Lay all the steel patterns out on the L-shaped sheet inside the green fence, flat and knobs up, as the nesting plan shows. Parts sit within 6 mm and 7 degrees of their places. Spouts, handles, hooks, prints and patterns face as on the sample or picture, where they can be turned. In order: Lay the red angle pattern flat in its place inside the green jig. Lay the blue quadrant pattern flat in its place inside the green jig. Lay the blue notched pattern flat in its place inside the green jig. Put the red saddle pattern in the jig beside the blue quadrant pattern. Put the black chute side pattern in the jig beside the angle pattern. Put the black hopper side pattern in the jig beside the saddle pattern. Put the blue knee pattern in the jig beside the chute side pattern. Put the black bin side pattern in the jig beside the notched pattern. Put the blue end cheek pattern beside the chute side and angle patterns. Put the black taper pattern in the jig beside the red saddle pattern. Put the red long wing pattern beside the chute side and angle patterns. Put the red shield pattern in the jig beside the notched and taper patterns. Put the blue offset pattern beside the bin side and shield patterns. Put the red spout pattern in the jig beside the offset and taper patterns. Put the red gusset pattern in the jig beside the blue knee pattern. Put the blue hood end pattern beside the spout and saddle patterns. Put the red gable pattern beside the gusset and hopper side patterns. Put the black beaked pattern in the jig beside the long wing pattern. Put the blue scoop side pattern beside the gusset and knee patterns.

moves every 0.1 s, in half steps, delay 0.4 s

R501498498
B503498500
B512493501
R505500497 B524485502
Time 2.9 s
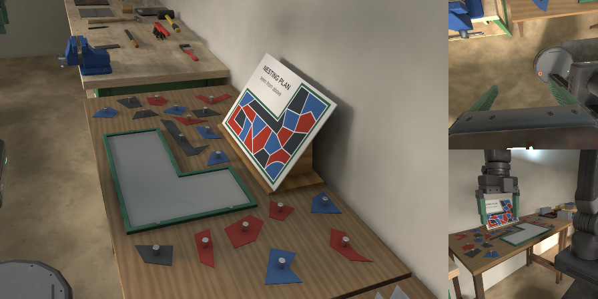C533 R321608582500600500535500406110e321519494

B536478502
B545472502
B550469503
B552467504
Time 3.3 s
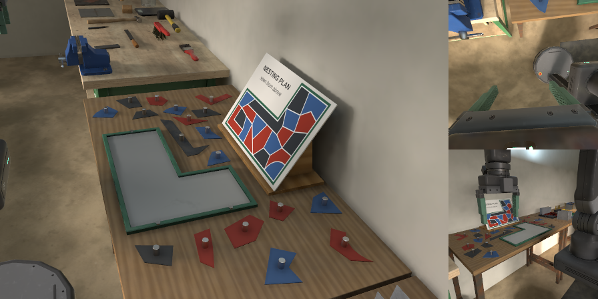C533 R325608581500600500536500407110e327519493

B551467504
B548470503
B541475502
B532482502
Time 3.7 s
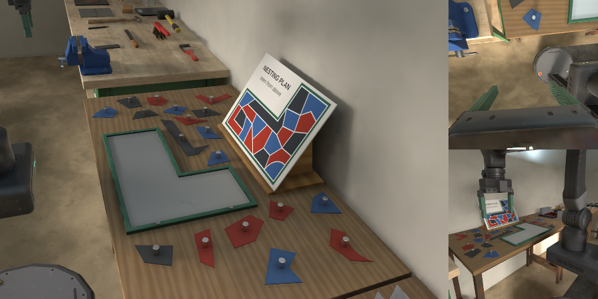C533 R349608576500600500536500407110e351518487

B521488501
B509495501
hold
hold
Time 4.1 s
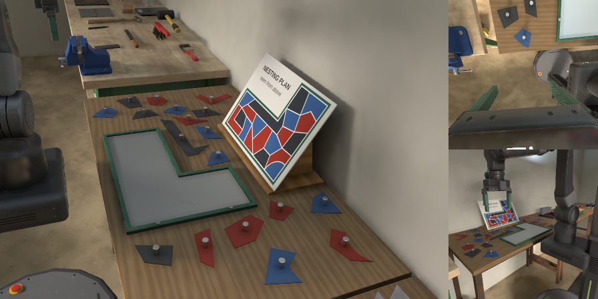C533 R369608572500600500537500407110e371518483

hold
hold
hold
hold
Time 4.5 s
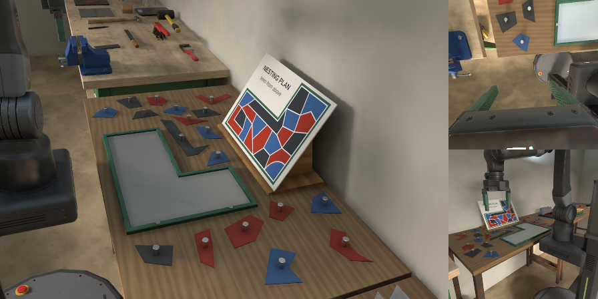C533 R371608572500600500537500407110e374518483

R507502498500496500460
R517500500500490500460
R544500502500476500460
R572500506500460500500
R599502508500446500500
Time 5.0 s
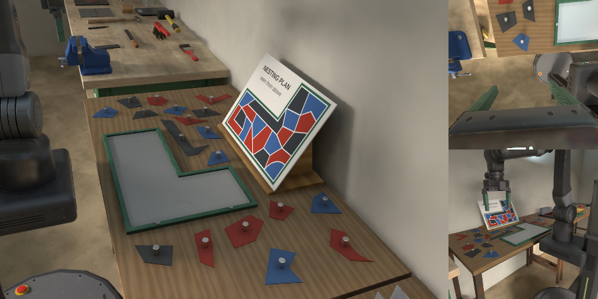C533 R371608572500600500538500407110e374518483

R616502508500434500460
R624502509500428500460
R624502509501428498500
R625506511501428498500
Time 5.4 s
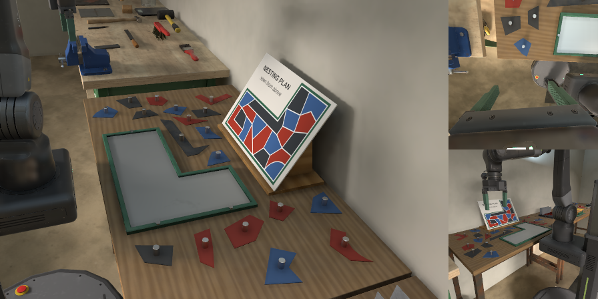C533 R382608573500600500557500418083e377519485

R625512511501428498500
R625528511501428498500
R624540509501428498500
R624550509501426498500
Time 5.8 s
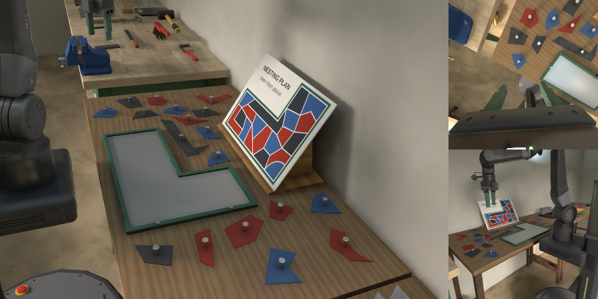C533 R408608576500600500591500458056e384520491

R625558511501426498500
R624562513501428498500
R623564511501428498500
R623562511501428498500
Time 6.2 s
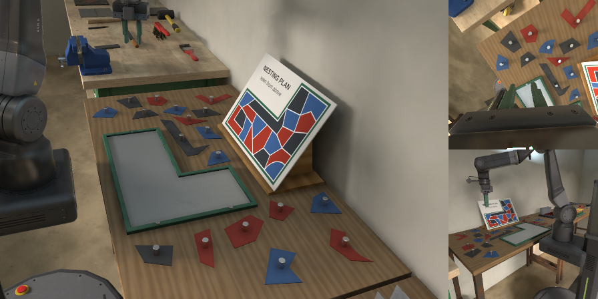C533 R435614578500600500600500510032e394525502

R621562510501428498500
R611560510501434498500
R596558510501442498500
R568546506501460498500
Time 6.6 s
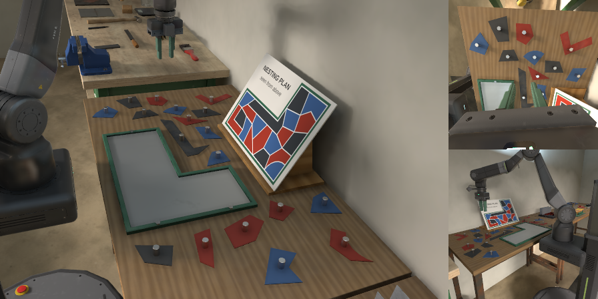C533 R462627581499600500580500560032e410536514

R537534502501476498500
R513520500
R503510499500496500500
R499504497
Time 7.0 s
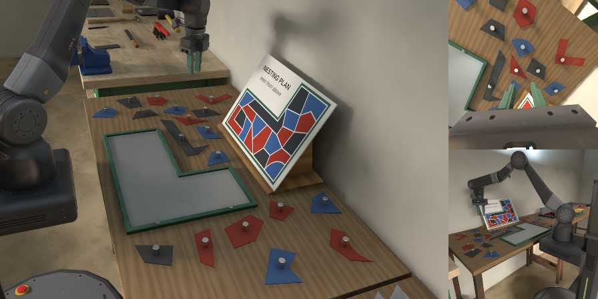C533 R485640584499600500546500589032e424548522

hold
hold
hold
hold
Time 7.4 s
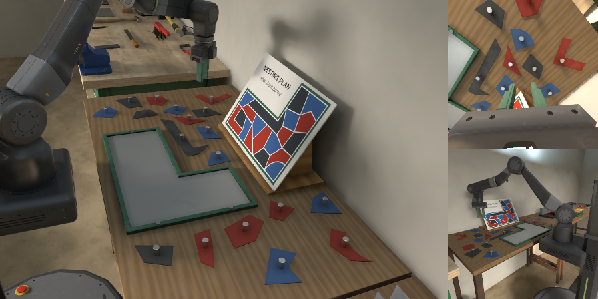C533 R488643584500600500539500592032e426550524

hold
R498500495
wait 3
R499500502501498498500
R502500513499492496500
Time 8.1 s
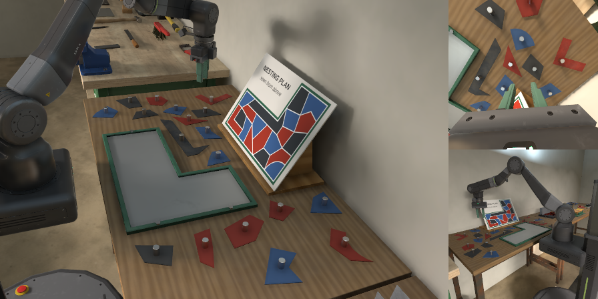C533 R488644584500600500539500592032e426550524

R510500539498480493500
R517502567496468488500
R523516593496456482500
R527536606497450478500
R528572605499450478500
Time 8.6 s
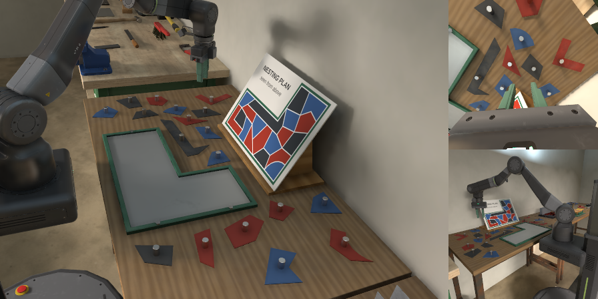C533 R488644586502600499535500594032e426552526

R525602593503456480500
R518614565503468486500
R509604537503480491500
R504572514
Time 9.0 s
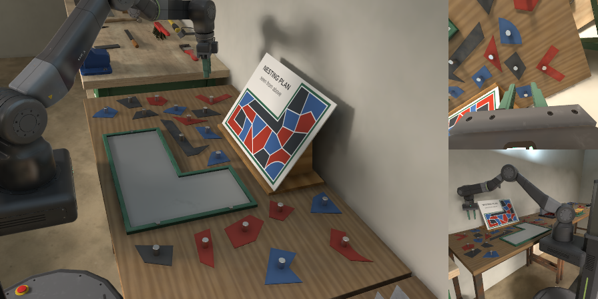C533 R494649607515599499503501600032e427570541

R499538502
R499514497
hold
hold
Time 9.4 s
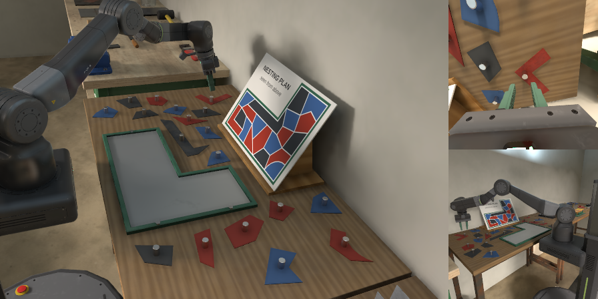C533 R497671620523597504482501598032e428585548

hold
R499512497
R499524497
R499528496500498500500
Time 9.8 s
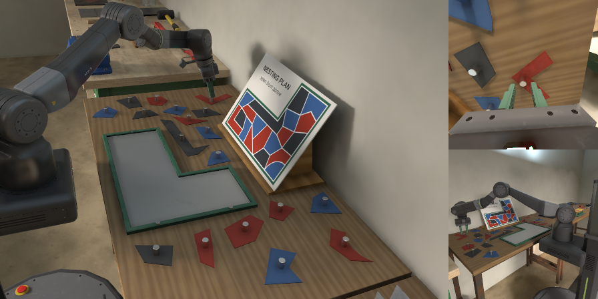C533 R497674620524597504482500598032e428586549

R499520496
R499510496
hold
hold
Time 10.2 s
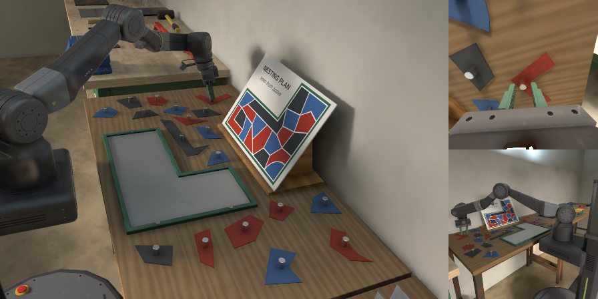C533 R497679620524597504481500598032e429588549

R499500497500500500468
hold
hold
hold
hold
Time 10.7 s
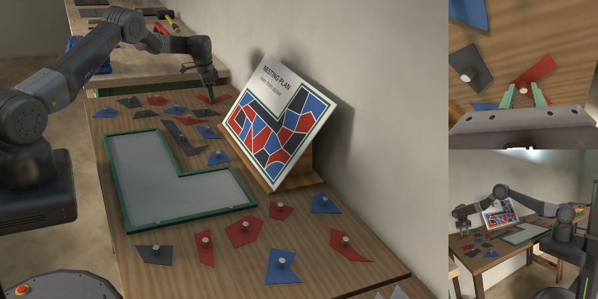C533 R497680620524597504481500598032e429589549

hold
R497498497
R497490497
R498478495
R496452492503504499500
R488434485503510499500
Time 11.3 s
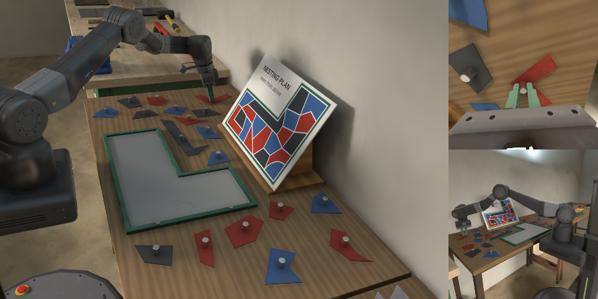C533 R497680620524597504481500598015e429589550

R469436466500520500500
R451456445499534502500
R435476425500546500500
R422492412500556500500
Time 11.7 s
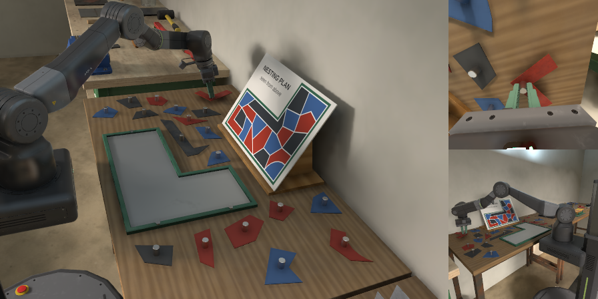C533 R496671619524597505485499599015e427582547

R416498406500560500500
R415500403499562502500
R417500404499562502500
R416500406499562502500
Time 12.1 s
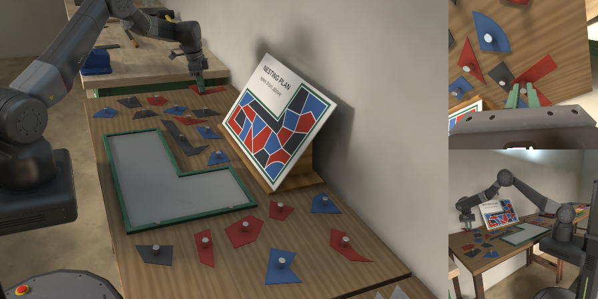C533 R483665604524597497517499599015e420564541

R414500405500560500500
R415500403498562499500
R416500406499562502500
R416500406499562502500
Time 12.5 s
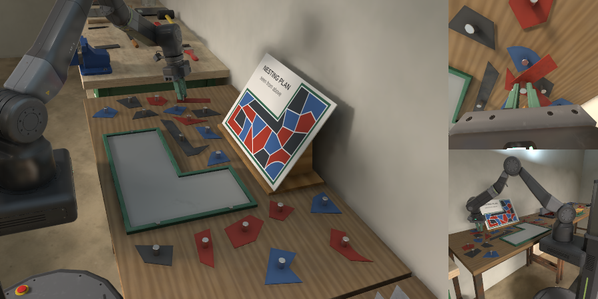C533 R465665584520597487559499581015e411551533

R414500405499562502500
R414500407499562502500
R415502408499560502500
R417504408500560500500
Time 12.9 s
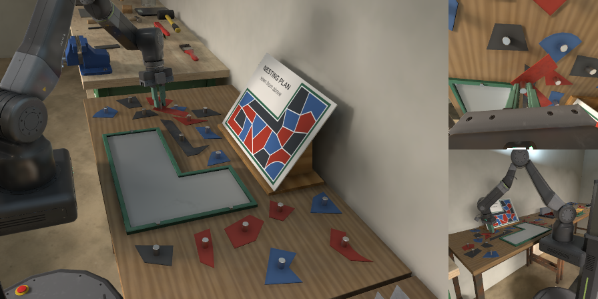C533 R447665564512597479589499546015e404540524

R424514415500556500500
R434526427499548502500
R456538449499534502500
R474542470500520500500
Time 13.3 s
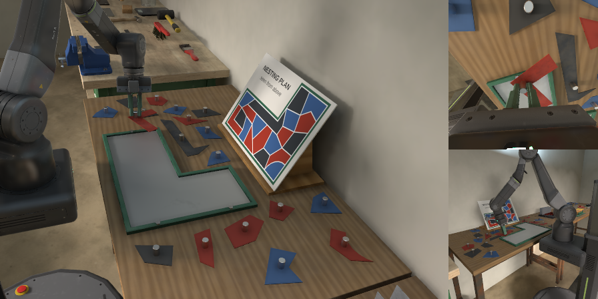C533 R429666544501597476600499503015e398532515

R488532485500510500500
R496518494
R501508498
hold
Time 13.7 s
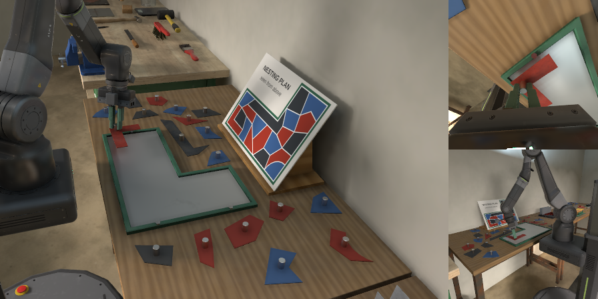C533 R419673533495597477597500476015e396532515

hold
hold
hold
hold
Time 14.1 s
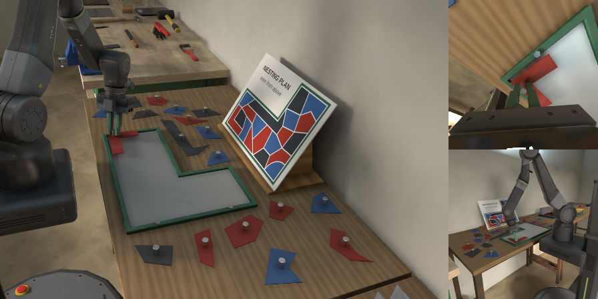C533 R418675532494597477597500475015e397534517

R503500499
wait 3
R501506498
R501510498
R501512498
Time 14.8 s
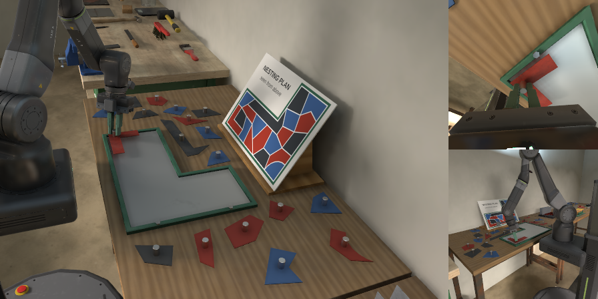C533 R418675533494597477597500475015e397534517

R501512498
R499508497
R496502499
R494500500
R494500500499500502500
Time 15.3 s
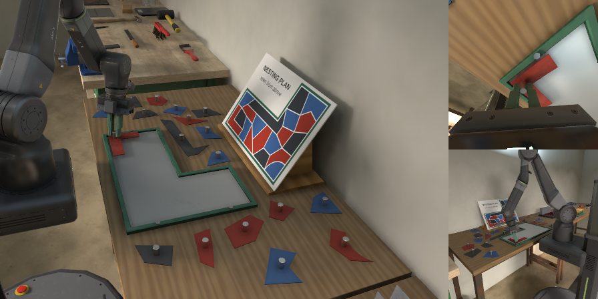C533 R419677533494597477597500475015e398535519

R496502499
R498504499
hold
hold
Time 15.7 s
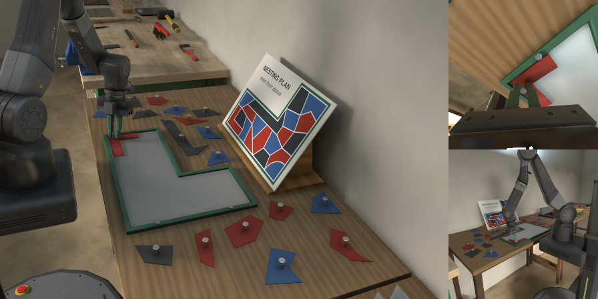C533 R418678533494597477597500475015e397535520

hold
R501502498502500501517
hold
hold
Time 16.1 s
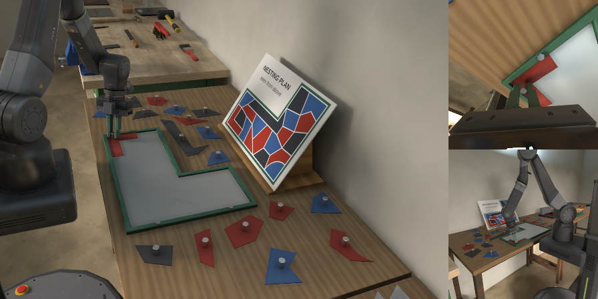C533 R417678533494597477597500475015e397536520

hold
R501496496
R501488496
R502472501
R504452506
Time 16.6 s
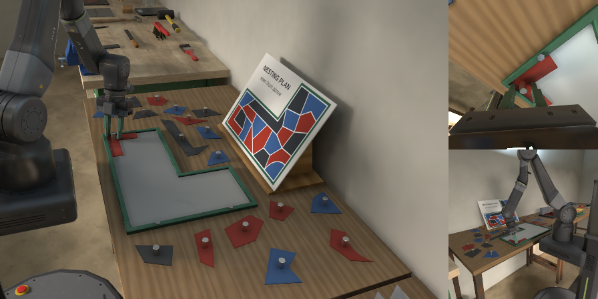C533 R417679533493597477597501475032e397536520

R516444520503504499500
R534454543505506498500
R551472568507510498500
R564490585510512497500
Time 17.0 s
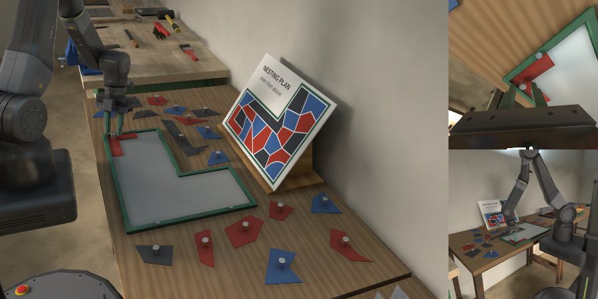C533 R418672534493597477597501475032e396532515

R571500594510514497500
R574502597510514495500
R574500599512514496500
R574500599512514496500
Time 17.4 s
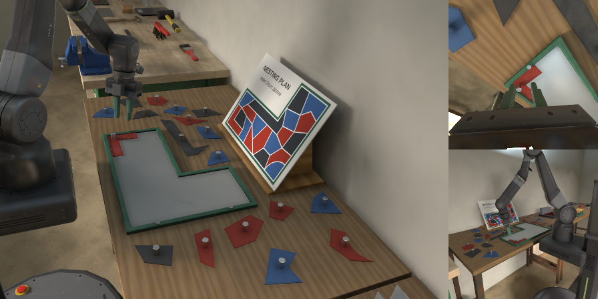C533 R428665547494598483595500468032e399532514

R574502599510514495500
R574502597511514493500
R570508592511514493500
R563518583510514495500
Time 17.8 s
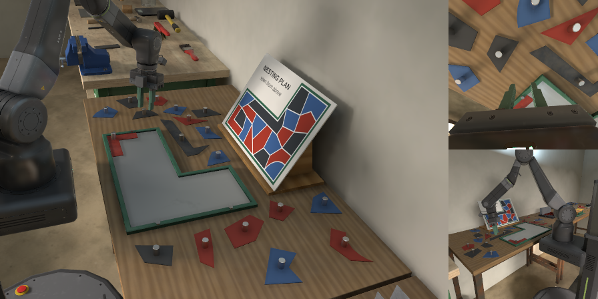C533 R444665569495599491591501458032e407540522

R549530566508510496500
R531538540506506496500
R514534520
R504522506
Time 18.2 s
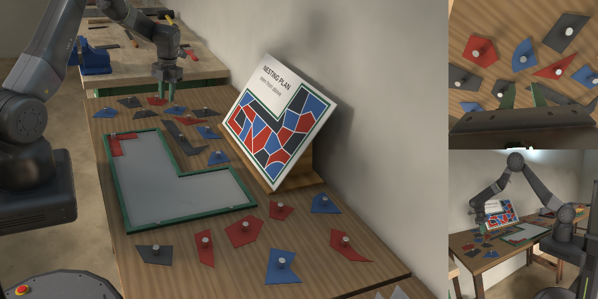C533 R459667589498600498586500449032e414551532

R500512500
hold
hold
hold
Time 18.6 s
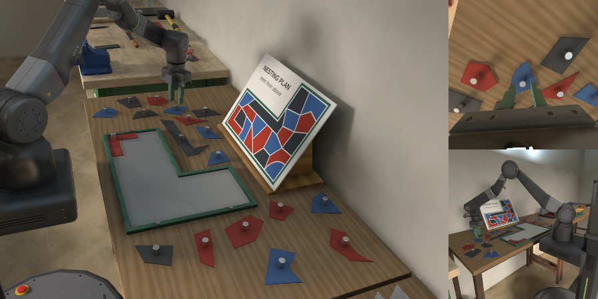C533 R463674596500600500585500447032e417558537

hold
hold
R498498495
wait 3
R499512497
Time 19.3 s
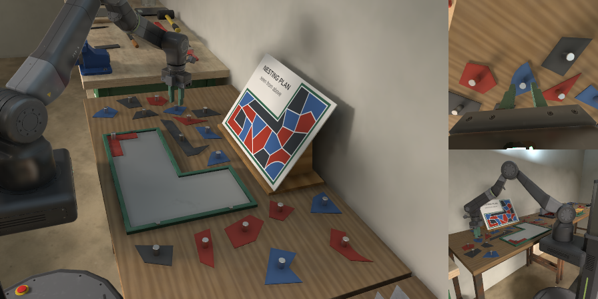C533 R463674596500600500585500447032e417558537

R496524499
R496528499
R499522497
R501512496
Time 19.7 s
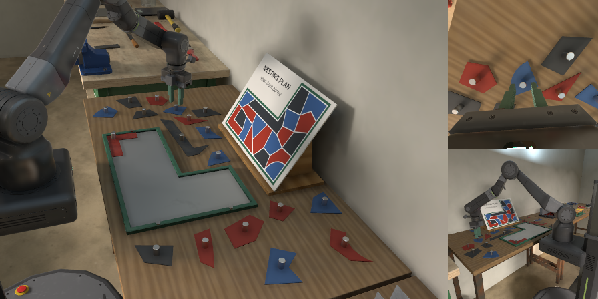C533 R463675595500600500585500447032e417559537

hold
R499500497
hold
R499500497500500500468
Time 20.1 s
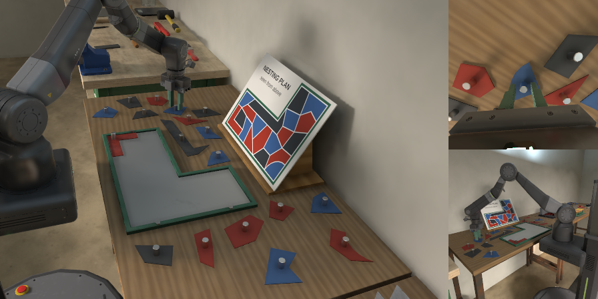C533 R463680596500600500585500447032e418561539

hold
hold
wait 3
R499498497
R499490497
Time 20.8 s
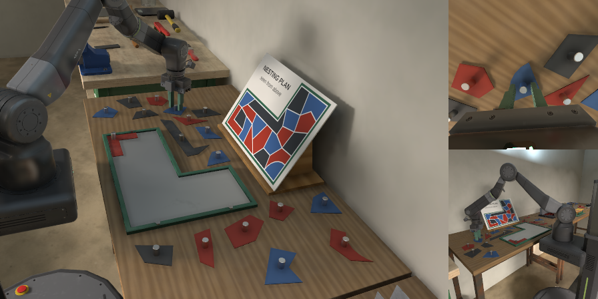C533 R463680596500600500585500447017e418561539

R499478497
R499456491500502500500
R498438480500504500500
R498440455500508500500
R497456429500512500500
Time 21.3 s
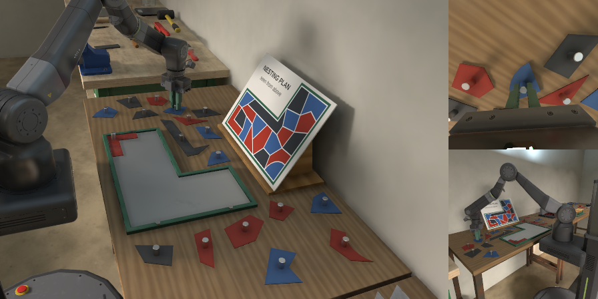C533 R463679596500600500585500447015e418560538

R497478404500516500500
R497492385500520500500
R496498376500522500500
R494500375500522500500
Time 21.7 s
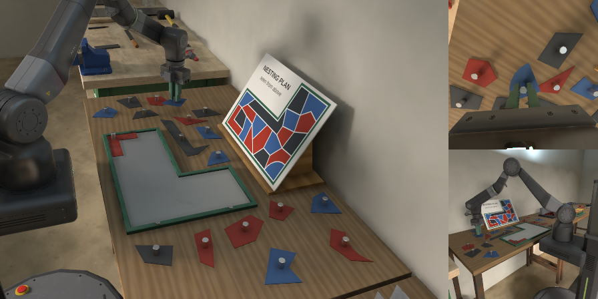C533 R463667589500600500582500443015e416550530

R494500375500520500500
R496500376498520499500
R496500376497522501500
R496500376499522502500
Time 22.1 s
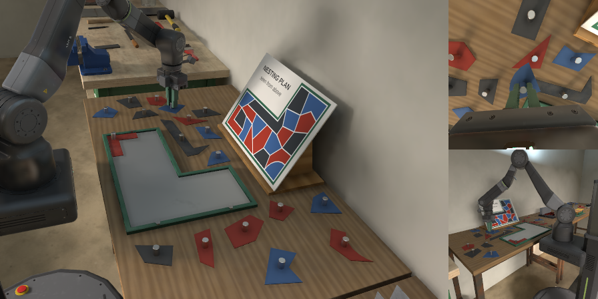C533 R462665565500600501573500432015e415539517

R496500376500522500500
R496500376498522499500
R496500376498522499500
R496500376500520500500
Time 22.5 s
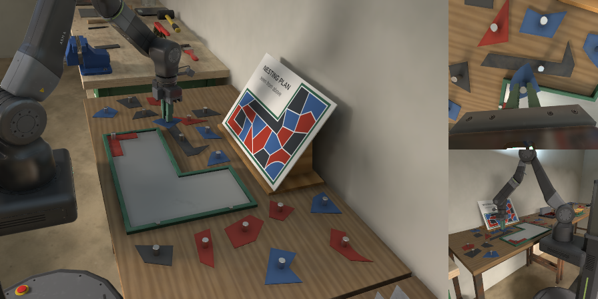C533 R461665539500600500561500421015e416532504

R496502376500520500500
R498502377498522499500
R498500377498522499500
R498500377498522499500
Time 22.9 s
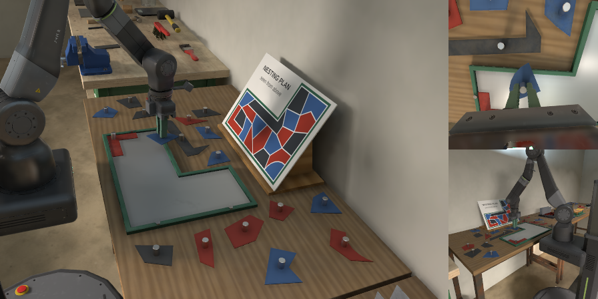C533 R460665512500600501547500412015e416527491

R498502377499522502500
R498502377499520502500
R497502374498520499500
R498504377498522499500
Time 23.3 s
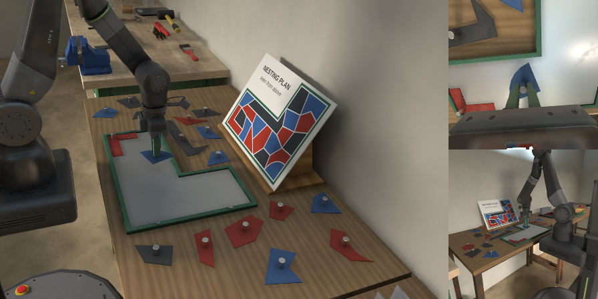C533 R459665486500600501533501405015e417525479

R498514387498520499500
R500528403497516501500
R501540430497512501500
R502544458500508500500
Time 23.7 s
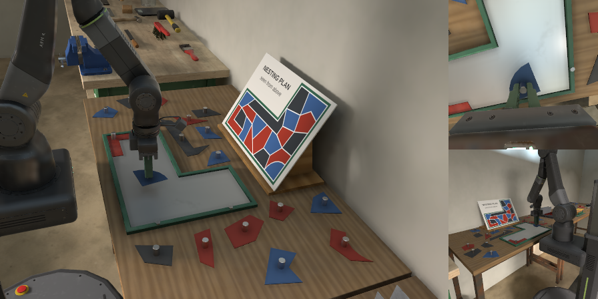C533 R458665460500600501517501402015e420524466

R503532480
R503518492
R503508499
hold
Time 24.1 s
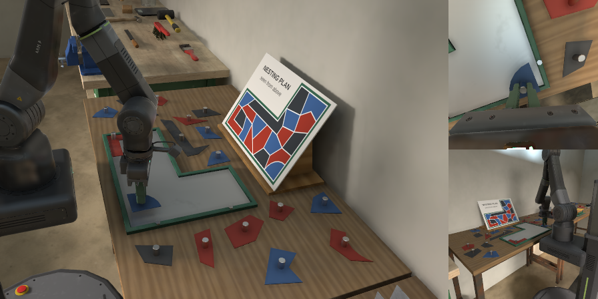C533 R458672442500600500506500400015e430528457

R501502496
hold
hold
hold
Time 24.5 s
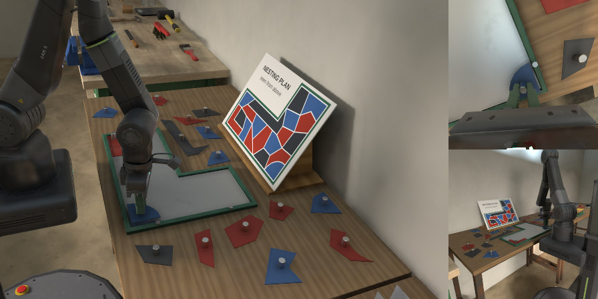C533 R458675441500600500505500400015e432530457

R501502498
R503504499
hold
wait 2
R499506497
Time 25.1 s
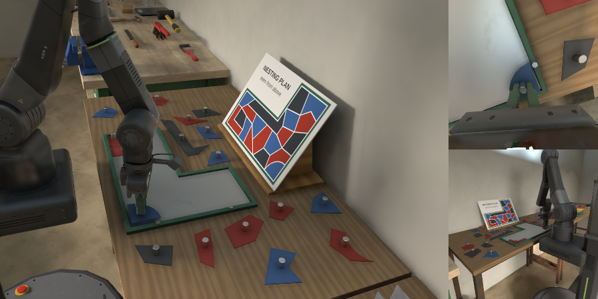C533 R458675441500600500505500400015e433530457

R498510499
R499512497
R499512497
R499508496
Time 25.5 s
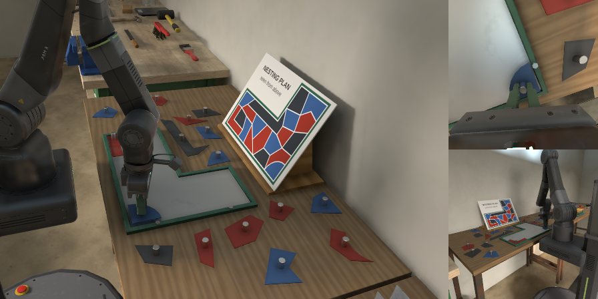C533 R458676441500600500505500400015e433531457

R499504496
R498502493
hold
R499504496
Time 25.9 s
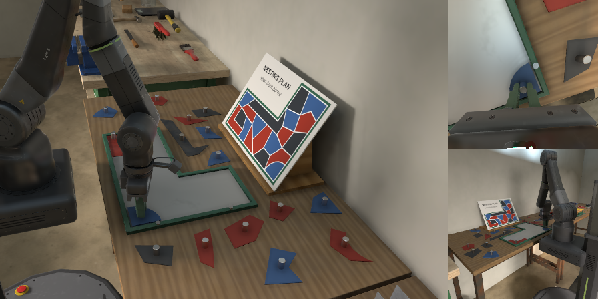C533 R458678441500600500505500400015e436532457

hold
hold
R499504497
hold
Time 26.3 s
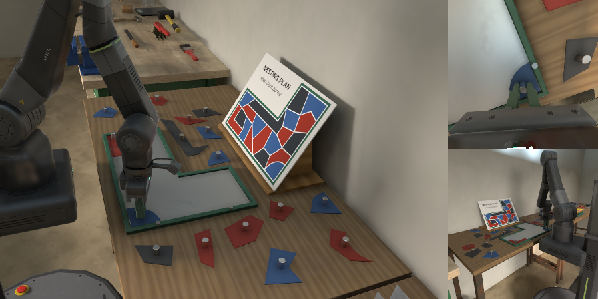C533 R458678440500600500505500400015e436532456

hold
R499504497500500500517
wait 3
R501502498
hold
R501496498
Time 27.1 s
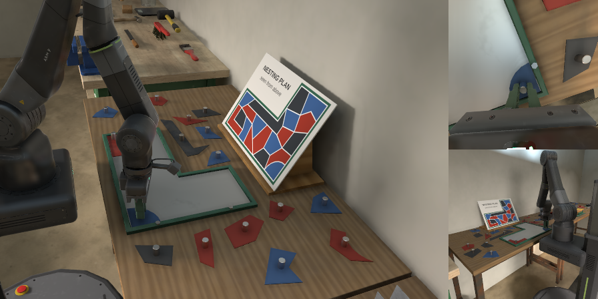C533 R458679440500600500505500400032e436532456

R501490498
R504474495
R509452492500504500500
R526444486500514500500
R553456476500526500500
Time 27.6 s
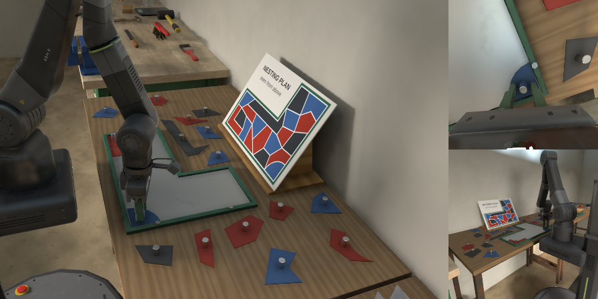C533 R458677440500600500505500400032e435531456

R581474467500538500500
R605490458500546500500
R616500453500552500500
R619504450500556500500
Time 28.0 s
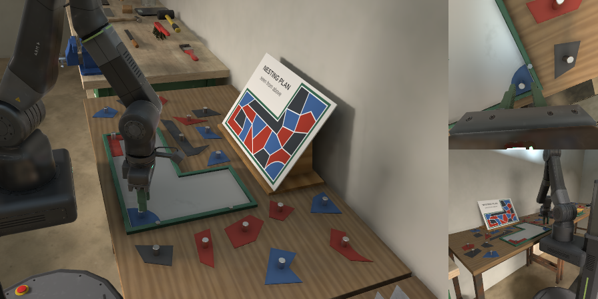C533 R464667438500600500495500400032e426527456

R618502452500556500500
R620502452501556498500
R620502452501556498500
R619502450500556500500
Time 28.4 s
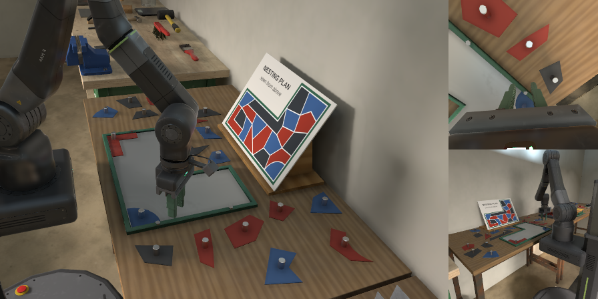C533 R487665428500600500458500409032e438534451

R619502450500556500500
R621504450499556497500
R614510452499552497500
R602520457501548498500
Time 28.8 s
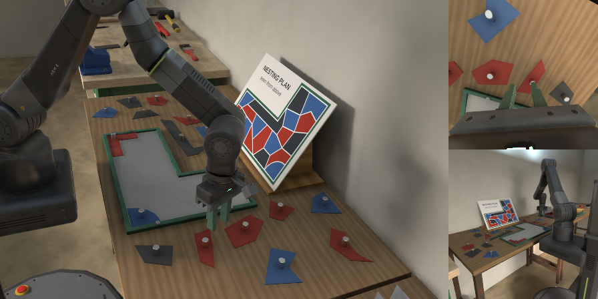C533 R513665418499600500425500434032e452545445

R579530466501538498500
R552538478499524497500
R527534488499512497500
R510524495
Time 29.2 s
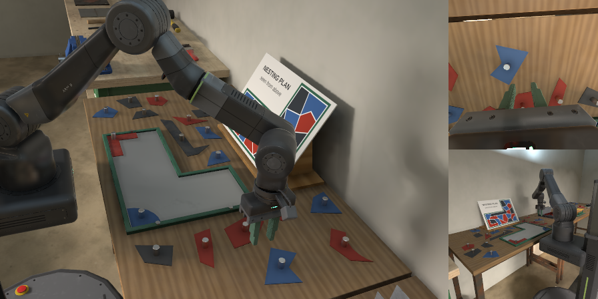C533 R537667409499600500405499468032e466563440

R501512496
hold
hold
R501502498
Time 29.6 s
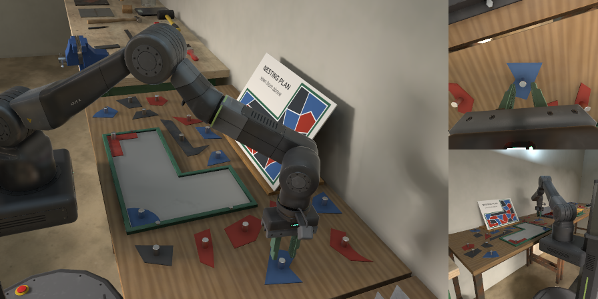C533 R545674406500600500402500480032e471572438

hold
R499508497
R498520499
R498528499501500503500
R500526500
R499518497
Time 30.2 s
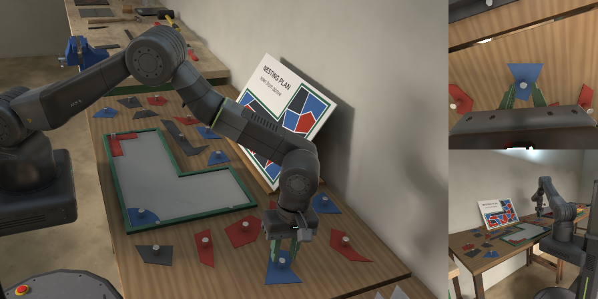C533 R545675406500600500402500479032e471572438

R499510497
hold
hold
hold
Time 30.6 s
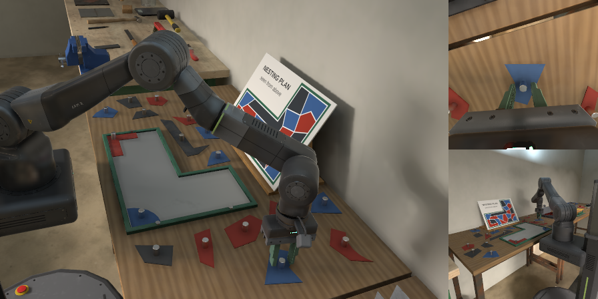C533 R545680406499600500402499479032e473575438

R501500498501500498468
hold
R499502497500500500500
R499502496
hold
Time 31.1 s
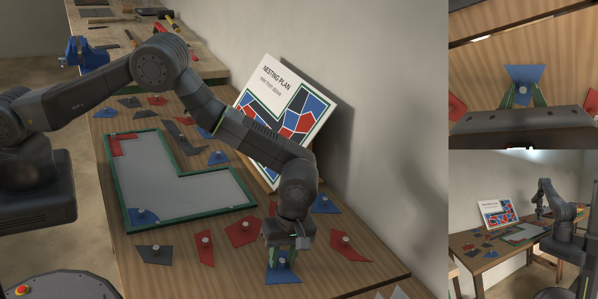C533 R545680406499600500402499479032e473575438

hold
R499496497
R499488497
R500468500500498500500
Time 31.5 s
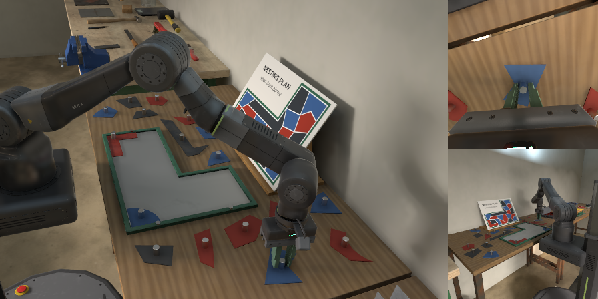C533 R545680406500600500402500479015e473575438

R497444501500494500500
R495436509500484500500
R492448518500468500500
R486470527500452500500
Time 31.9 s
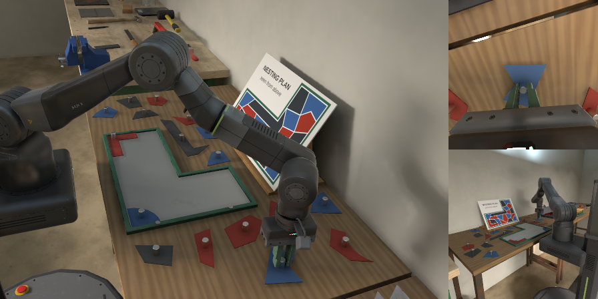C533 R545678406500600500402500479015e472573438

R484486535500438500500
R483496538502430501500
R482502540501428503500
R480502540500428500500
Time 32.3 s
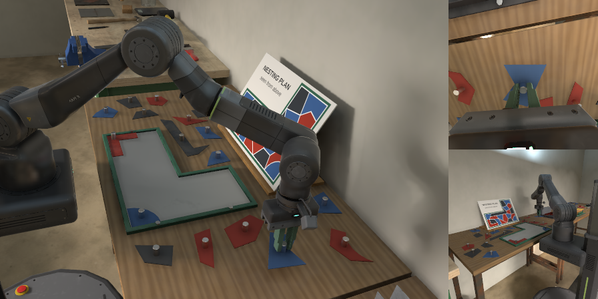C533 R543666409500600500407500462015e468565441

R479500542500428500500
R479498542500428500500
R482502540500428500500
R482502540500428500500
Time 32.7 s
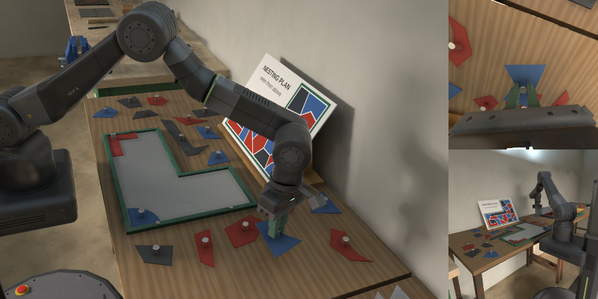C533 R540666418499600500438499421015e465560446

R482500540500428500500
R480500540500428500500
R479500542502428501500
R482502540502428501500
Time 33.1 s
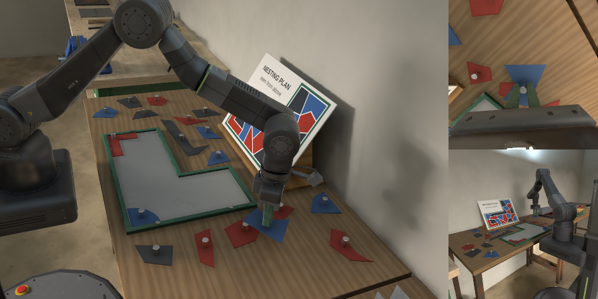C533 R536665427500600499487499401015e462556451

R482500540500428500500
R480500540500428500500
R479500542500428500500
R482500540500428500500
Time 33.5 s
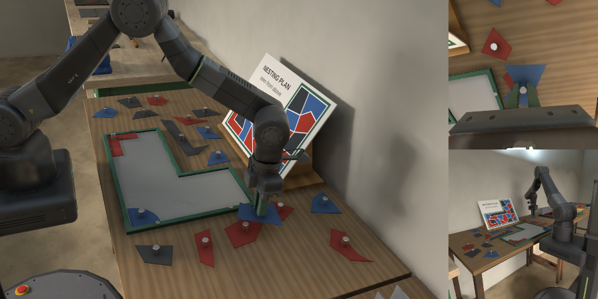C533 R531666437500600500540500408015e460552456

R482500540500428500500
R480500540500428500500
R479500542500428500500
R481500542500428500500
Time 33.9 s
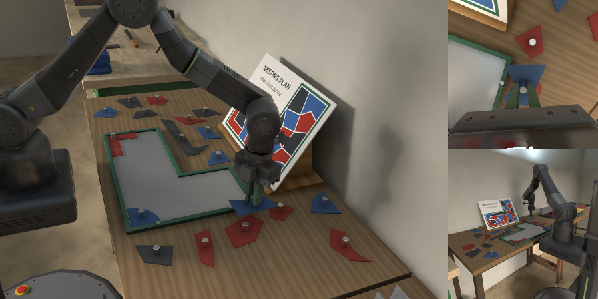C533 R527666446500600499582499442015e457549461

R482500540502428501500
R480500540502428501500
R480500540500428500500
R483508538500430500500
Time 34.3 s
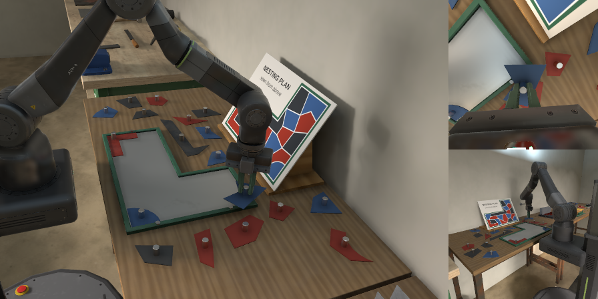C533 R523665455501600499600499493015e454547466

R484522535500438500500
R486536527502452501500
R492542516502468501500
R496538507500484500500
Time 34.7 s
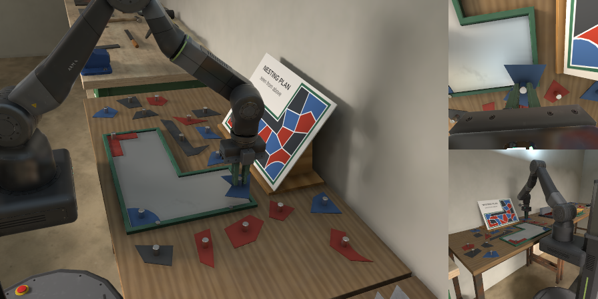C533 R519666465501600500589500545015e452545471

R497526501
R499512497
hold
hold
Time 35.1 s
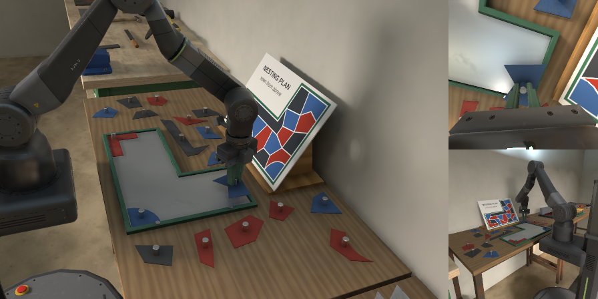C533 R517673470500600500571500571015e455548474

R499500497
hold
hold
hold
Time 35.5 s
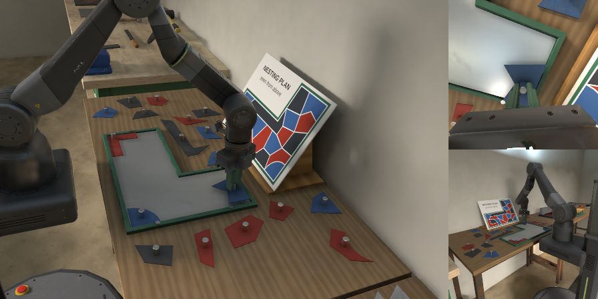C533 R517676470500600500570500571015e455549474

R499498497
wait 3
R499506497
R499510497502498501500
R499514497
R499512496
R501508496
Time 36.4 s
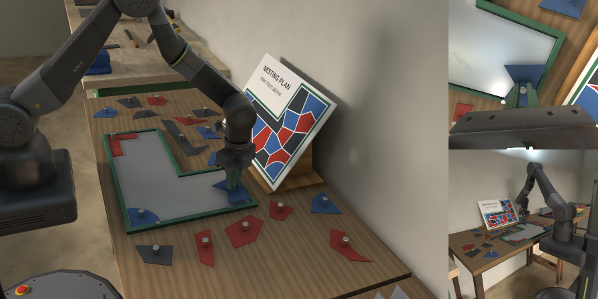C533 R517676470500600500570500571015e455549474

hold
R503500497
R503500497
R501502498
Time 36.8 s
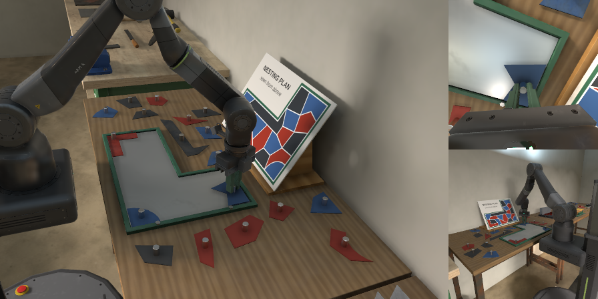C533 R517678470500600501570500572015e457550474

R501504498
hold
hold
R499502497
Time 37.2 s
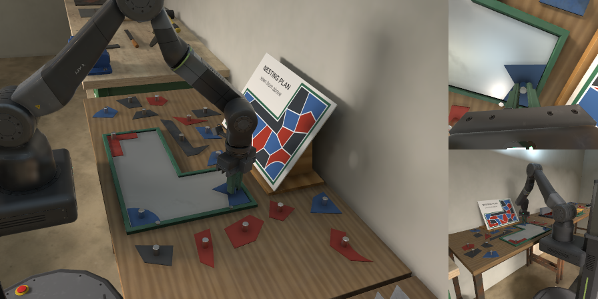C533 R518678470500600501570500572015e457551474

hold
R499502497501500498517
hold
hold
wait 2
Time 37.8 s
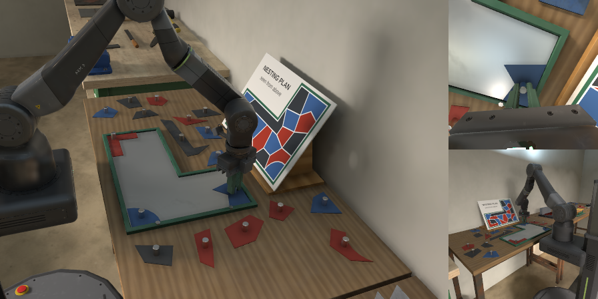C533 R518679470500600500570500572015e457551474

R499492497
R501482498
R506460494
R515444488498500499500
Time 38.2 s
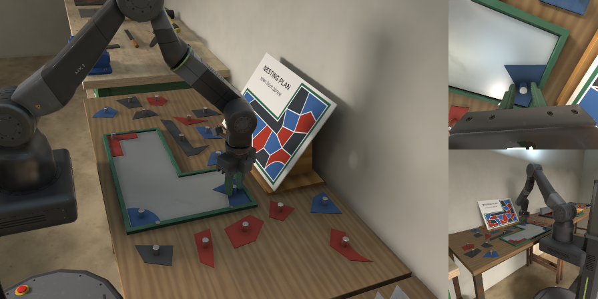C533 R518679470501600501570499572032e457551474

R537446472495498496500
R561462458492496491500
R586482441489494488500
R602494431486492487500
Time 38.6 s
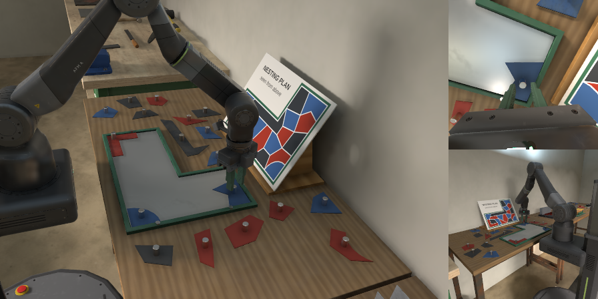C533 R519671469501600500570499572032e454547473

R610500426486492485500
R613502424487492483500
R613502424485492482500
R612502426485492482500
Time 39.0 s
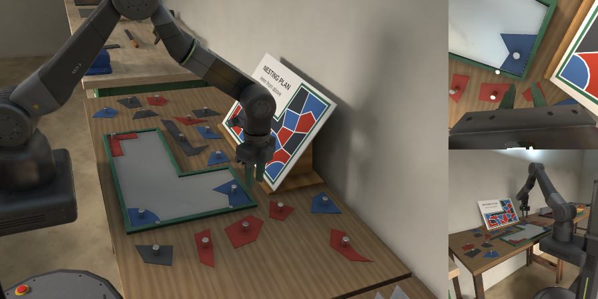C533 R536665458509599492566500575032e459552469

R612502426488492481500
R610504426488492481500
R602514431487492483500
R590526442488494485500
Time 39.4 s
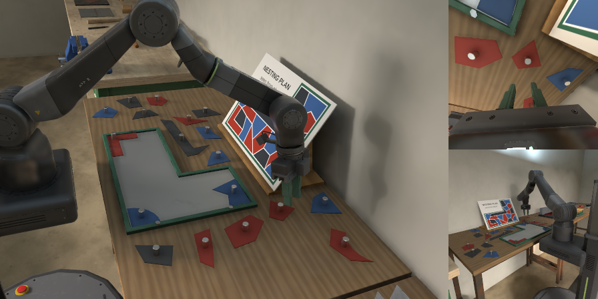C533 R561665442521596483562500578032e469565463

R563536458493496489500
R536540474496496492500
R517530489
R508518496
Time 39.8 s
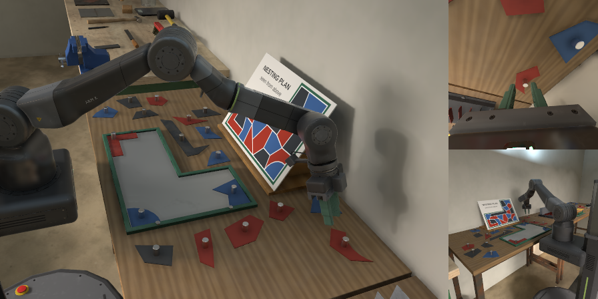C533 R582668428533592476558501582032e479583458

hold
hold
hold
R501514498
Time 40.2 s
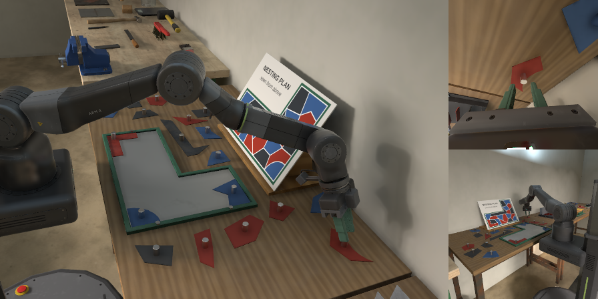C533 R587674425536590475556500583032e482591457

R501526498501500498500
R501528498
R499522497
R499514497
hold
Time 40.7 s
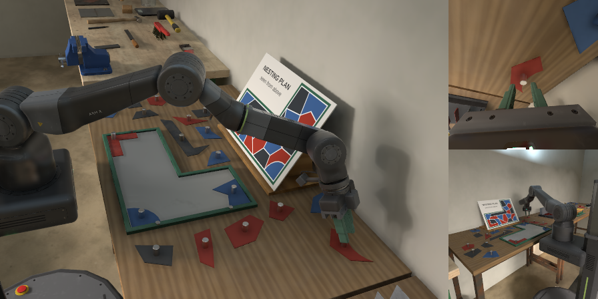C533 R587676425536590475556500583032e482593456

hold
R501500498500500500468
hold
hold
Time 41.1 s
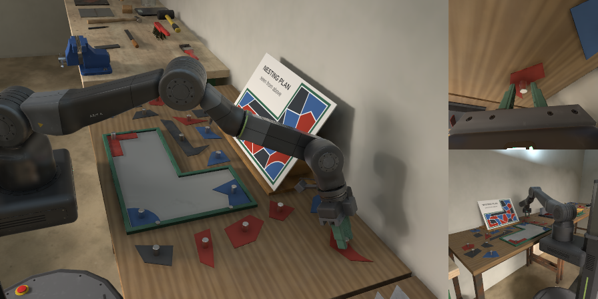C533 R587680425537590475556500583032e483594456

hold
hold
hold
hold
R499492497
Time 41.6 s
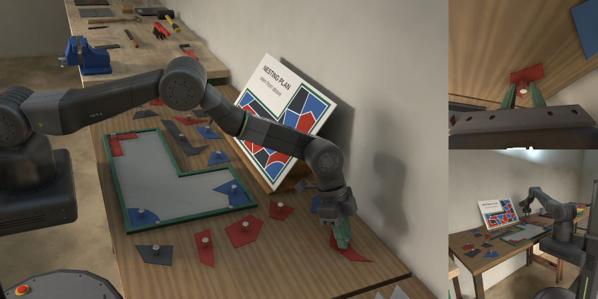C533 R587680425537590475556500583015e483594457

R499480497
R494456498500504500500
R483438500500510500500
R458438507500526500500
R426458513500542500500
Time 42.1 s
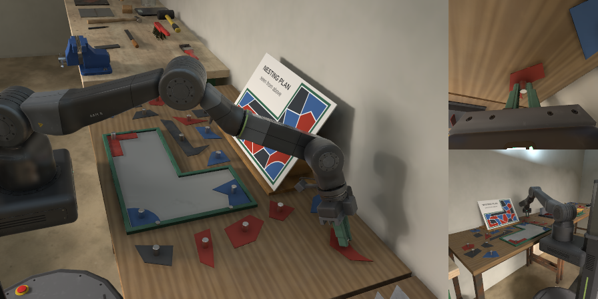C533 R587678425537590475556500583015e482593457

R399480516500556500500
R382494519502568501500
R372500522502574501500
R368502520499574502500
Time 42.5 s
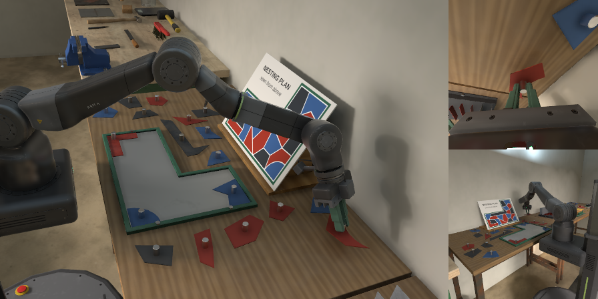C533 R578666427532590469571500571015e477579459

R368502522499574502500
R370502523499576502500
R370502523501576503500
R368504522502576501500
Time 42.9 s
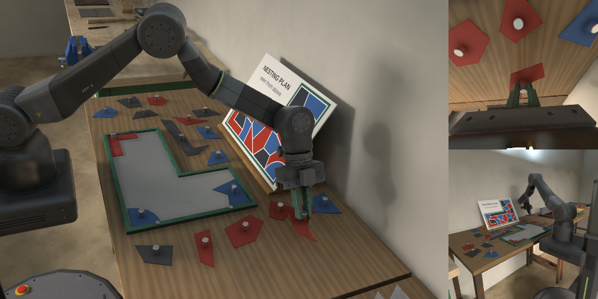C533 R552665432513590458596499527015e469564465

R368502522502574501500
R369502525501574503500
R369502525501576503500
R369502525499576502500
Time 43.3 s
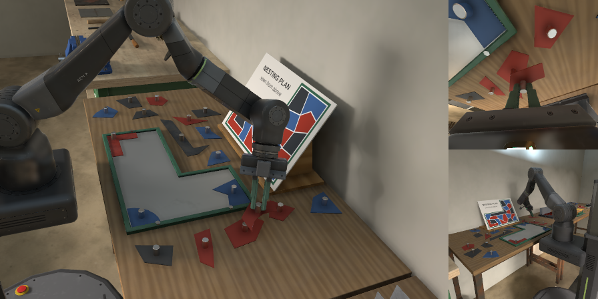C533 R524665437489590457596499472015e461554468

R369502525502576501500
R373506524502574501500
R383516521501568503500
R398528520501560503500
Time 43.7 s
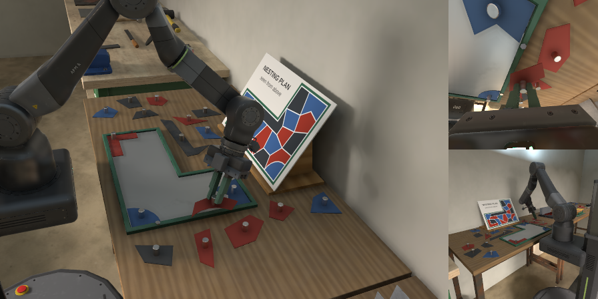C533 R497665443468590469567499426015e453546468

R428538513502542501500
R458544507502526501500
R482534502
R496520501
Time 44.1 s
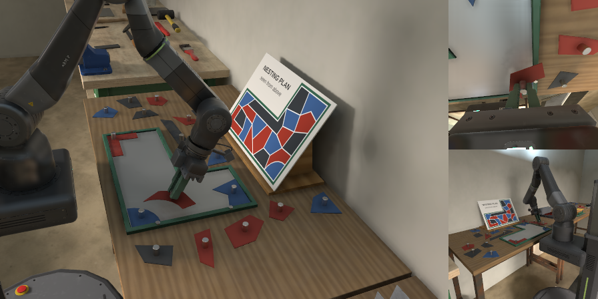C533 R472668448457590489524499403015e446540465

hold
R499504497500500500500
hold
hold
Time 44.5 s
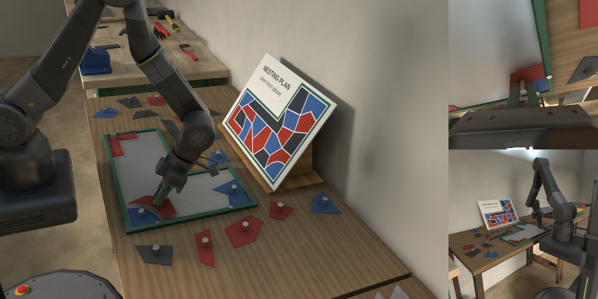C533 R466675449456590494513500401015e449542464

R499506497
R499512497
R499514497
R499512497
R499508496
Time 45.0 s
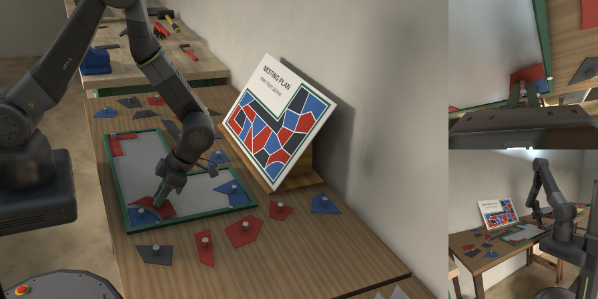C533 R466675449456590494513500401015e450542465

R498504495
R498502495
R498502495
R499502496
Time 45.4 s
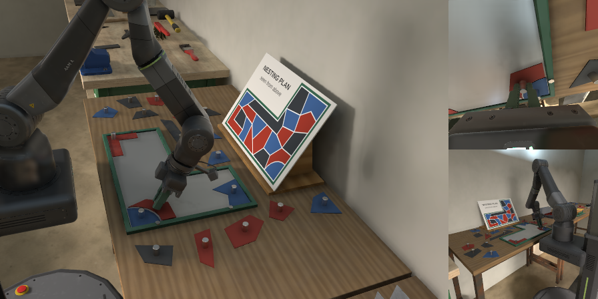C533 R466678449456590494513500401015e451544464

R499504496
hold
hold
R499504497500502500517
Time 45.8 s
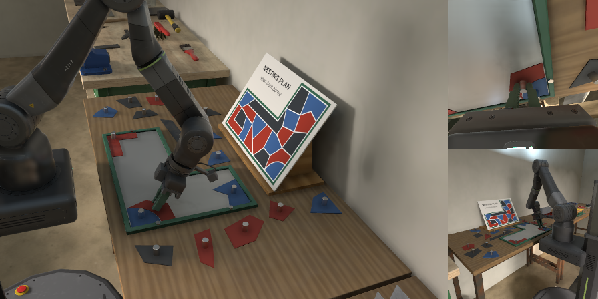C533 R465678448456590494513500401015e451544464

hold
hold
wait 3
R501498498
R501492498
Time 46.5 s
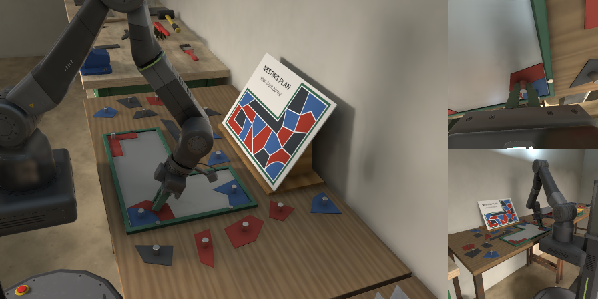C533 R465678448456590494512500401027e452544464

R499476496501500498500
R501458490
R504452476503502492500
R507460456503504486500
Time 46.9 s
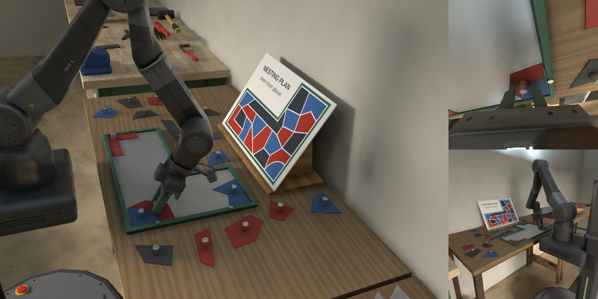C533 R465678448456590494512500401032e451544464

R508476435501508477500
R513492418501510473500
R514500410502510469500
R515504406501510466500
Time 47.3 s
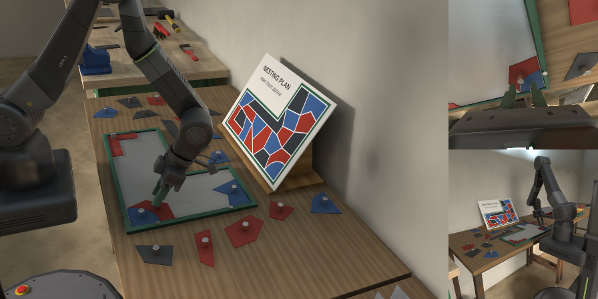C533 R466669445460591496511500401032e443537460

R514508410500510468500
R513516420499508472500
R511526436499506478500
R508532458498504487500
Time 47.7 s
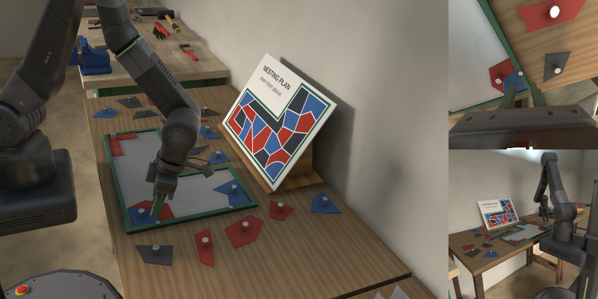C533 R469667428480598500504500400032e436533449

R505530479500502494500
R501520492
R499510496
R501506498
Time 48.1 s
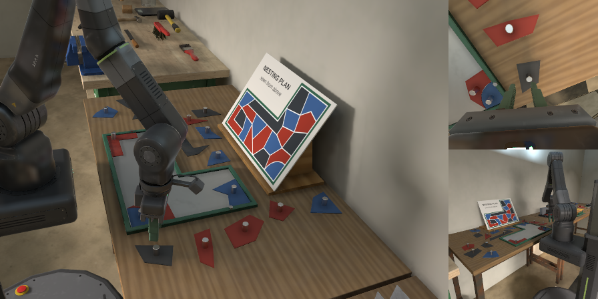C533 R471671412498600500498500400032e436534440

R501504498
hold
hold
R501514498501500498500
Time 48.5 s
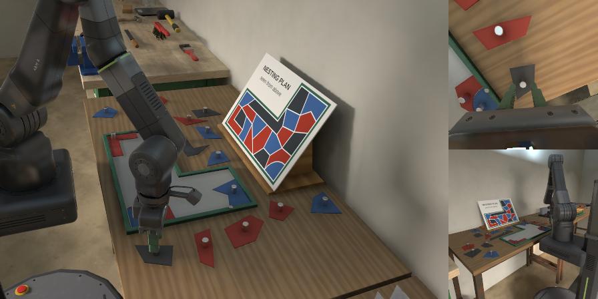C533 R472674411500600500498500400032e438536439

R501526498
R498530499
R501524498
R501514498
R501506498
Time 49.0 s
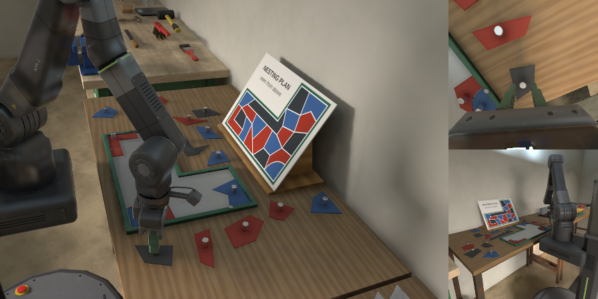C533 R472676411500600500498500400032e440537438

hold
hold
hold
hold
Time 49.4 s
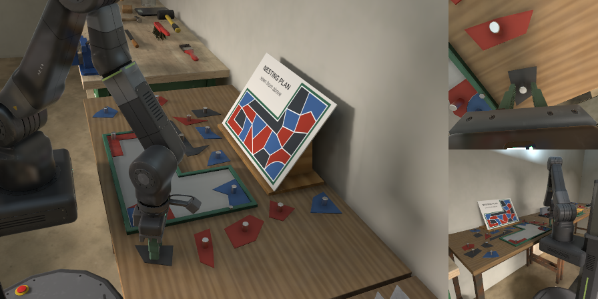C533 R472680411500600500498500400032e442539437

R499502497500500500468
hold
hold
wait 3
R501496498
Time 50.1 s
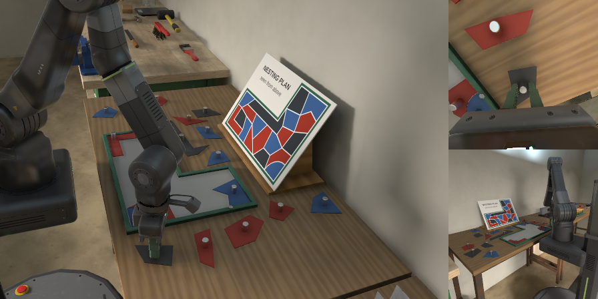C533 R471680411500600500498500400015e442539437

R501488498
R500470500
R497446508500496500500
R489438526500486500500
R480450552500474500500
R473470579500462500500
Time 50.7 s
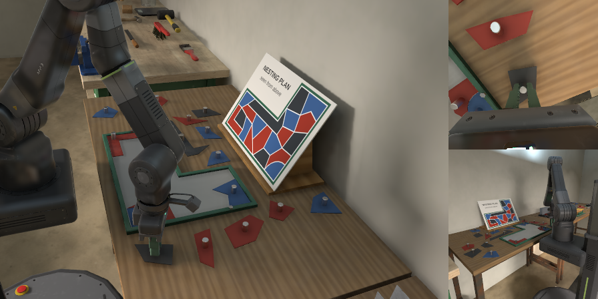C533 R472678411500600500498500400015e439537438

R465488602500452500500
R461498614502446501500
R460502617502442501500
R459502619502442501500
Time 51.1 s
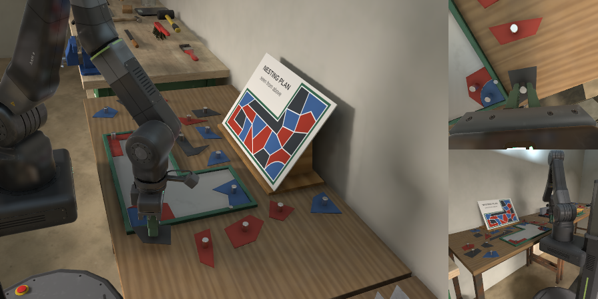C533 R469666419501600500512500401015e428528448

R457502619502442501500
R457502619502442501500
R459502619502442501500
R459502619502442501500
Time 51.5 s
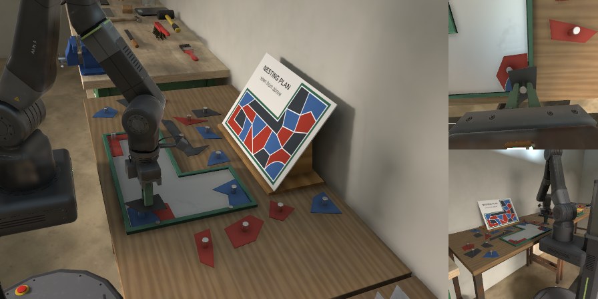C533 R460665444500600499550499413015e421524461

R459502619502442501500
R461502620502442501500
R458502621504442501500
R458502621504442501500
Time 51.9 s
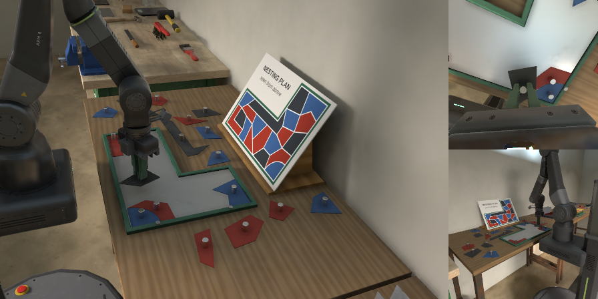C533 R451665470500600499582499442015e413522474

R460502622502442501500
R462508616502446501500
R464522604502452501500
R473534579502462501500
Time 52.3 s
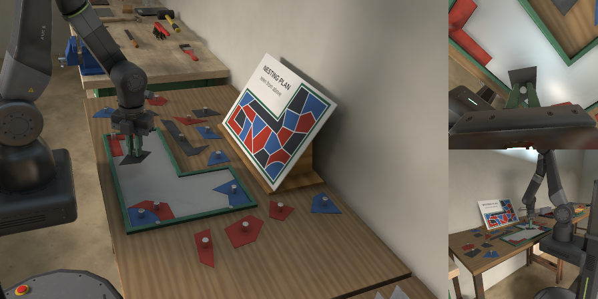C533 R442665496500600500598500482015e406522486

R484542552501474503500
R493540527501486503500
R499528510
R500514500
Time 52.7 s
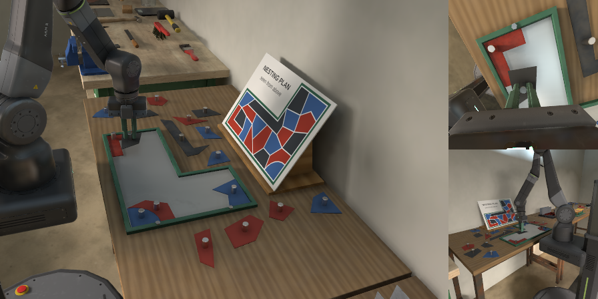C533 R434668520501600500598500520015e403526499

R501504498
hold
R501500498
hold
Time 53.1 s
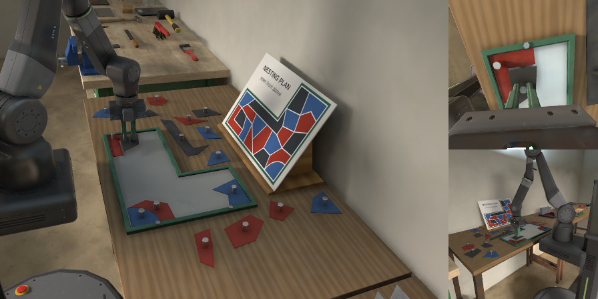C533 R432675525499600500596501529015e405530507

R501504498
R501508498503500499500
R501512496
R501514496
R501510498
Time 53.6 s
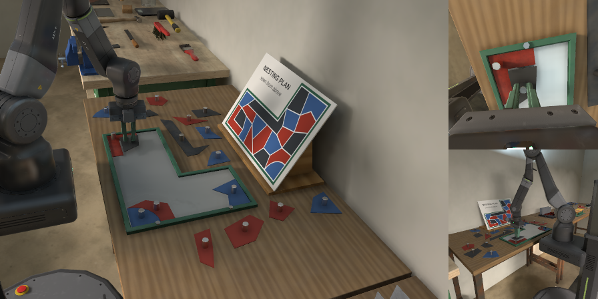C533 R432676525499600500596500529015e406530507

hold
R497502497
hold
R499502497
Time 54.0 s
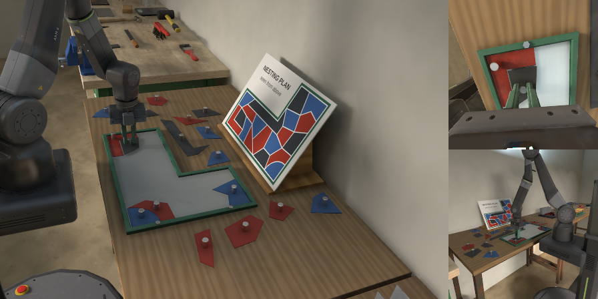C533 R433678525500600501596500529015e407532509

R499504497
hold
hold
R501504498500500500517
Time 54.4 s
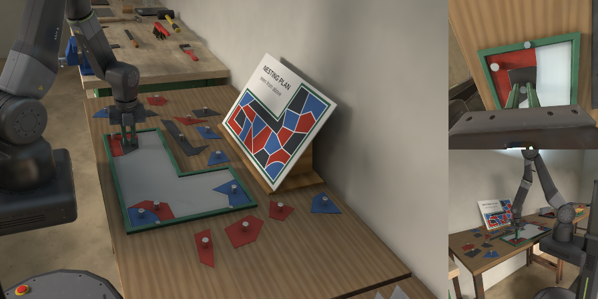C533 R432678525500600501596500529015e407532509

hold
hold
hold
hold
R501492496
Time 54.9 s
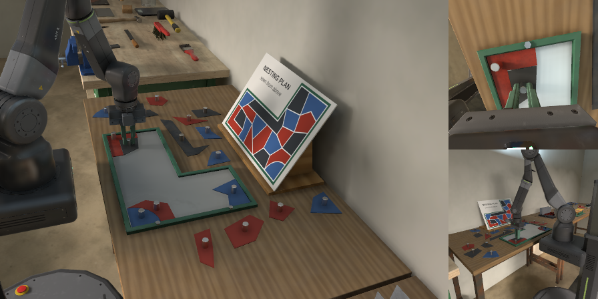C533 R432678525500600501596500529020e407532510

R501482498
R501460503
R502444513
R500446536
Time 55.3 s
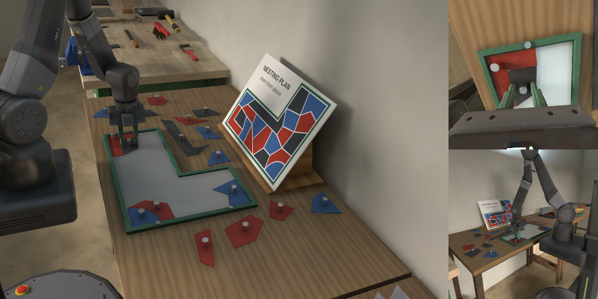C533 R432678525500600501596500529032e407532509

R501462564500498500500
R503482590
R505496603
R505500609500498500500
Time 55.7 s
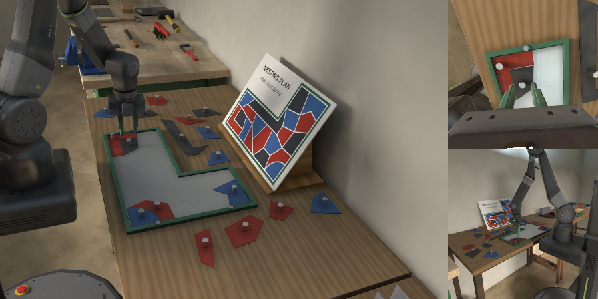C533 R432668529500600501596500529032e401526501

R504500611
R502502613
R502504611
R504514601500498500500
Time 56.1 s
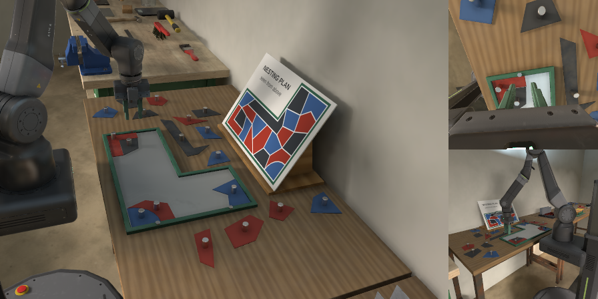C533 R433665547500600500595500530032e399528506

R504526586
R503536560
R501538534
R500528513
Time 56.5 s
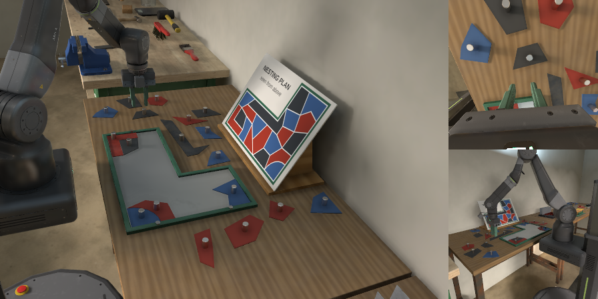C533 R433666572500600500595500531032e400535519

R501516503
hold
hold
hold
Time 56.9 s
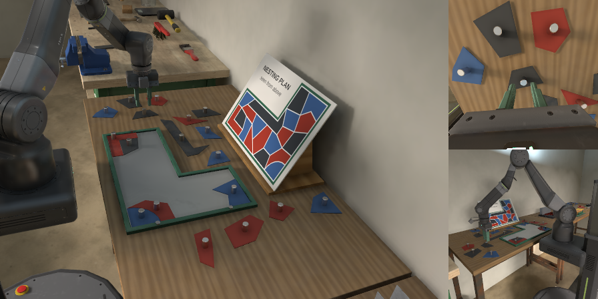C533 R434674584500600500595500531032e401545531

R499512497
R499524497
R501528498
R501522498
R501512498
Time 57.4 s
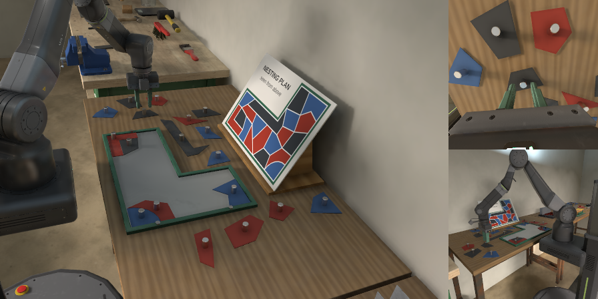C533 R434675584500600500595500531032e401546531

R499504497
hold
hold
R501500498500500500468
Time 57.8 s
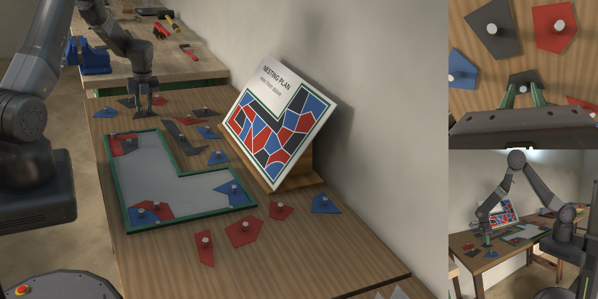C533 R434680584500600500595500531032e402548534

hold
hold
hold
hold
hold
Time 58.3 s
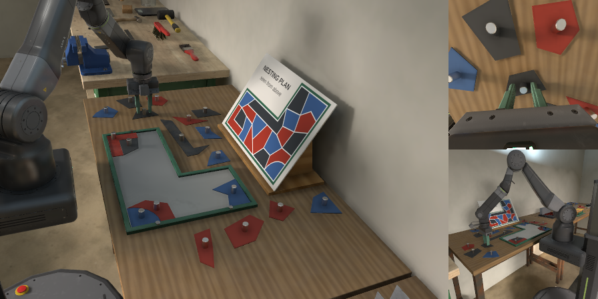C533 R434680584500600500595500531032e402548534

R499498497
R499492497
R499480496
R501456490502502501500
R503436480502506501500
R505440453500518500500
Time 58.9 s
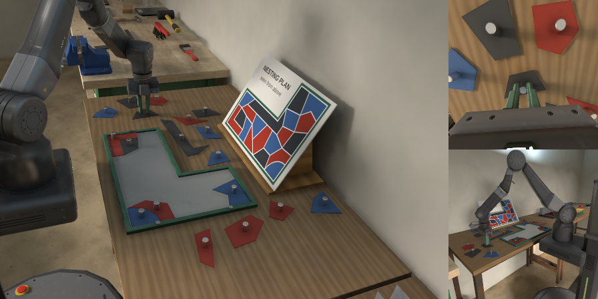C533 R434680584500600500595500531015e402548534

R508456427498528499500
R512478398500538500500
R512492379500546500500
R513500369499550502500
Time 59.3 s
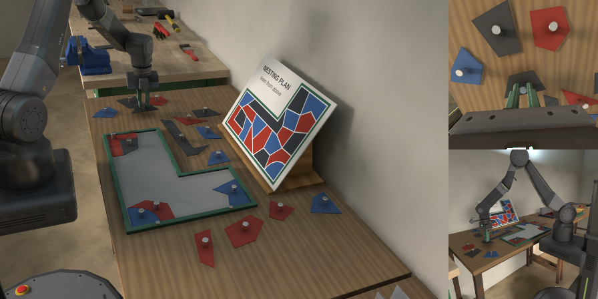C533 R434669581500600501596500528015e401540525

R515500370497552501500
R516502368498552499500
R514500367498550499500
R514500367500550500500
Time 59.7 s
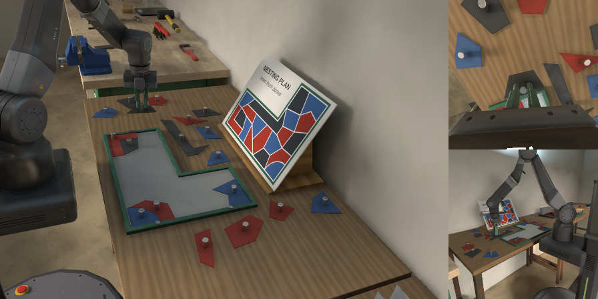C533 R437665558500600501600500498015e402532512

R515500370500550500500
R515502370498550499500
R515502370498550499500
R516500368498550499500
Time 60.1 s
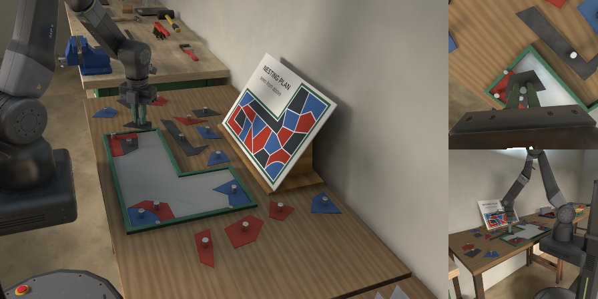C533 R440665530500600500592500460015e404526498

R516500368498550499500
R518502369498550499500
R517504370500550500500
R516516381499546502500
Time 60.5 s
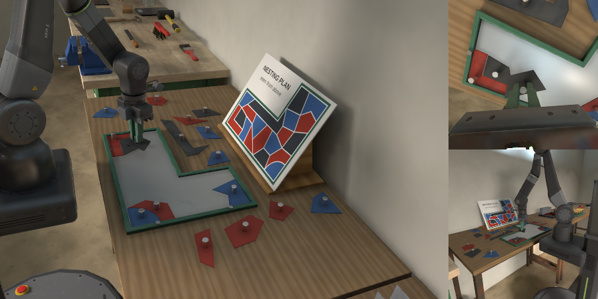C533 R443665503500600500571500429015e407523486

R514528397497540501500
R510540427498528499500
R507544456498516499500
R505534479
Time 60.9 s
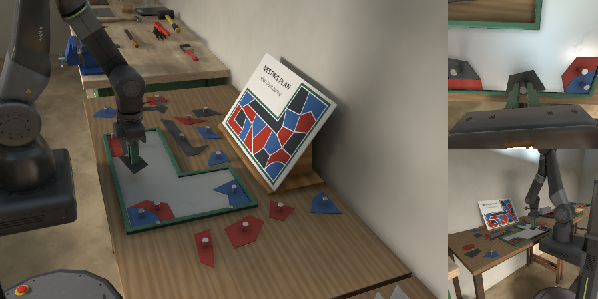C533 R446666475500600501540501408015e413522474

R503520492
hold
R501504498
hold
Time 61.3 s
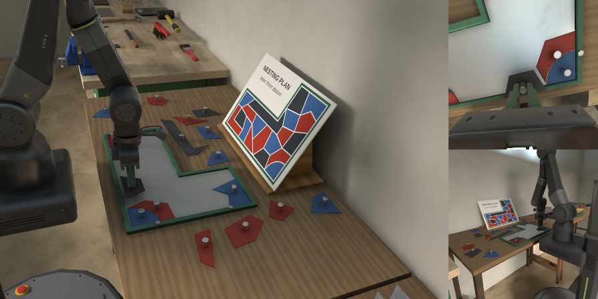C533 R447674462500600500522500403015e426527471

hold
hold
hold
hold
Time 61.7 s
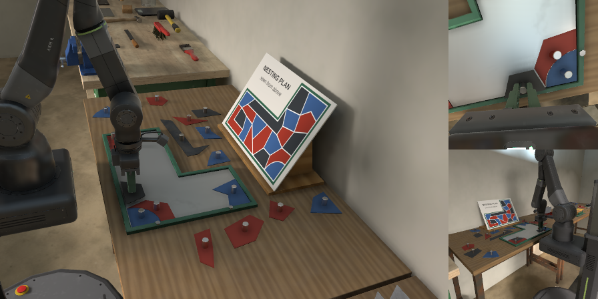C533 R448675462500600500523500403015e427528472

R501500496
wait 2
R501502498
hold
R501504498
R499508497
R499512497
R501514498
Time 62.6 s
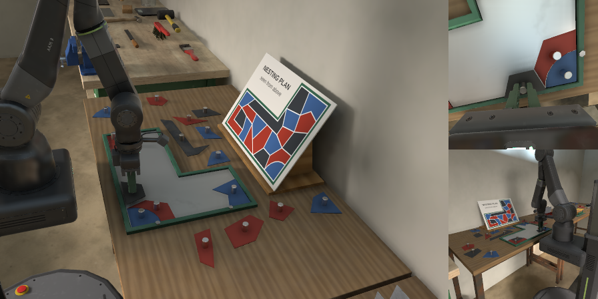C533 R448675462500600500523500403015e427528472

R501512496503500499500
R499506496
R498502493
R498502493
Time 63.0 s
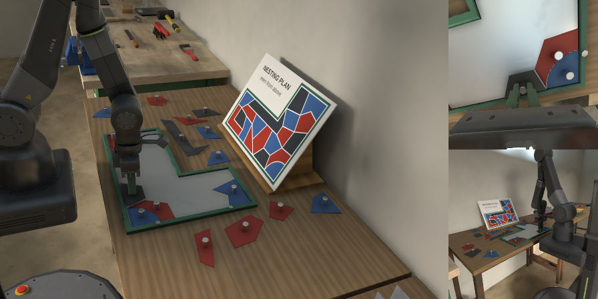C533 R448677462500600500523500403015e430529473

hold
R501504496
hold
hold
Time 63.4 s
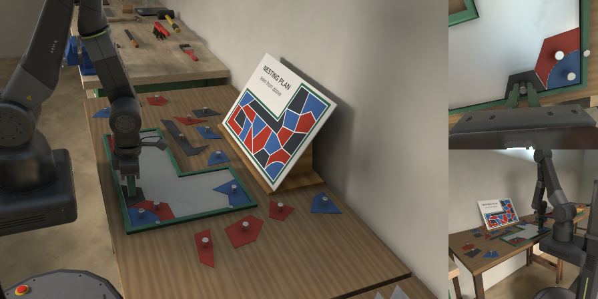C533 R447678461500600501523500403015e431530472

R501504498500500500517
hold
hold
hold
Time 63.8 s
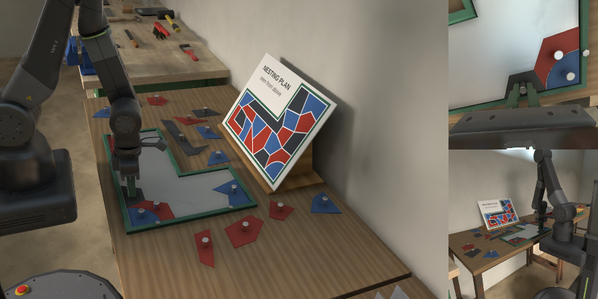C533 R447678461500600500523500403015e431530472

hold
R499502497
R499500497
R501494498
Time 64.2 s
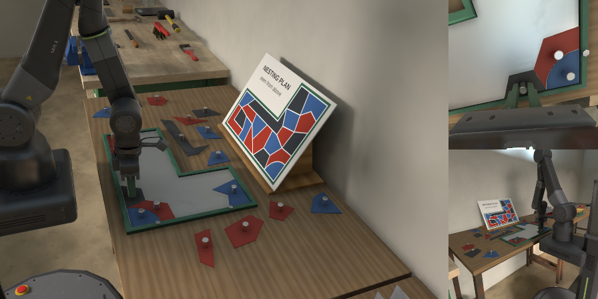C533 R448679461500600500522500403032e431530472

R501482498
R504460501
R507444511
R519448536
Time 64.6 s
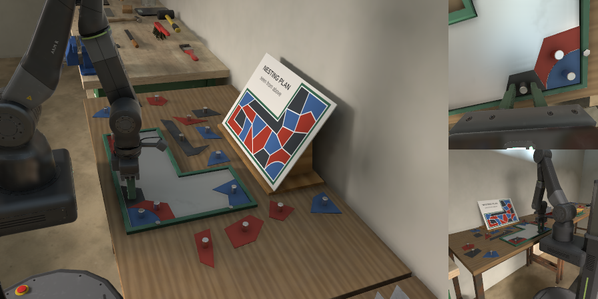C533 R447678461500600500523500403032e431530472

R532464562
R547482586
R554496601
R558502609
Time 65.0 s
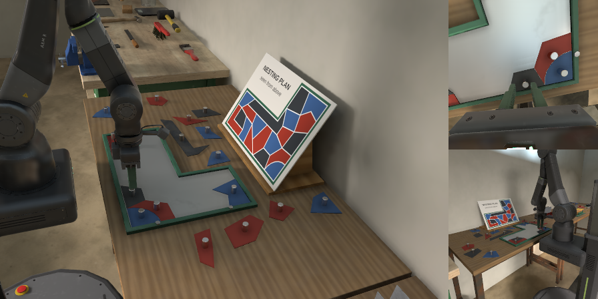C533 R449668465500600500523500403032e417523471

R557502611
R557502612
R557502611
R559502611
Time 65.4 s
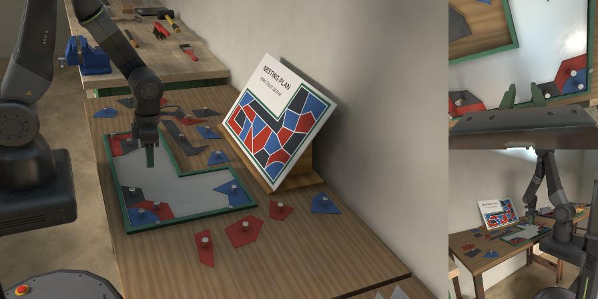C533 R460665486500600499523499403032e418525480

R559502611
R557502611
R555502610
R557502611
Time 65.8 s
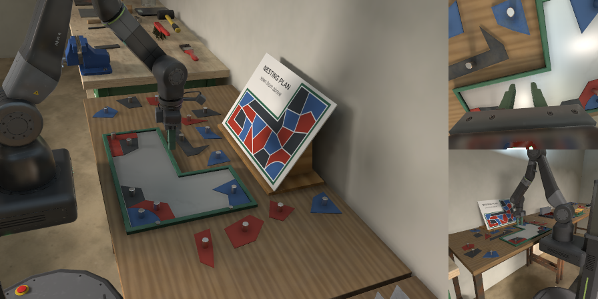C533 R473665510500600500523500403032e423531492

R556504608
R551512598
R545524585
R530534559
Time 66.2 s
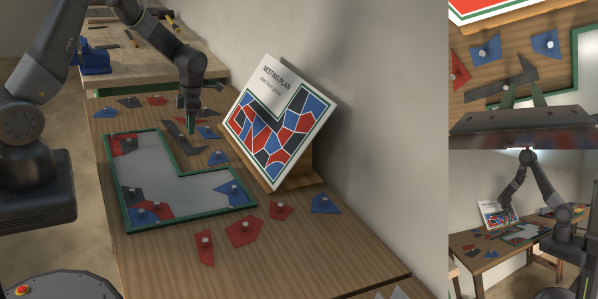C533 R485666535500600500523500403032e429539505

R518538534
R507528511
R502518501
hold
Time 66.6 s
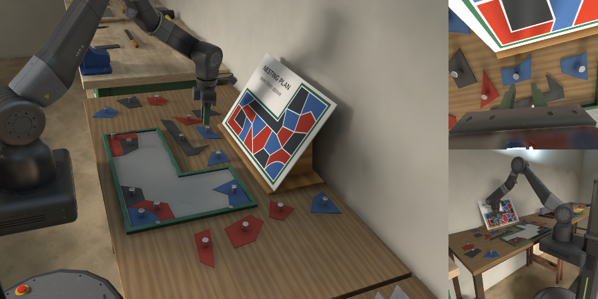C533 R494669553500600500523500403032e434548514

R499502497
hold
hold
hold
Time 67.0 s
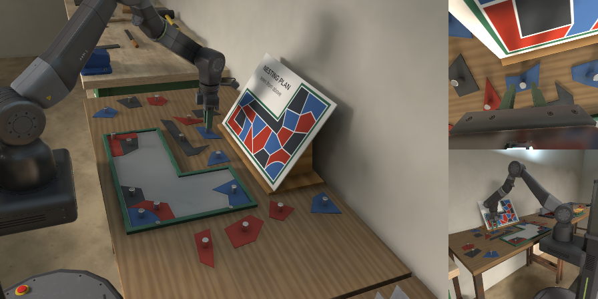C533 R496674555500600500523500403032e437554518

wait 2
R497498497
hold
R499500497
hold
R501502498
R499512497
R499524497
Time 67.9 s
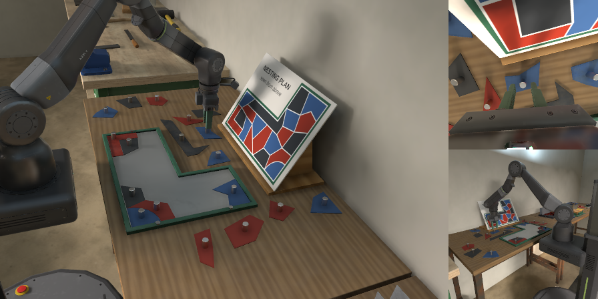C533 R495674555500600500523500403032e437553518

R498526499
R499522497
R499512497
hold
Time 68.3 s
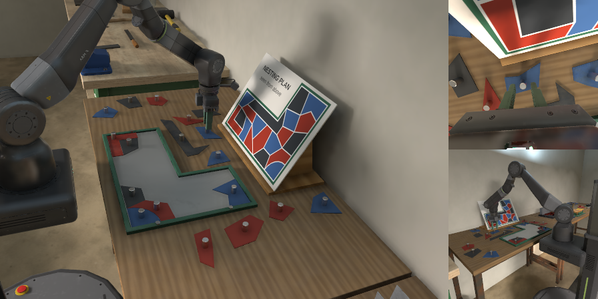C533 R495677555500600500523500403032e438555519

hold
R499500497500500500468
hold
hold
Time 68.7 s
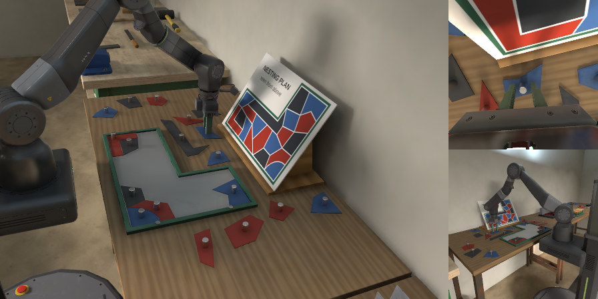C533 R495680556500600500523500403032e439556520

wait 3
R499498497
R499492497
R499480497500498500500
R496454494500496500500
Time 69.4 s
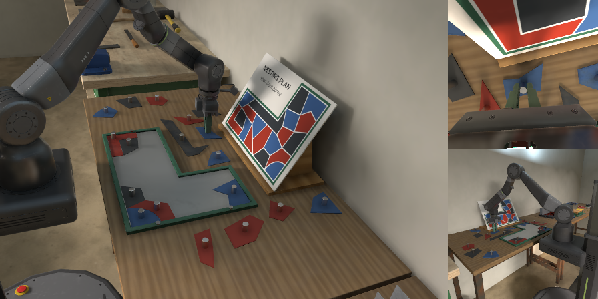C533 R495680556500600500523500403015e439557520

R489434490500490500500
R470440475500476500500
R452458460500462500500
R435478444500448500500
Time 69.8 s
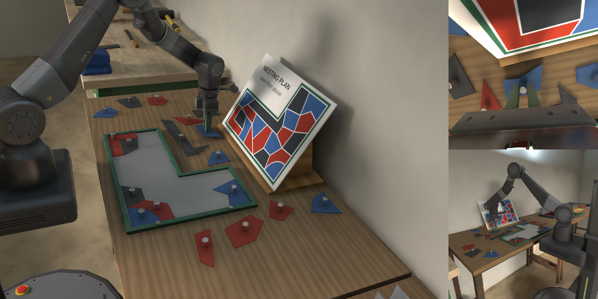C533 R495675555500600500524500403015e437554518

R423492435500438500500
R418498432499434502500
R418500430499432502500
R418500430500432500500
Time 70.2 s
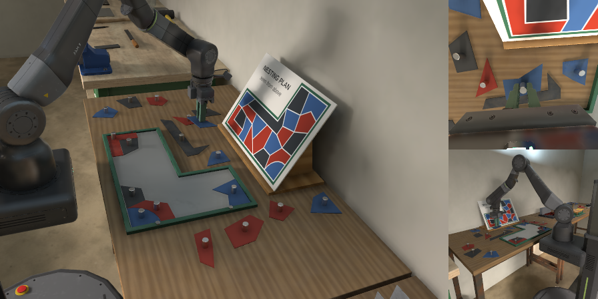C533 R486665548500600500549500413015e429543511

R416500429500432500500
R416500431500432500500
R418500432500432500500
R418500430500432500500
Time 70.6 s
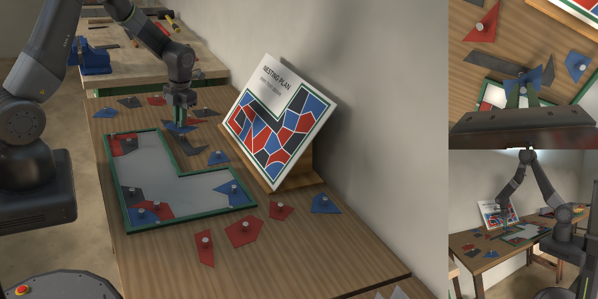C533 R468665533500600500585500447015e419533503

R420504430497432501500
R427516437497438501500
R436528446500446500500
R454538461502462501500
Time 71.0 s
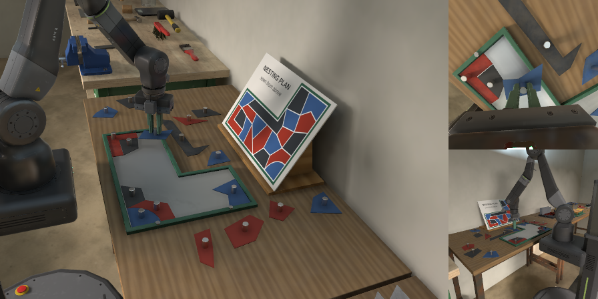C533 R450665519501600501600499495015e410526495

R474540476499478502500
R489532488
R498520495500498500500
hold
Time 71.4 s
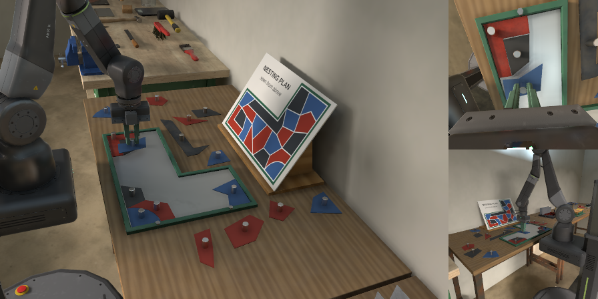C533 R436670508500600501594499534015e407525494

hold
R501500498
hold
hold
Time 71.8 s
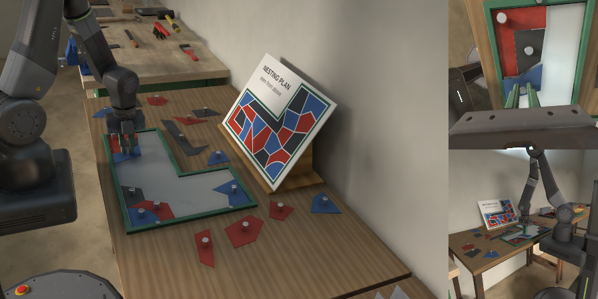C533 R435675506500600500593500538015e410528499

hold
hold
R503502499
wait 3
R501506496
R501510496
R501514498
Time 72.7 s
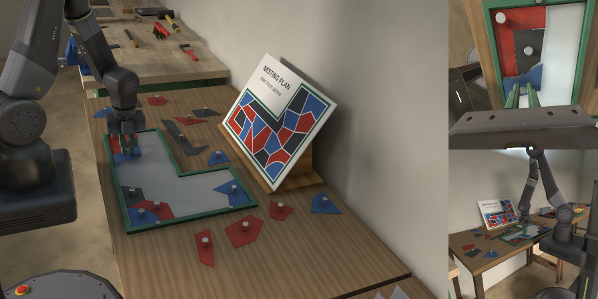C533 R435675507500600500593500538015e410528499

R499512497
R499508497
R499504497
R497502497
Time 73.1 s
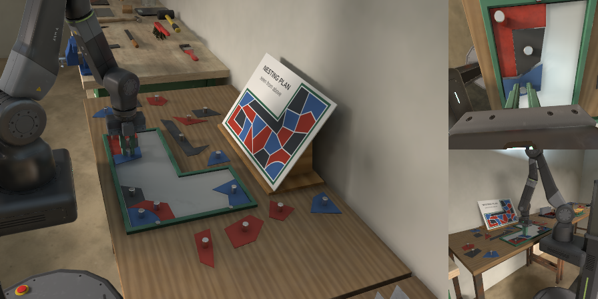C533 R435677506500600500593500538015e412529501

hold
R499502497
R501504498
hold
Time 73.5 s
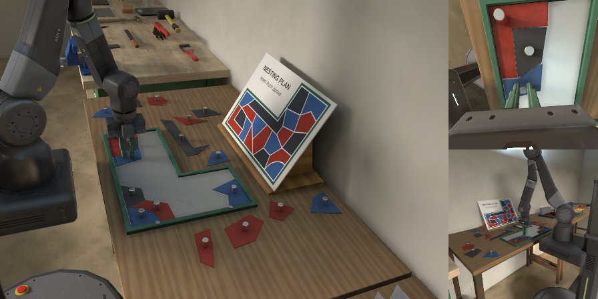C533 R435678506500600500593500538015e413530502

hold
R501504498502500501517
hold
hold
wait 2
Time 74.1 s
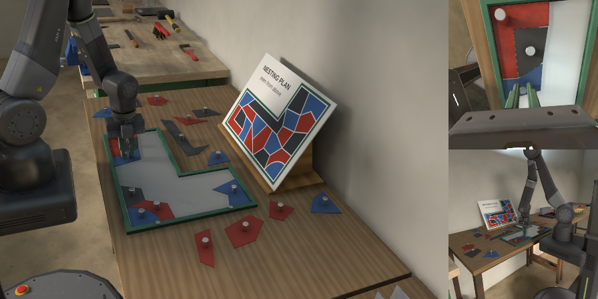C533 R435678506500600500593500538015e413530502

R501502496500500500500
R501496496
R499488497
R499472502500502500500
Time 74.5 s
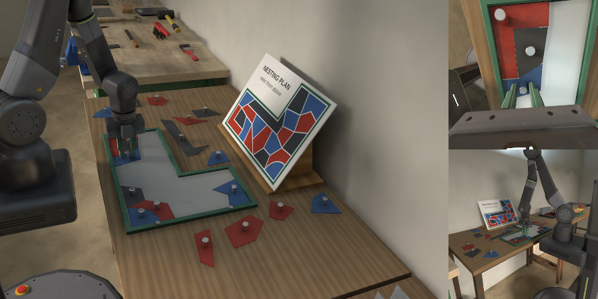C533 R435679506500600501593500538032e413530502

R499450508500504500500
R496444524500514500500
R489454549500528500500
R485474580500542500500
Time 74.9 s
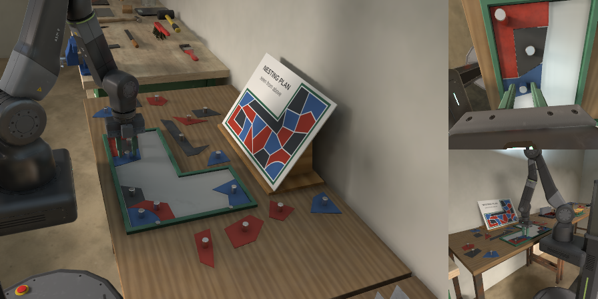C533 R434677506500600500593500538032e410528499

R482490602500554500500
R480498614502562501500
R479500617502564501500
R478502619502564501500
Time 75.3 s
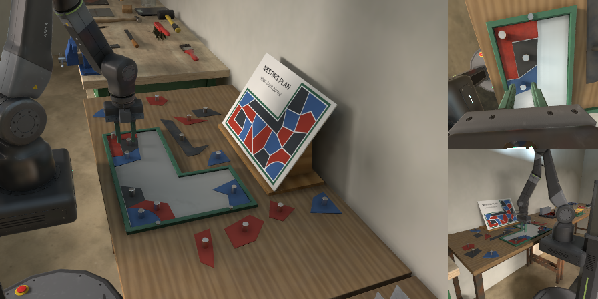C533 R433666515500600500597500523032e400523494

R478502619502564501500
R479502617502564501500
R479502617502564501500
R478502619502564501500
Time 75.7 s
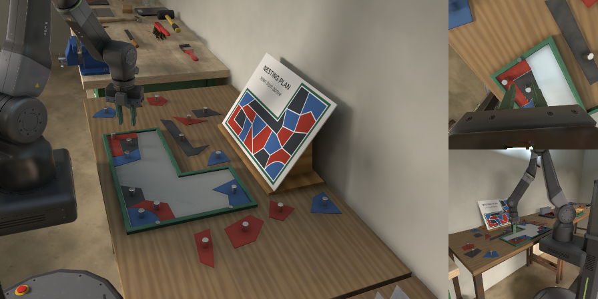C533 R429665539501600500598499478032e397527505

R478500619502564501500
R479500617501564503500
R478502615502564501500
R479510611502560501500
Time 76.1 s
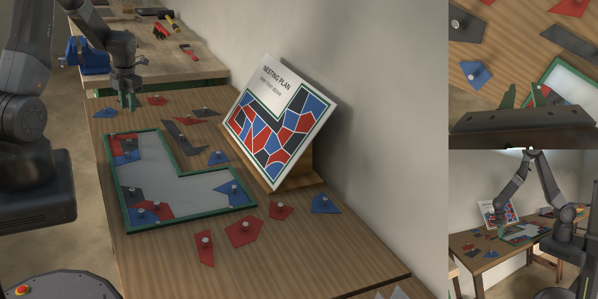C533 R424665566501600500577499436032e394534518

R480520601502556501500
R486530578502544501500
R492536548502528501500
R497534522502514501500
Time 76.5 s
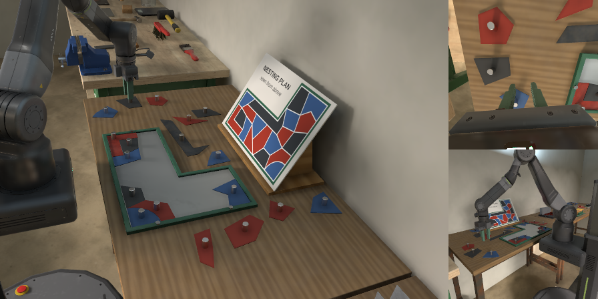C533 R419666591501600500539499408032e391543531

R497522508
R500512500
hold
hold
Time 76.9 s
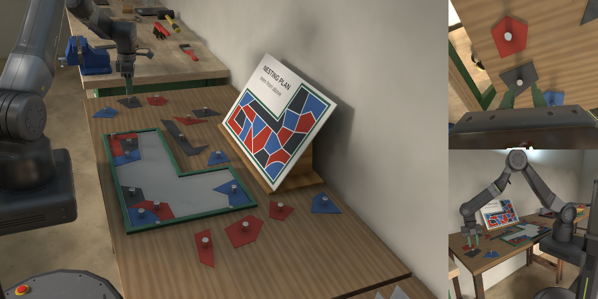C533 R416672606500600500512500401032e391552540

hold
R499512496
R497524497
R499528497
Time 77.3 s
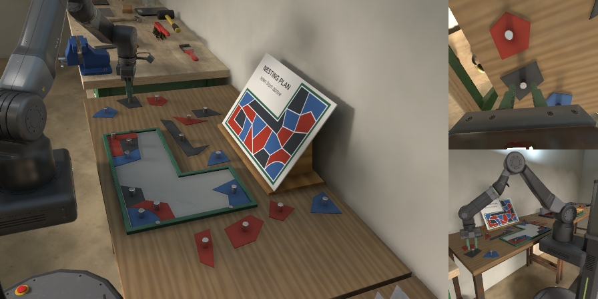C533 R416675607500600500511500401032e391553541

R499522497
R501512498
hold
hold
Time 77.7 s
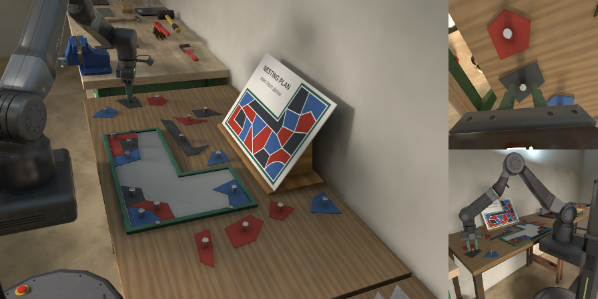C533 R416678607500600500511500401032e391555543

hold
R499500496500500500468
hold
hold
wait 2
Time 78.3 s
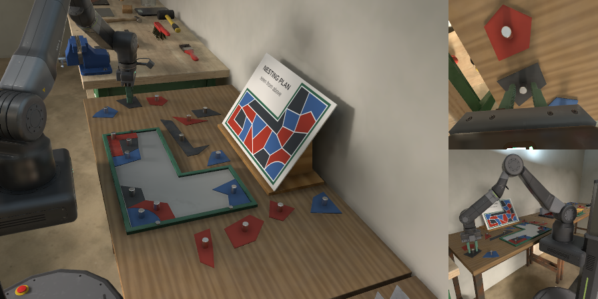C533 R416680607500600500511500401032e391556543

hold
R501494498
R501486498
R501468496
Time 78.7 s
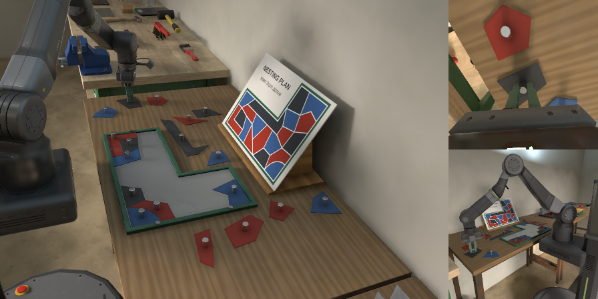C533 R416680607500600500511500401015e391556543

R505444491500498500500
R518436472500492500500
R534446450500482500500
R551466426500474500500
R565486408500470500500
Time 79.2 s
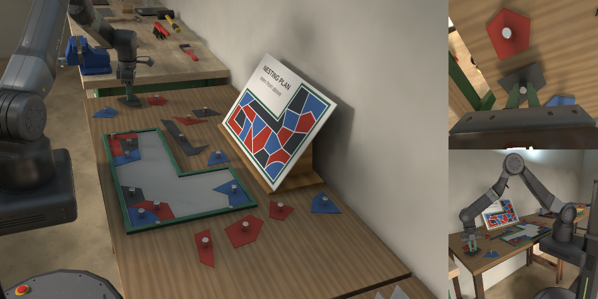C533 R416677607500600500511500401015e391554542

R573498398500466500500
R576500395498464499500
R575500392498462499500
R575500392500462500500
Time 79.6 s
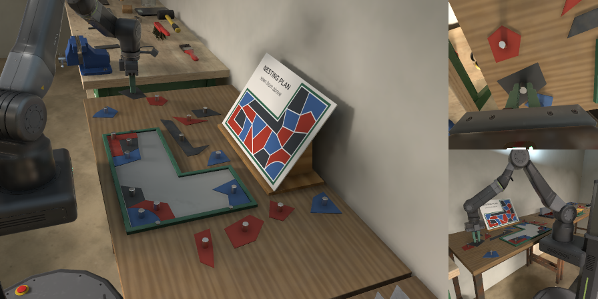C533 R425665595500600500526500403015e396543530

R577500393501464498500
R576500395499464497500
R574500394498462499500
R575500392498462499500
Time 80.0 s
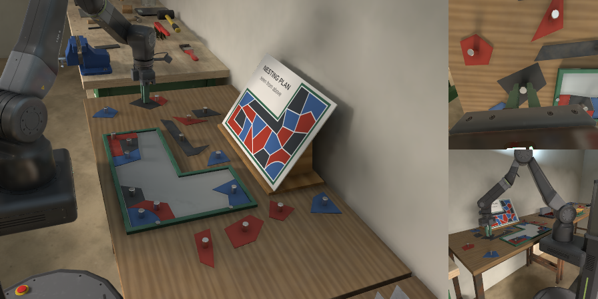C533 R441665572499600500551500414015e405537519

R577500393500464500500
R576500395500464500500
R576500395498464499500
R577500393499462497500
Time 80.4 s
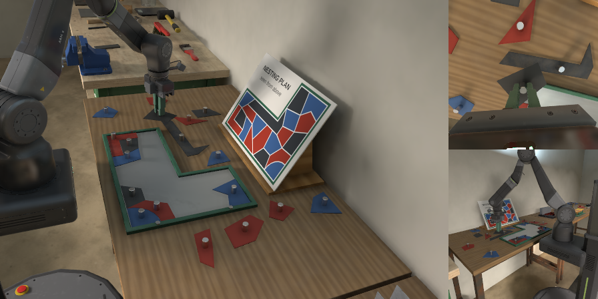C533 R457665550500600500573500431015e414534509

R577500393499462497500
R577500393500464500500
R576500395500464500500
R576502395498462499500
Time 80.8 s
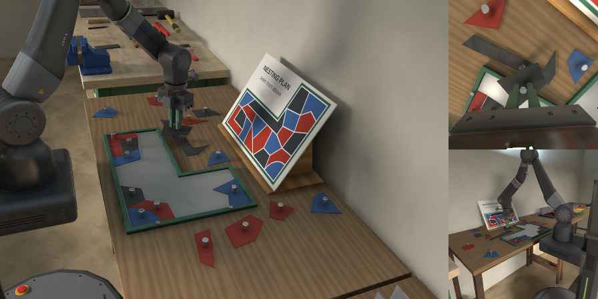C533 R473665527500600500588501453015e424534499

R572508400498464499500
R565520408498468499500
R552534429499476497500
R533542454501484498500
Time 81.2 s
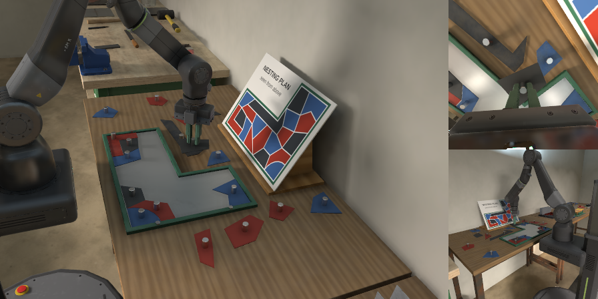C533 R490665505500600501598501479015e435536489

R517538476500490500500
R506526489
R501512496
hold
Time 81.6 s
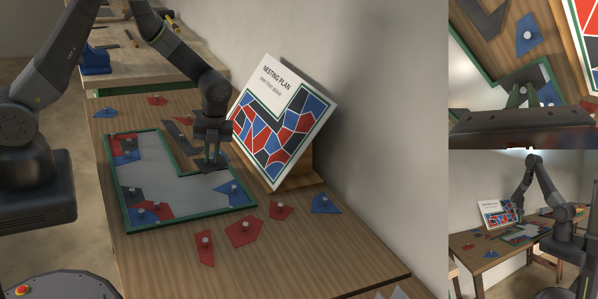C533 R502671488500600500600500500015e445542482

hold
hold
R498500499
hold
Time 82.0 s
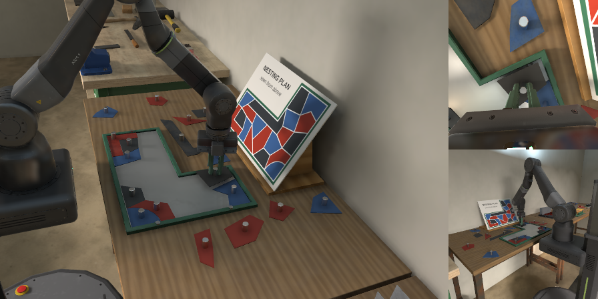C533 R504675486500600500600500503015e448544483

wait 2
R499506497
R499510497
R499512497503500499500
R499512497
R503508499
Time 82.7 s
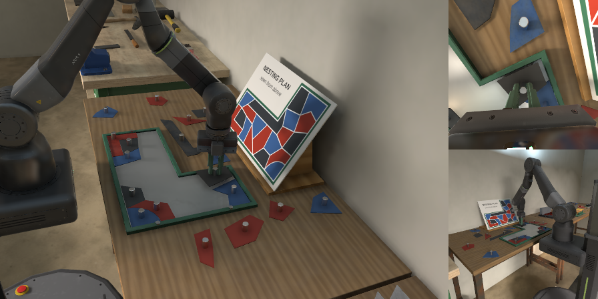C533 R504675486500600500600500503015e448544483

R504504501
R506500502
R506500502
R504502501
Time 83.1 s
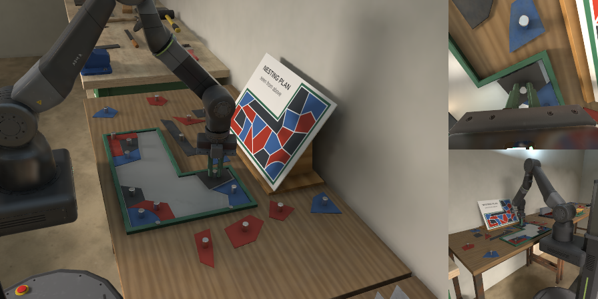C533 R504678486500600501600500503015e449545483

hold
R499502497
hold
hold
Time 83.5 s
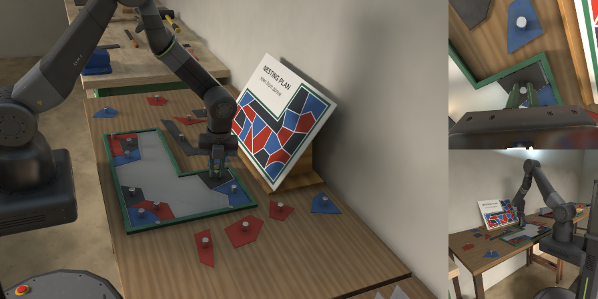C533 R505678487500600501600500503015e450546483

R499502497500500500517
hold
hold
hold
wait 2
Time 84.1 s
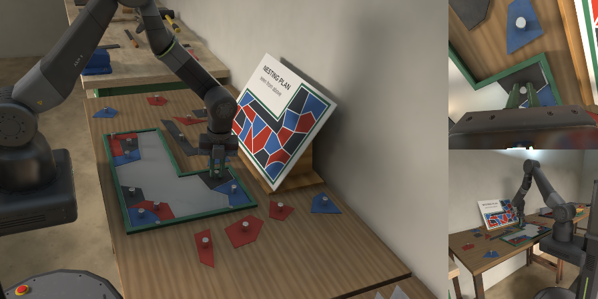C533 R505678487500600500600500503015e450546484

R501498498
R501490498
R500476500500502500500
R499460504500504500500
R500456519500514500500
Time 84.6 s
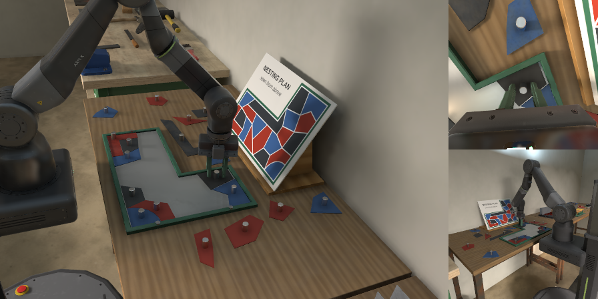C533 R505678487500600500600500503032e450546484

R500464542500526500500
R499478563500538500500
R499492582500548500500
R502504587500552500500
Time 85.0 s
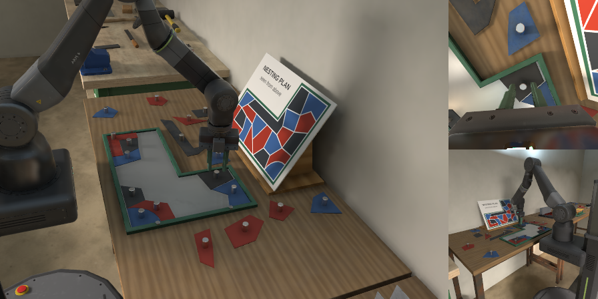C533 R505671489500600500600500498032e446542483

R501514583500548500500
R499522563502538501500
R500526538502524501500
R500526517502514501500
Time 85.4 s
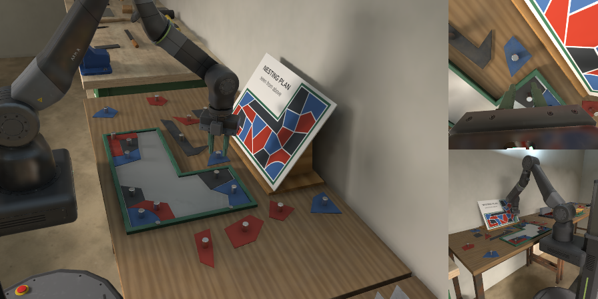C533 R505668506500600500594500466032e443543492

R500516506
R498508499
hold
hold
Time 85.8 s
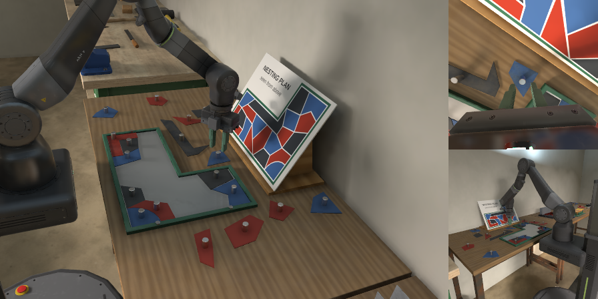C533 R506673516500600500585500447032e445547498

hold
R501512496
R501524496
R501528498
R499524497
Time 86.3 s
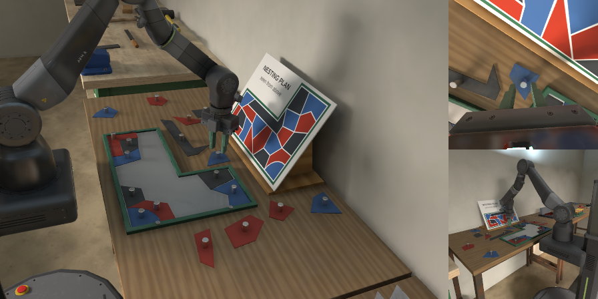C533 R505674516500600500585500447032e445548498

R499514497
hold
hold
R499500497501500498468
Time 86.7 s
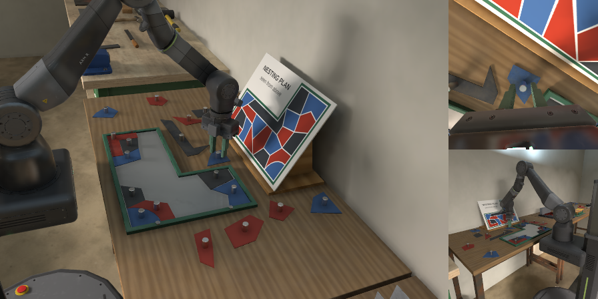C533 R506679516500600500585500447032e448551499

hold
R499500497500500500500
hold
hold
hold
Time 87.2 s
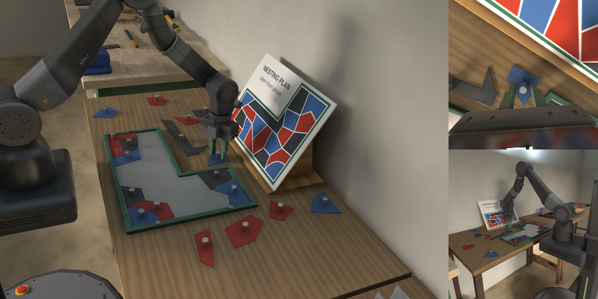C533 R506680516500600500585500447032e448551499

R499498497
R499492497
R498480499
R496456501500496500500
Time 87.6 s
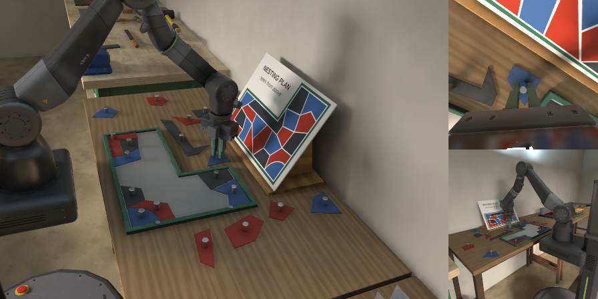C533 R506680516500600500585500447015e448551500

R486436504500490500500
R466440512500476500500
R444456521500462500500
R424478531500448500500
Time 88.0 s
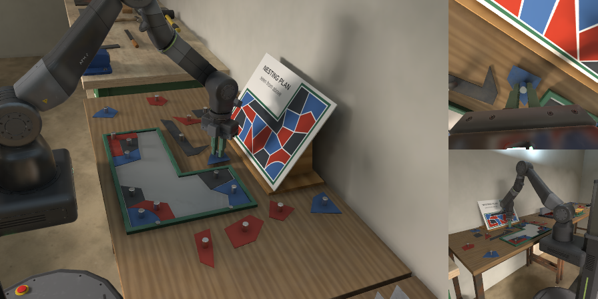C533 R505677516500600500585500447015e446548498

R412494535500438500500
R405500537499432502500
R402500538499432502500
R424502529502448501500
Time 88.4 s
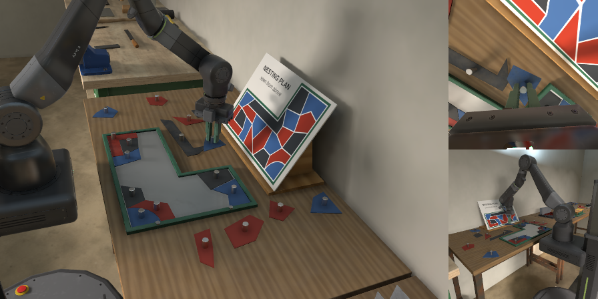C533 R497665520501600500594499467015e435539498

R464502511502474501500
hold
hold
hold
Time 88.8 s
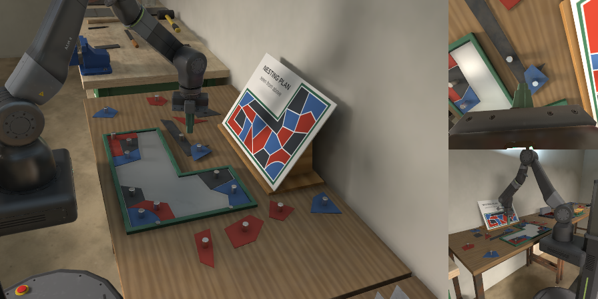C533 R477665528500600499599500515000e424535501

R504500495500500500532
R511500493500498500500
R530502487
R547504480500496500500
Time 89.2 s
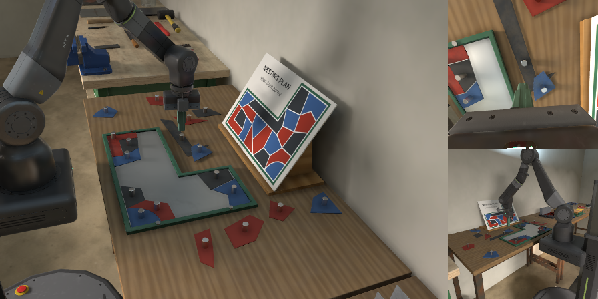C533 R475665529500600500598500522000e423534501

R557514475500494500500
R557524475500494500500
R545536480
R528540486
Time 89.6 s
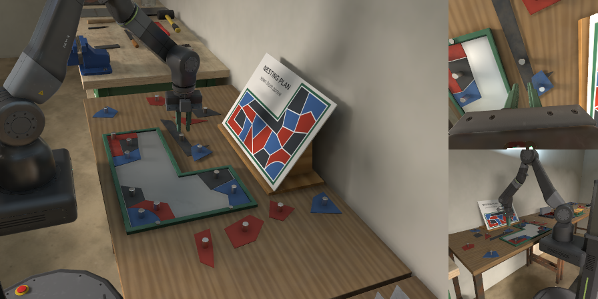C533 R479665527500600500597500523032e427536501

R511530493
R501516496
R499506497
hold
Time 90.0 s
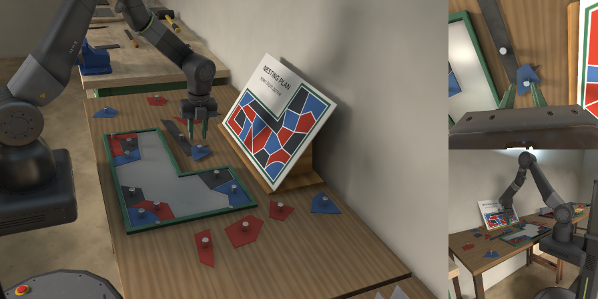C533 R490671523500600500597500526032e436542501

hold
R499512497500498500500
R498524499
R498528499
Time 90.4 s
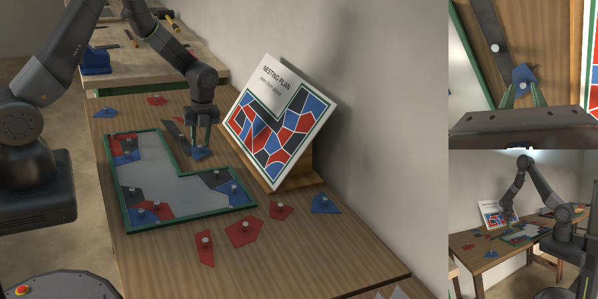C533 R491674523500600500597500526032e437543502

R499522497
R499514497
hold
hold
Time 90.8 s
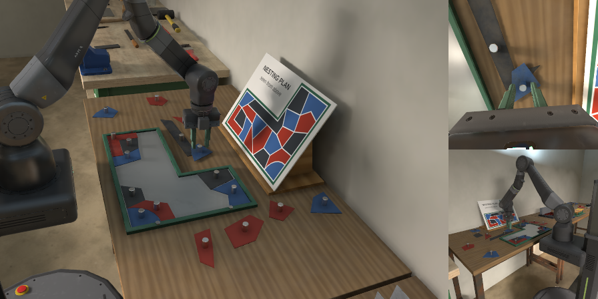C533 R491678523500600500596500527032e439545504

hold
R499500497500500500468
hold
hold
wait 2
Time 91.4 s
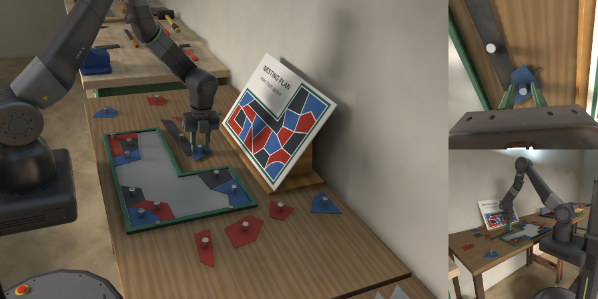C533 R490680523500600500596500527032e440546504

hold
R501494498
R501486498
R497468497
R492444499502496501500
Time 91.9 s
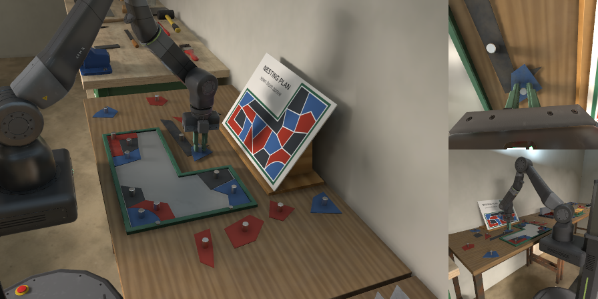C533 R490680523500600500596500527015e440546504

R479436506502484501500
R461448514500470500500
R442468522498458499500
R426486530500446500500
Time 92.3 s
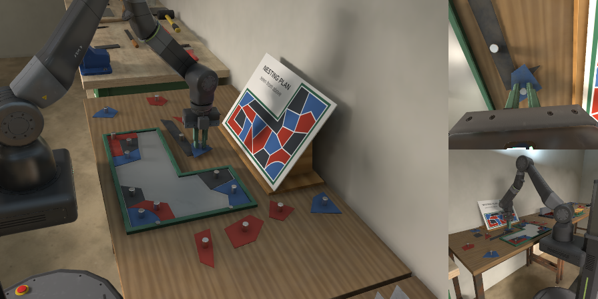C533 R490673523500600500596500528015e436542502

R417498533500440500500
R412500533500438500500
R412500533502436501500
R412502533502436501500
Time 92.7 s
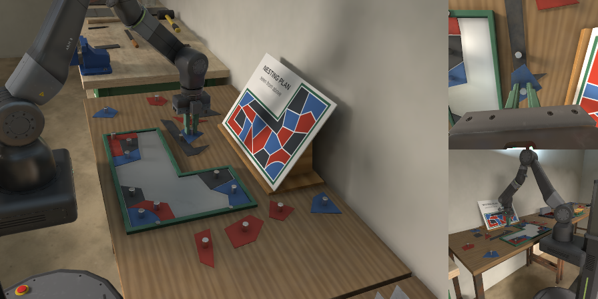C533 R478665528500600500583500555015e425535501

R419508532500440500500
R426520530500446500500
R444532523502458501500
R464542513502474501500
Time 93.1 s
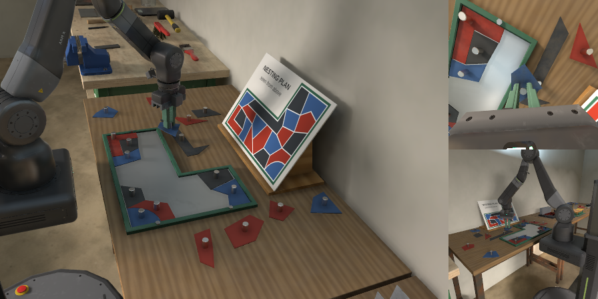C533 R460665536501600500549500587015e415532504

R482540504499486502500
R492526499
R499512497
R501504498
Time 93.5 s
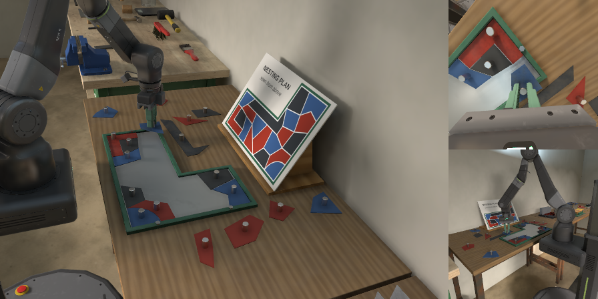C533 R447672541501600500519500598015e410533510

hold
hold
hold
hold
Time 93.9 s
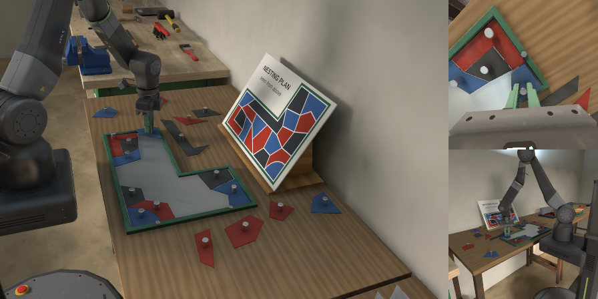C533 R446675542500600500517500599015e411535513

hold
R501500496
hold
hold
R501500498
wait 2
R499506497
R498510499503500499500
R500514500
R501512498
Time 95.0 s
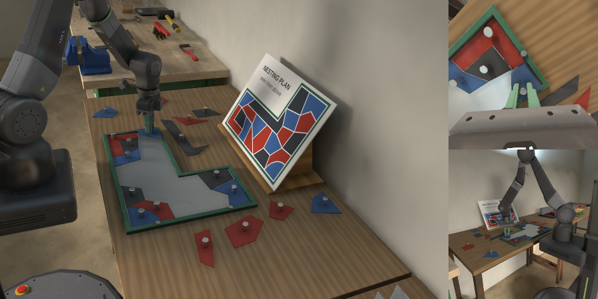C533 R446675541500600500517500599015e411535513

R501508498
R501504498
hold
R501504498
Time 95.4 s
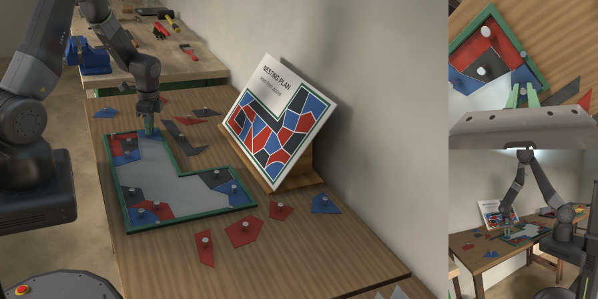C533 R446678542501600500517499599015e412537515

hold
hold
R501498498
R501492498
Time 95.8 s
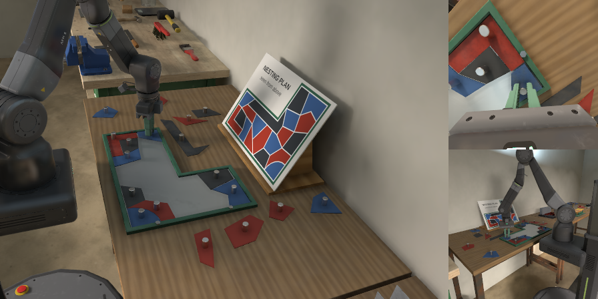C533 R446678542501600500517500599015e412537515

R501488498
R501490498
R499494497
hold
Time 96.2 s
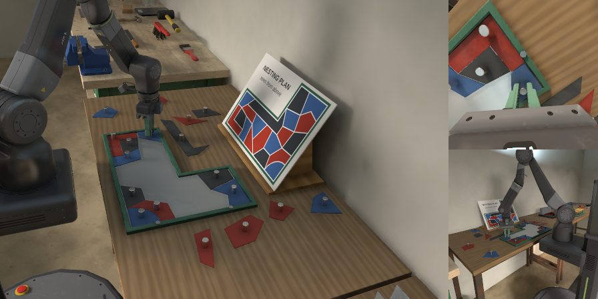C533 R446678542500600500517499599015e412537515

hold
hold
R499504497498500499500
R499508497
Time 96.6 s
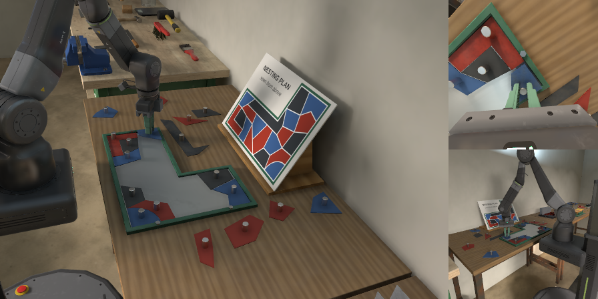C533 R446676542501600501517499599015e412536514

R499508497
R499508497
R501506498
R501504498
R501502498
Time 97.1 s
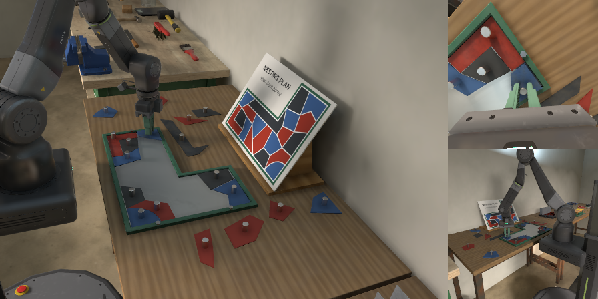C533 R446678542501600500517500599015e412537515

hold
R501502498
hold
hold
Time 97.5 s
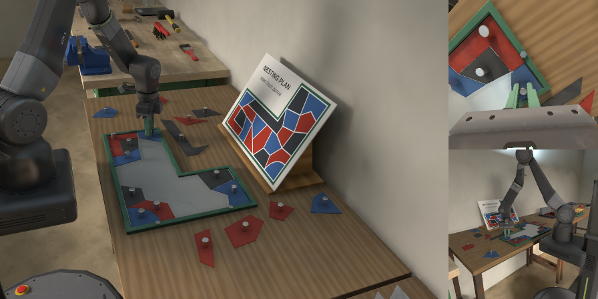C533 R446679542501600500517500599015e412537516

R499500497
R499500497500500500517
hold
hold
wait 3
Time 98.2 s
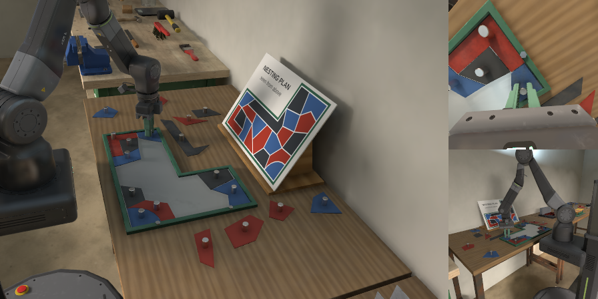C533 R446679542501600500517500599015e412537516

R501500498
R501492498
R501482498
R503460503500502500500
R511442510500506500500
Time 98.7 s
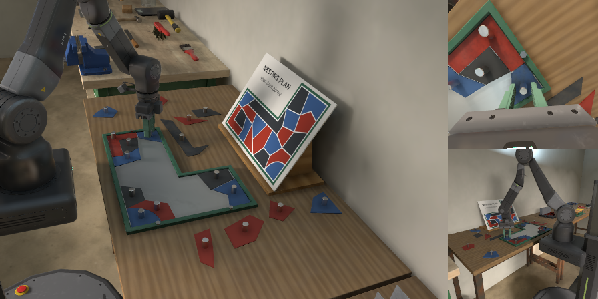C533 R446679542501600500517500599032e412537516

R529446531500512500500
R551462555500518500500
R570482579500526500500
R581494591502532501500
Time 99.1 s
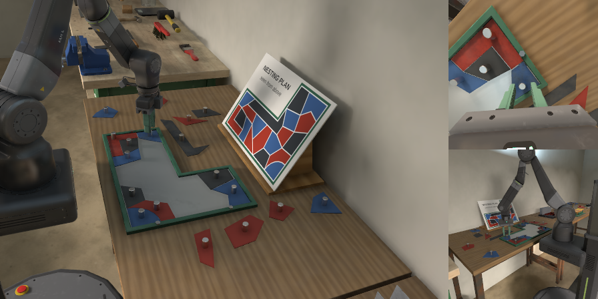C533 R447671543501600500519500598032e409533511

R587500598502534501500
R589500598502534501500
R589502598500534500500
R587504598500532500500
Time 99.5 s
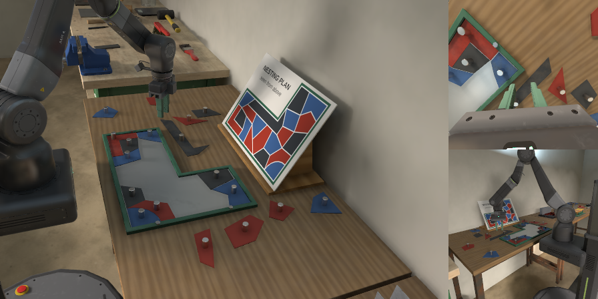C533 R461665559501600500536500593032e415538515

R581514591503530499500
R571524577503526499500
R548534552503520499500
R528536531503512499500
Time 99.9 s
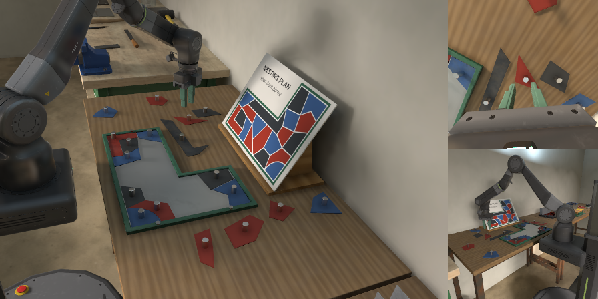C533 R480665581500600499558501581032e425553528

R511526512
R503516503
hold
R499502497
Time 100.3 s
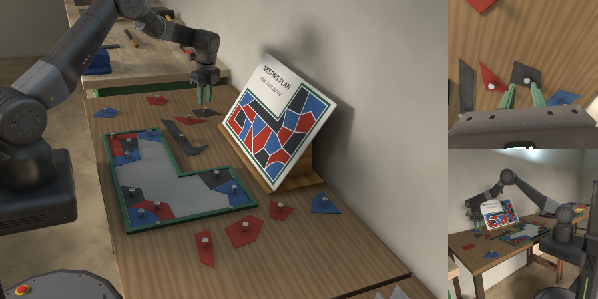C533 R491672593500600500570500571032e433569536

hold
hold
hold
hold
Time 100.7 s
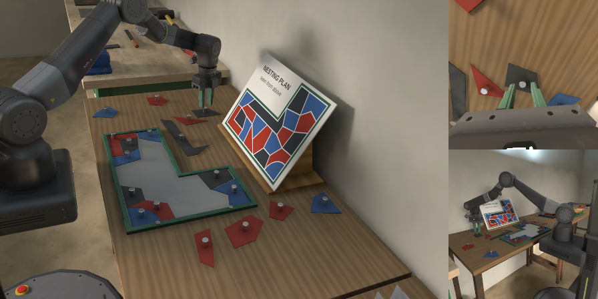C533 R492674594500600500570500571032e433570537

hold
R497498497
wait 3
R499512497
R499524497
R499528497
R499522497
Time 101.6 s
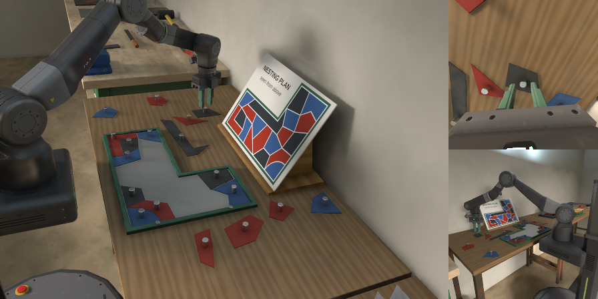C533 R492674594500600500570500571032e433570537

R499512497
hold
hold
R499500497500500500468
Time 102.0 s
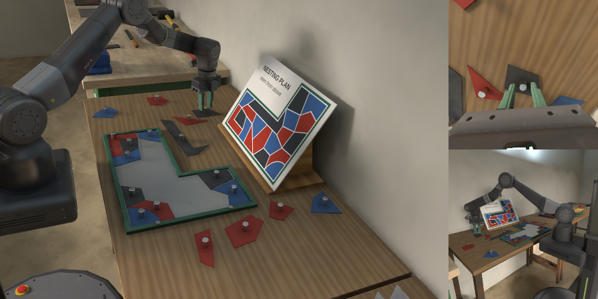C533 R492679594500600500570500571032e434573538

hold
hold
hold
hold
hold
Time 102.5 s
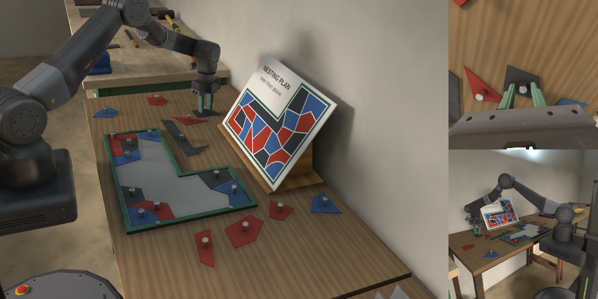C533 R492680594500600500570500571031e434573538

R499498497
R499490497
R499478496
R499454491
R498436480
R497440454
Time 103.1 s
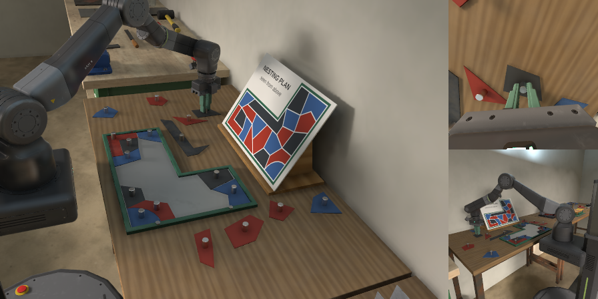C533 R492679594500600500570500571015e434573538

R497456427
R496476401
R495492384
R495500378500502500500
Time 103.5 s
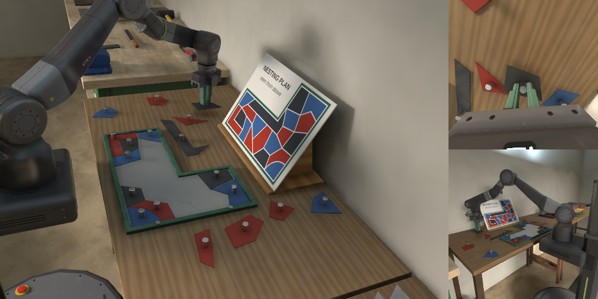C533 R491668590500600500570500571015e432564533

R496500376
R494498375
R495498373
R495500373
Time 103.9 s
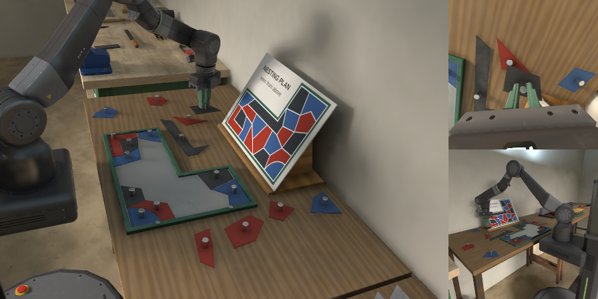C533 R491665567500600501570499571015e431551520

R496500376
R496500376
R496500376498502499500
R494500375
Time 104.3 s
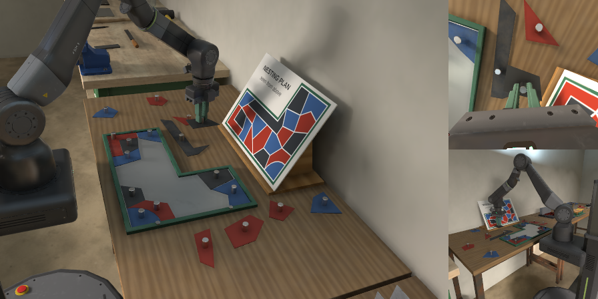C533 R490665540500600501571499571015e431542507

R494500375
R497500374
R496500376
R496500376
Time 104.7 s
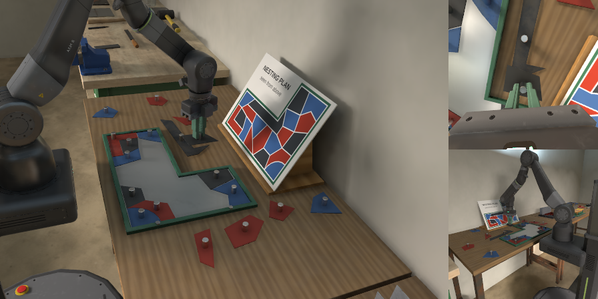C533 R489665514500600500571500570015e432536494

R496500376500502500500
R497500374
R496504376
R497516387
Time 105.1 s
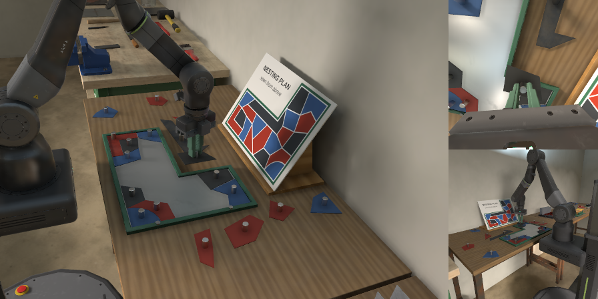C533 R488665487500600500571499570015e433533481

R497528404
R498538432
R499542460
R500532481
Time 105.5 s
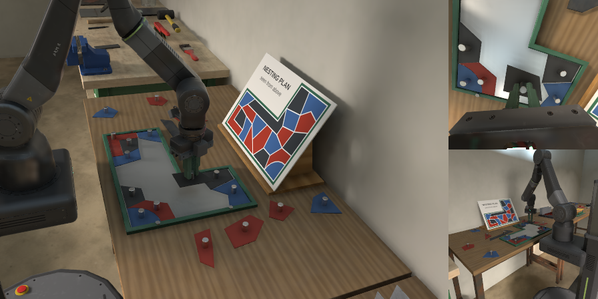C533 R487666461500600501572499569015e436532468

R500518494
R501508498
hold
hold
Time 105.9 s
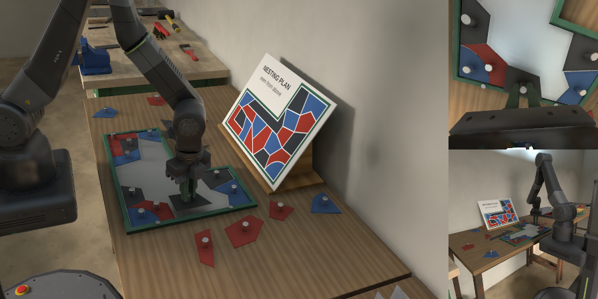C533 R487673452500600501572499569015e441535464

hold
hold
hold
R501502498
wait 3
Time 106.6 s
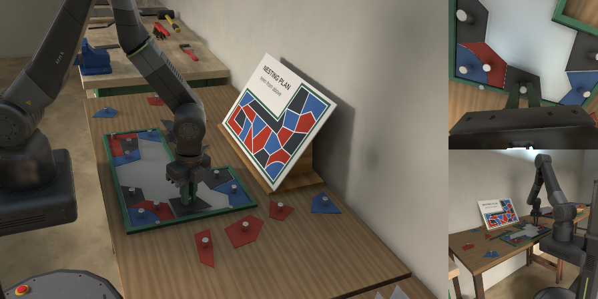C533 R487675451500600500572500569015e443537463

R499506497
R499512497499500502500
R499514497
R501512498
R499508496
hold
R498502493
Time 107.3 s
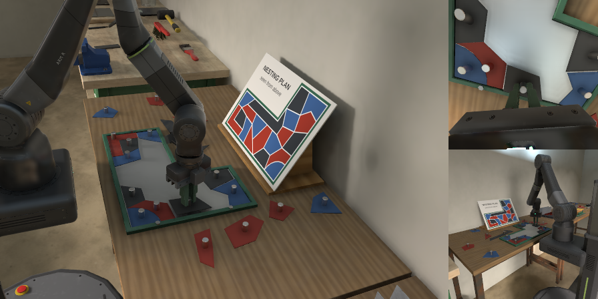C533 R487677451500600500572500569015e445538464

R498502493
R498504495
R499504497
hold
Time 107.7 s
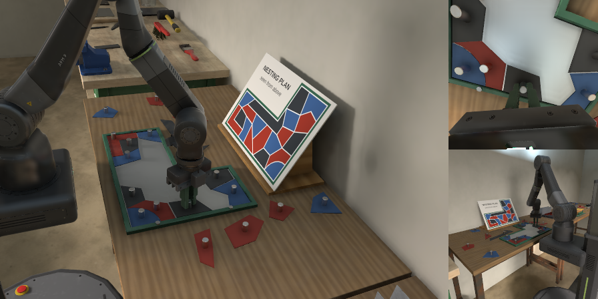C533 R487678451500600500572500570015e445539463

hold
R501504498500500500517
hold
hold
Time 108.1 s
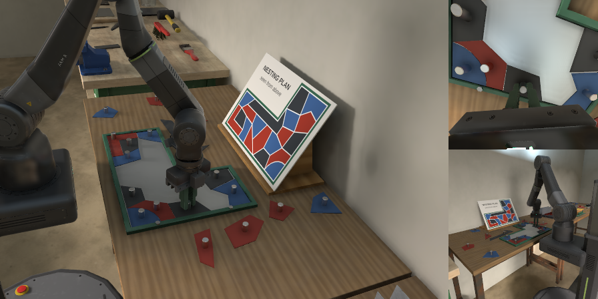C533 R487678451500600500572500570015e445539463

hold
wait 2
R499496497
R499490497
R500476494
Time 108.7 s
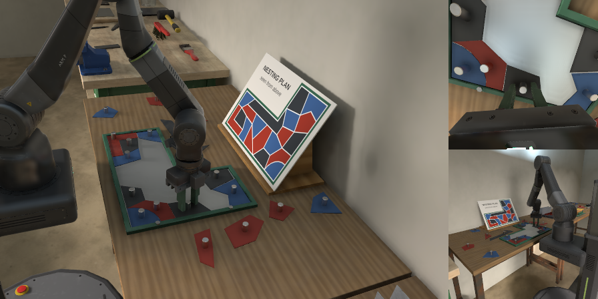C533 R487679451500600500572500570032e446539463

R504460489
R510454472
R519462450
R530478426500498500500
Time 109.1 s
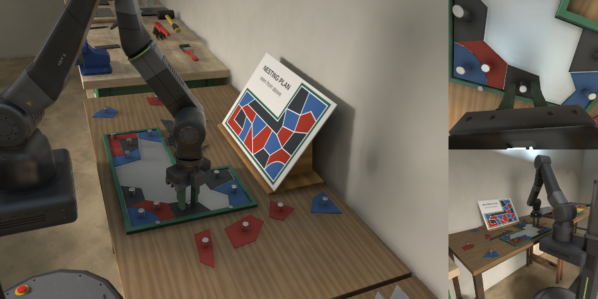C533 R487676450500600500572500570032e444537463

R539494405500496500500
R541506400500496500500
R537516405500496500500
R530524426
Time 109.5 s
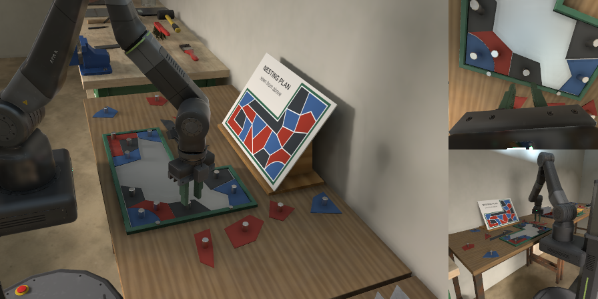C533 R491668441500600500572500570032e440535457

R519532451
R508528475
R503518491
R501510496
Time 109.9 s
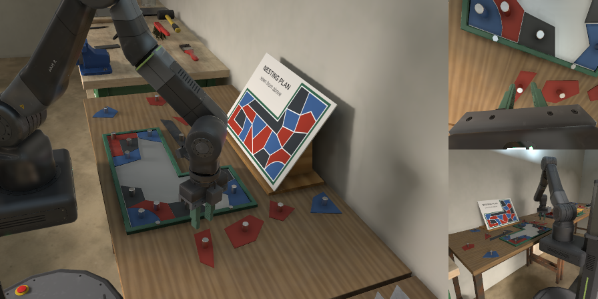C533 R499670422500600501570500572032e447541447

hold
hold
hold
R501514498
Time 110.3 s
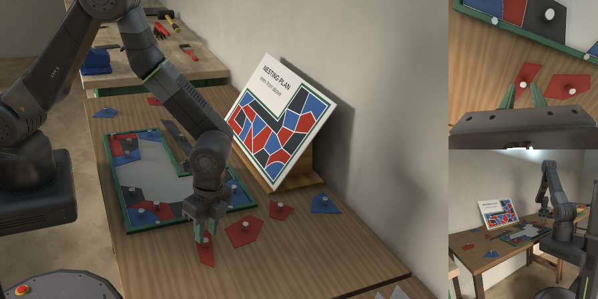C533 R500674419500600500570500572032e450544445

R501526498
R499530497500498500500
R499524497
hold
hold
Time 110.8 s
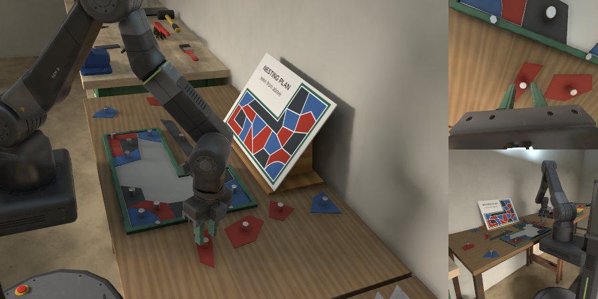C533 R500677419500600500570500572032e452545444

hold
R499502497500500500468
hold
hold
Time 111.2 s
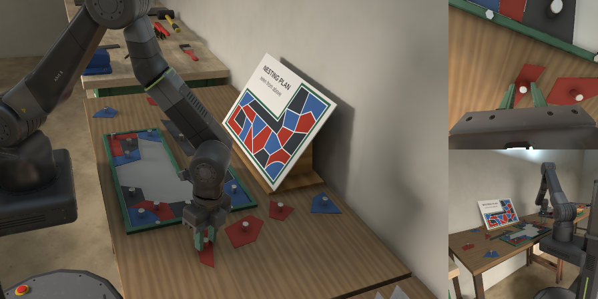C533 R500680419500600500569500572032e453547444

hold
hold
hold
R501498498
R501490498
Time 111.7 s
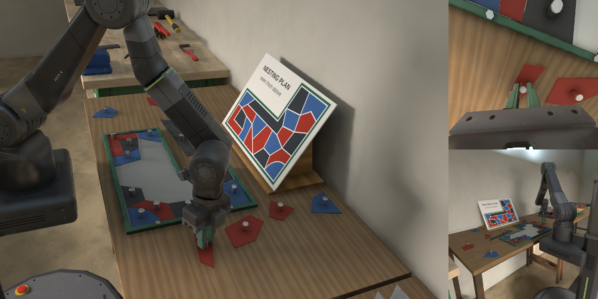C533 R500680418500600500569500572015e453547444

R497470501500502500500
R496444505500506500500
R490436518500518500500
R479450537500534500500
R467470559502550501500
R460486575502562501500
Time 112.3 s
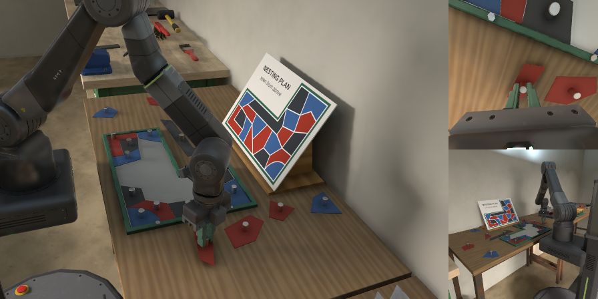C533 R500675419500600500570500572015e449543445

R455498582500570500500
R454502586500574500500
R454502586502574501500
R454502586502574501500
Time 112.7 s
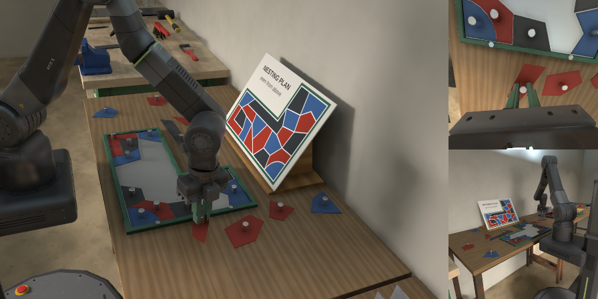C533 R495665429500600500588500548015e440535453

R454502586502576501500
R453500588500576500500
R454500586500576500500
R454500586502574501500
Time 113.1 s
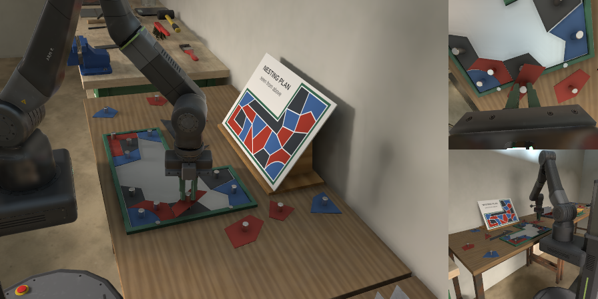C533 R485665448500600500600500496015e434531463

R454502586503574499500
R454502586502576501500
R454500586502576501500
R456500586502574501500
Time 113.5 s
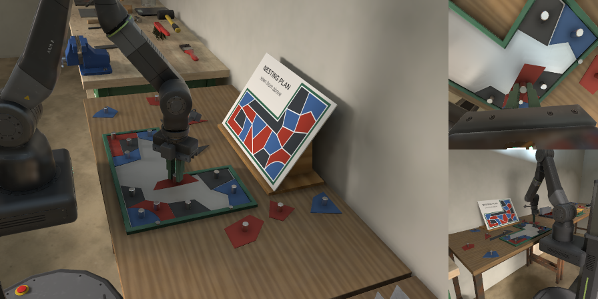C533 R475665467500600499583499444015e427528473

R453500588502574501500
R455502588502576501500
R455502588502576501500
R456502586502574501500
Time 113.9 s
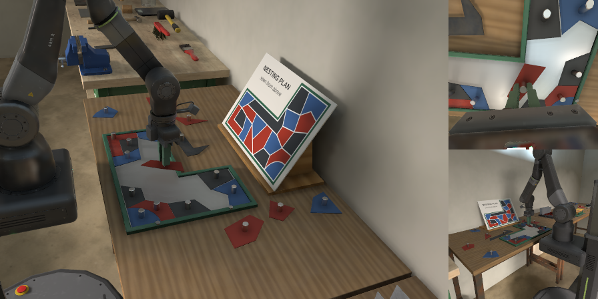C533 R465665486500600499540499409015e419526482

R457508582502570501500
R461520576502566501500
R469534559502552501500
R481542536502532501500
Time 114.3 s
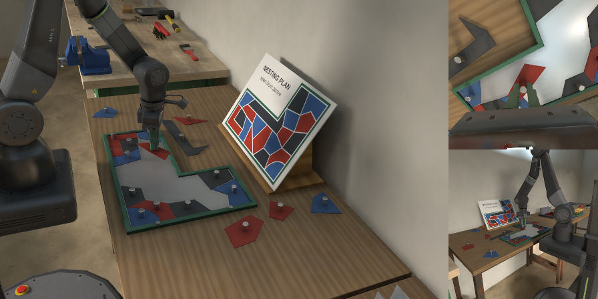C533 R455665505500600499486499401015e413526491

R492538518503518499500
R498526506
R500512500
hold
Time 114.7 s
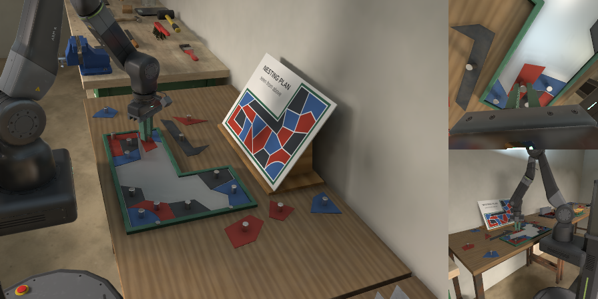C533 R447671520500600500446500416015e412529501

hold
R501506498499498502500
R501510498
R501512498
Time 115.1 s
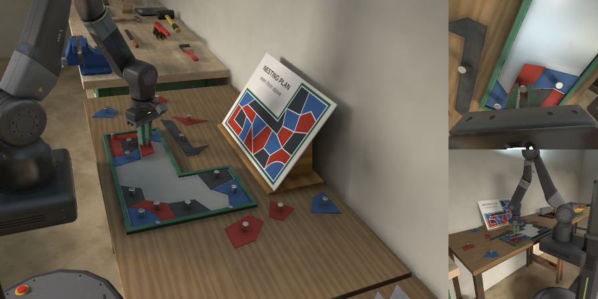C533 R446675522500600501442501418015e414531504

R501510498
R499508497
R498504499
R496502499
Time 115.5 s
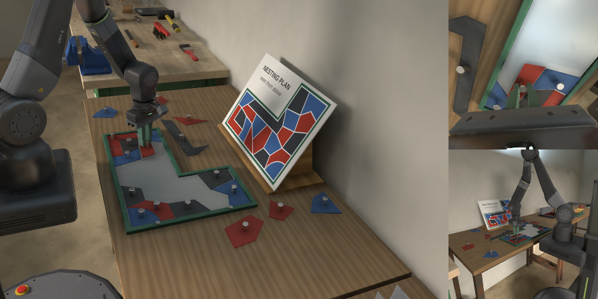C533 R446677522500600500443500418015e415533505

R496502501
R498504499
hold
R501506498
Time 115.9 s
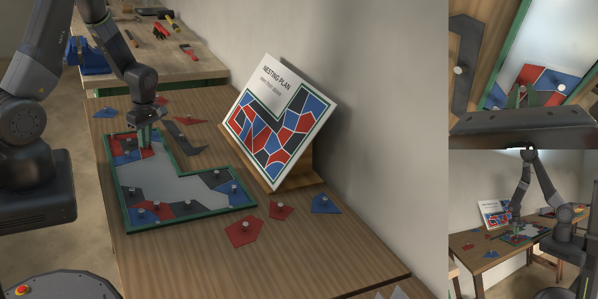C533 R446678522500600500443500418015e415533506

hold
hold
R501506498500500500517
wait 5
R499496497
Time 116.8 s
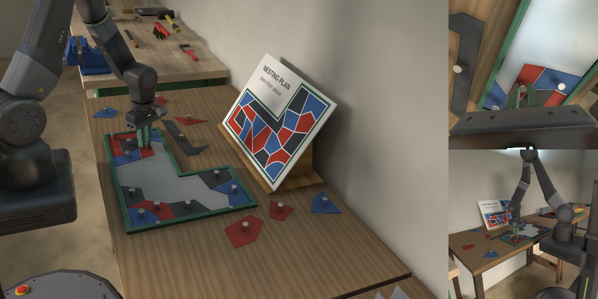C533 R446678522500600500443500418015e415533506

R499488497
R499472502
R499452508
R499446527500498500500
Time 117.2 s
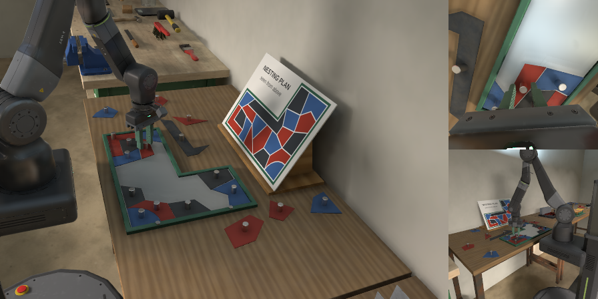C533 R446678522500600500443500418032e415533507

R498456554
R497474583500496500500
R495488606500494500500
R495498619
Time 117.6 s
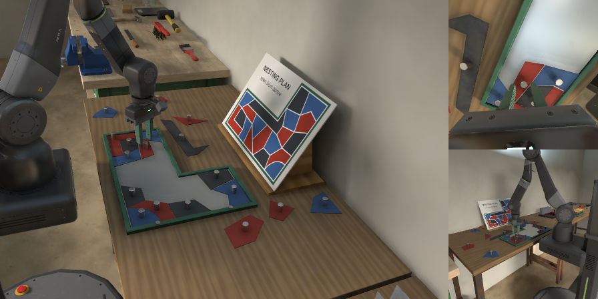C533 R445670524500600500443500418032e409528501

R494502623502496501500
R494502623502494501500
R496502623500494500500
R496502623500494500500
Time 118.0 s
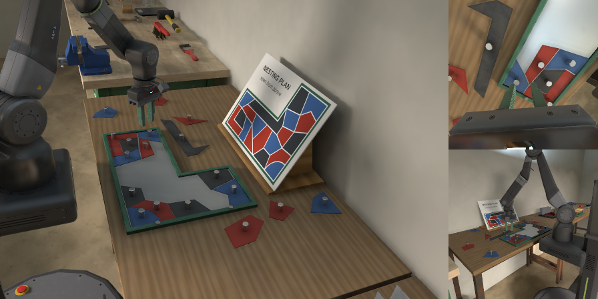C533 R445665544500600500446500416032e406531509

R496500623502494501500
R494500623
R494502623502496501500
R494508616503494499500
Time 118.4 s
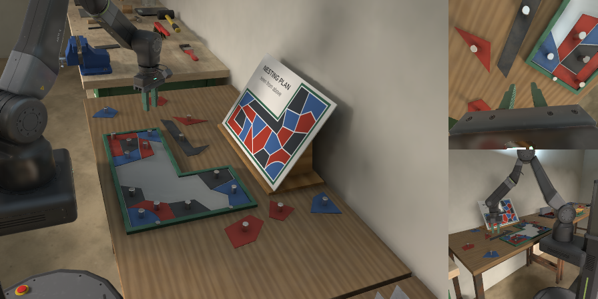C533 R443665571500600499449499414032e405539522

R496518604503494499500
R497530582
R497538552500498500500
R498534525
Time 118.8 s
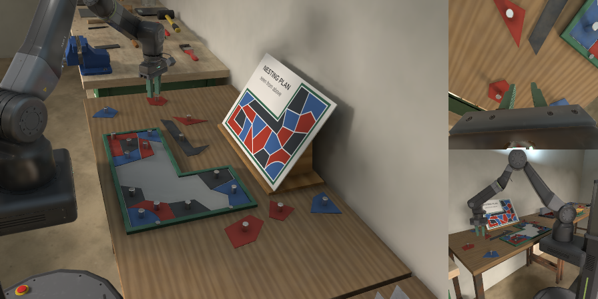C533 R442666598500600499452499412032e404551536

R500522506
R501512498
hold
hold
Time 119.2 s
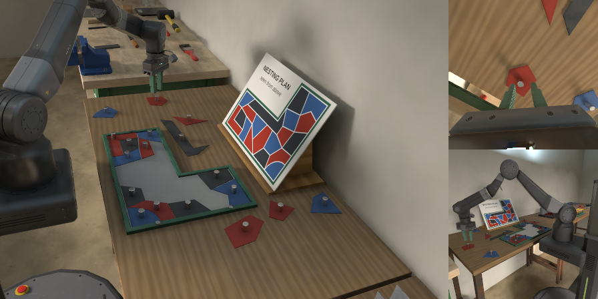C533 R441672614500600499454499411032e405562545

hold
hold
hold
hold
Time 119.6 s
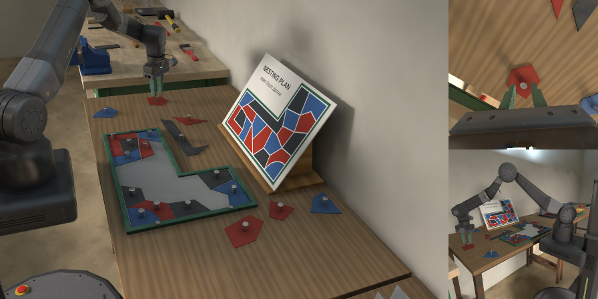C533 R442675614500600500454500411032e405563546

R499498496
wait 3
R498512499502500501500
R496524499
R497528497
R499522497
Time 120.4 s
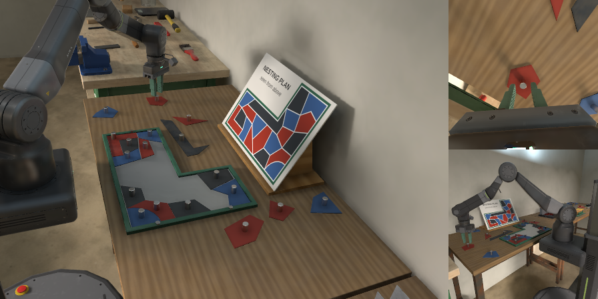C533 R442674614500600500454500411032e405563545

hold
R501504498
hold
hold
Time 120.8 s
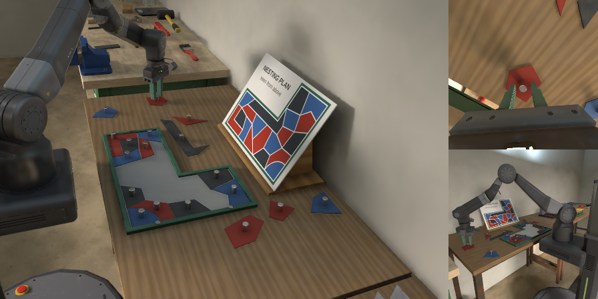C533 R441679614500600500454500411032e405565547

R499500497500500500468
hold
hold
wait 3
R499498497
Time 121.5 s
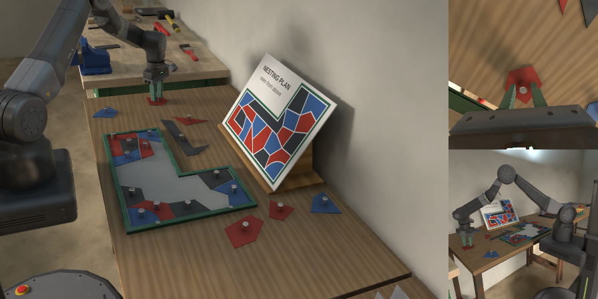C533 R441680614500600500454500411024e405566547

R499490497
R499478496
R503454491
R506436481500498500500
R517438457500496500500
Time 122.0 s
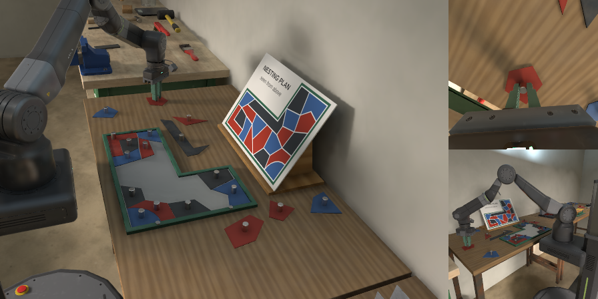C533 R441679614500600500454500411015e405565547

R527456429500494500500
R538476403500492500500
R545492387500492500500
R548500379500492500500
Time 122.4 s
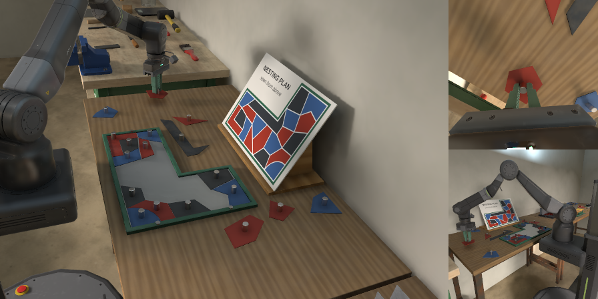C533 R443668610500600500456500410015e405557541

R548500377500490500500
R548500377498490499500
R550500378498490499500
R550500378498490499500
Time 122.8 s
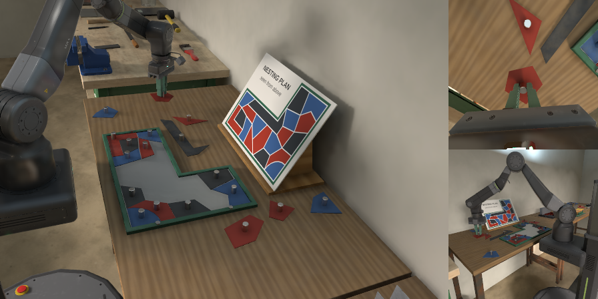C533 R452665587500600501461501408015e410546529

R549498375500492500500
R549500377500492500500
R549500377498490499500
R548500377498490499500
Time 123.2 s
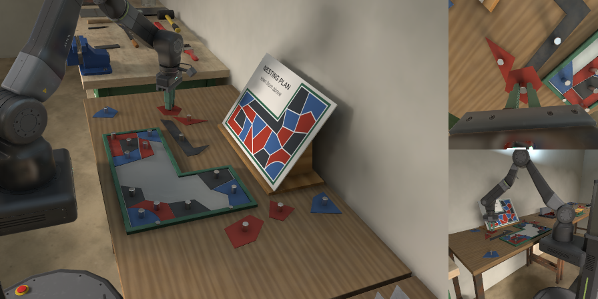C533 R463665561500600500468500405015e416540516

R550498378500490500500
R550500378500490500500
R548500377498492499500
R550500378498492499500
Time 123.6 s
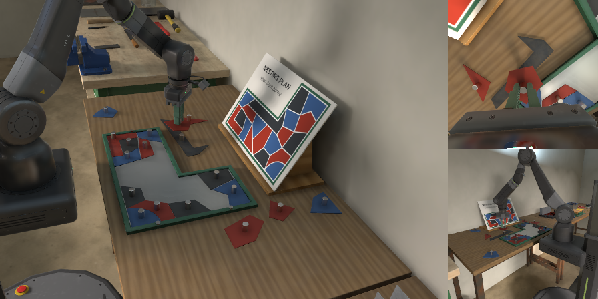C533 R474665535500600501475500403015e423535504

R550500378498490499500
R550502378500490500500
R550502378500490500500
R550502378498490499500
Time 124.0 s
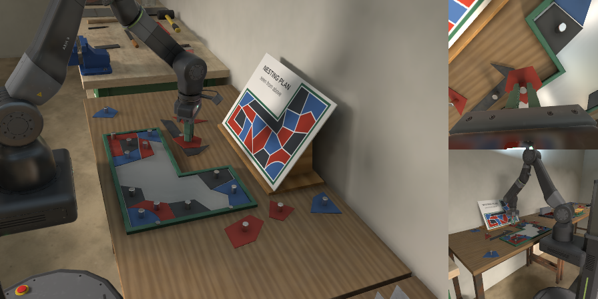C533 R483665512499600501481500402015e428534495

R550504380499492497500
R545514388498492499500
R539526404498492499500
R530538432
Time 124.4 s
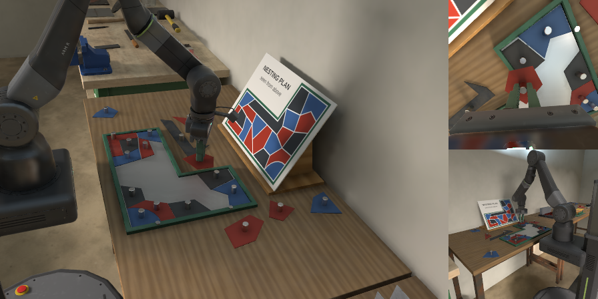C533 R495665483499600501489501401015e438535479

R518542460500498500500
R506534483500498500500
R502518494
R499508497
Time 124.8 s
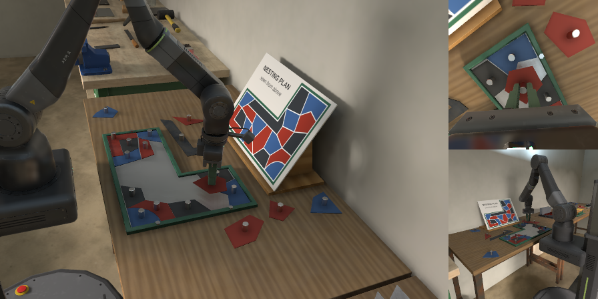C533 R503670463500600500494500400015e446540469

hold
hold
hold
R500504500
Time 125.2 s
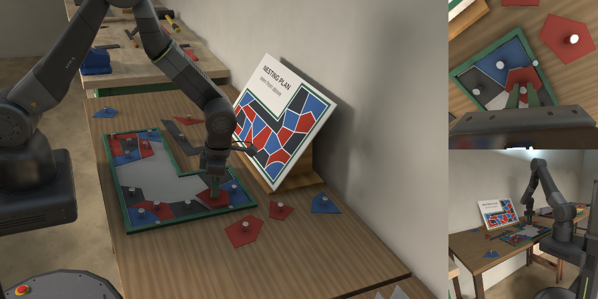C533 R504675461500600500495500400015e450543469

R498510499
R498514499
R499514497
hold
R499504496
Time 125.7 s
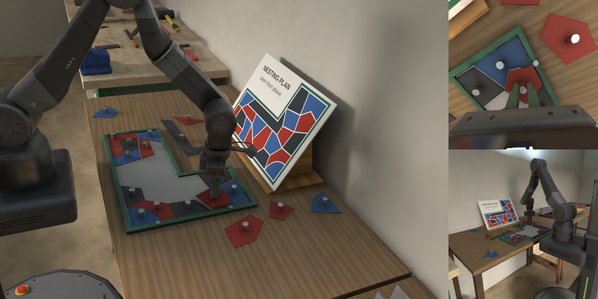C533 R504676461500600500495500400015e451544469

hold
hold
R501502498
R501504498
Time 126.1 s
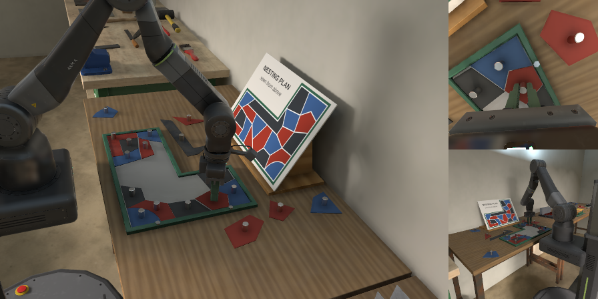C533 R504678461500600500495500400015e452545469

hold
hold
R499502497500500500517
hold
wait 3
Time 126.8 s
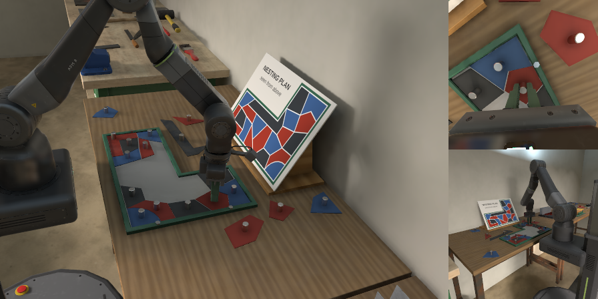C533 R504678461500600500495500400015e452545469

hold
R499498497
R499490497
R497472501
R496450507501500498500
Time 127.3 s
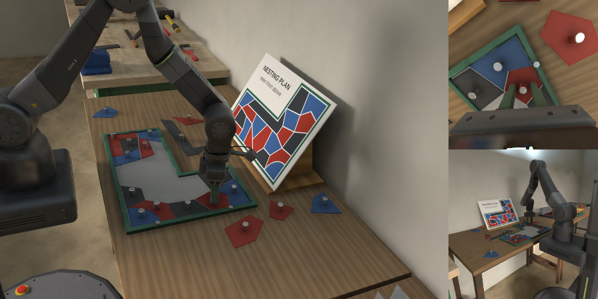C533 R504679461500600500495500400032e452545469

R490442524
R481454550501500496500
R477472579499500496500
R478488602500498494500
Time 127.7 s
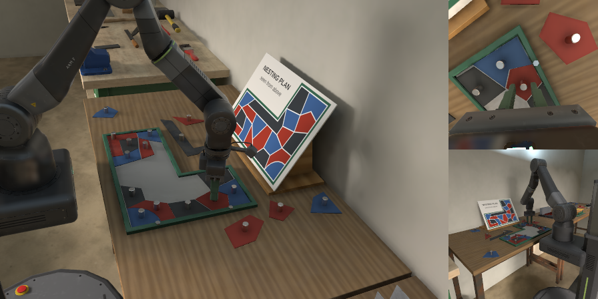C533 R504672462500600500495500400032e448541469

R479498616501498492500
R484502619501498492500
R490502621500498494500
R496500623501500492500
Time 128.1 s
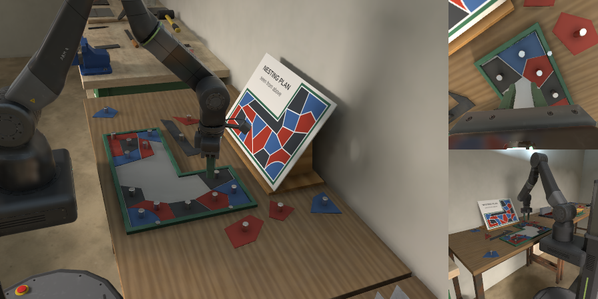C533 R500665478504600500495500400032e439536477

R500500623501500492500
R503502621503498492500
R507502621503498492500
R511500622501498492500
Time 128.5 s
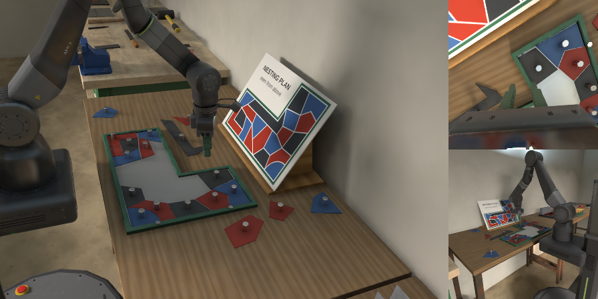C533 R497665505510600499496499400032e434536490

R515500622501498492500
R518500620501498492500
R522500620501498492500
R527500619501498492500
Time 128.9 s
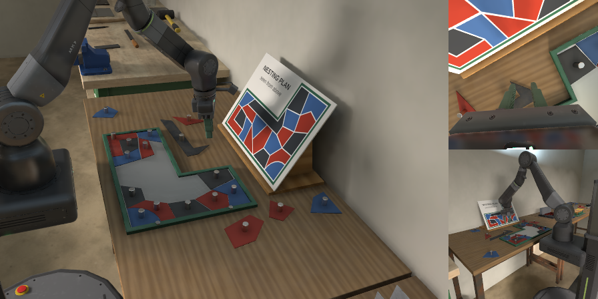C533 R499665532516599499497500400032e432541504

R531500619503498492500
R534500615503498492500
R541500614501498492500
R548500612501498492500
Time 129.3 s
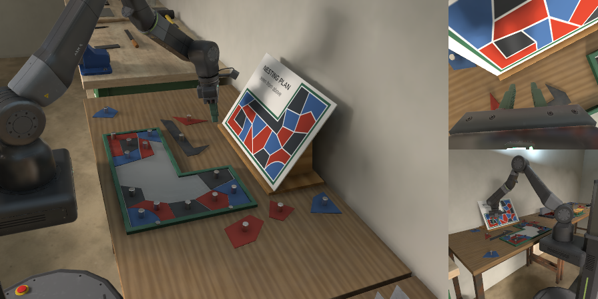C533 R504665558521598499498499400032e433549517

R557508600501498492500
R561518582501500492500
R555530557502500494500
R540536531
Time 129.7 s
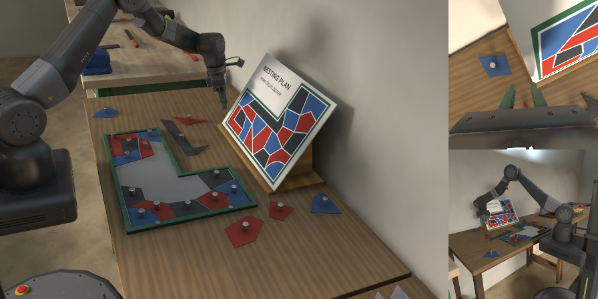C533 R513665584526596499500499400032e436564530

R524532510501498496500
R510522501
R501510498
hold
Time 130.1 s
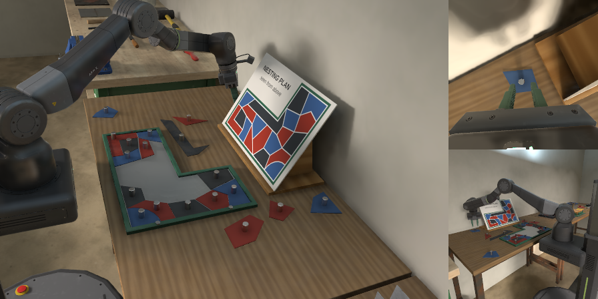C533 R524671597530595499500500400032e441584539

hold
hold
R498506495
R496512494
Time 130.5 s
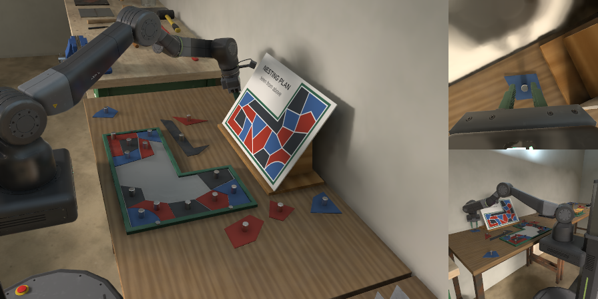C533 R525674598531595500501500400032e442587539

R496518494502500501500
R496520494
R498518495
R499514497
R499508497
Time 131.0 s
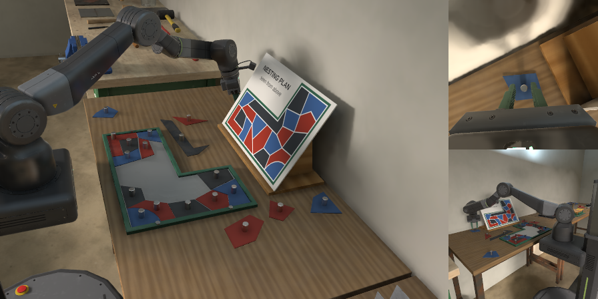C533 R525676598531595500501500400032e442587539

hold
hold
hold
hold
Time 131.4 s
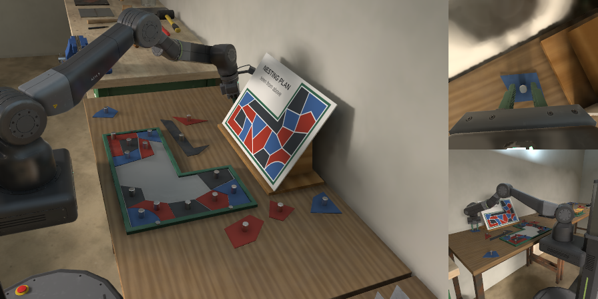C533 R524680597531595501501500400032e443588540

R499500497500500500468
hold
hold
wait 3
R499494496
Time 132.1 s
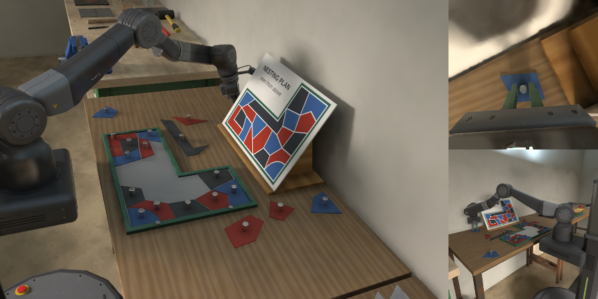C533 R524680597531595500501500400015e443588540

R499486496
R495466496
R489442494
R473434486500498500500
R448446474500494500500
R423466461500490500500
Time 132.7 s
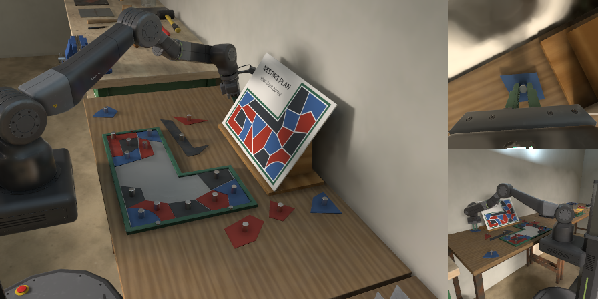C533 R525678597531595500501500400015e442586539

R406484447500488500500
R400496434499488502500
R402500422499488502500
R412500413500486500500
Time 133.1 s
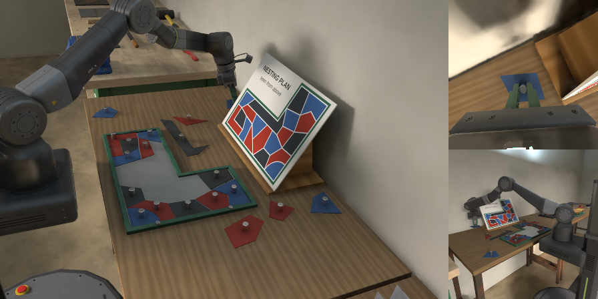C533 R517666594531595502504501400015e435569534

R424502402500486500500
R440502391499488502500
R456500381499488502500
R474500377497486501500
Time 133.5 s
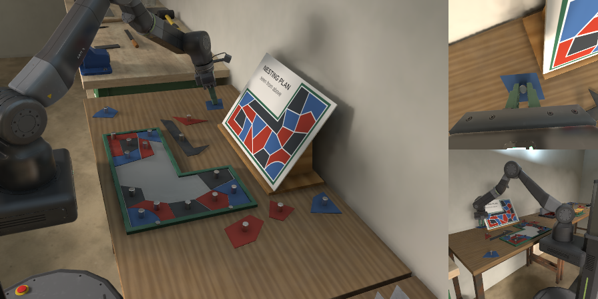C533 R496665579531595505513501401015e424550525

R490500376498486499500
R502500376500488500500
R513500376500488500500
R521500376500488500500
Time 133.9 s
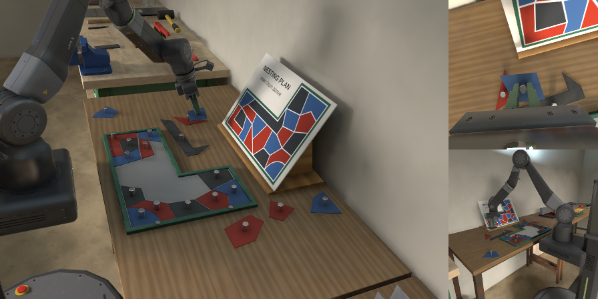C533 R484665556530595508523501403015e420538512

R523500377500486500500
R525500378498486499500
R525500378497486501500
R521500376497488501500
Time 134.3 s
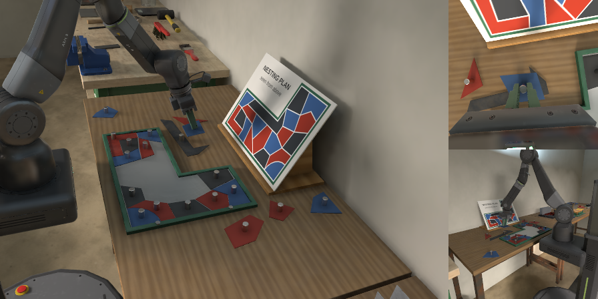C533 R486665529529595511533501405015e423533498

R518500375500488500500
R507510380500486500500
R499522392498488499500
R492534417497490501500
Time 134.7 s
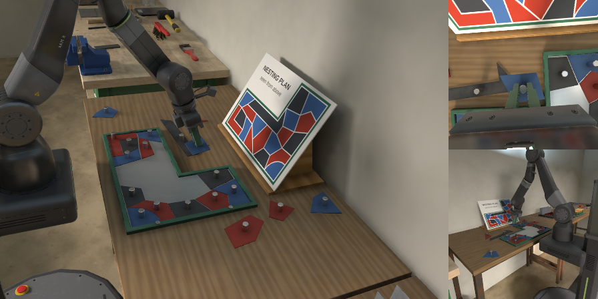C533 R491665504528595514542501409015e428531485

R491542446
R495538471
R496526486500498500500
R498514495
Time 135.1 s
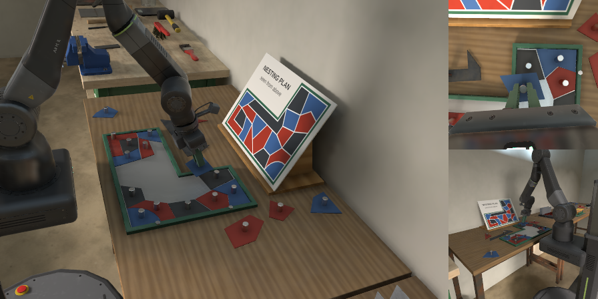C533 R492668480527595516550501413015e433531473

hold
R501502498
hold
hold
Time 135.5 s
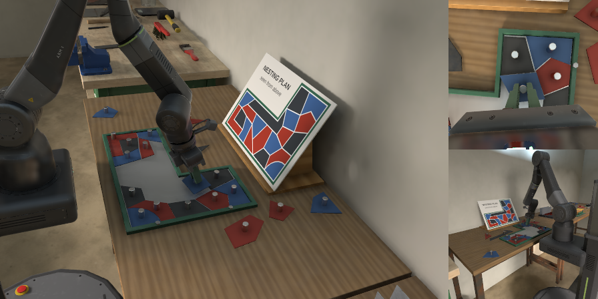C533 R491675475526595516552501414015e438534472

hold
hold
R499502497
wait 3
R497506497500502500500
R495512496501504498500
R497514497
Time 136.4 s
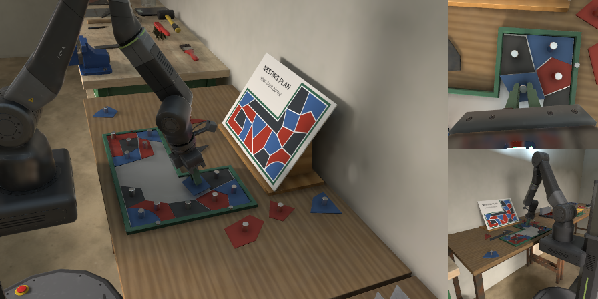C533 R491675475526595516552501414015e439535472

R499512497
R501510498
R503506499500498500500
R504502499
R504502499500496500500
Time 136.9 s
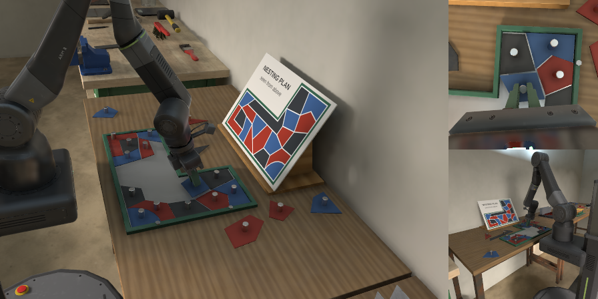C533 R490677475527595516550500414015e440536472

hold
R501504496
hold
hold
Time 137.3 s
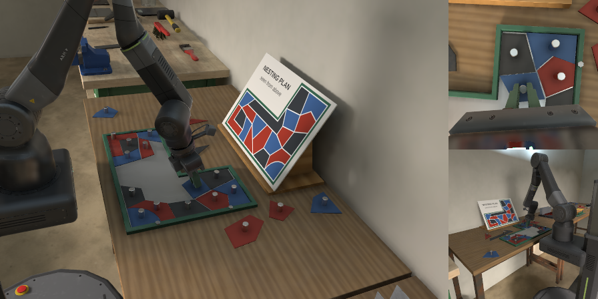C533 R491678475527595516551500414015e441537472

R501504498500500500517
hold
hold
hold
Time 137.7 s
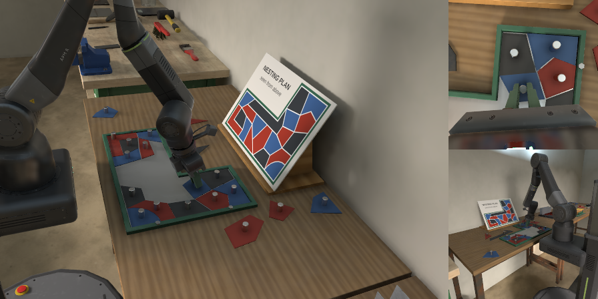C533 R491678475526595516552500415015e442537472

hold
hold
R499496497
R499488496
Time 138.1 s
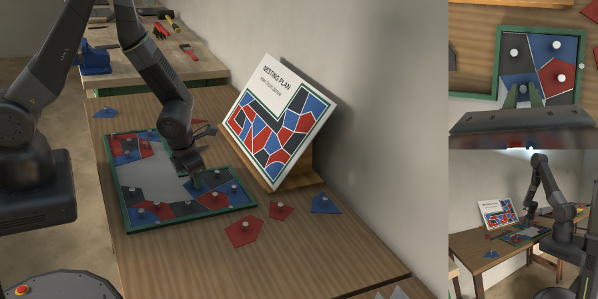C533 R492679475526595516552500415032e442537472

R502472494
R506452494499496502500
R525446489499486504500
R551456480496472507500
R578474470493460508500
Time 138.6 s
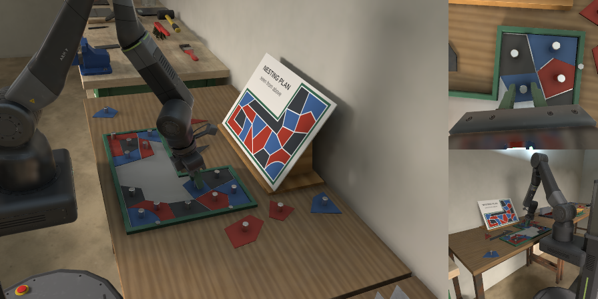C533 R492676475526595516552500415032e439535472

R597490464488450511500
R607500460486442510500
R611502460486440510500
R612502458485440507500
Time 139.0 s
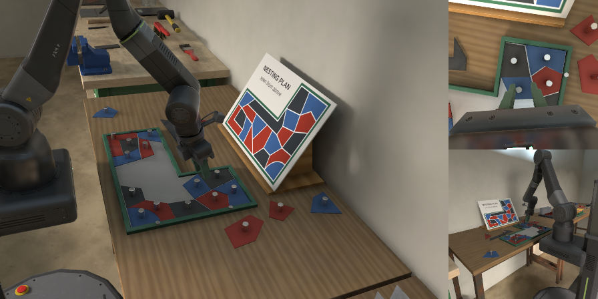C533 R499666472520596517564500423032e438534468

R614502459484440505500
R607510460484444503500
R597520464485448501500
R576530471487460500500
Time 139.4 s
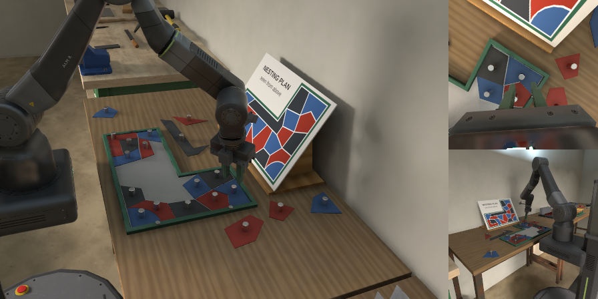C533 R523665464506599513590501457032e454547466

R549538481492474497500
R525534489497486497500
R510522495
R503512499
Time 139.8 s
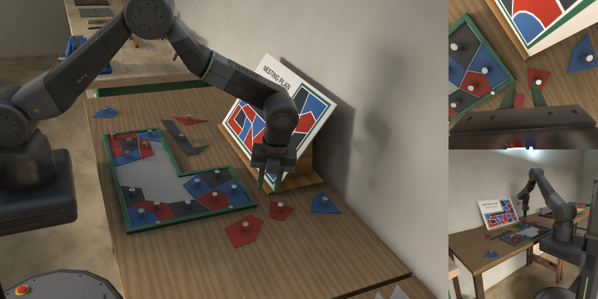C533 R544668457499600503600501497032e468563465

hold
hold
hold
R501512498
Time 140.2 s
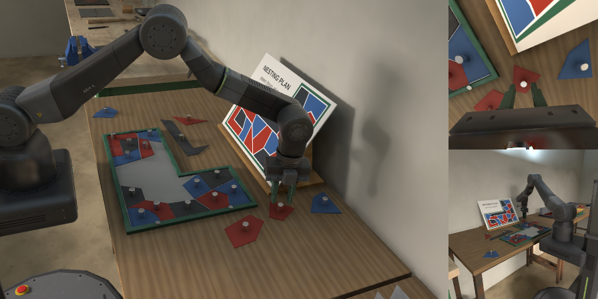C533 R549674455500600500600500506032e471568465

R501524498
R501528498
R499522497
R499514497
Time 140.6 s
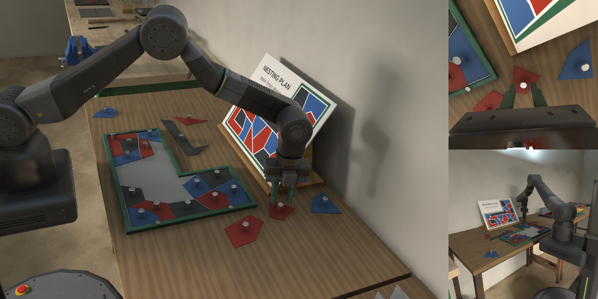C533 R549675455500600500600500505032e472569465

hold
hold
hold
R499500497500500500468
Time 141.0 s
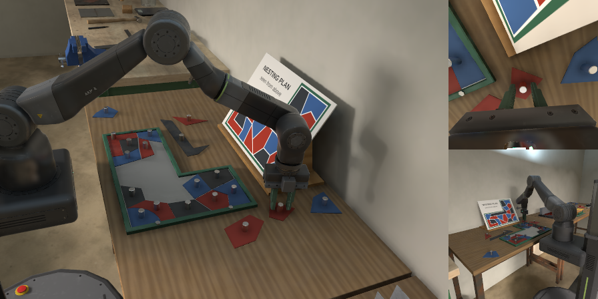C533 R549680455500600500600500505032e473571465

hold
hold
hold
hold
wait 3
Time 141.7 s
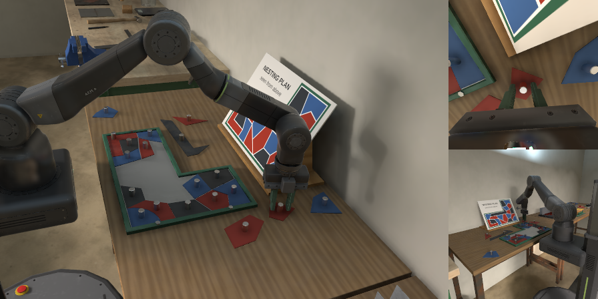C533 R549680455500600500600500505015e473571465

R501496498
R501488498
R497468497500502500500
R492444497500506500500
R483436500500516500500
R465448503502532501500
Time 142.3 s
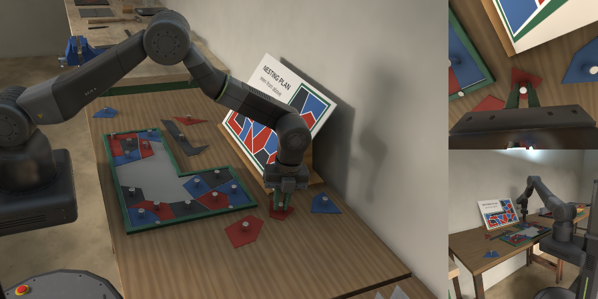C533 R550679455500600500600500505015e473571465

R447468505502550501500
R434486507500564500500
R427498509499570502500
R425500510500572500500
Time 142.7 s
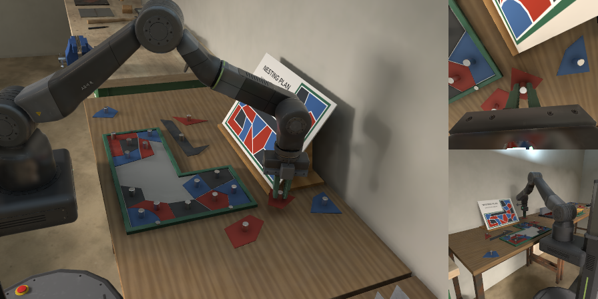C533 R546667456500600500600500492015e467562465

R425500508500574500500
R423500508502574501500
R425502508502574501500
R425502508500574500500
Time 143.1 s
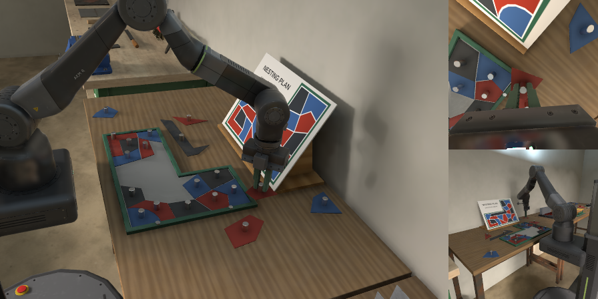C533 R531665458501600500584499445015e458551467

R425500508499574502500
R423500508501574503500
R425500508502574501500
R425500510500574500500
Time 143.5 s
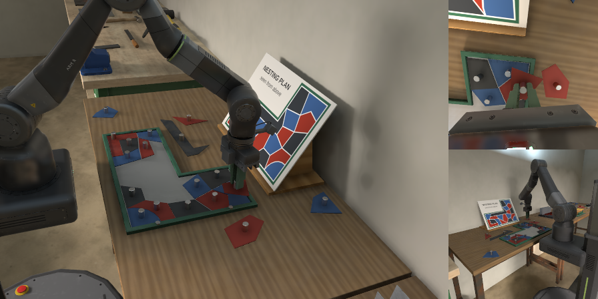C533 R515666460501600500542499409015e449542468

R425500510500574500500
R423502508500574500500
R428510507502570501500
R436522508502564501500
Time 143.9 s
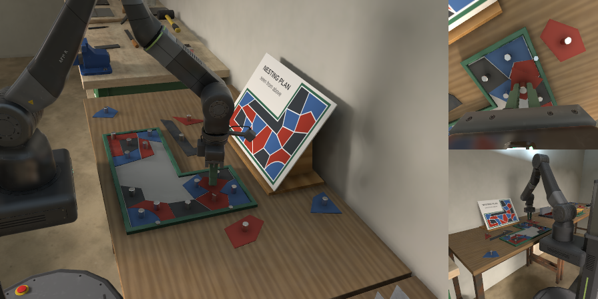C533 R498665463500600500488500401015e441536469

R450534504499550502500
R468542502499532502500
R483540500500516500500
R494528500
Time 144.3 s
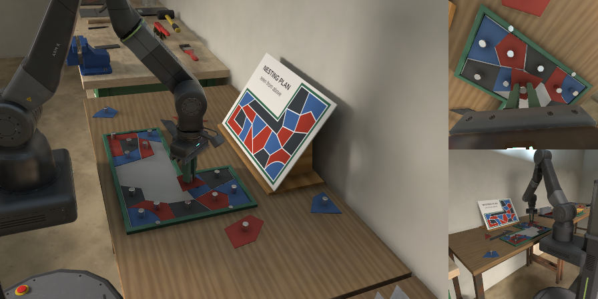C533 R483668465500600500440500420015e434531470

R499514497
R501506498502500501500
hold
hold
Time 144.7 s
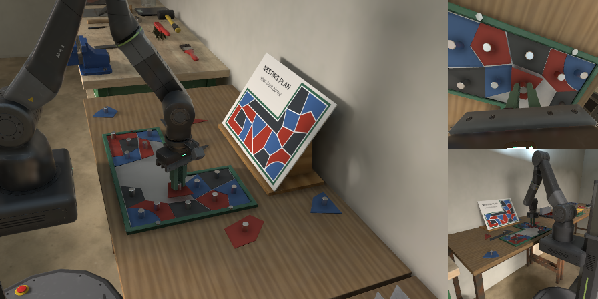C533 R478675465500600499429500430015e438534472

hold
R501504496
R502510494498502499500
R501512496
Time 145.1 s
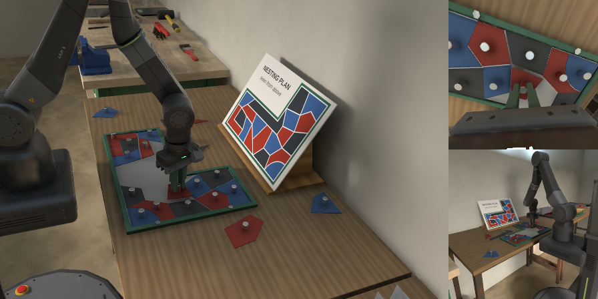C533 R478676466500600500429500430015e439535472

R499512497500500500500
R499508497
R501504496
R503502497
R506502496
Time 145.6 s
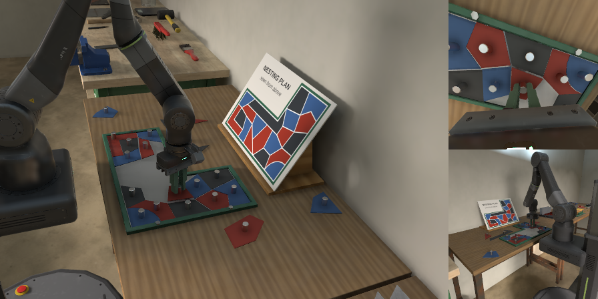C533 R479677465500600499428499430015e440536473

R503504497
hold
hold
R501504498500500500517
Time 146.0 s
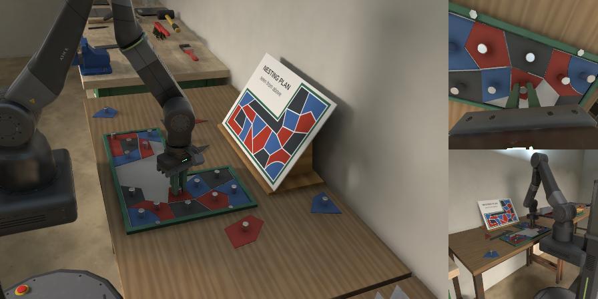C533 R479678465500600499428499430015e441537472

hold
hold
hold
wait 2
R499496497
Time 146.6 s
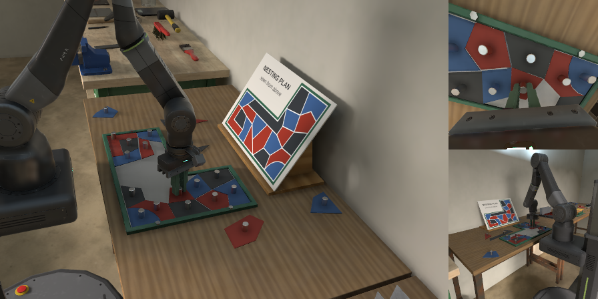C533 R480678465500600500428500430015e441537472

R499488497
R499472502500498500500
R499452508500494500500
R499444527500484500500
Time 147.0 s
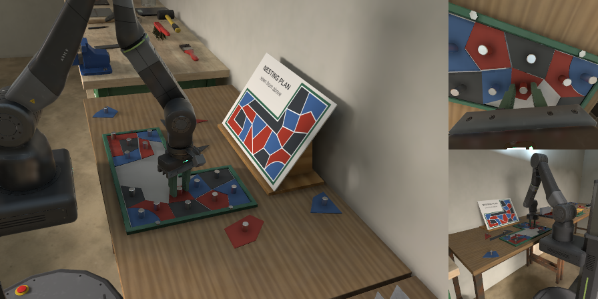C533 R480679465500600500428500430032e441537472

R498454556500468500500
R497472588500452500500
R498488611500438500500
R498498624502430501500
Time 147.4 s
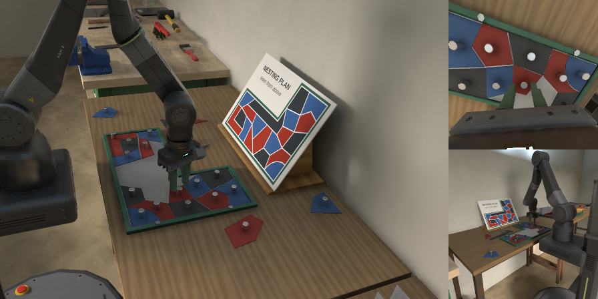C533 R479671467500600499431500428032e433531473

R498502630502428501500
R498502630502428501500
R498502630502426501500
R498502630502426501500
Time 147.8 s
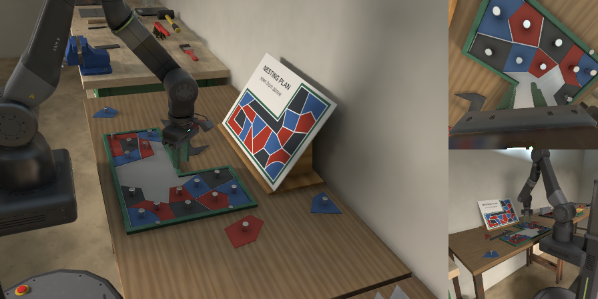C533 R479665487500600499463499407032e428530483

R495502632502428501500
R497502632502428501500
R498502630502428501500
R498502630500428500500
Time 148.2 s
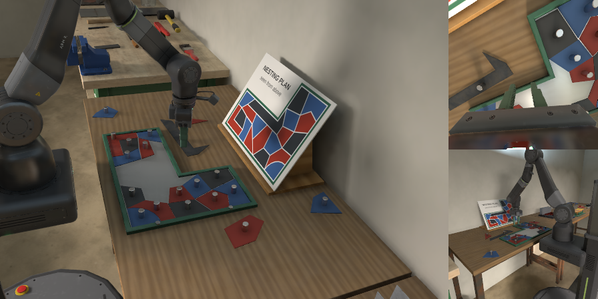C533 R478665516500600499517499401032e426534497

R496502630500428500500
R496508623502432501500
R498518611502438501500
R499530584502452501500
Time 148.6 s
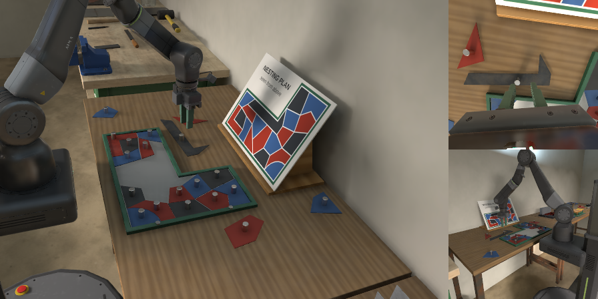C533 R478665545500600499566500425032e425540511

R499538552503470499500
R500534525503484499500
R499522508
R500510500
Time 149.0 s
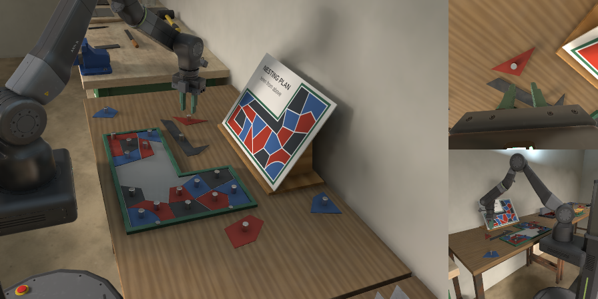C533 R477668571500600499593500464032e425550524

hold
hold
hold
hold
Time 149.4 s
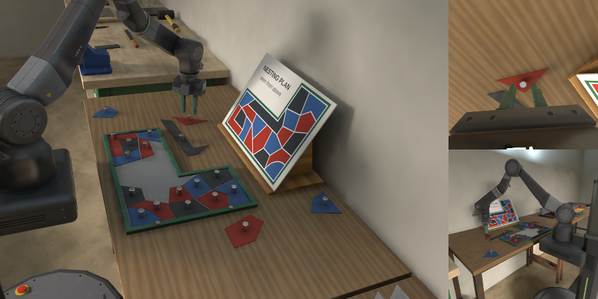C533 R477674576500600500597500474032e426554528

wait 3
R499512496
R499524496
R499526497
R499520497
R499512497
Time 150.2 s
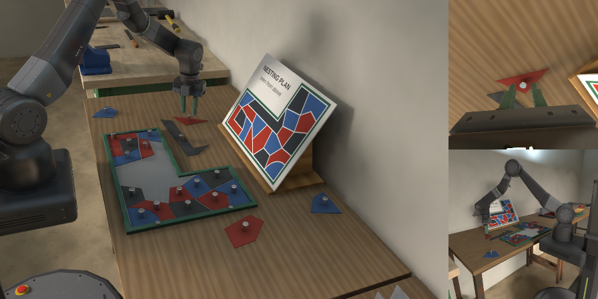C533 R477675576500600500597500474032e426554528

hold
hold
hold
R499500497500500500468
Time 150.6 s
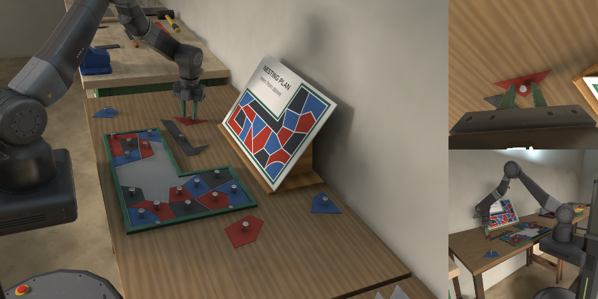C533 R477680576500600500597500474032e427557530

hold
hold
hold
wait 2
R499494497
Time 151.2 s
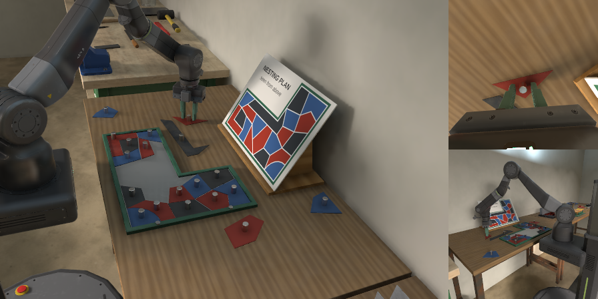C533 R477680576500600500597500474015e427557530

R499486497
R498468495
R496444488500504500500
R487434470500516500500
R475446445500532500500
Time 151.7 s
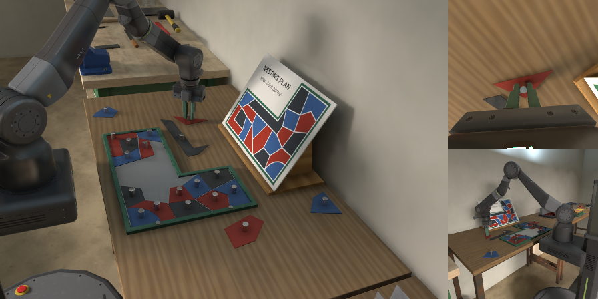C533 R477679576500600500597500474015e427556529

R463468417500546500500
R453486395500558500500
R447496384500564500500
R443500381499566502500
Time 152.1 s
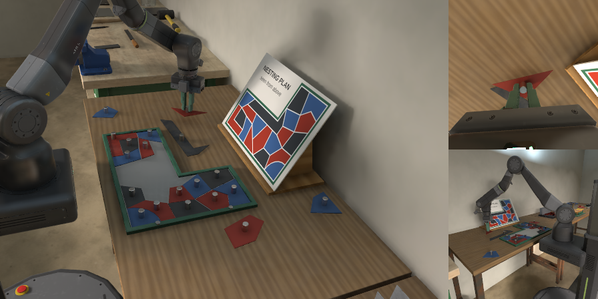C533 R474667570500600500593500462015e422547522

R444500379499568502500
R444500379500568500500
R443500381500568500500
R445500382500568500500
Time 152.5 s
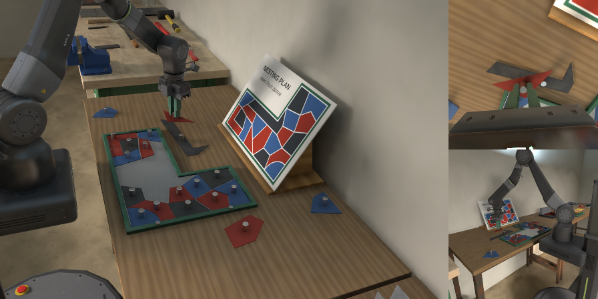C533 R463665546500600500566500425015e416535509

R446502380499568502500
R446502380499568502500
R448508387498564499500
R453520397498558499500
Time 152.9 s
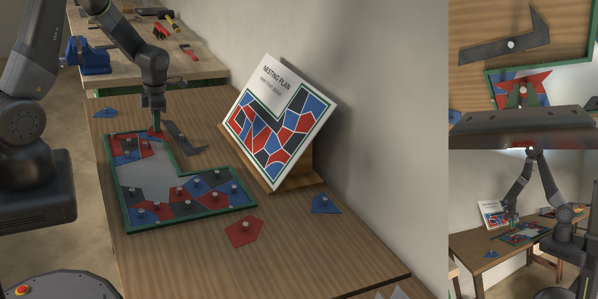C533 R451665521500600500521500402015e410527496

R464534420499546502500
R478542448499530502500
R491538471498514499500
R498526489500504500500
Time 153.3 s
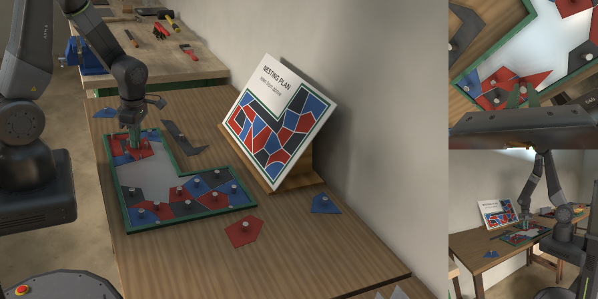C533 R440667497500600500474500404015e407523486

R499514496
R501504498500500500500
hold
hold
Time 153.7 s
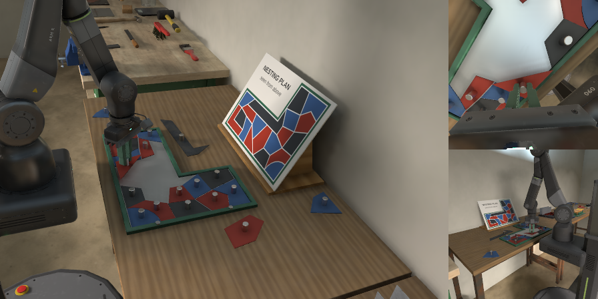C533 R437674490500600500460500408015e415526490

hold
hold
R501502498
R503502499
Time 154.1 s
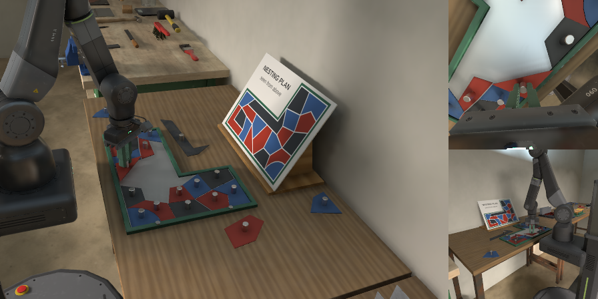C533 R437675490500600499460499408015e415527491

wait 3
R501508498
R499512497502500501500
R499514496
R501512496
R501508498
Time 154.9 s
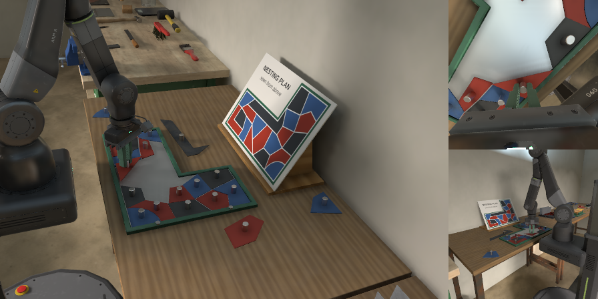C533 R437675490500600499460499408015e416527492

R499504497
R497502497
R497502497
R499504497
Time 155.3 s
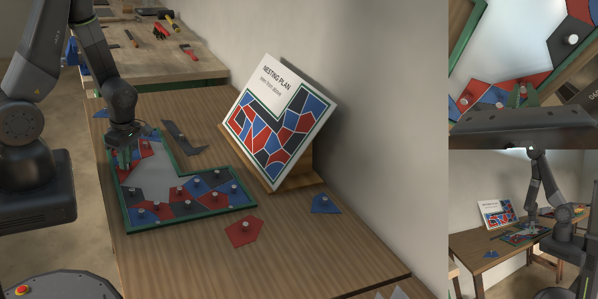C533 R437678490500600500460500408015e419529493

hold
hold
R501504498500500500517
hold
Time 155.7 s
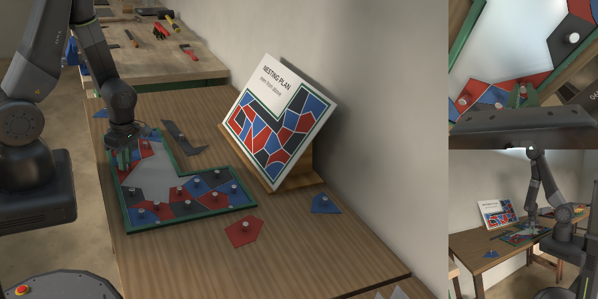C533 R436678490500600500460500408015e419529494

hold
hold
R501500496
R501492496
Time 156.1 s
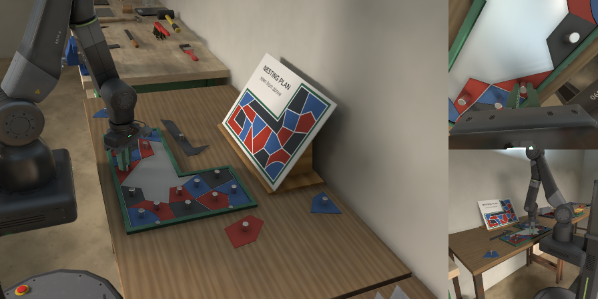C533 R436678490500600500460500408018e419529494

R501482498
R497462503502496501500
R494446513502492501500
R484448535500480500500
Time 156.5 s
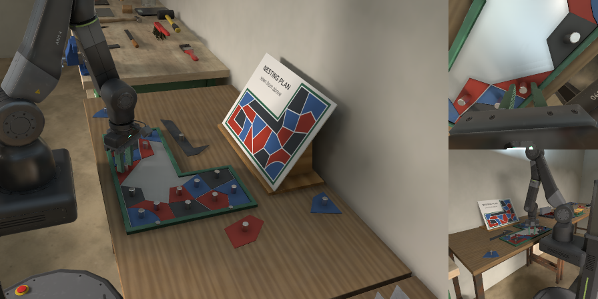C533 R437678490500600500460500408032e418529494

R475462559500468500500
R465482583500456500500
R460496598500448500500
R457502606500444500500
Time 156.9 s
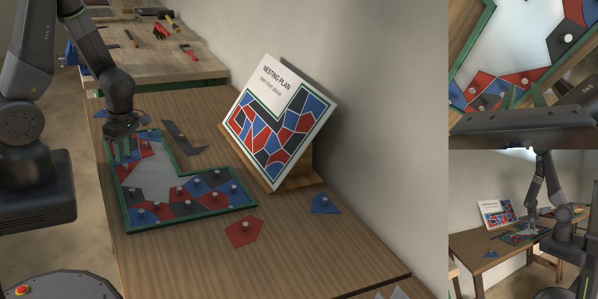C533 R435669492500600501464500407032e410524487

R455502607502442501500
R455502607502442501500
R454502609502442501500
R454502609501442503500
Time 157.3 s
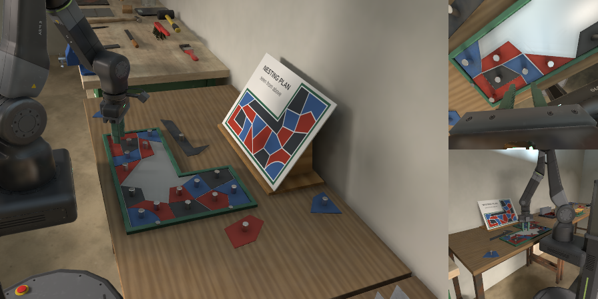C533 R427665514500600499503499400032e397522492

R454502609499444502500
R454502609500444500500
R455502607502442501500
R457502608502442501500
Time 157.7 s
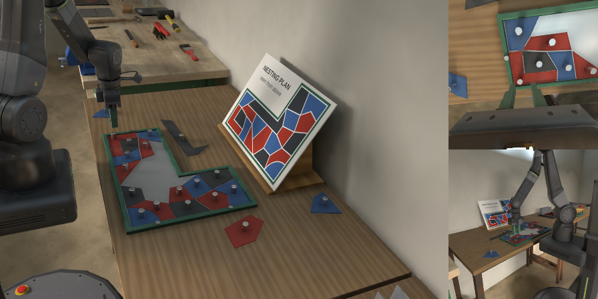C533 R417665538500600500544500410032e391525502

R457506606502444501500
R460516598501448503500
R465524583501456503500
R476534557500470500500
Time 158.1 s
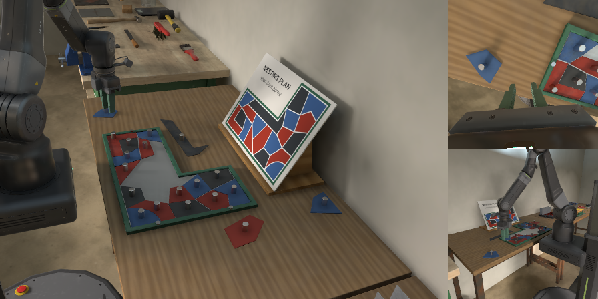C533 R407665562501600499578499437032e385530513

R485538531502482501500
R495530513502492501500
R499516502
R501506498
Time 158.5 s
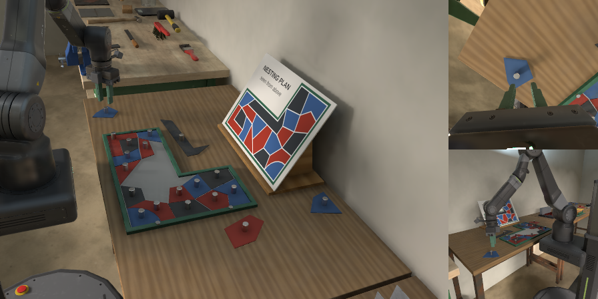C533 R399670580500600499594500465032e381537525

hold
R501502498
hold
R501502498
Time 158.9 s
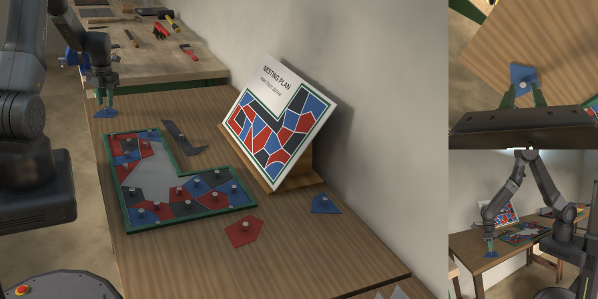C533 R398674582500600500595500468032e381540529

R501512498
R501524498
R501528498
R501522498
R501512498
hold
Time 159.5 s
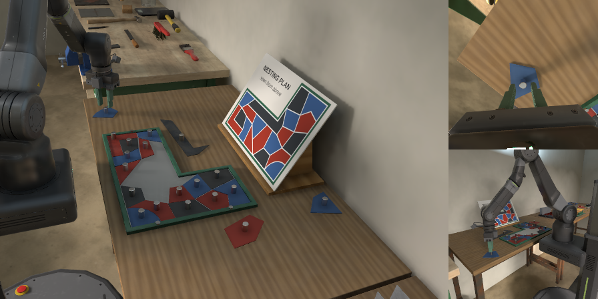C533 R398676582500600500595500468032e381542530

hold
R499500496500500500468
hold
hold
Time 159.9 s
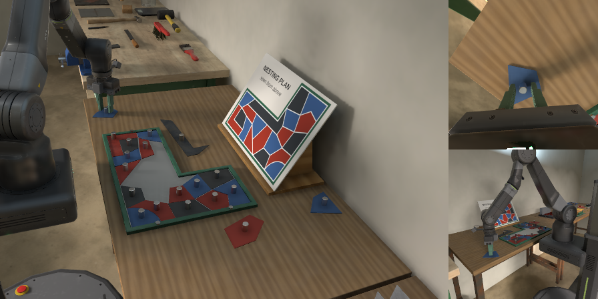C533 R399680582500600500595500468032e381543532

hold
hold
hold
R501500498
R501492498
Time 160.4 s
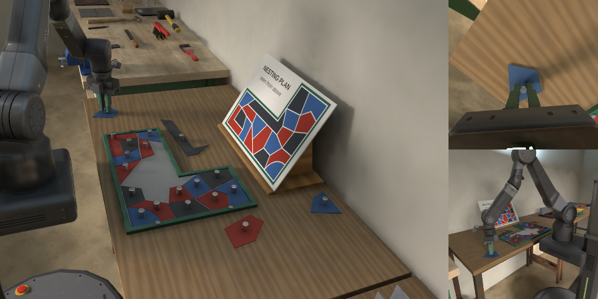C533 R398680581500600500595500468015e381543532

R501480498
R504456493502504501500
R510436484500510500500
R522440461500524500500
R535458436500540500500
R549478413500556500500
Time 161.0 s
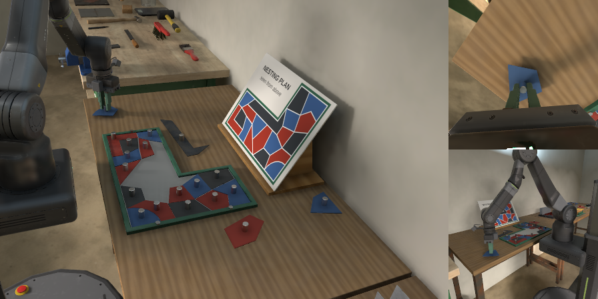C533 R399675581500600500594500467015e381540529

R558492397500566500500
R563500390500570500500
R561500390498572499500
R561500390498572499500
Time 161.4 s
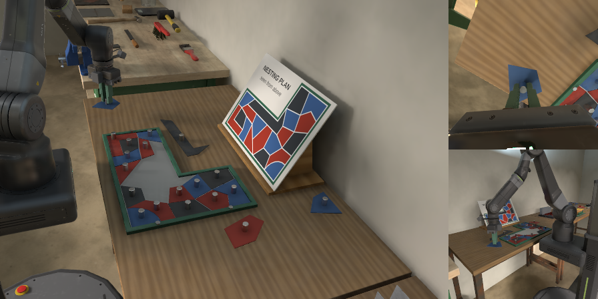C533 R406665569500600500582500442015e385532516

R564502389498572499500
R564502389500572500500
R564500389500572500500
R564500389498572499500
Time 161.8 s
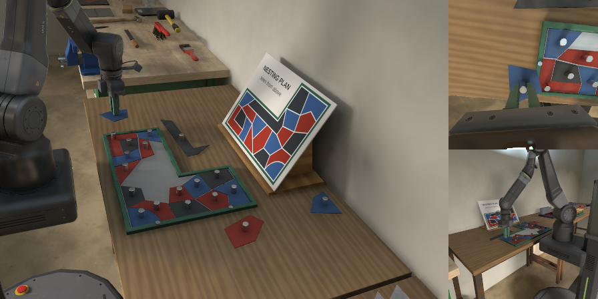C533 R419665546500600500541500409015e392527506

R564502389498572499500
R564502389498572499500
R564500389498572499500
R565500389499572497500
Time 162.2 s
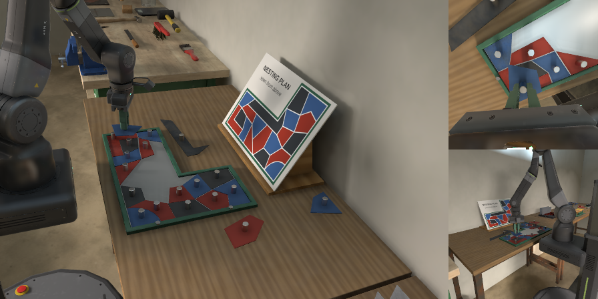C533 R432665522499600500488500401015e400524495

R565502389499572497500
R565502389498572499500
R564504389500570500500
R558516397500566500500
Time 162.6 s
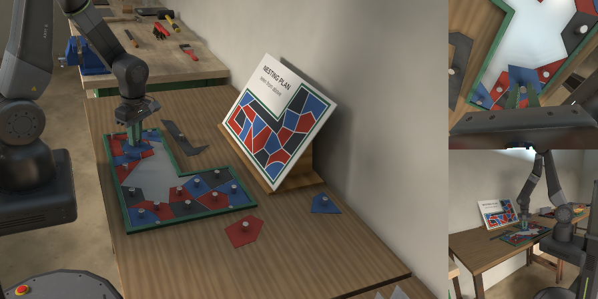C533 R446665498500600500438500421015e409523485

R551528412498558499500
R538540439498540499500
R523544464498522499500
R512534483498510499500
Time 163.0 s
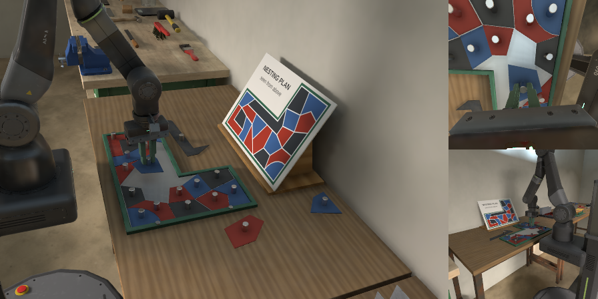C533 R458666476500600501407500463015e419525475

R504520493
hold
hold
hold
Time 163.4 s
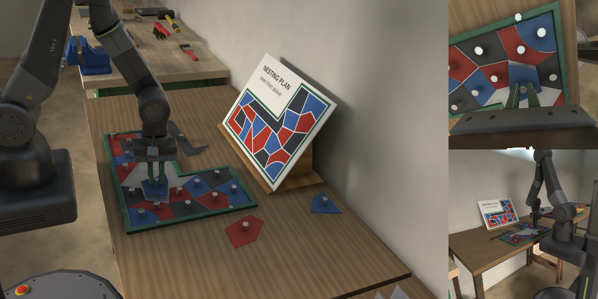C533 R464674467500600500401500483015e431530473

R500506500
R499512502502500501500
R499516502
R501514498
R499508496
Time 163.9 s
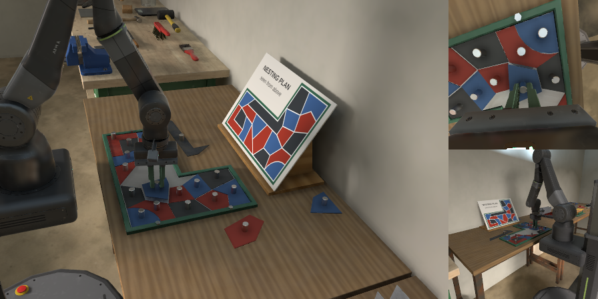C533 R464675467500600500401500483015e432531474

R500504494
R501502492
R501502490
R501504492
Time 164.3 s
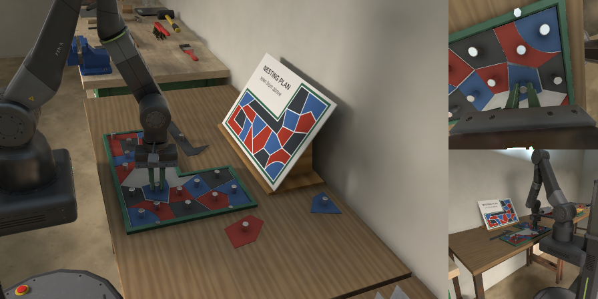C533 R464678467500600500401500483015e435533474

hold
hold
R499506497500500500517
hold
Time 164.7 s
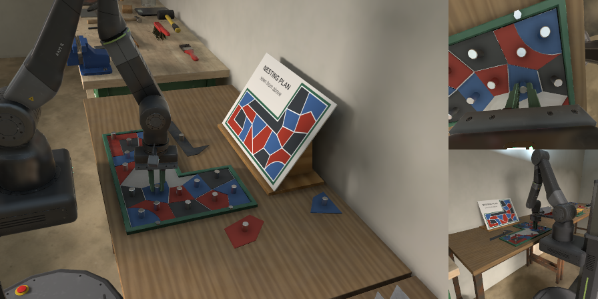C533 R464678466500600501401500483015e436533474

hold
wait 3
R501496498
R501488498
R504470495500498500500
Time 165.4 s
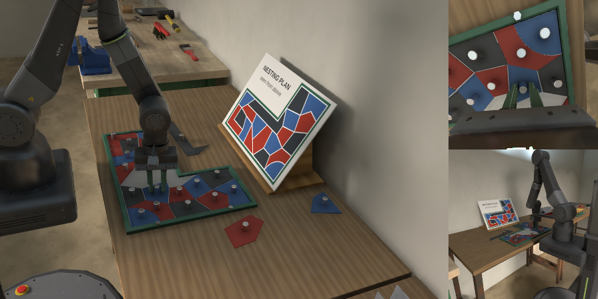C533 R464679466500600501401500483032e436533474

R509450492500494500500
R527444482500484500500
R553454469500470500500
R581472456500454500500
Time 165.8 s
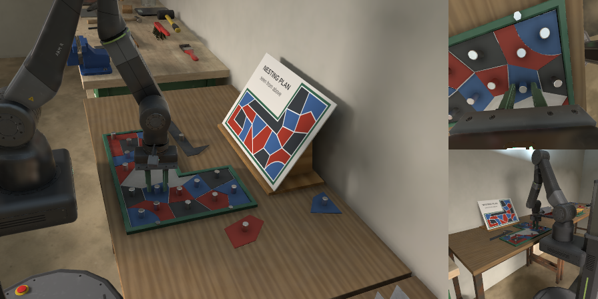C533 R464677466500600500402500483032e433531473

R602490444500440500500
R614500438500434500500
R619502437500432500500
R619502437498430499500
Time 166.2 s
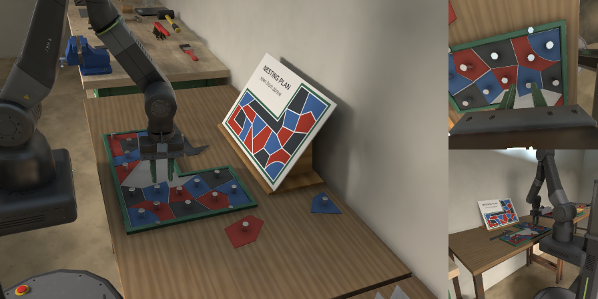C533 R472666462500600501406500467032e429528467

R617504437498430499500
R612510439499434497500
R602520444501442498500
R578530457500454500500
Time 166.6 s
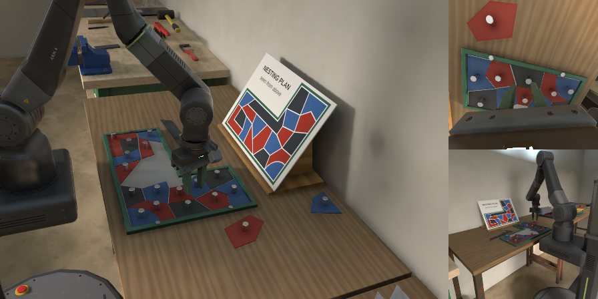C533 R497665449499600501433500426032e443537461

R550540473500470500500
R526536486499484497500
R509524492
R501510496
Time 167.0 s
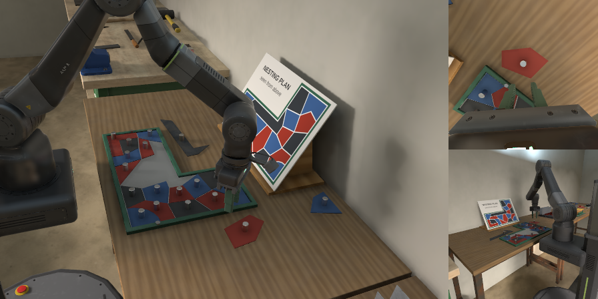C533 R520668437499600500473500404032e457549455

R499504497
hold
hold
hold
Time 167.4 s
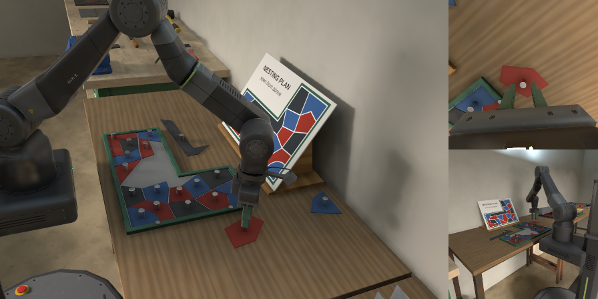C533 R525674434500600500483500401032e461553454

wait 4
R496514499502500501500
R496526499
R498528499
R499524497
R499514497
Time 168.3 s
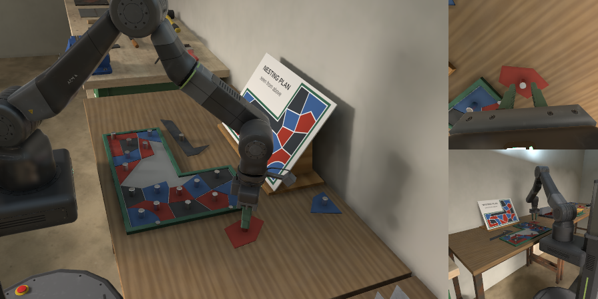C533 R525675434500600500483500401032e461554454

hold
hold
R499502497500500500468
hold
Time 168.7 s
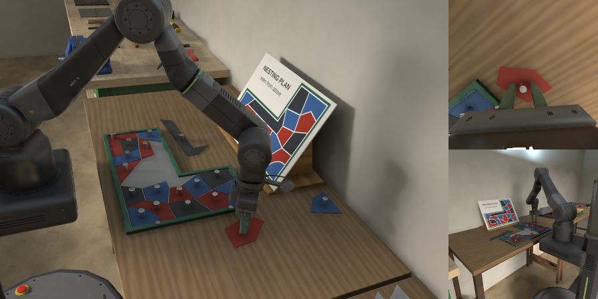C533 R524680434500600500483500401032e463556454

hold
hold
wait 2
R501498498
R501492498
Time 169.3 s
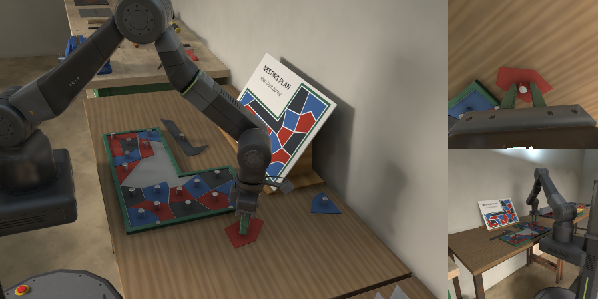C533 R524680434500600500483500401015e463556454

R499480497
R494456500
R485436506500502500500
R466440520500508500500
R444458534502514501500
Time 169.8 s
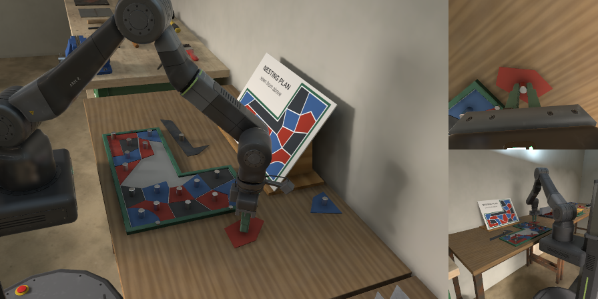C533 R524679434500600500483500402015e462555454

R422478549502520501500
R409492555500524500500
R401500559500524500500
R399502560500524500500
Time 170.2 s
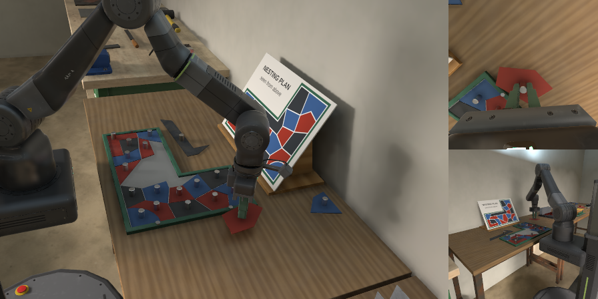C533 R519667438500600500479500402015e453545456

R399500560502526501500
R401500561502526501500
R401500561501524503500
R401502561499524502500
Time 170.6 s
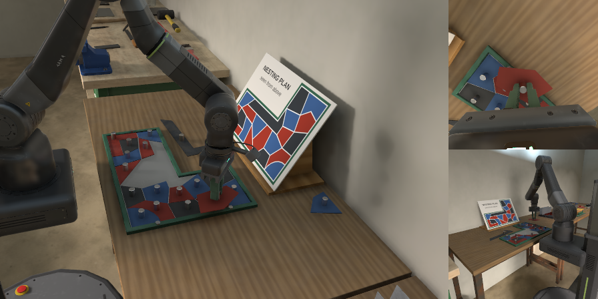C533 R500665450500600500462500407015e441535463

R401502559500526500500
R403504560502526501500
R410514554502522501500
R422526547502518501500
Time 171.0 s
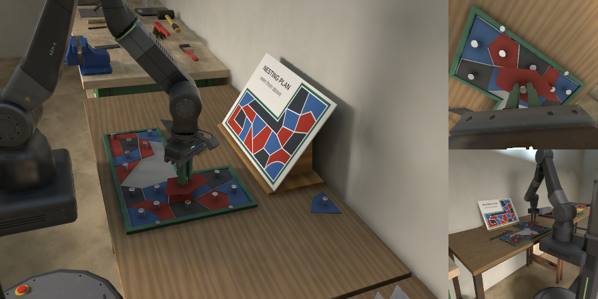C533 R478665464500600500446500416015e428528471

R447538532502514501500
R470542519502508501500
R487534506
R497520501500502500500
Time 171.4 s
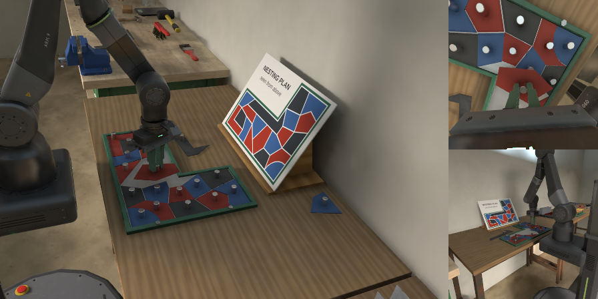C533 R458667477501600500432500427015e419525478

R501508498
hold
hold
hold
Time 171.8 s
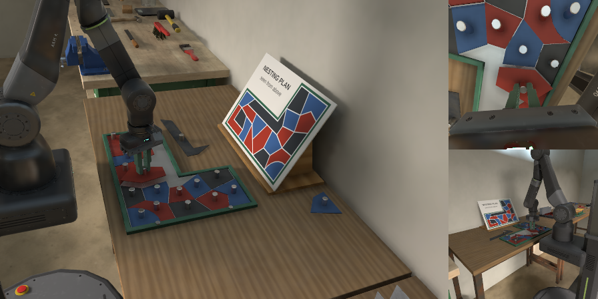C533 R452675481500600500428500431015e424529483

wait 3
R501506496
R501512498
R501514498
R501512498
R501508496
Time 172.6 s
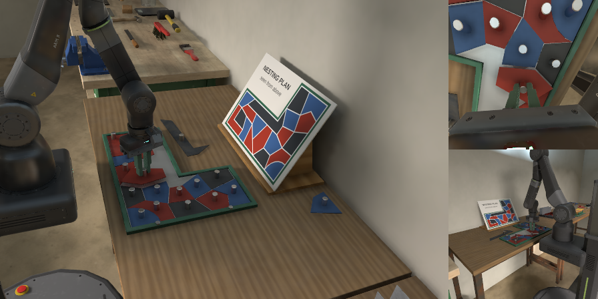C533 R452675481500600500427500431015e425529483

R499504496
R498500493
R498500493
R500502494
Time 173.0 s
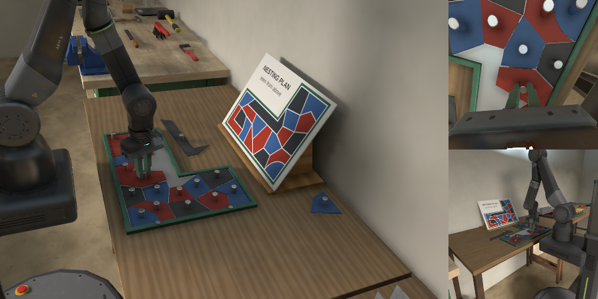C533 R452678481500600500428500431015e428531485

R501504496
hold
R501502498
R501502498500500500500
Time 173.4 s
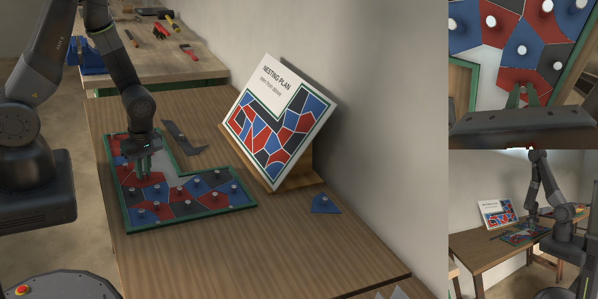C533 R452678480501600500428500431015e428531484

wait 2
R499502497502500501517
hold
R499504497500500500500
hold
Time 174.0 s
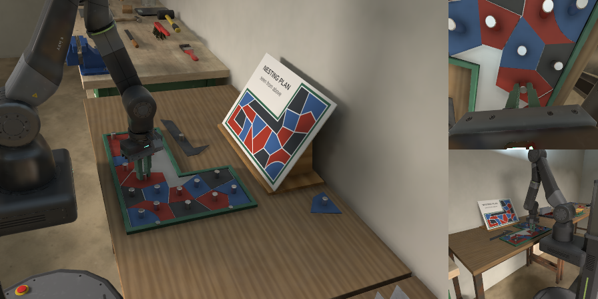C533 R452678480500600500428500431015e428531484

hold
hold
hold
R501502496
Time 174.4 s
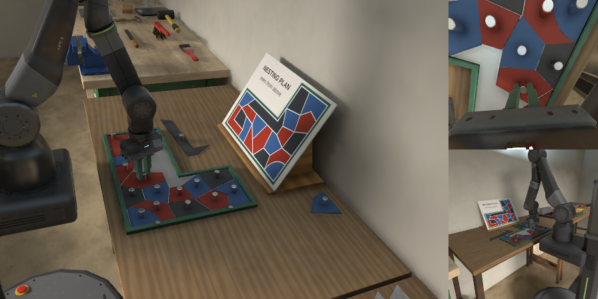C533 R452678480500600500428500431015e428531484

R501498496
R501492498
R500482500
R503462503500496500500
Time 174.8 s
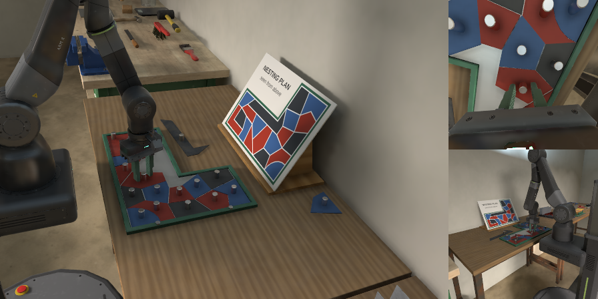C533 R452679480500600500428500431032e429531485

R506446513500492500500
R515448537500480500500
R525462563500466500500
R533482588500454500500
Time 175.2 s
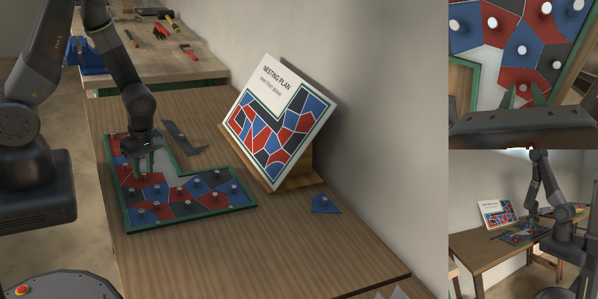C533 R452674480500600500428500430032e423528482

R540496605500446500500
R543502614502442501500
R543502616502442501500
R541502614500442500500
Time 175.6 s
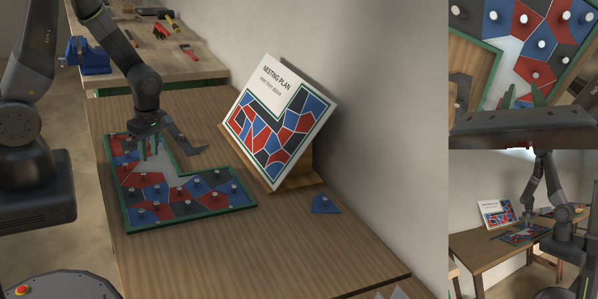C533 R457665493500600500446500416032e415525484

R542504612500442500500
R539514602502448501500
R533524589502454501500
R524534561503468499500
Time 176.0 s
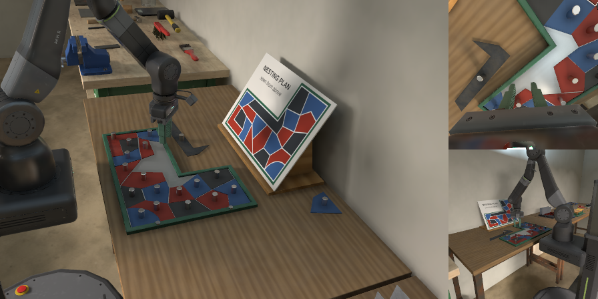C533 R465665515500600500481500402032e418529493

R514538534503482499500
R506530513503492499500
R501518503
R499506497500500500500
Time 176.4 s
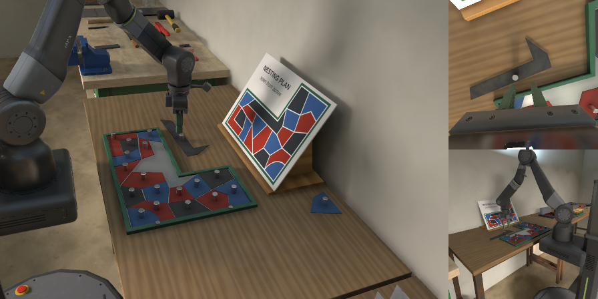C533 R473670538500600499521500402032e424538508

hold
hold
hold
hold
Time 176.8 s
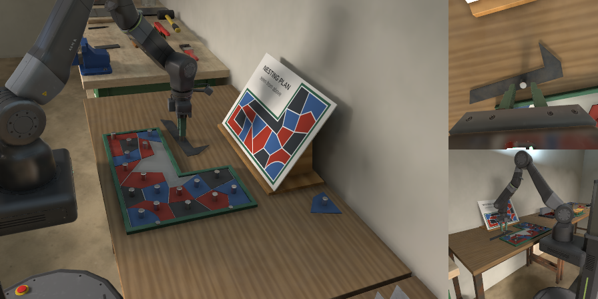C533 R474674540500600500524500403032e427541511

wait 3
R499512497
R499524497
R499528497
R499524497
R499514497
hold
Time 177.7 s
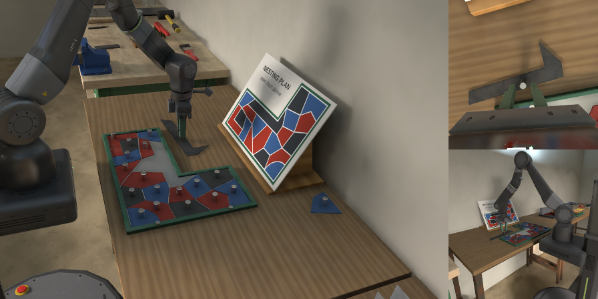C533 R474677540500600500524500403032e428542512

R499500497
hold
R499500497500500500468
hold
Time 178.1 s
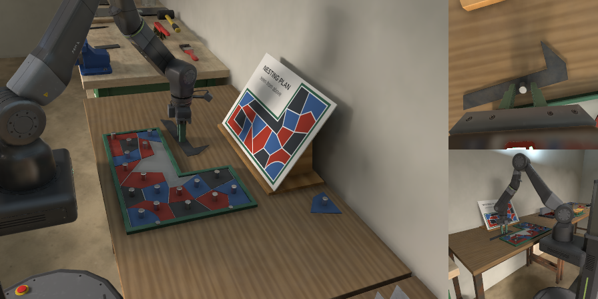C533 R474680540500600500524500403032e429544513

hold
hold
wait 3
R501492498
R499480496
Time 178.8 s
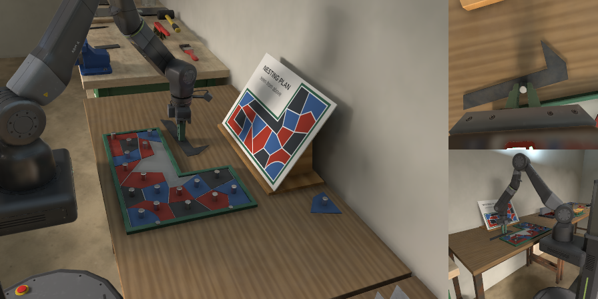C533 R474680540500600500524500403015e429544513

R499454491
R497436484
R494438462500502500500
R490456437500504500500
R487476415502506501500
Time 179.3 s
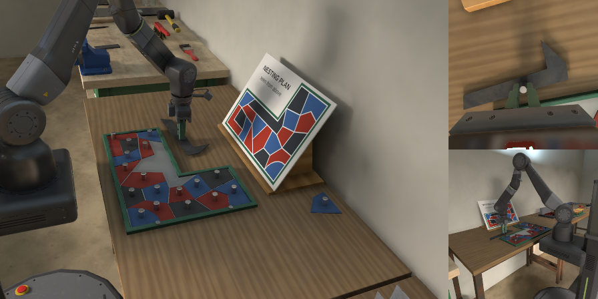C533 R474677539500600500524500403015e427541511

R483492401500508500500
R484500393500508500500
R483504395500506500500
R485514402500506500500
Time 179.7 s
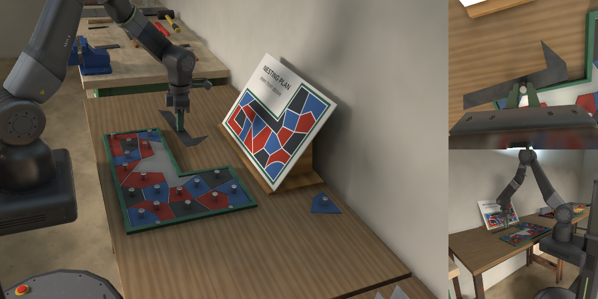C533 R472666530500600500522500402015e422533500

R487526415498506499500
R491536440
R493542466
R497532484
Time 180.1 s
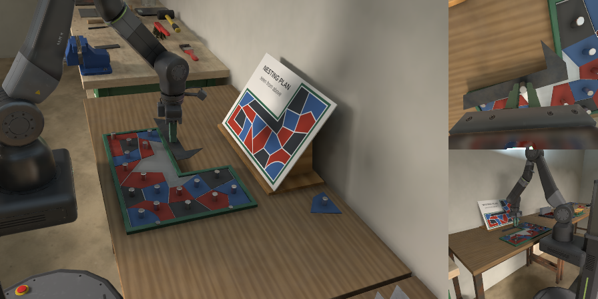C533 R469666508500600501517501401015e422529490

R500518494
hold
hold
hold
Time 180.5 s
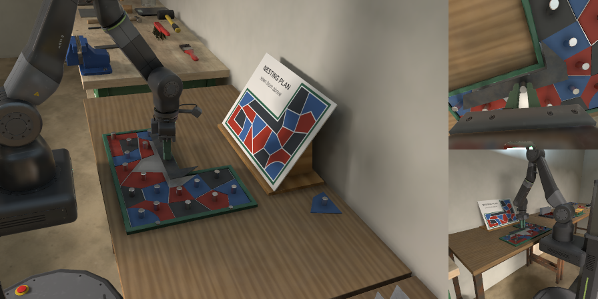C533 R467674497500600500515500401015e428532490

R499504497500502500500
R499510497498502499500
R501510498
R501508498
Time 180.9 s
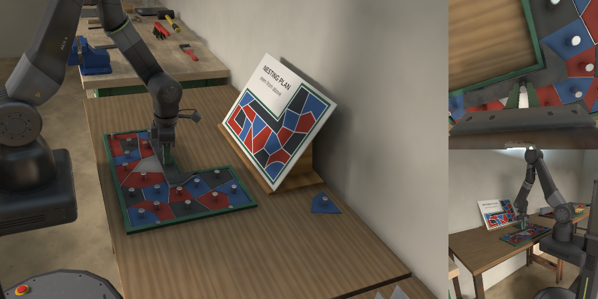C533 R467675497500600499515499401015e428533491

R498504499
R498502499
R500502500
R501504498502500501500
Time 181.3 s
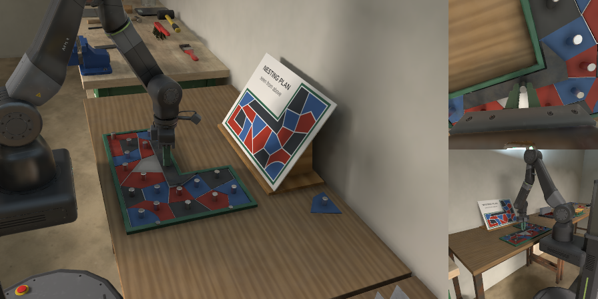C533 R467677497500600498514498401015e430534492

R501504498
R501502498502500501500
R501502498502500501500
hold
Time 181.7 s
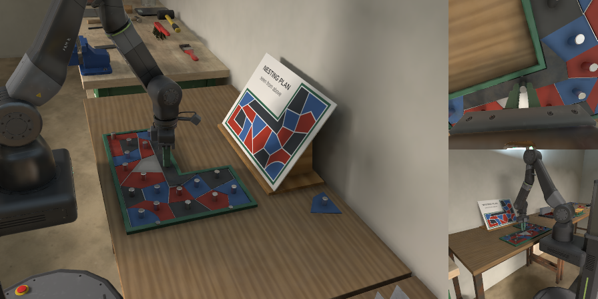C533 R467678497500600499514499401015e430534492

hold
R499502497500500500517
hold
hold
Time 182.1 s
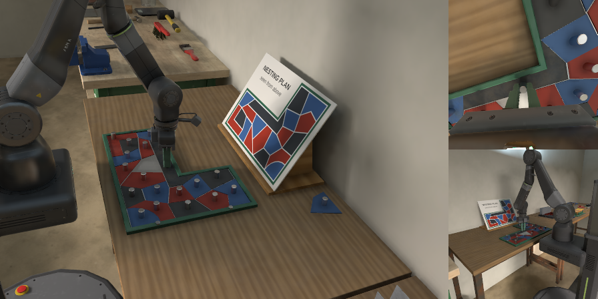C533 R467678497500600500514500401015e431535492

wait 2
R501502498
R501500498
R501492498
R501482496
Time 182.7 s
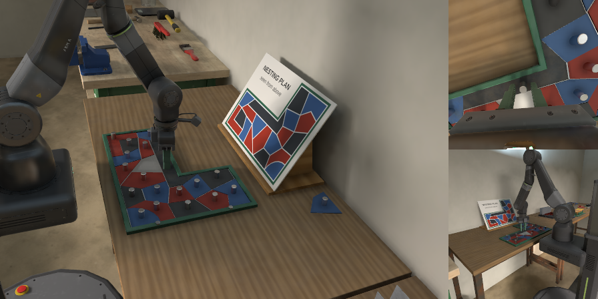C533 R467678497500600500514500401032e431535492

R506462496500504500500
R515446493501510503500
R541448485501524504500
R568462475499540508500
R595482465502556513500
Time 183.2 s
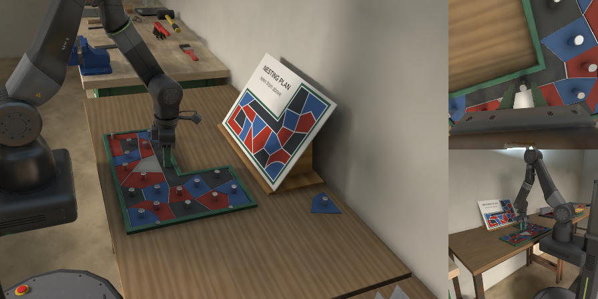C533 R467674497500600500513500401032e428532490

R610496457503566516500
R618502452505570516500
R618502452506572515500
R618502452509572511500
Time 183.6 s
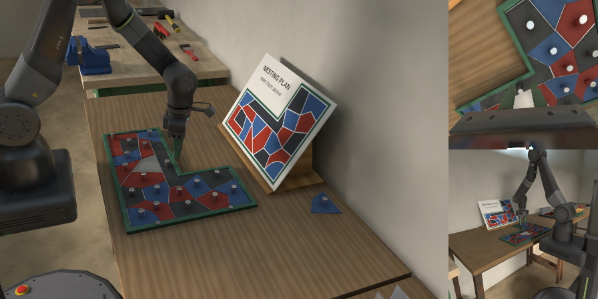C533 R481665493494600501485500401032e431532483

R618502452511572510500
R619500450511572510500
R618500452512572508500
R619500454515572505500
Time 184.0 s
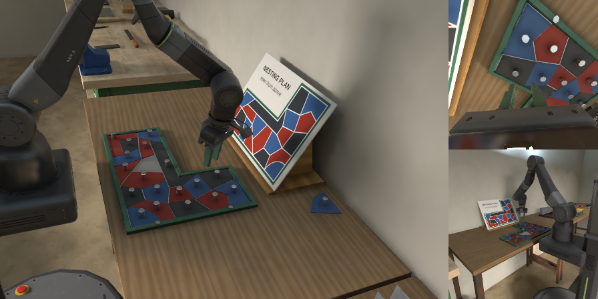C533 R506665483486598512437500423032e449543476

R621500455516572503500
R622500457516572501500
R625502462515572499500
R627502469516572497500
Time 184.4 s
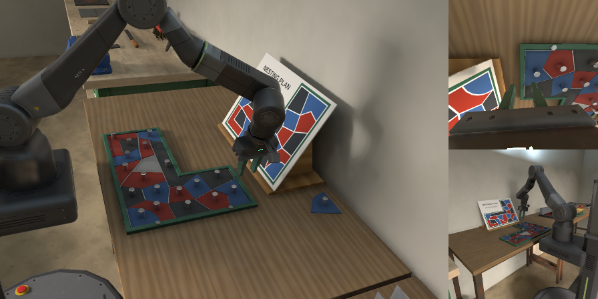C533 R532665473489595528406499466032e463556465

R627504476515572493500
R618512488513566492500
R602522499511556491500
R571534508509540492500
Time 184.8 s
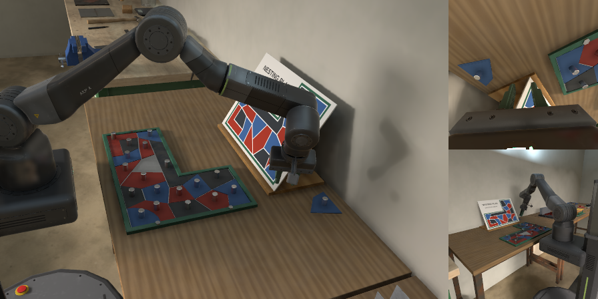C533 R559665465507591540402499519032e473571457

R542538508504524495500
R519530506501512496500
R508516503
R500506500
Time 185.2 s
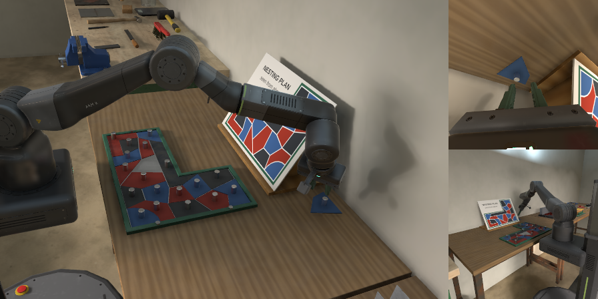C533 R580670464527587541418499557032e479584456

hold
hold
hold
R501514498
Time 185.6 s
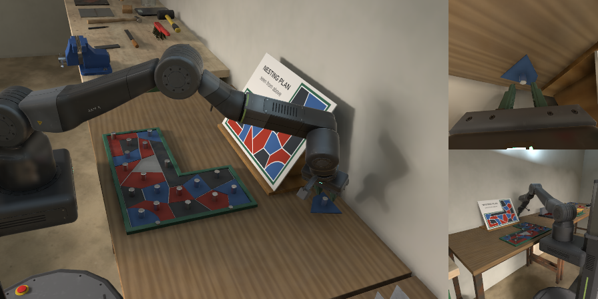C533 R582674465530587540421500561032e480587457

R500526500
R500530500
R500522500
R499512497
R499504497
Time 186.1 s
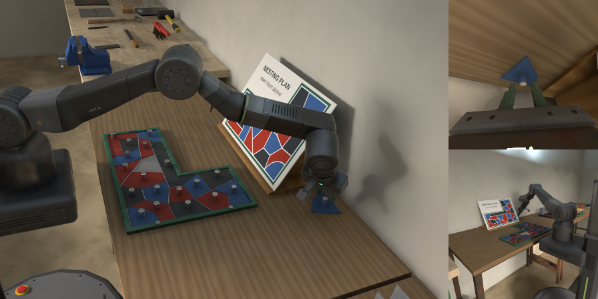C533 R582677465531587540421500561032e481589457

hold
hold
R501502498500500500468
hold
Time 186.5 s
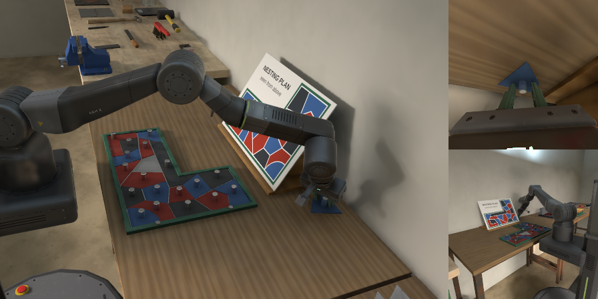C533 R582679465531587540421500561032e481590457

hold
hold
R499500497
hold
R499498496
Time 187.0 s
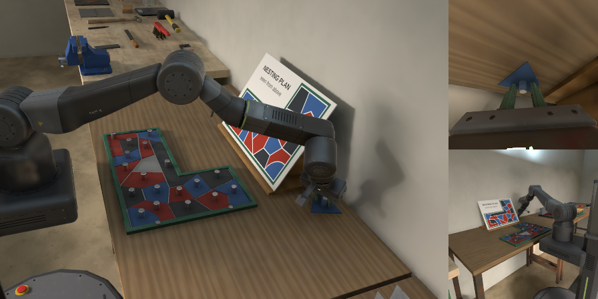C533 R583680465531587540421500561015e482591457

R499490496
R499478497
R493456496
R484438490
R460438480
R432458470
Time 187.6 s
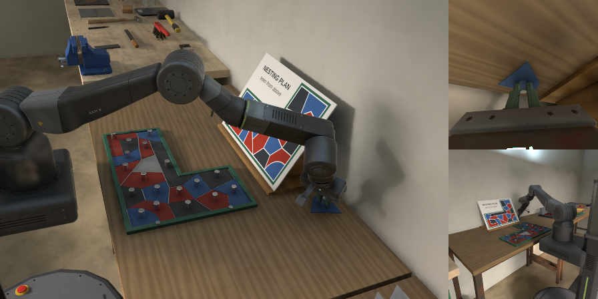C533 R582678465531587540421500561015e481589457

R407478462
R390492458
R378500462
R374502467499498502500
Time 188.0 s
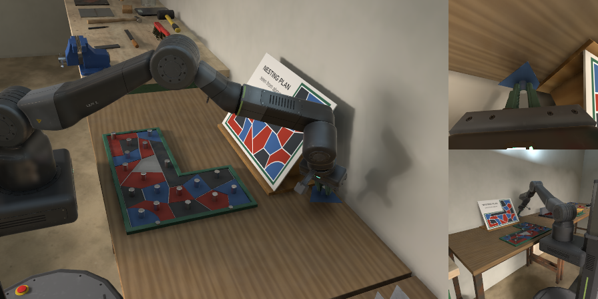C533 R576667463531587540421500561015e475574455

R373502475
R372502484
R373500494502498501500
R372500503
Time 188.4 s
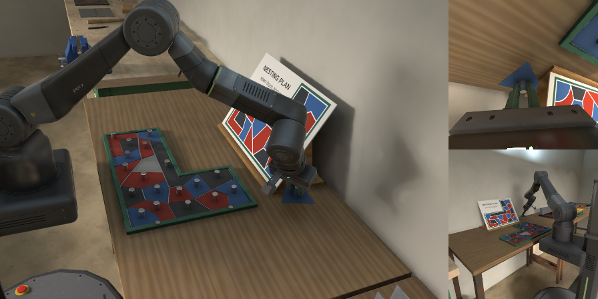C533 R552665455531586539421501561015e462555451

R373502513
R375502525499498502500
R380502537
R383502546
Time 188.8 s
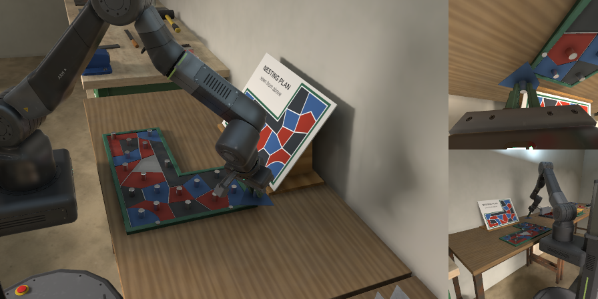C533 R525665453531586540420500560015e449542449

R386502556
R389500564502498501500
R397500572
R401500578
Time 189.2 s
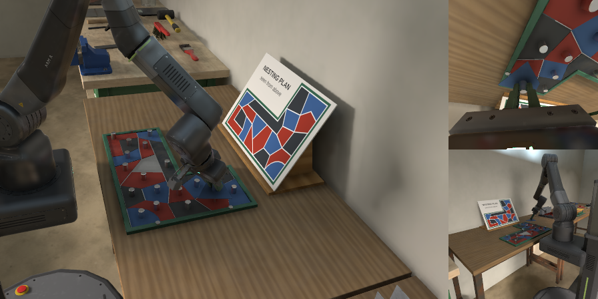C533 R499665459530587540420501560015e436532453

R408502585500498500500
R413504587
R423516583
R437528573
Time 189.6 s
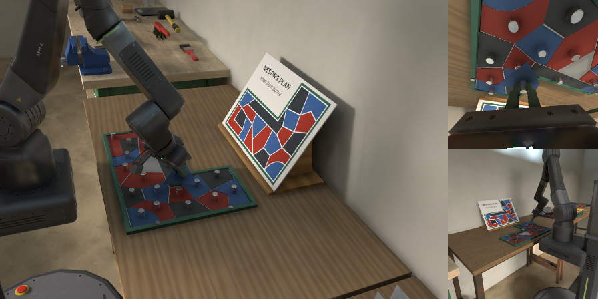C533 R475665474530587540420500560015e425526460

R458538553
R477542530
R494534513
R501520503502498501500
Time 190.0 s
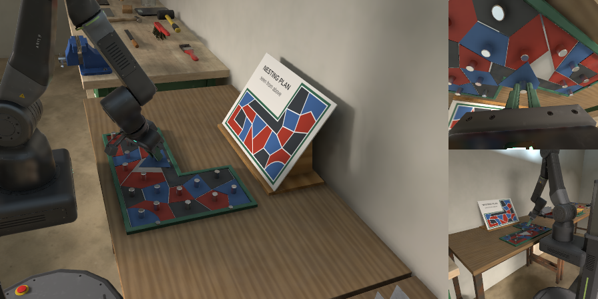C533 R457667492530587540419501559015e421525469

R503508499
hold
hold
hold
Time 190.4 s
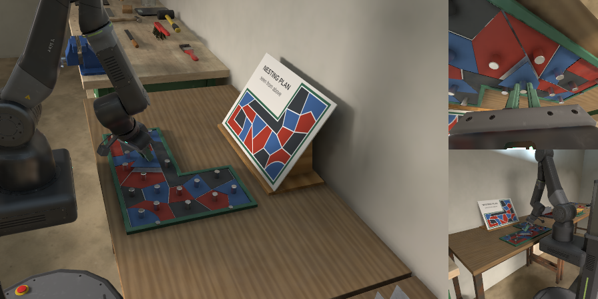C533 R453674499530587540419501559015e431530471

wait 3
R503506499
R502512501
R502516501
R501514498
R501508498
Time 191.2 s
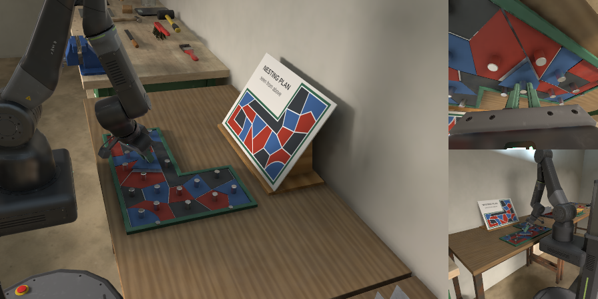C533 R453675499529587540419500558015e432530471

R501504498
hold
R501504498
hold
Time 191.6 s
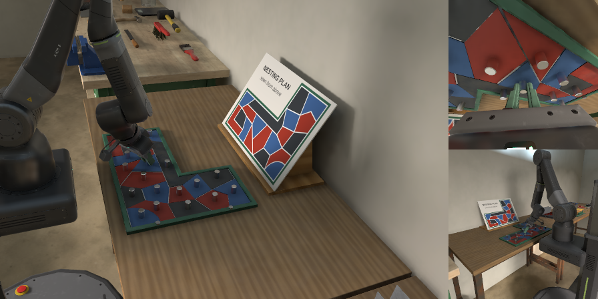C533 R453678499529587540419500558015e437533470

hold
R501504498500500500517
hold
hold
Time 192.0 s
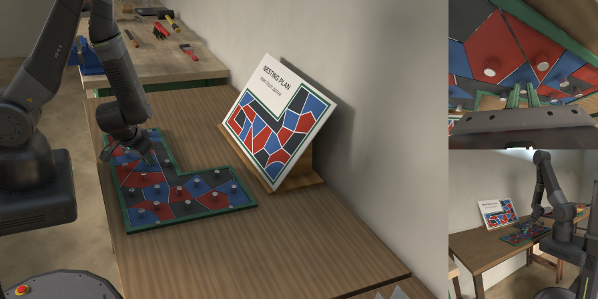C533 R453678499530586541419500558015e437533470

hold
hold
hold
hold
R501494498
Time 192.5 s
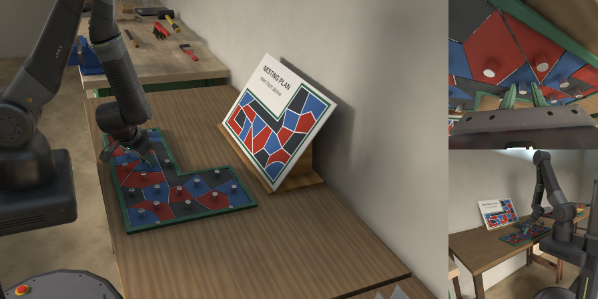C533 R453679499529587540419500558032e437534470

R501486498
R501464498
R499446497499500502500
R499444497494500504500
R501452496492500506500
R503456497490502505500
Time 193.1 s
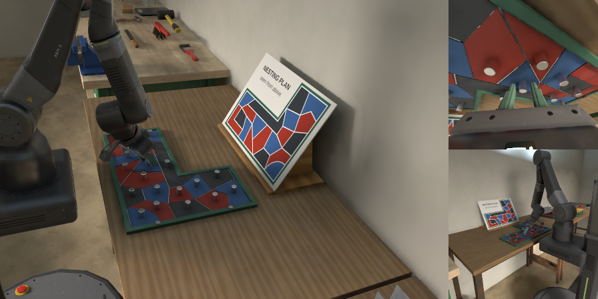C533 R453676499529587541419500558032e431530471

R503456497489502507500
R500456500488500511500
R501456498483500513500
R501456496478502514500
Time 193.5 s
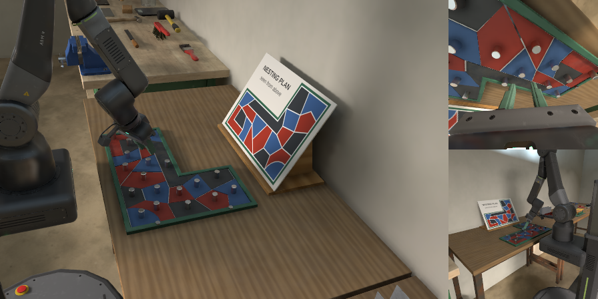C533 R453665499526589537419500558032e410521474

R502456494476502515500
R503452492473500518500
R501444492467500522500
R500448494469502521500
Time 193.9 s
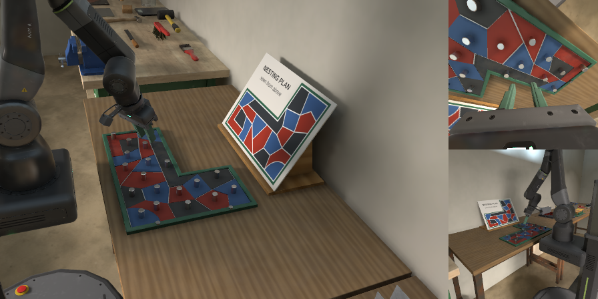C533 R453654500519594527418499558032e396518471

R501468496480502514500
R501488496
hold
hold
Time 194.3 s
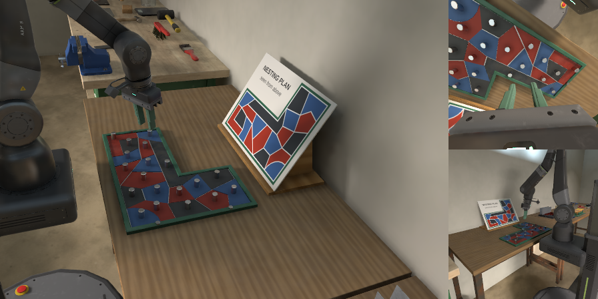C533 R453643499505600506419500558032e392517470

hold
hold
hold
hold
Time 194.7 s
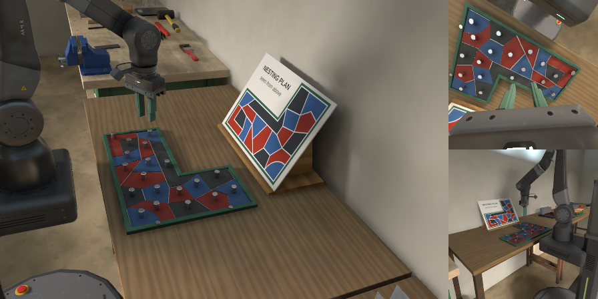C533 R453640498500600500419500559032e392517470

hold
hold
hold
hold
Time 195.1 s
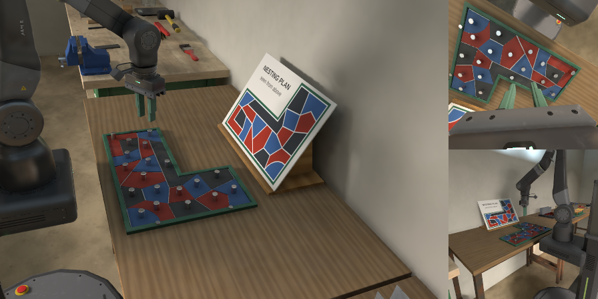C533 R453640499500600500419500559032e392517470

hold
hold
hold
hold
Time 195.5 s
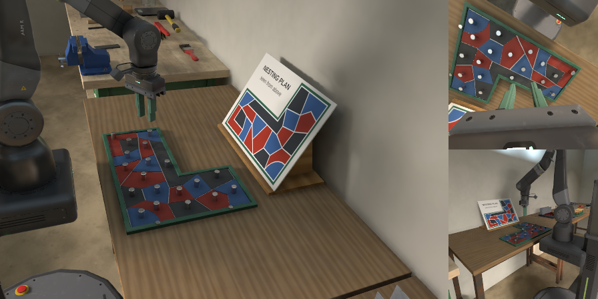C533 R453640499500600500419500559032e392517470

done
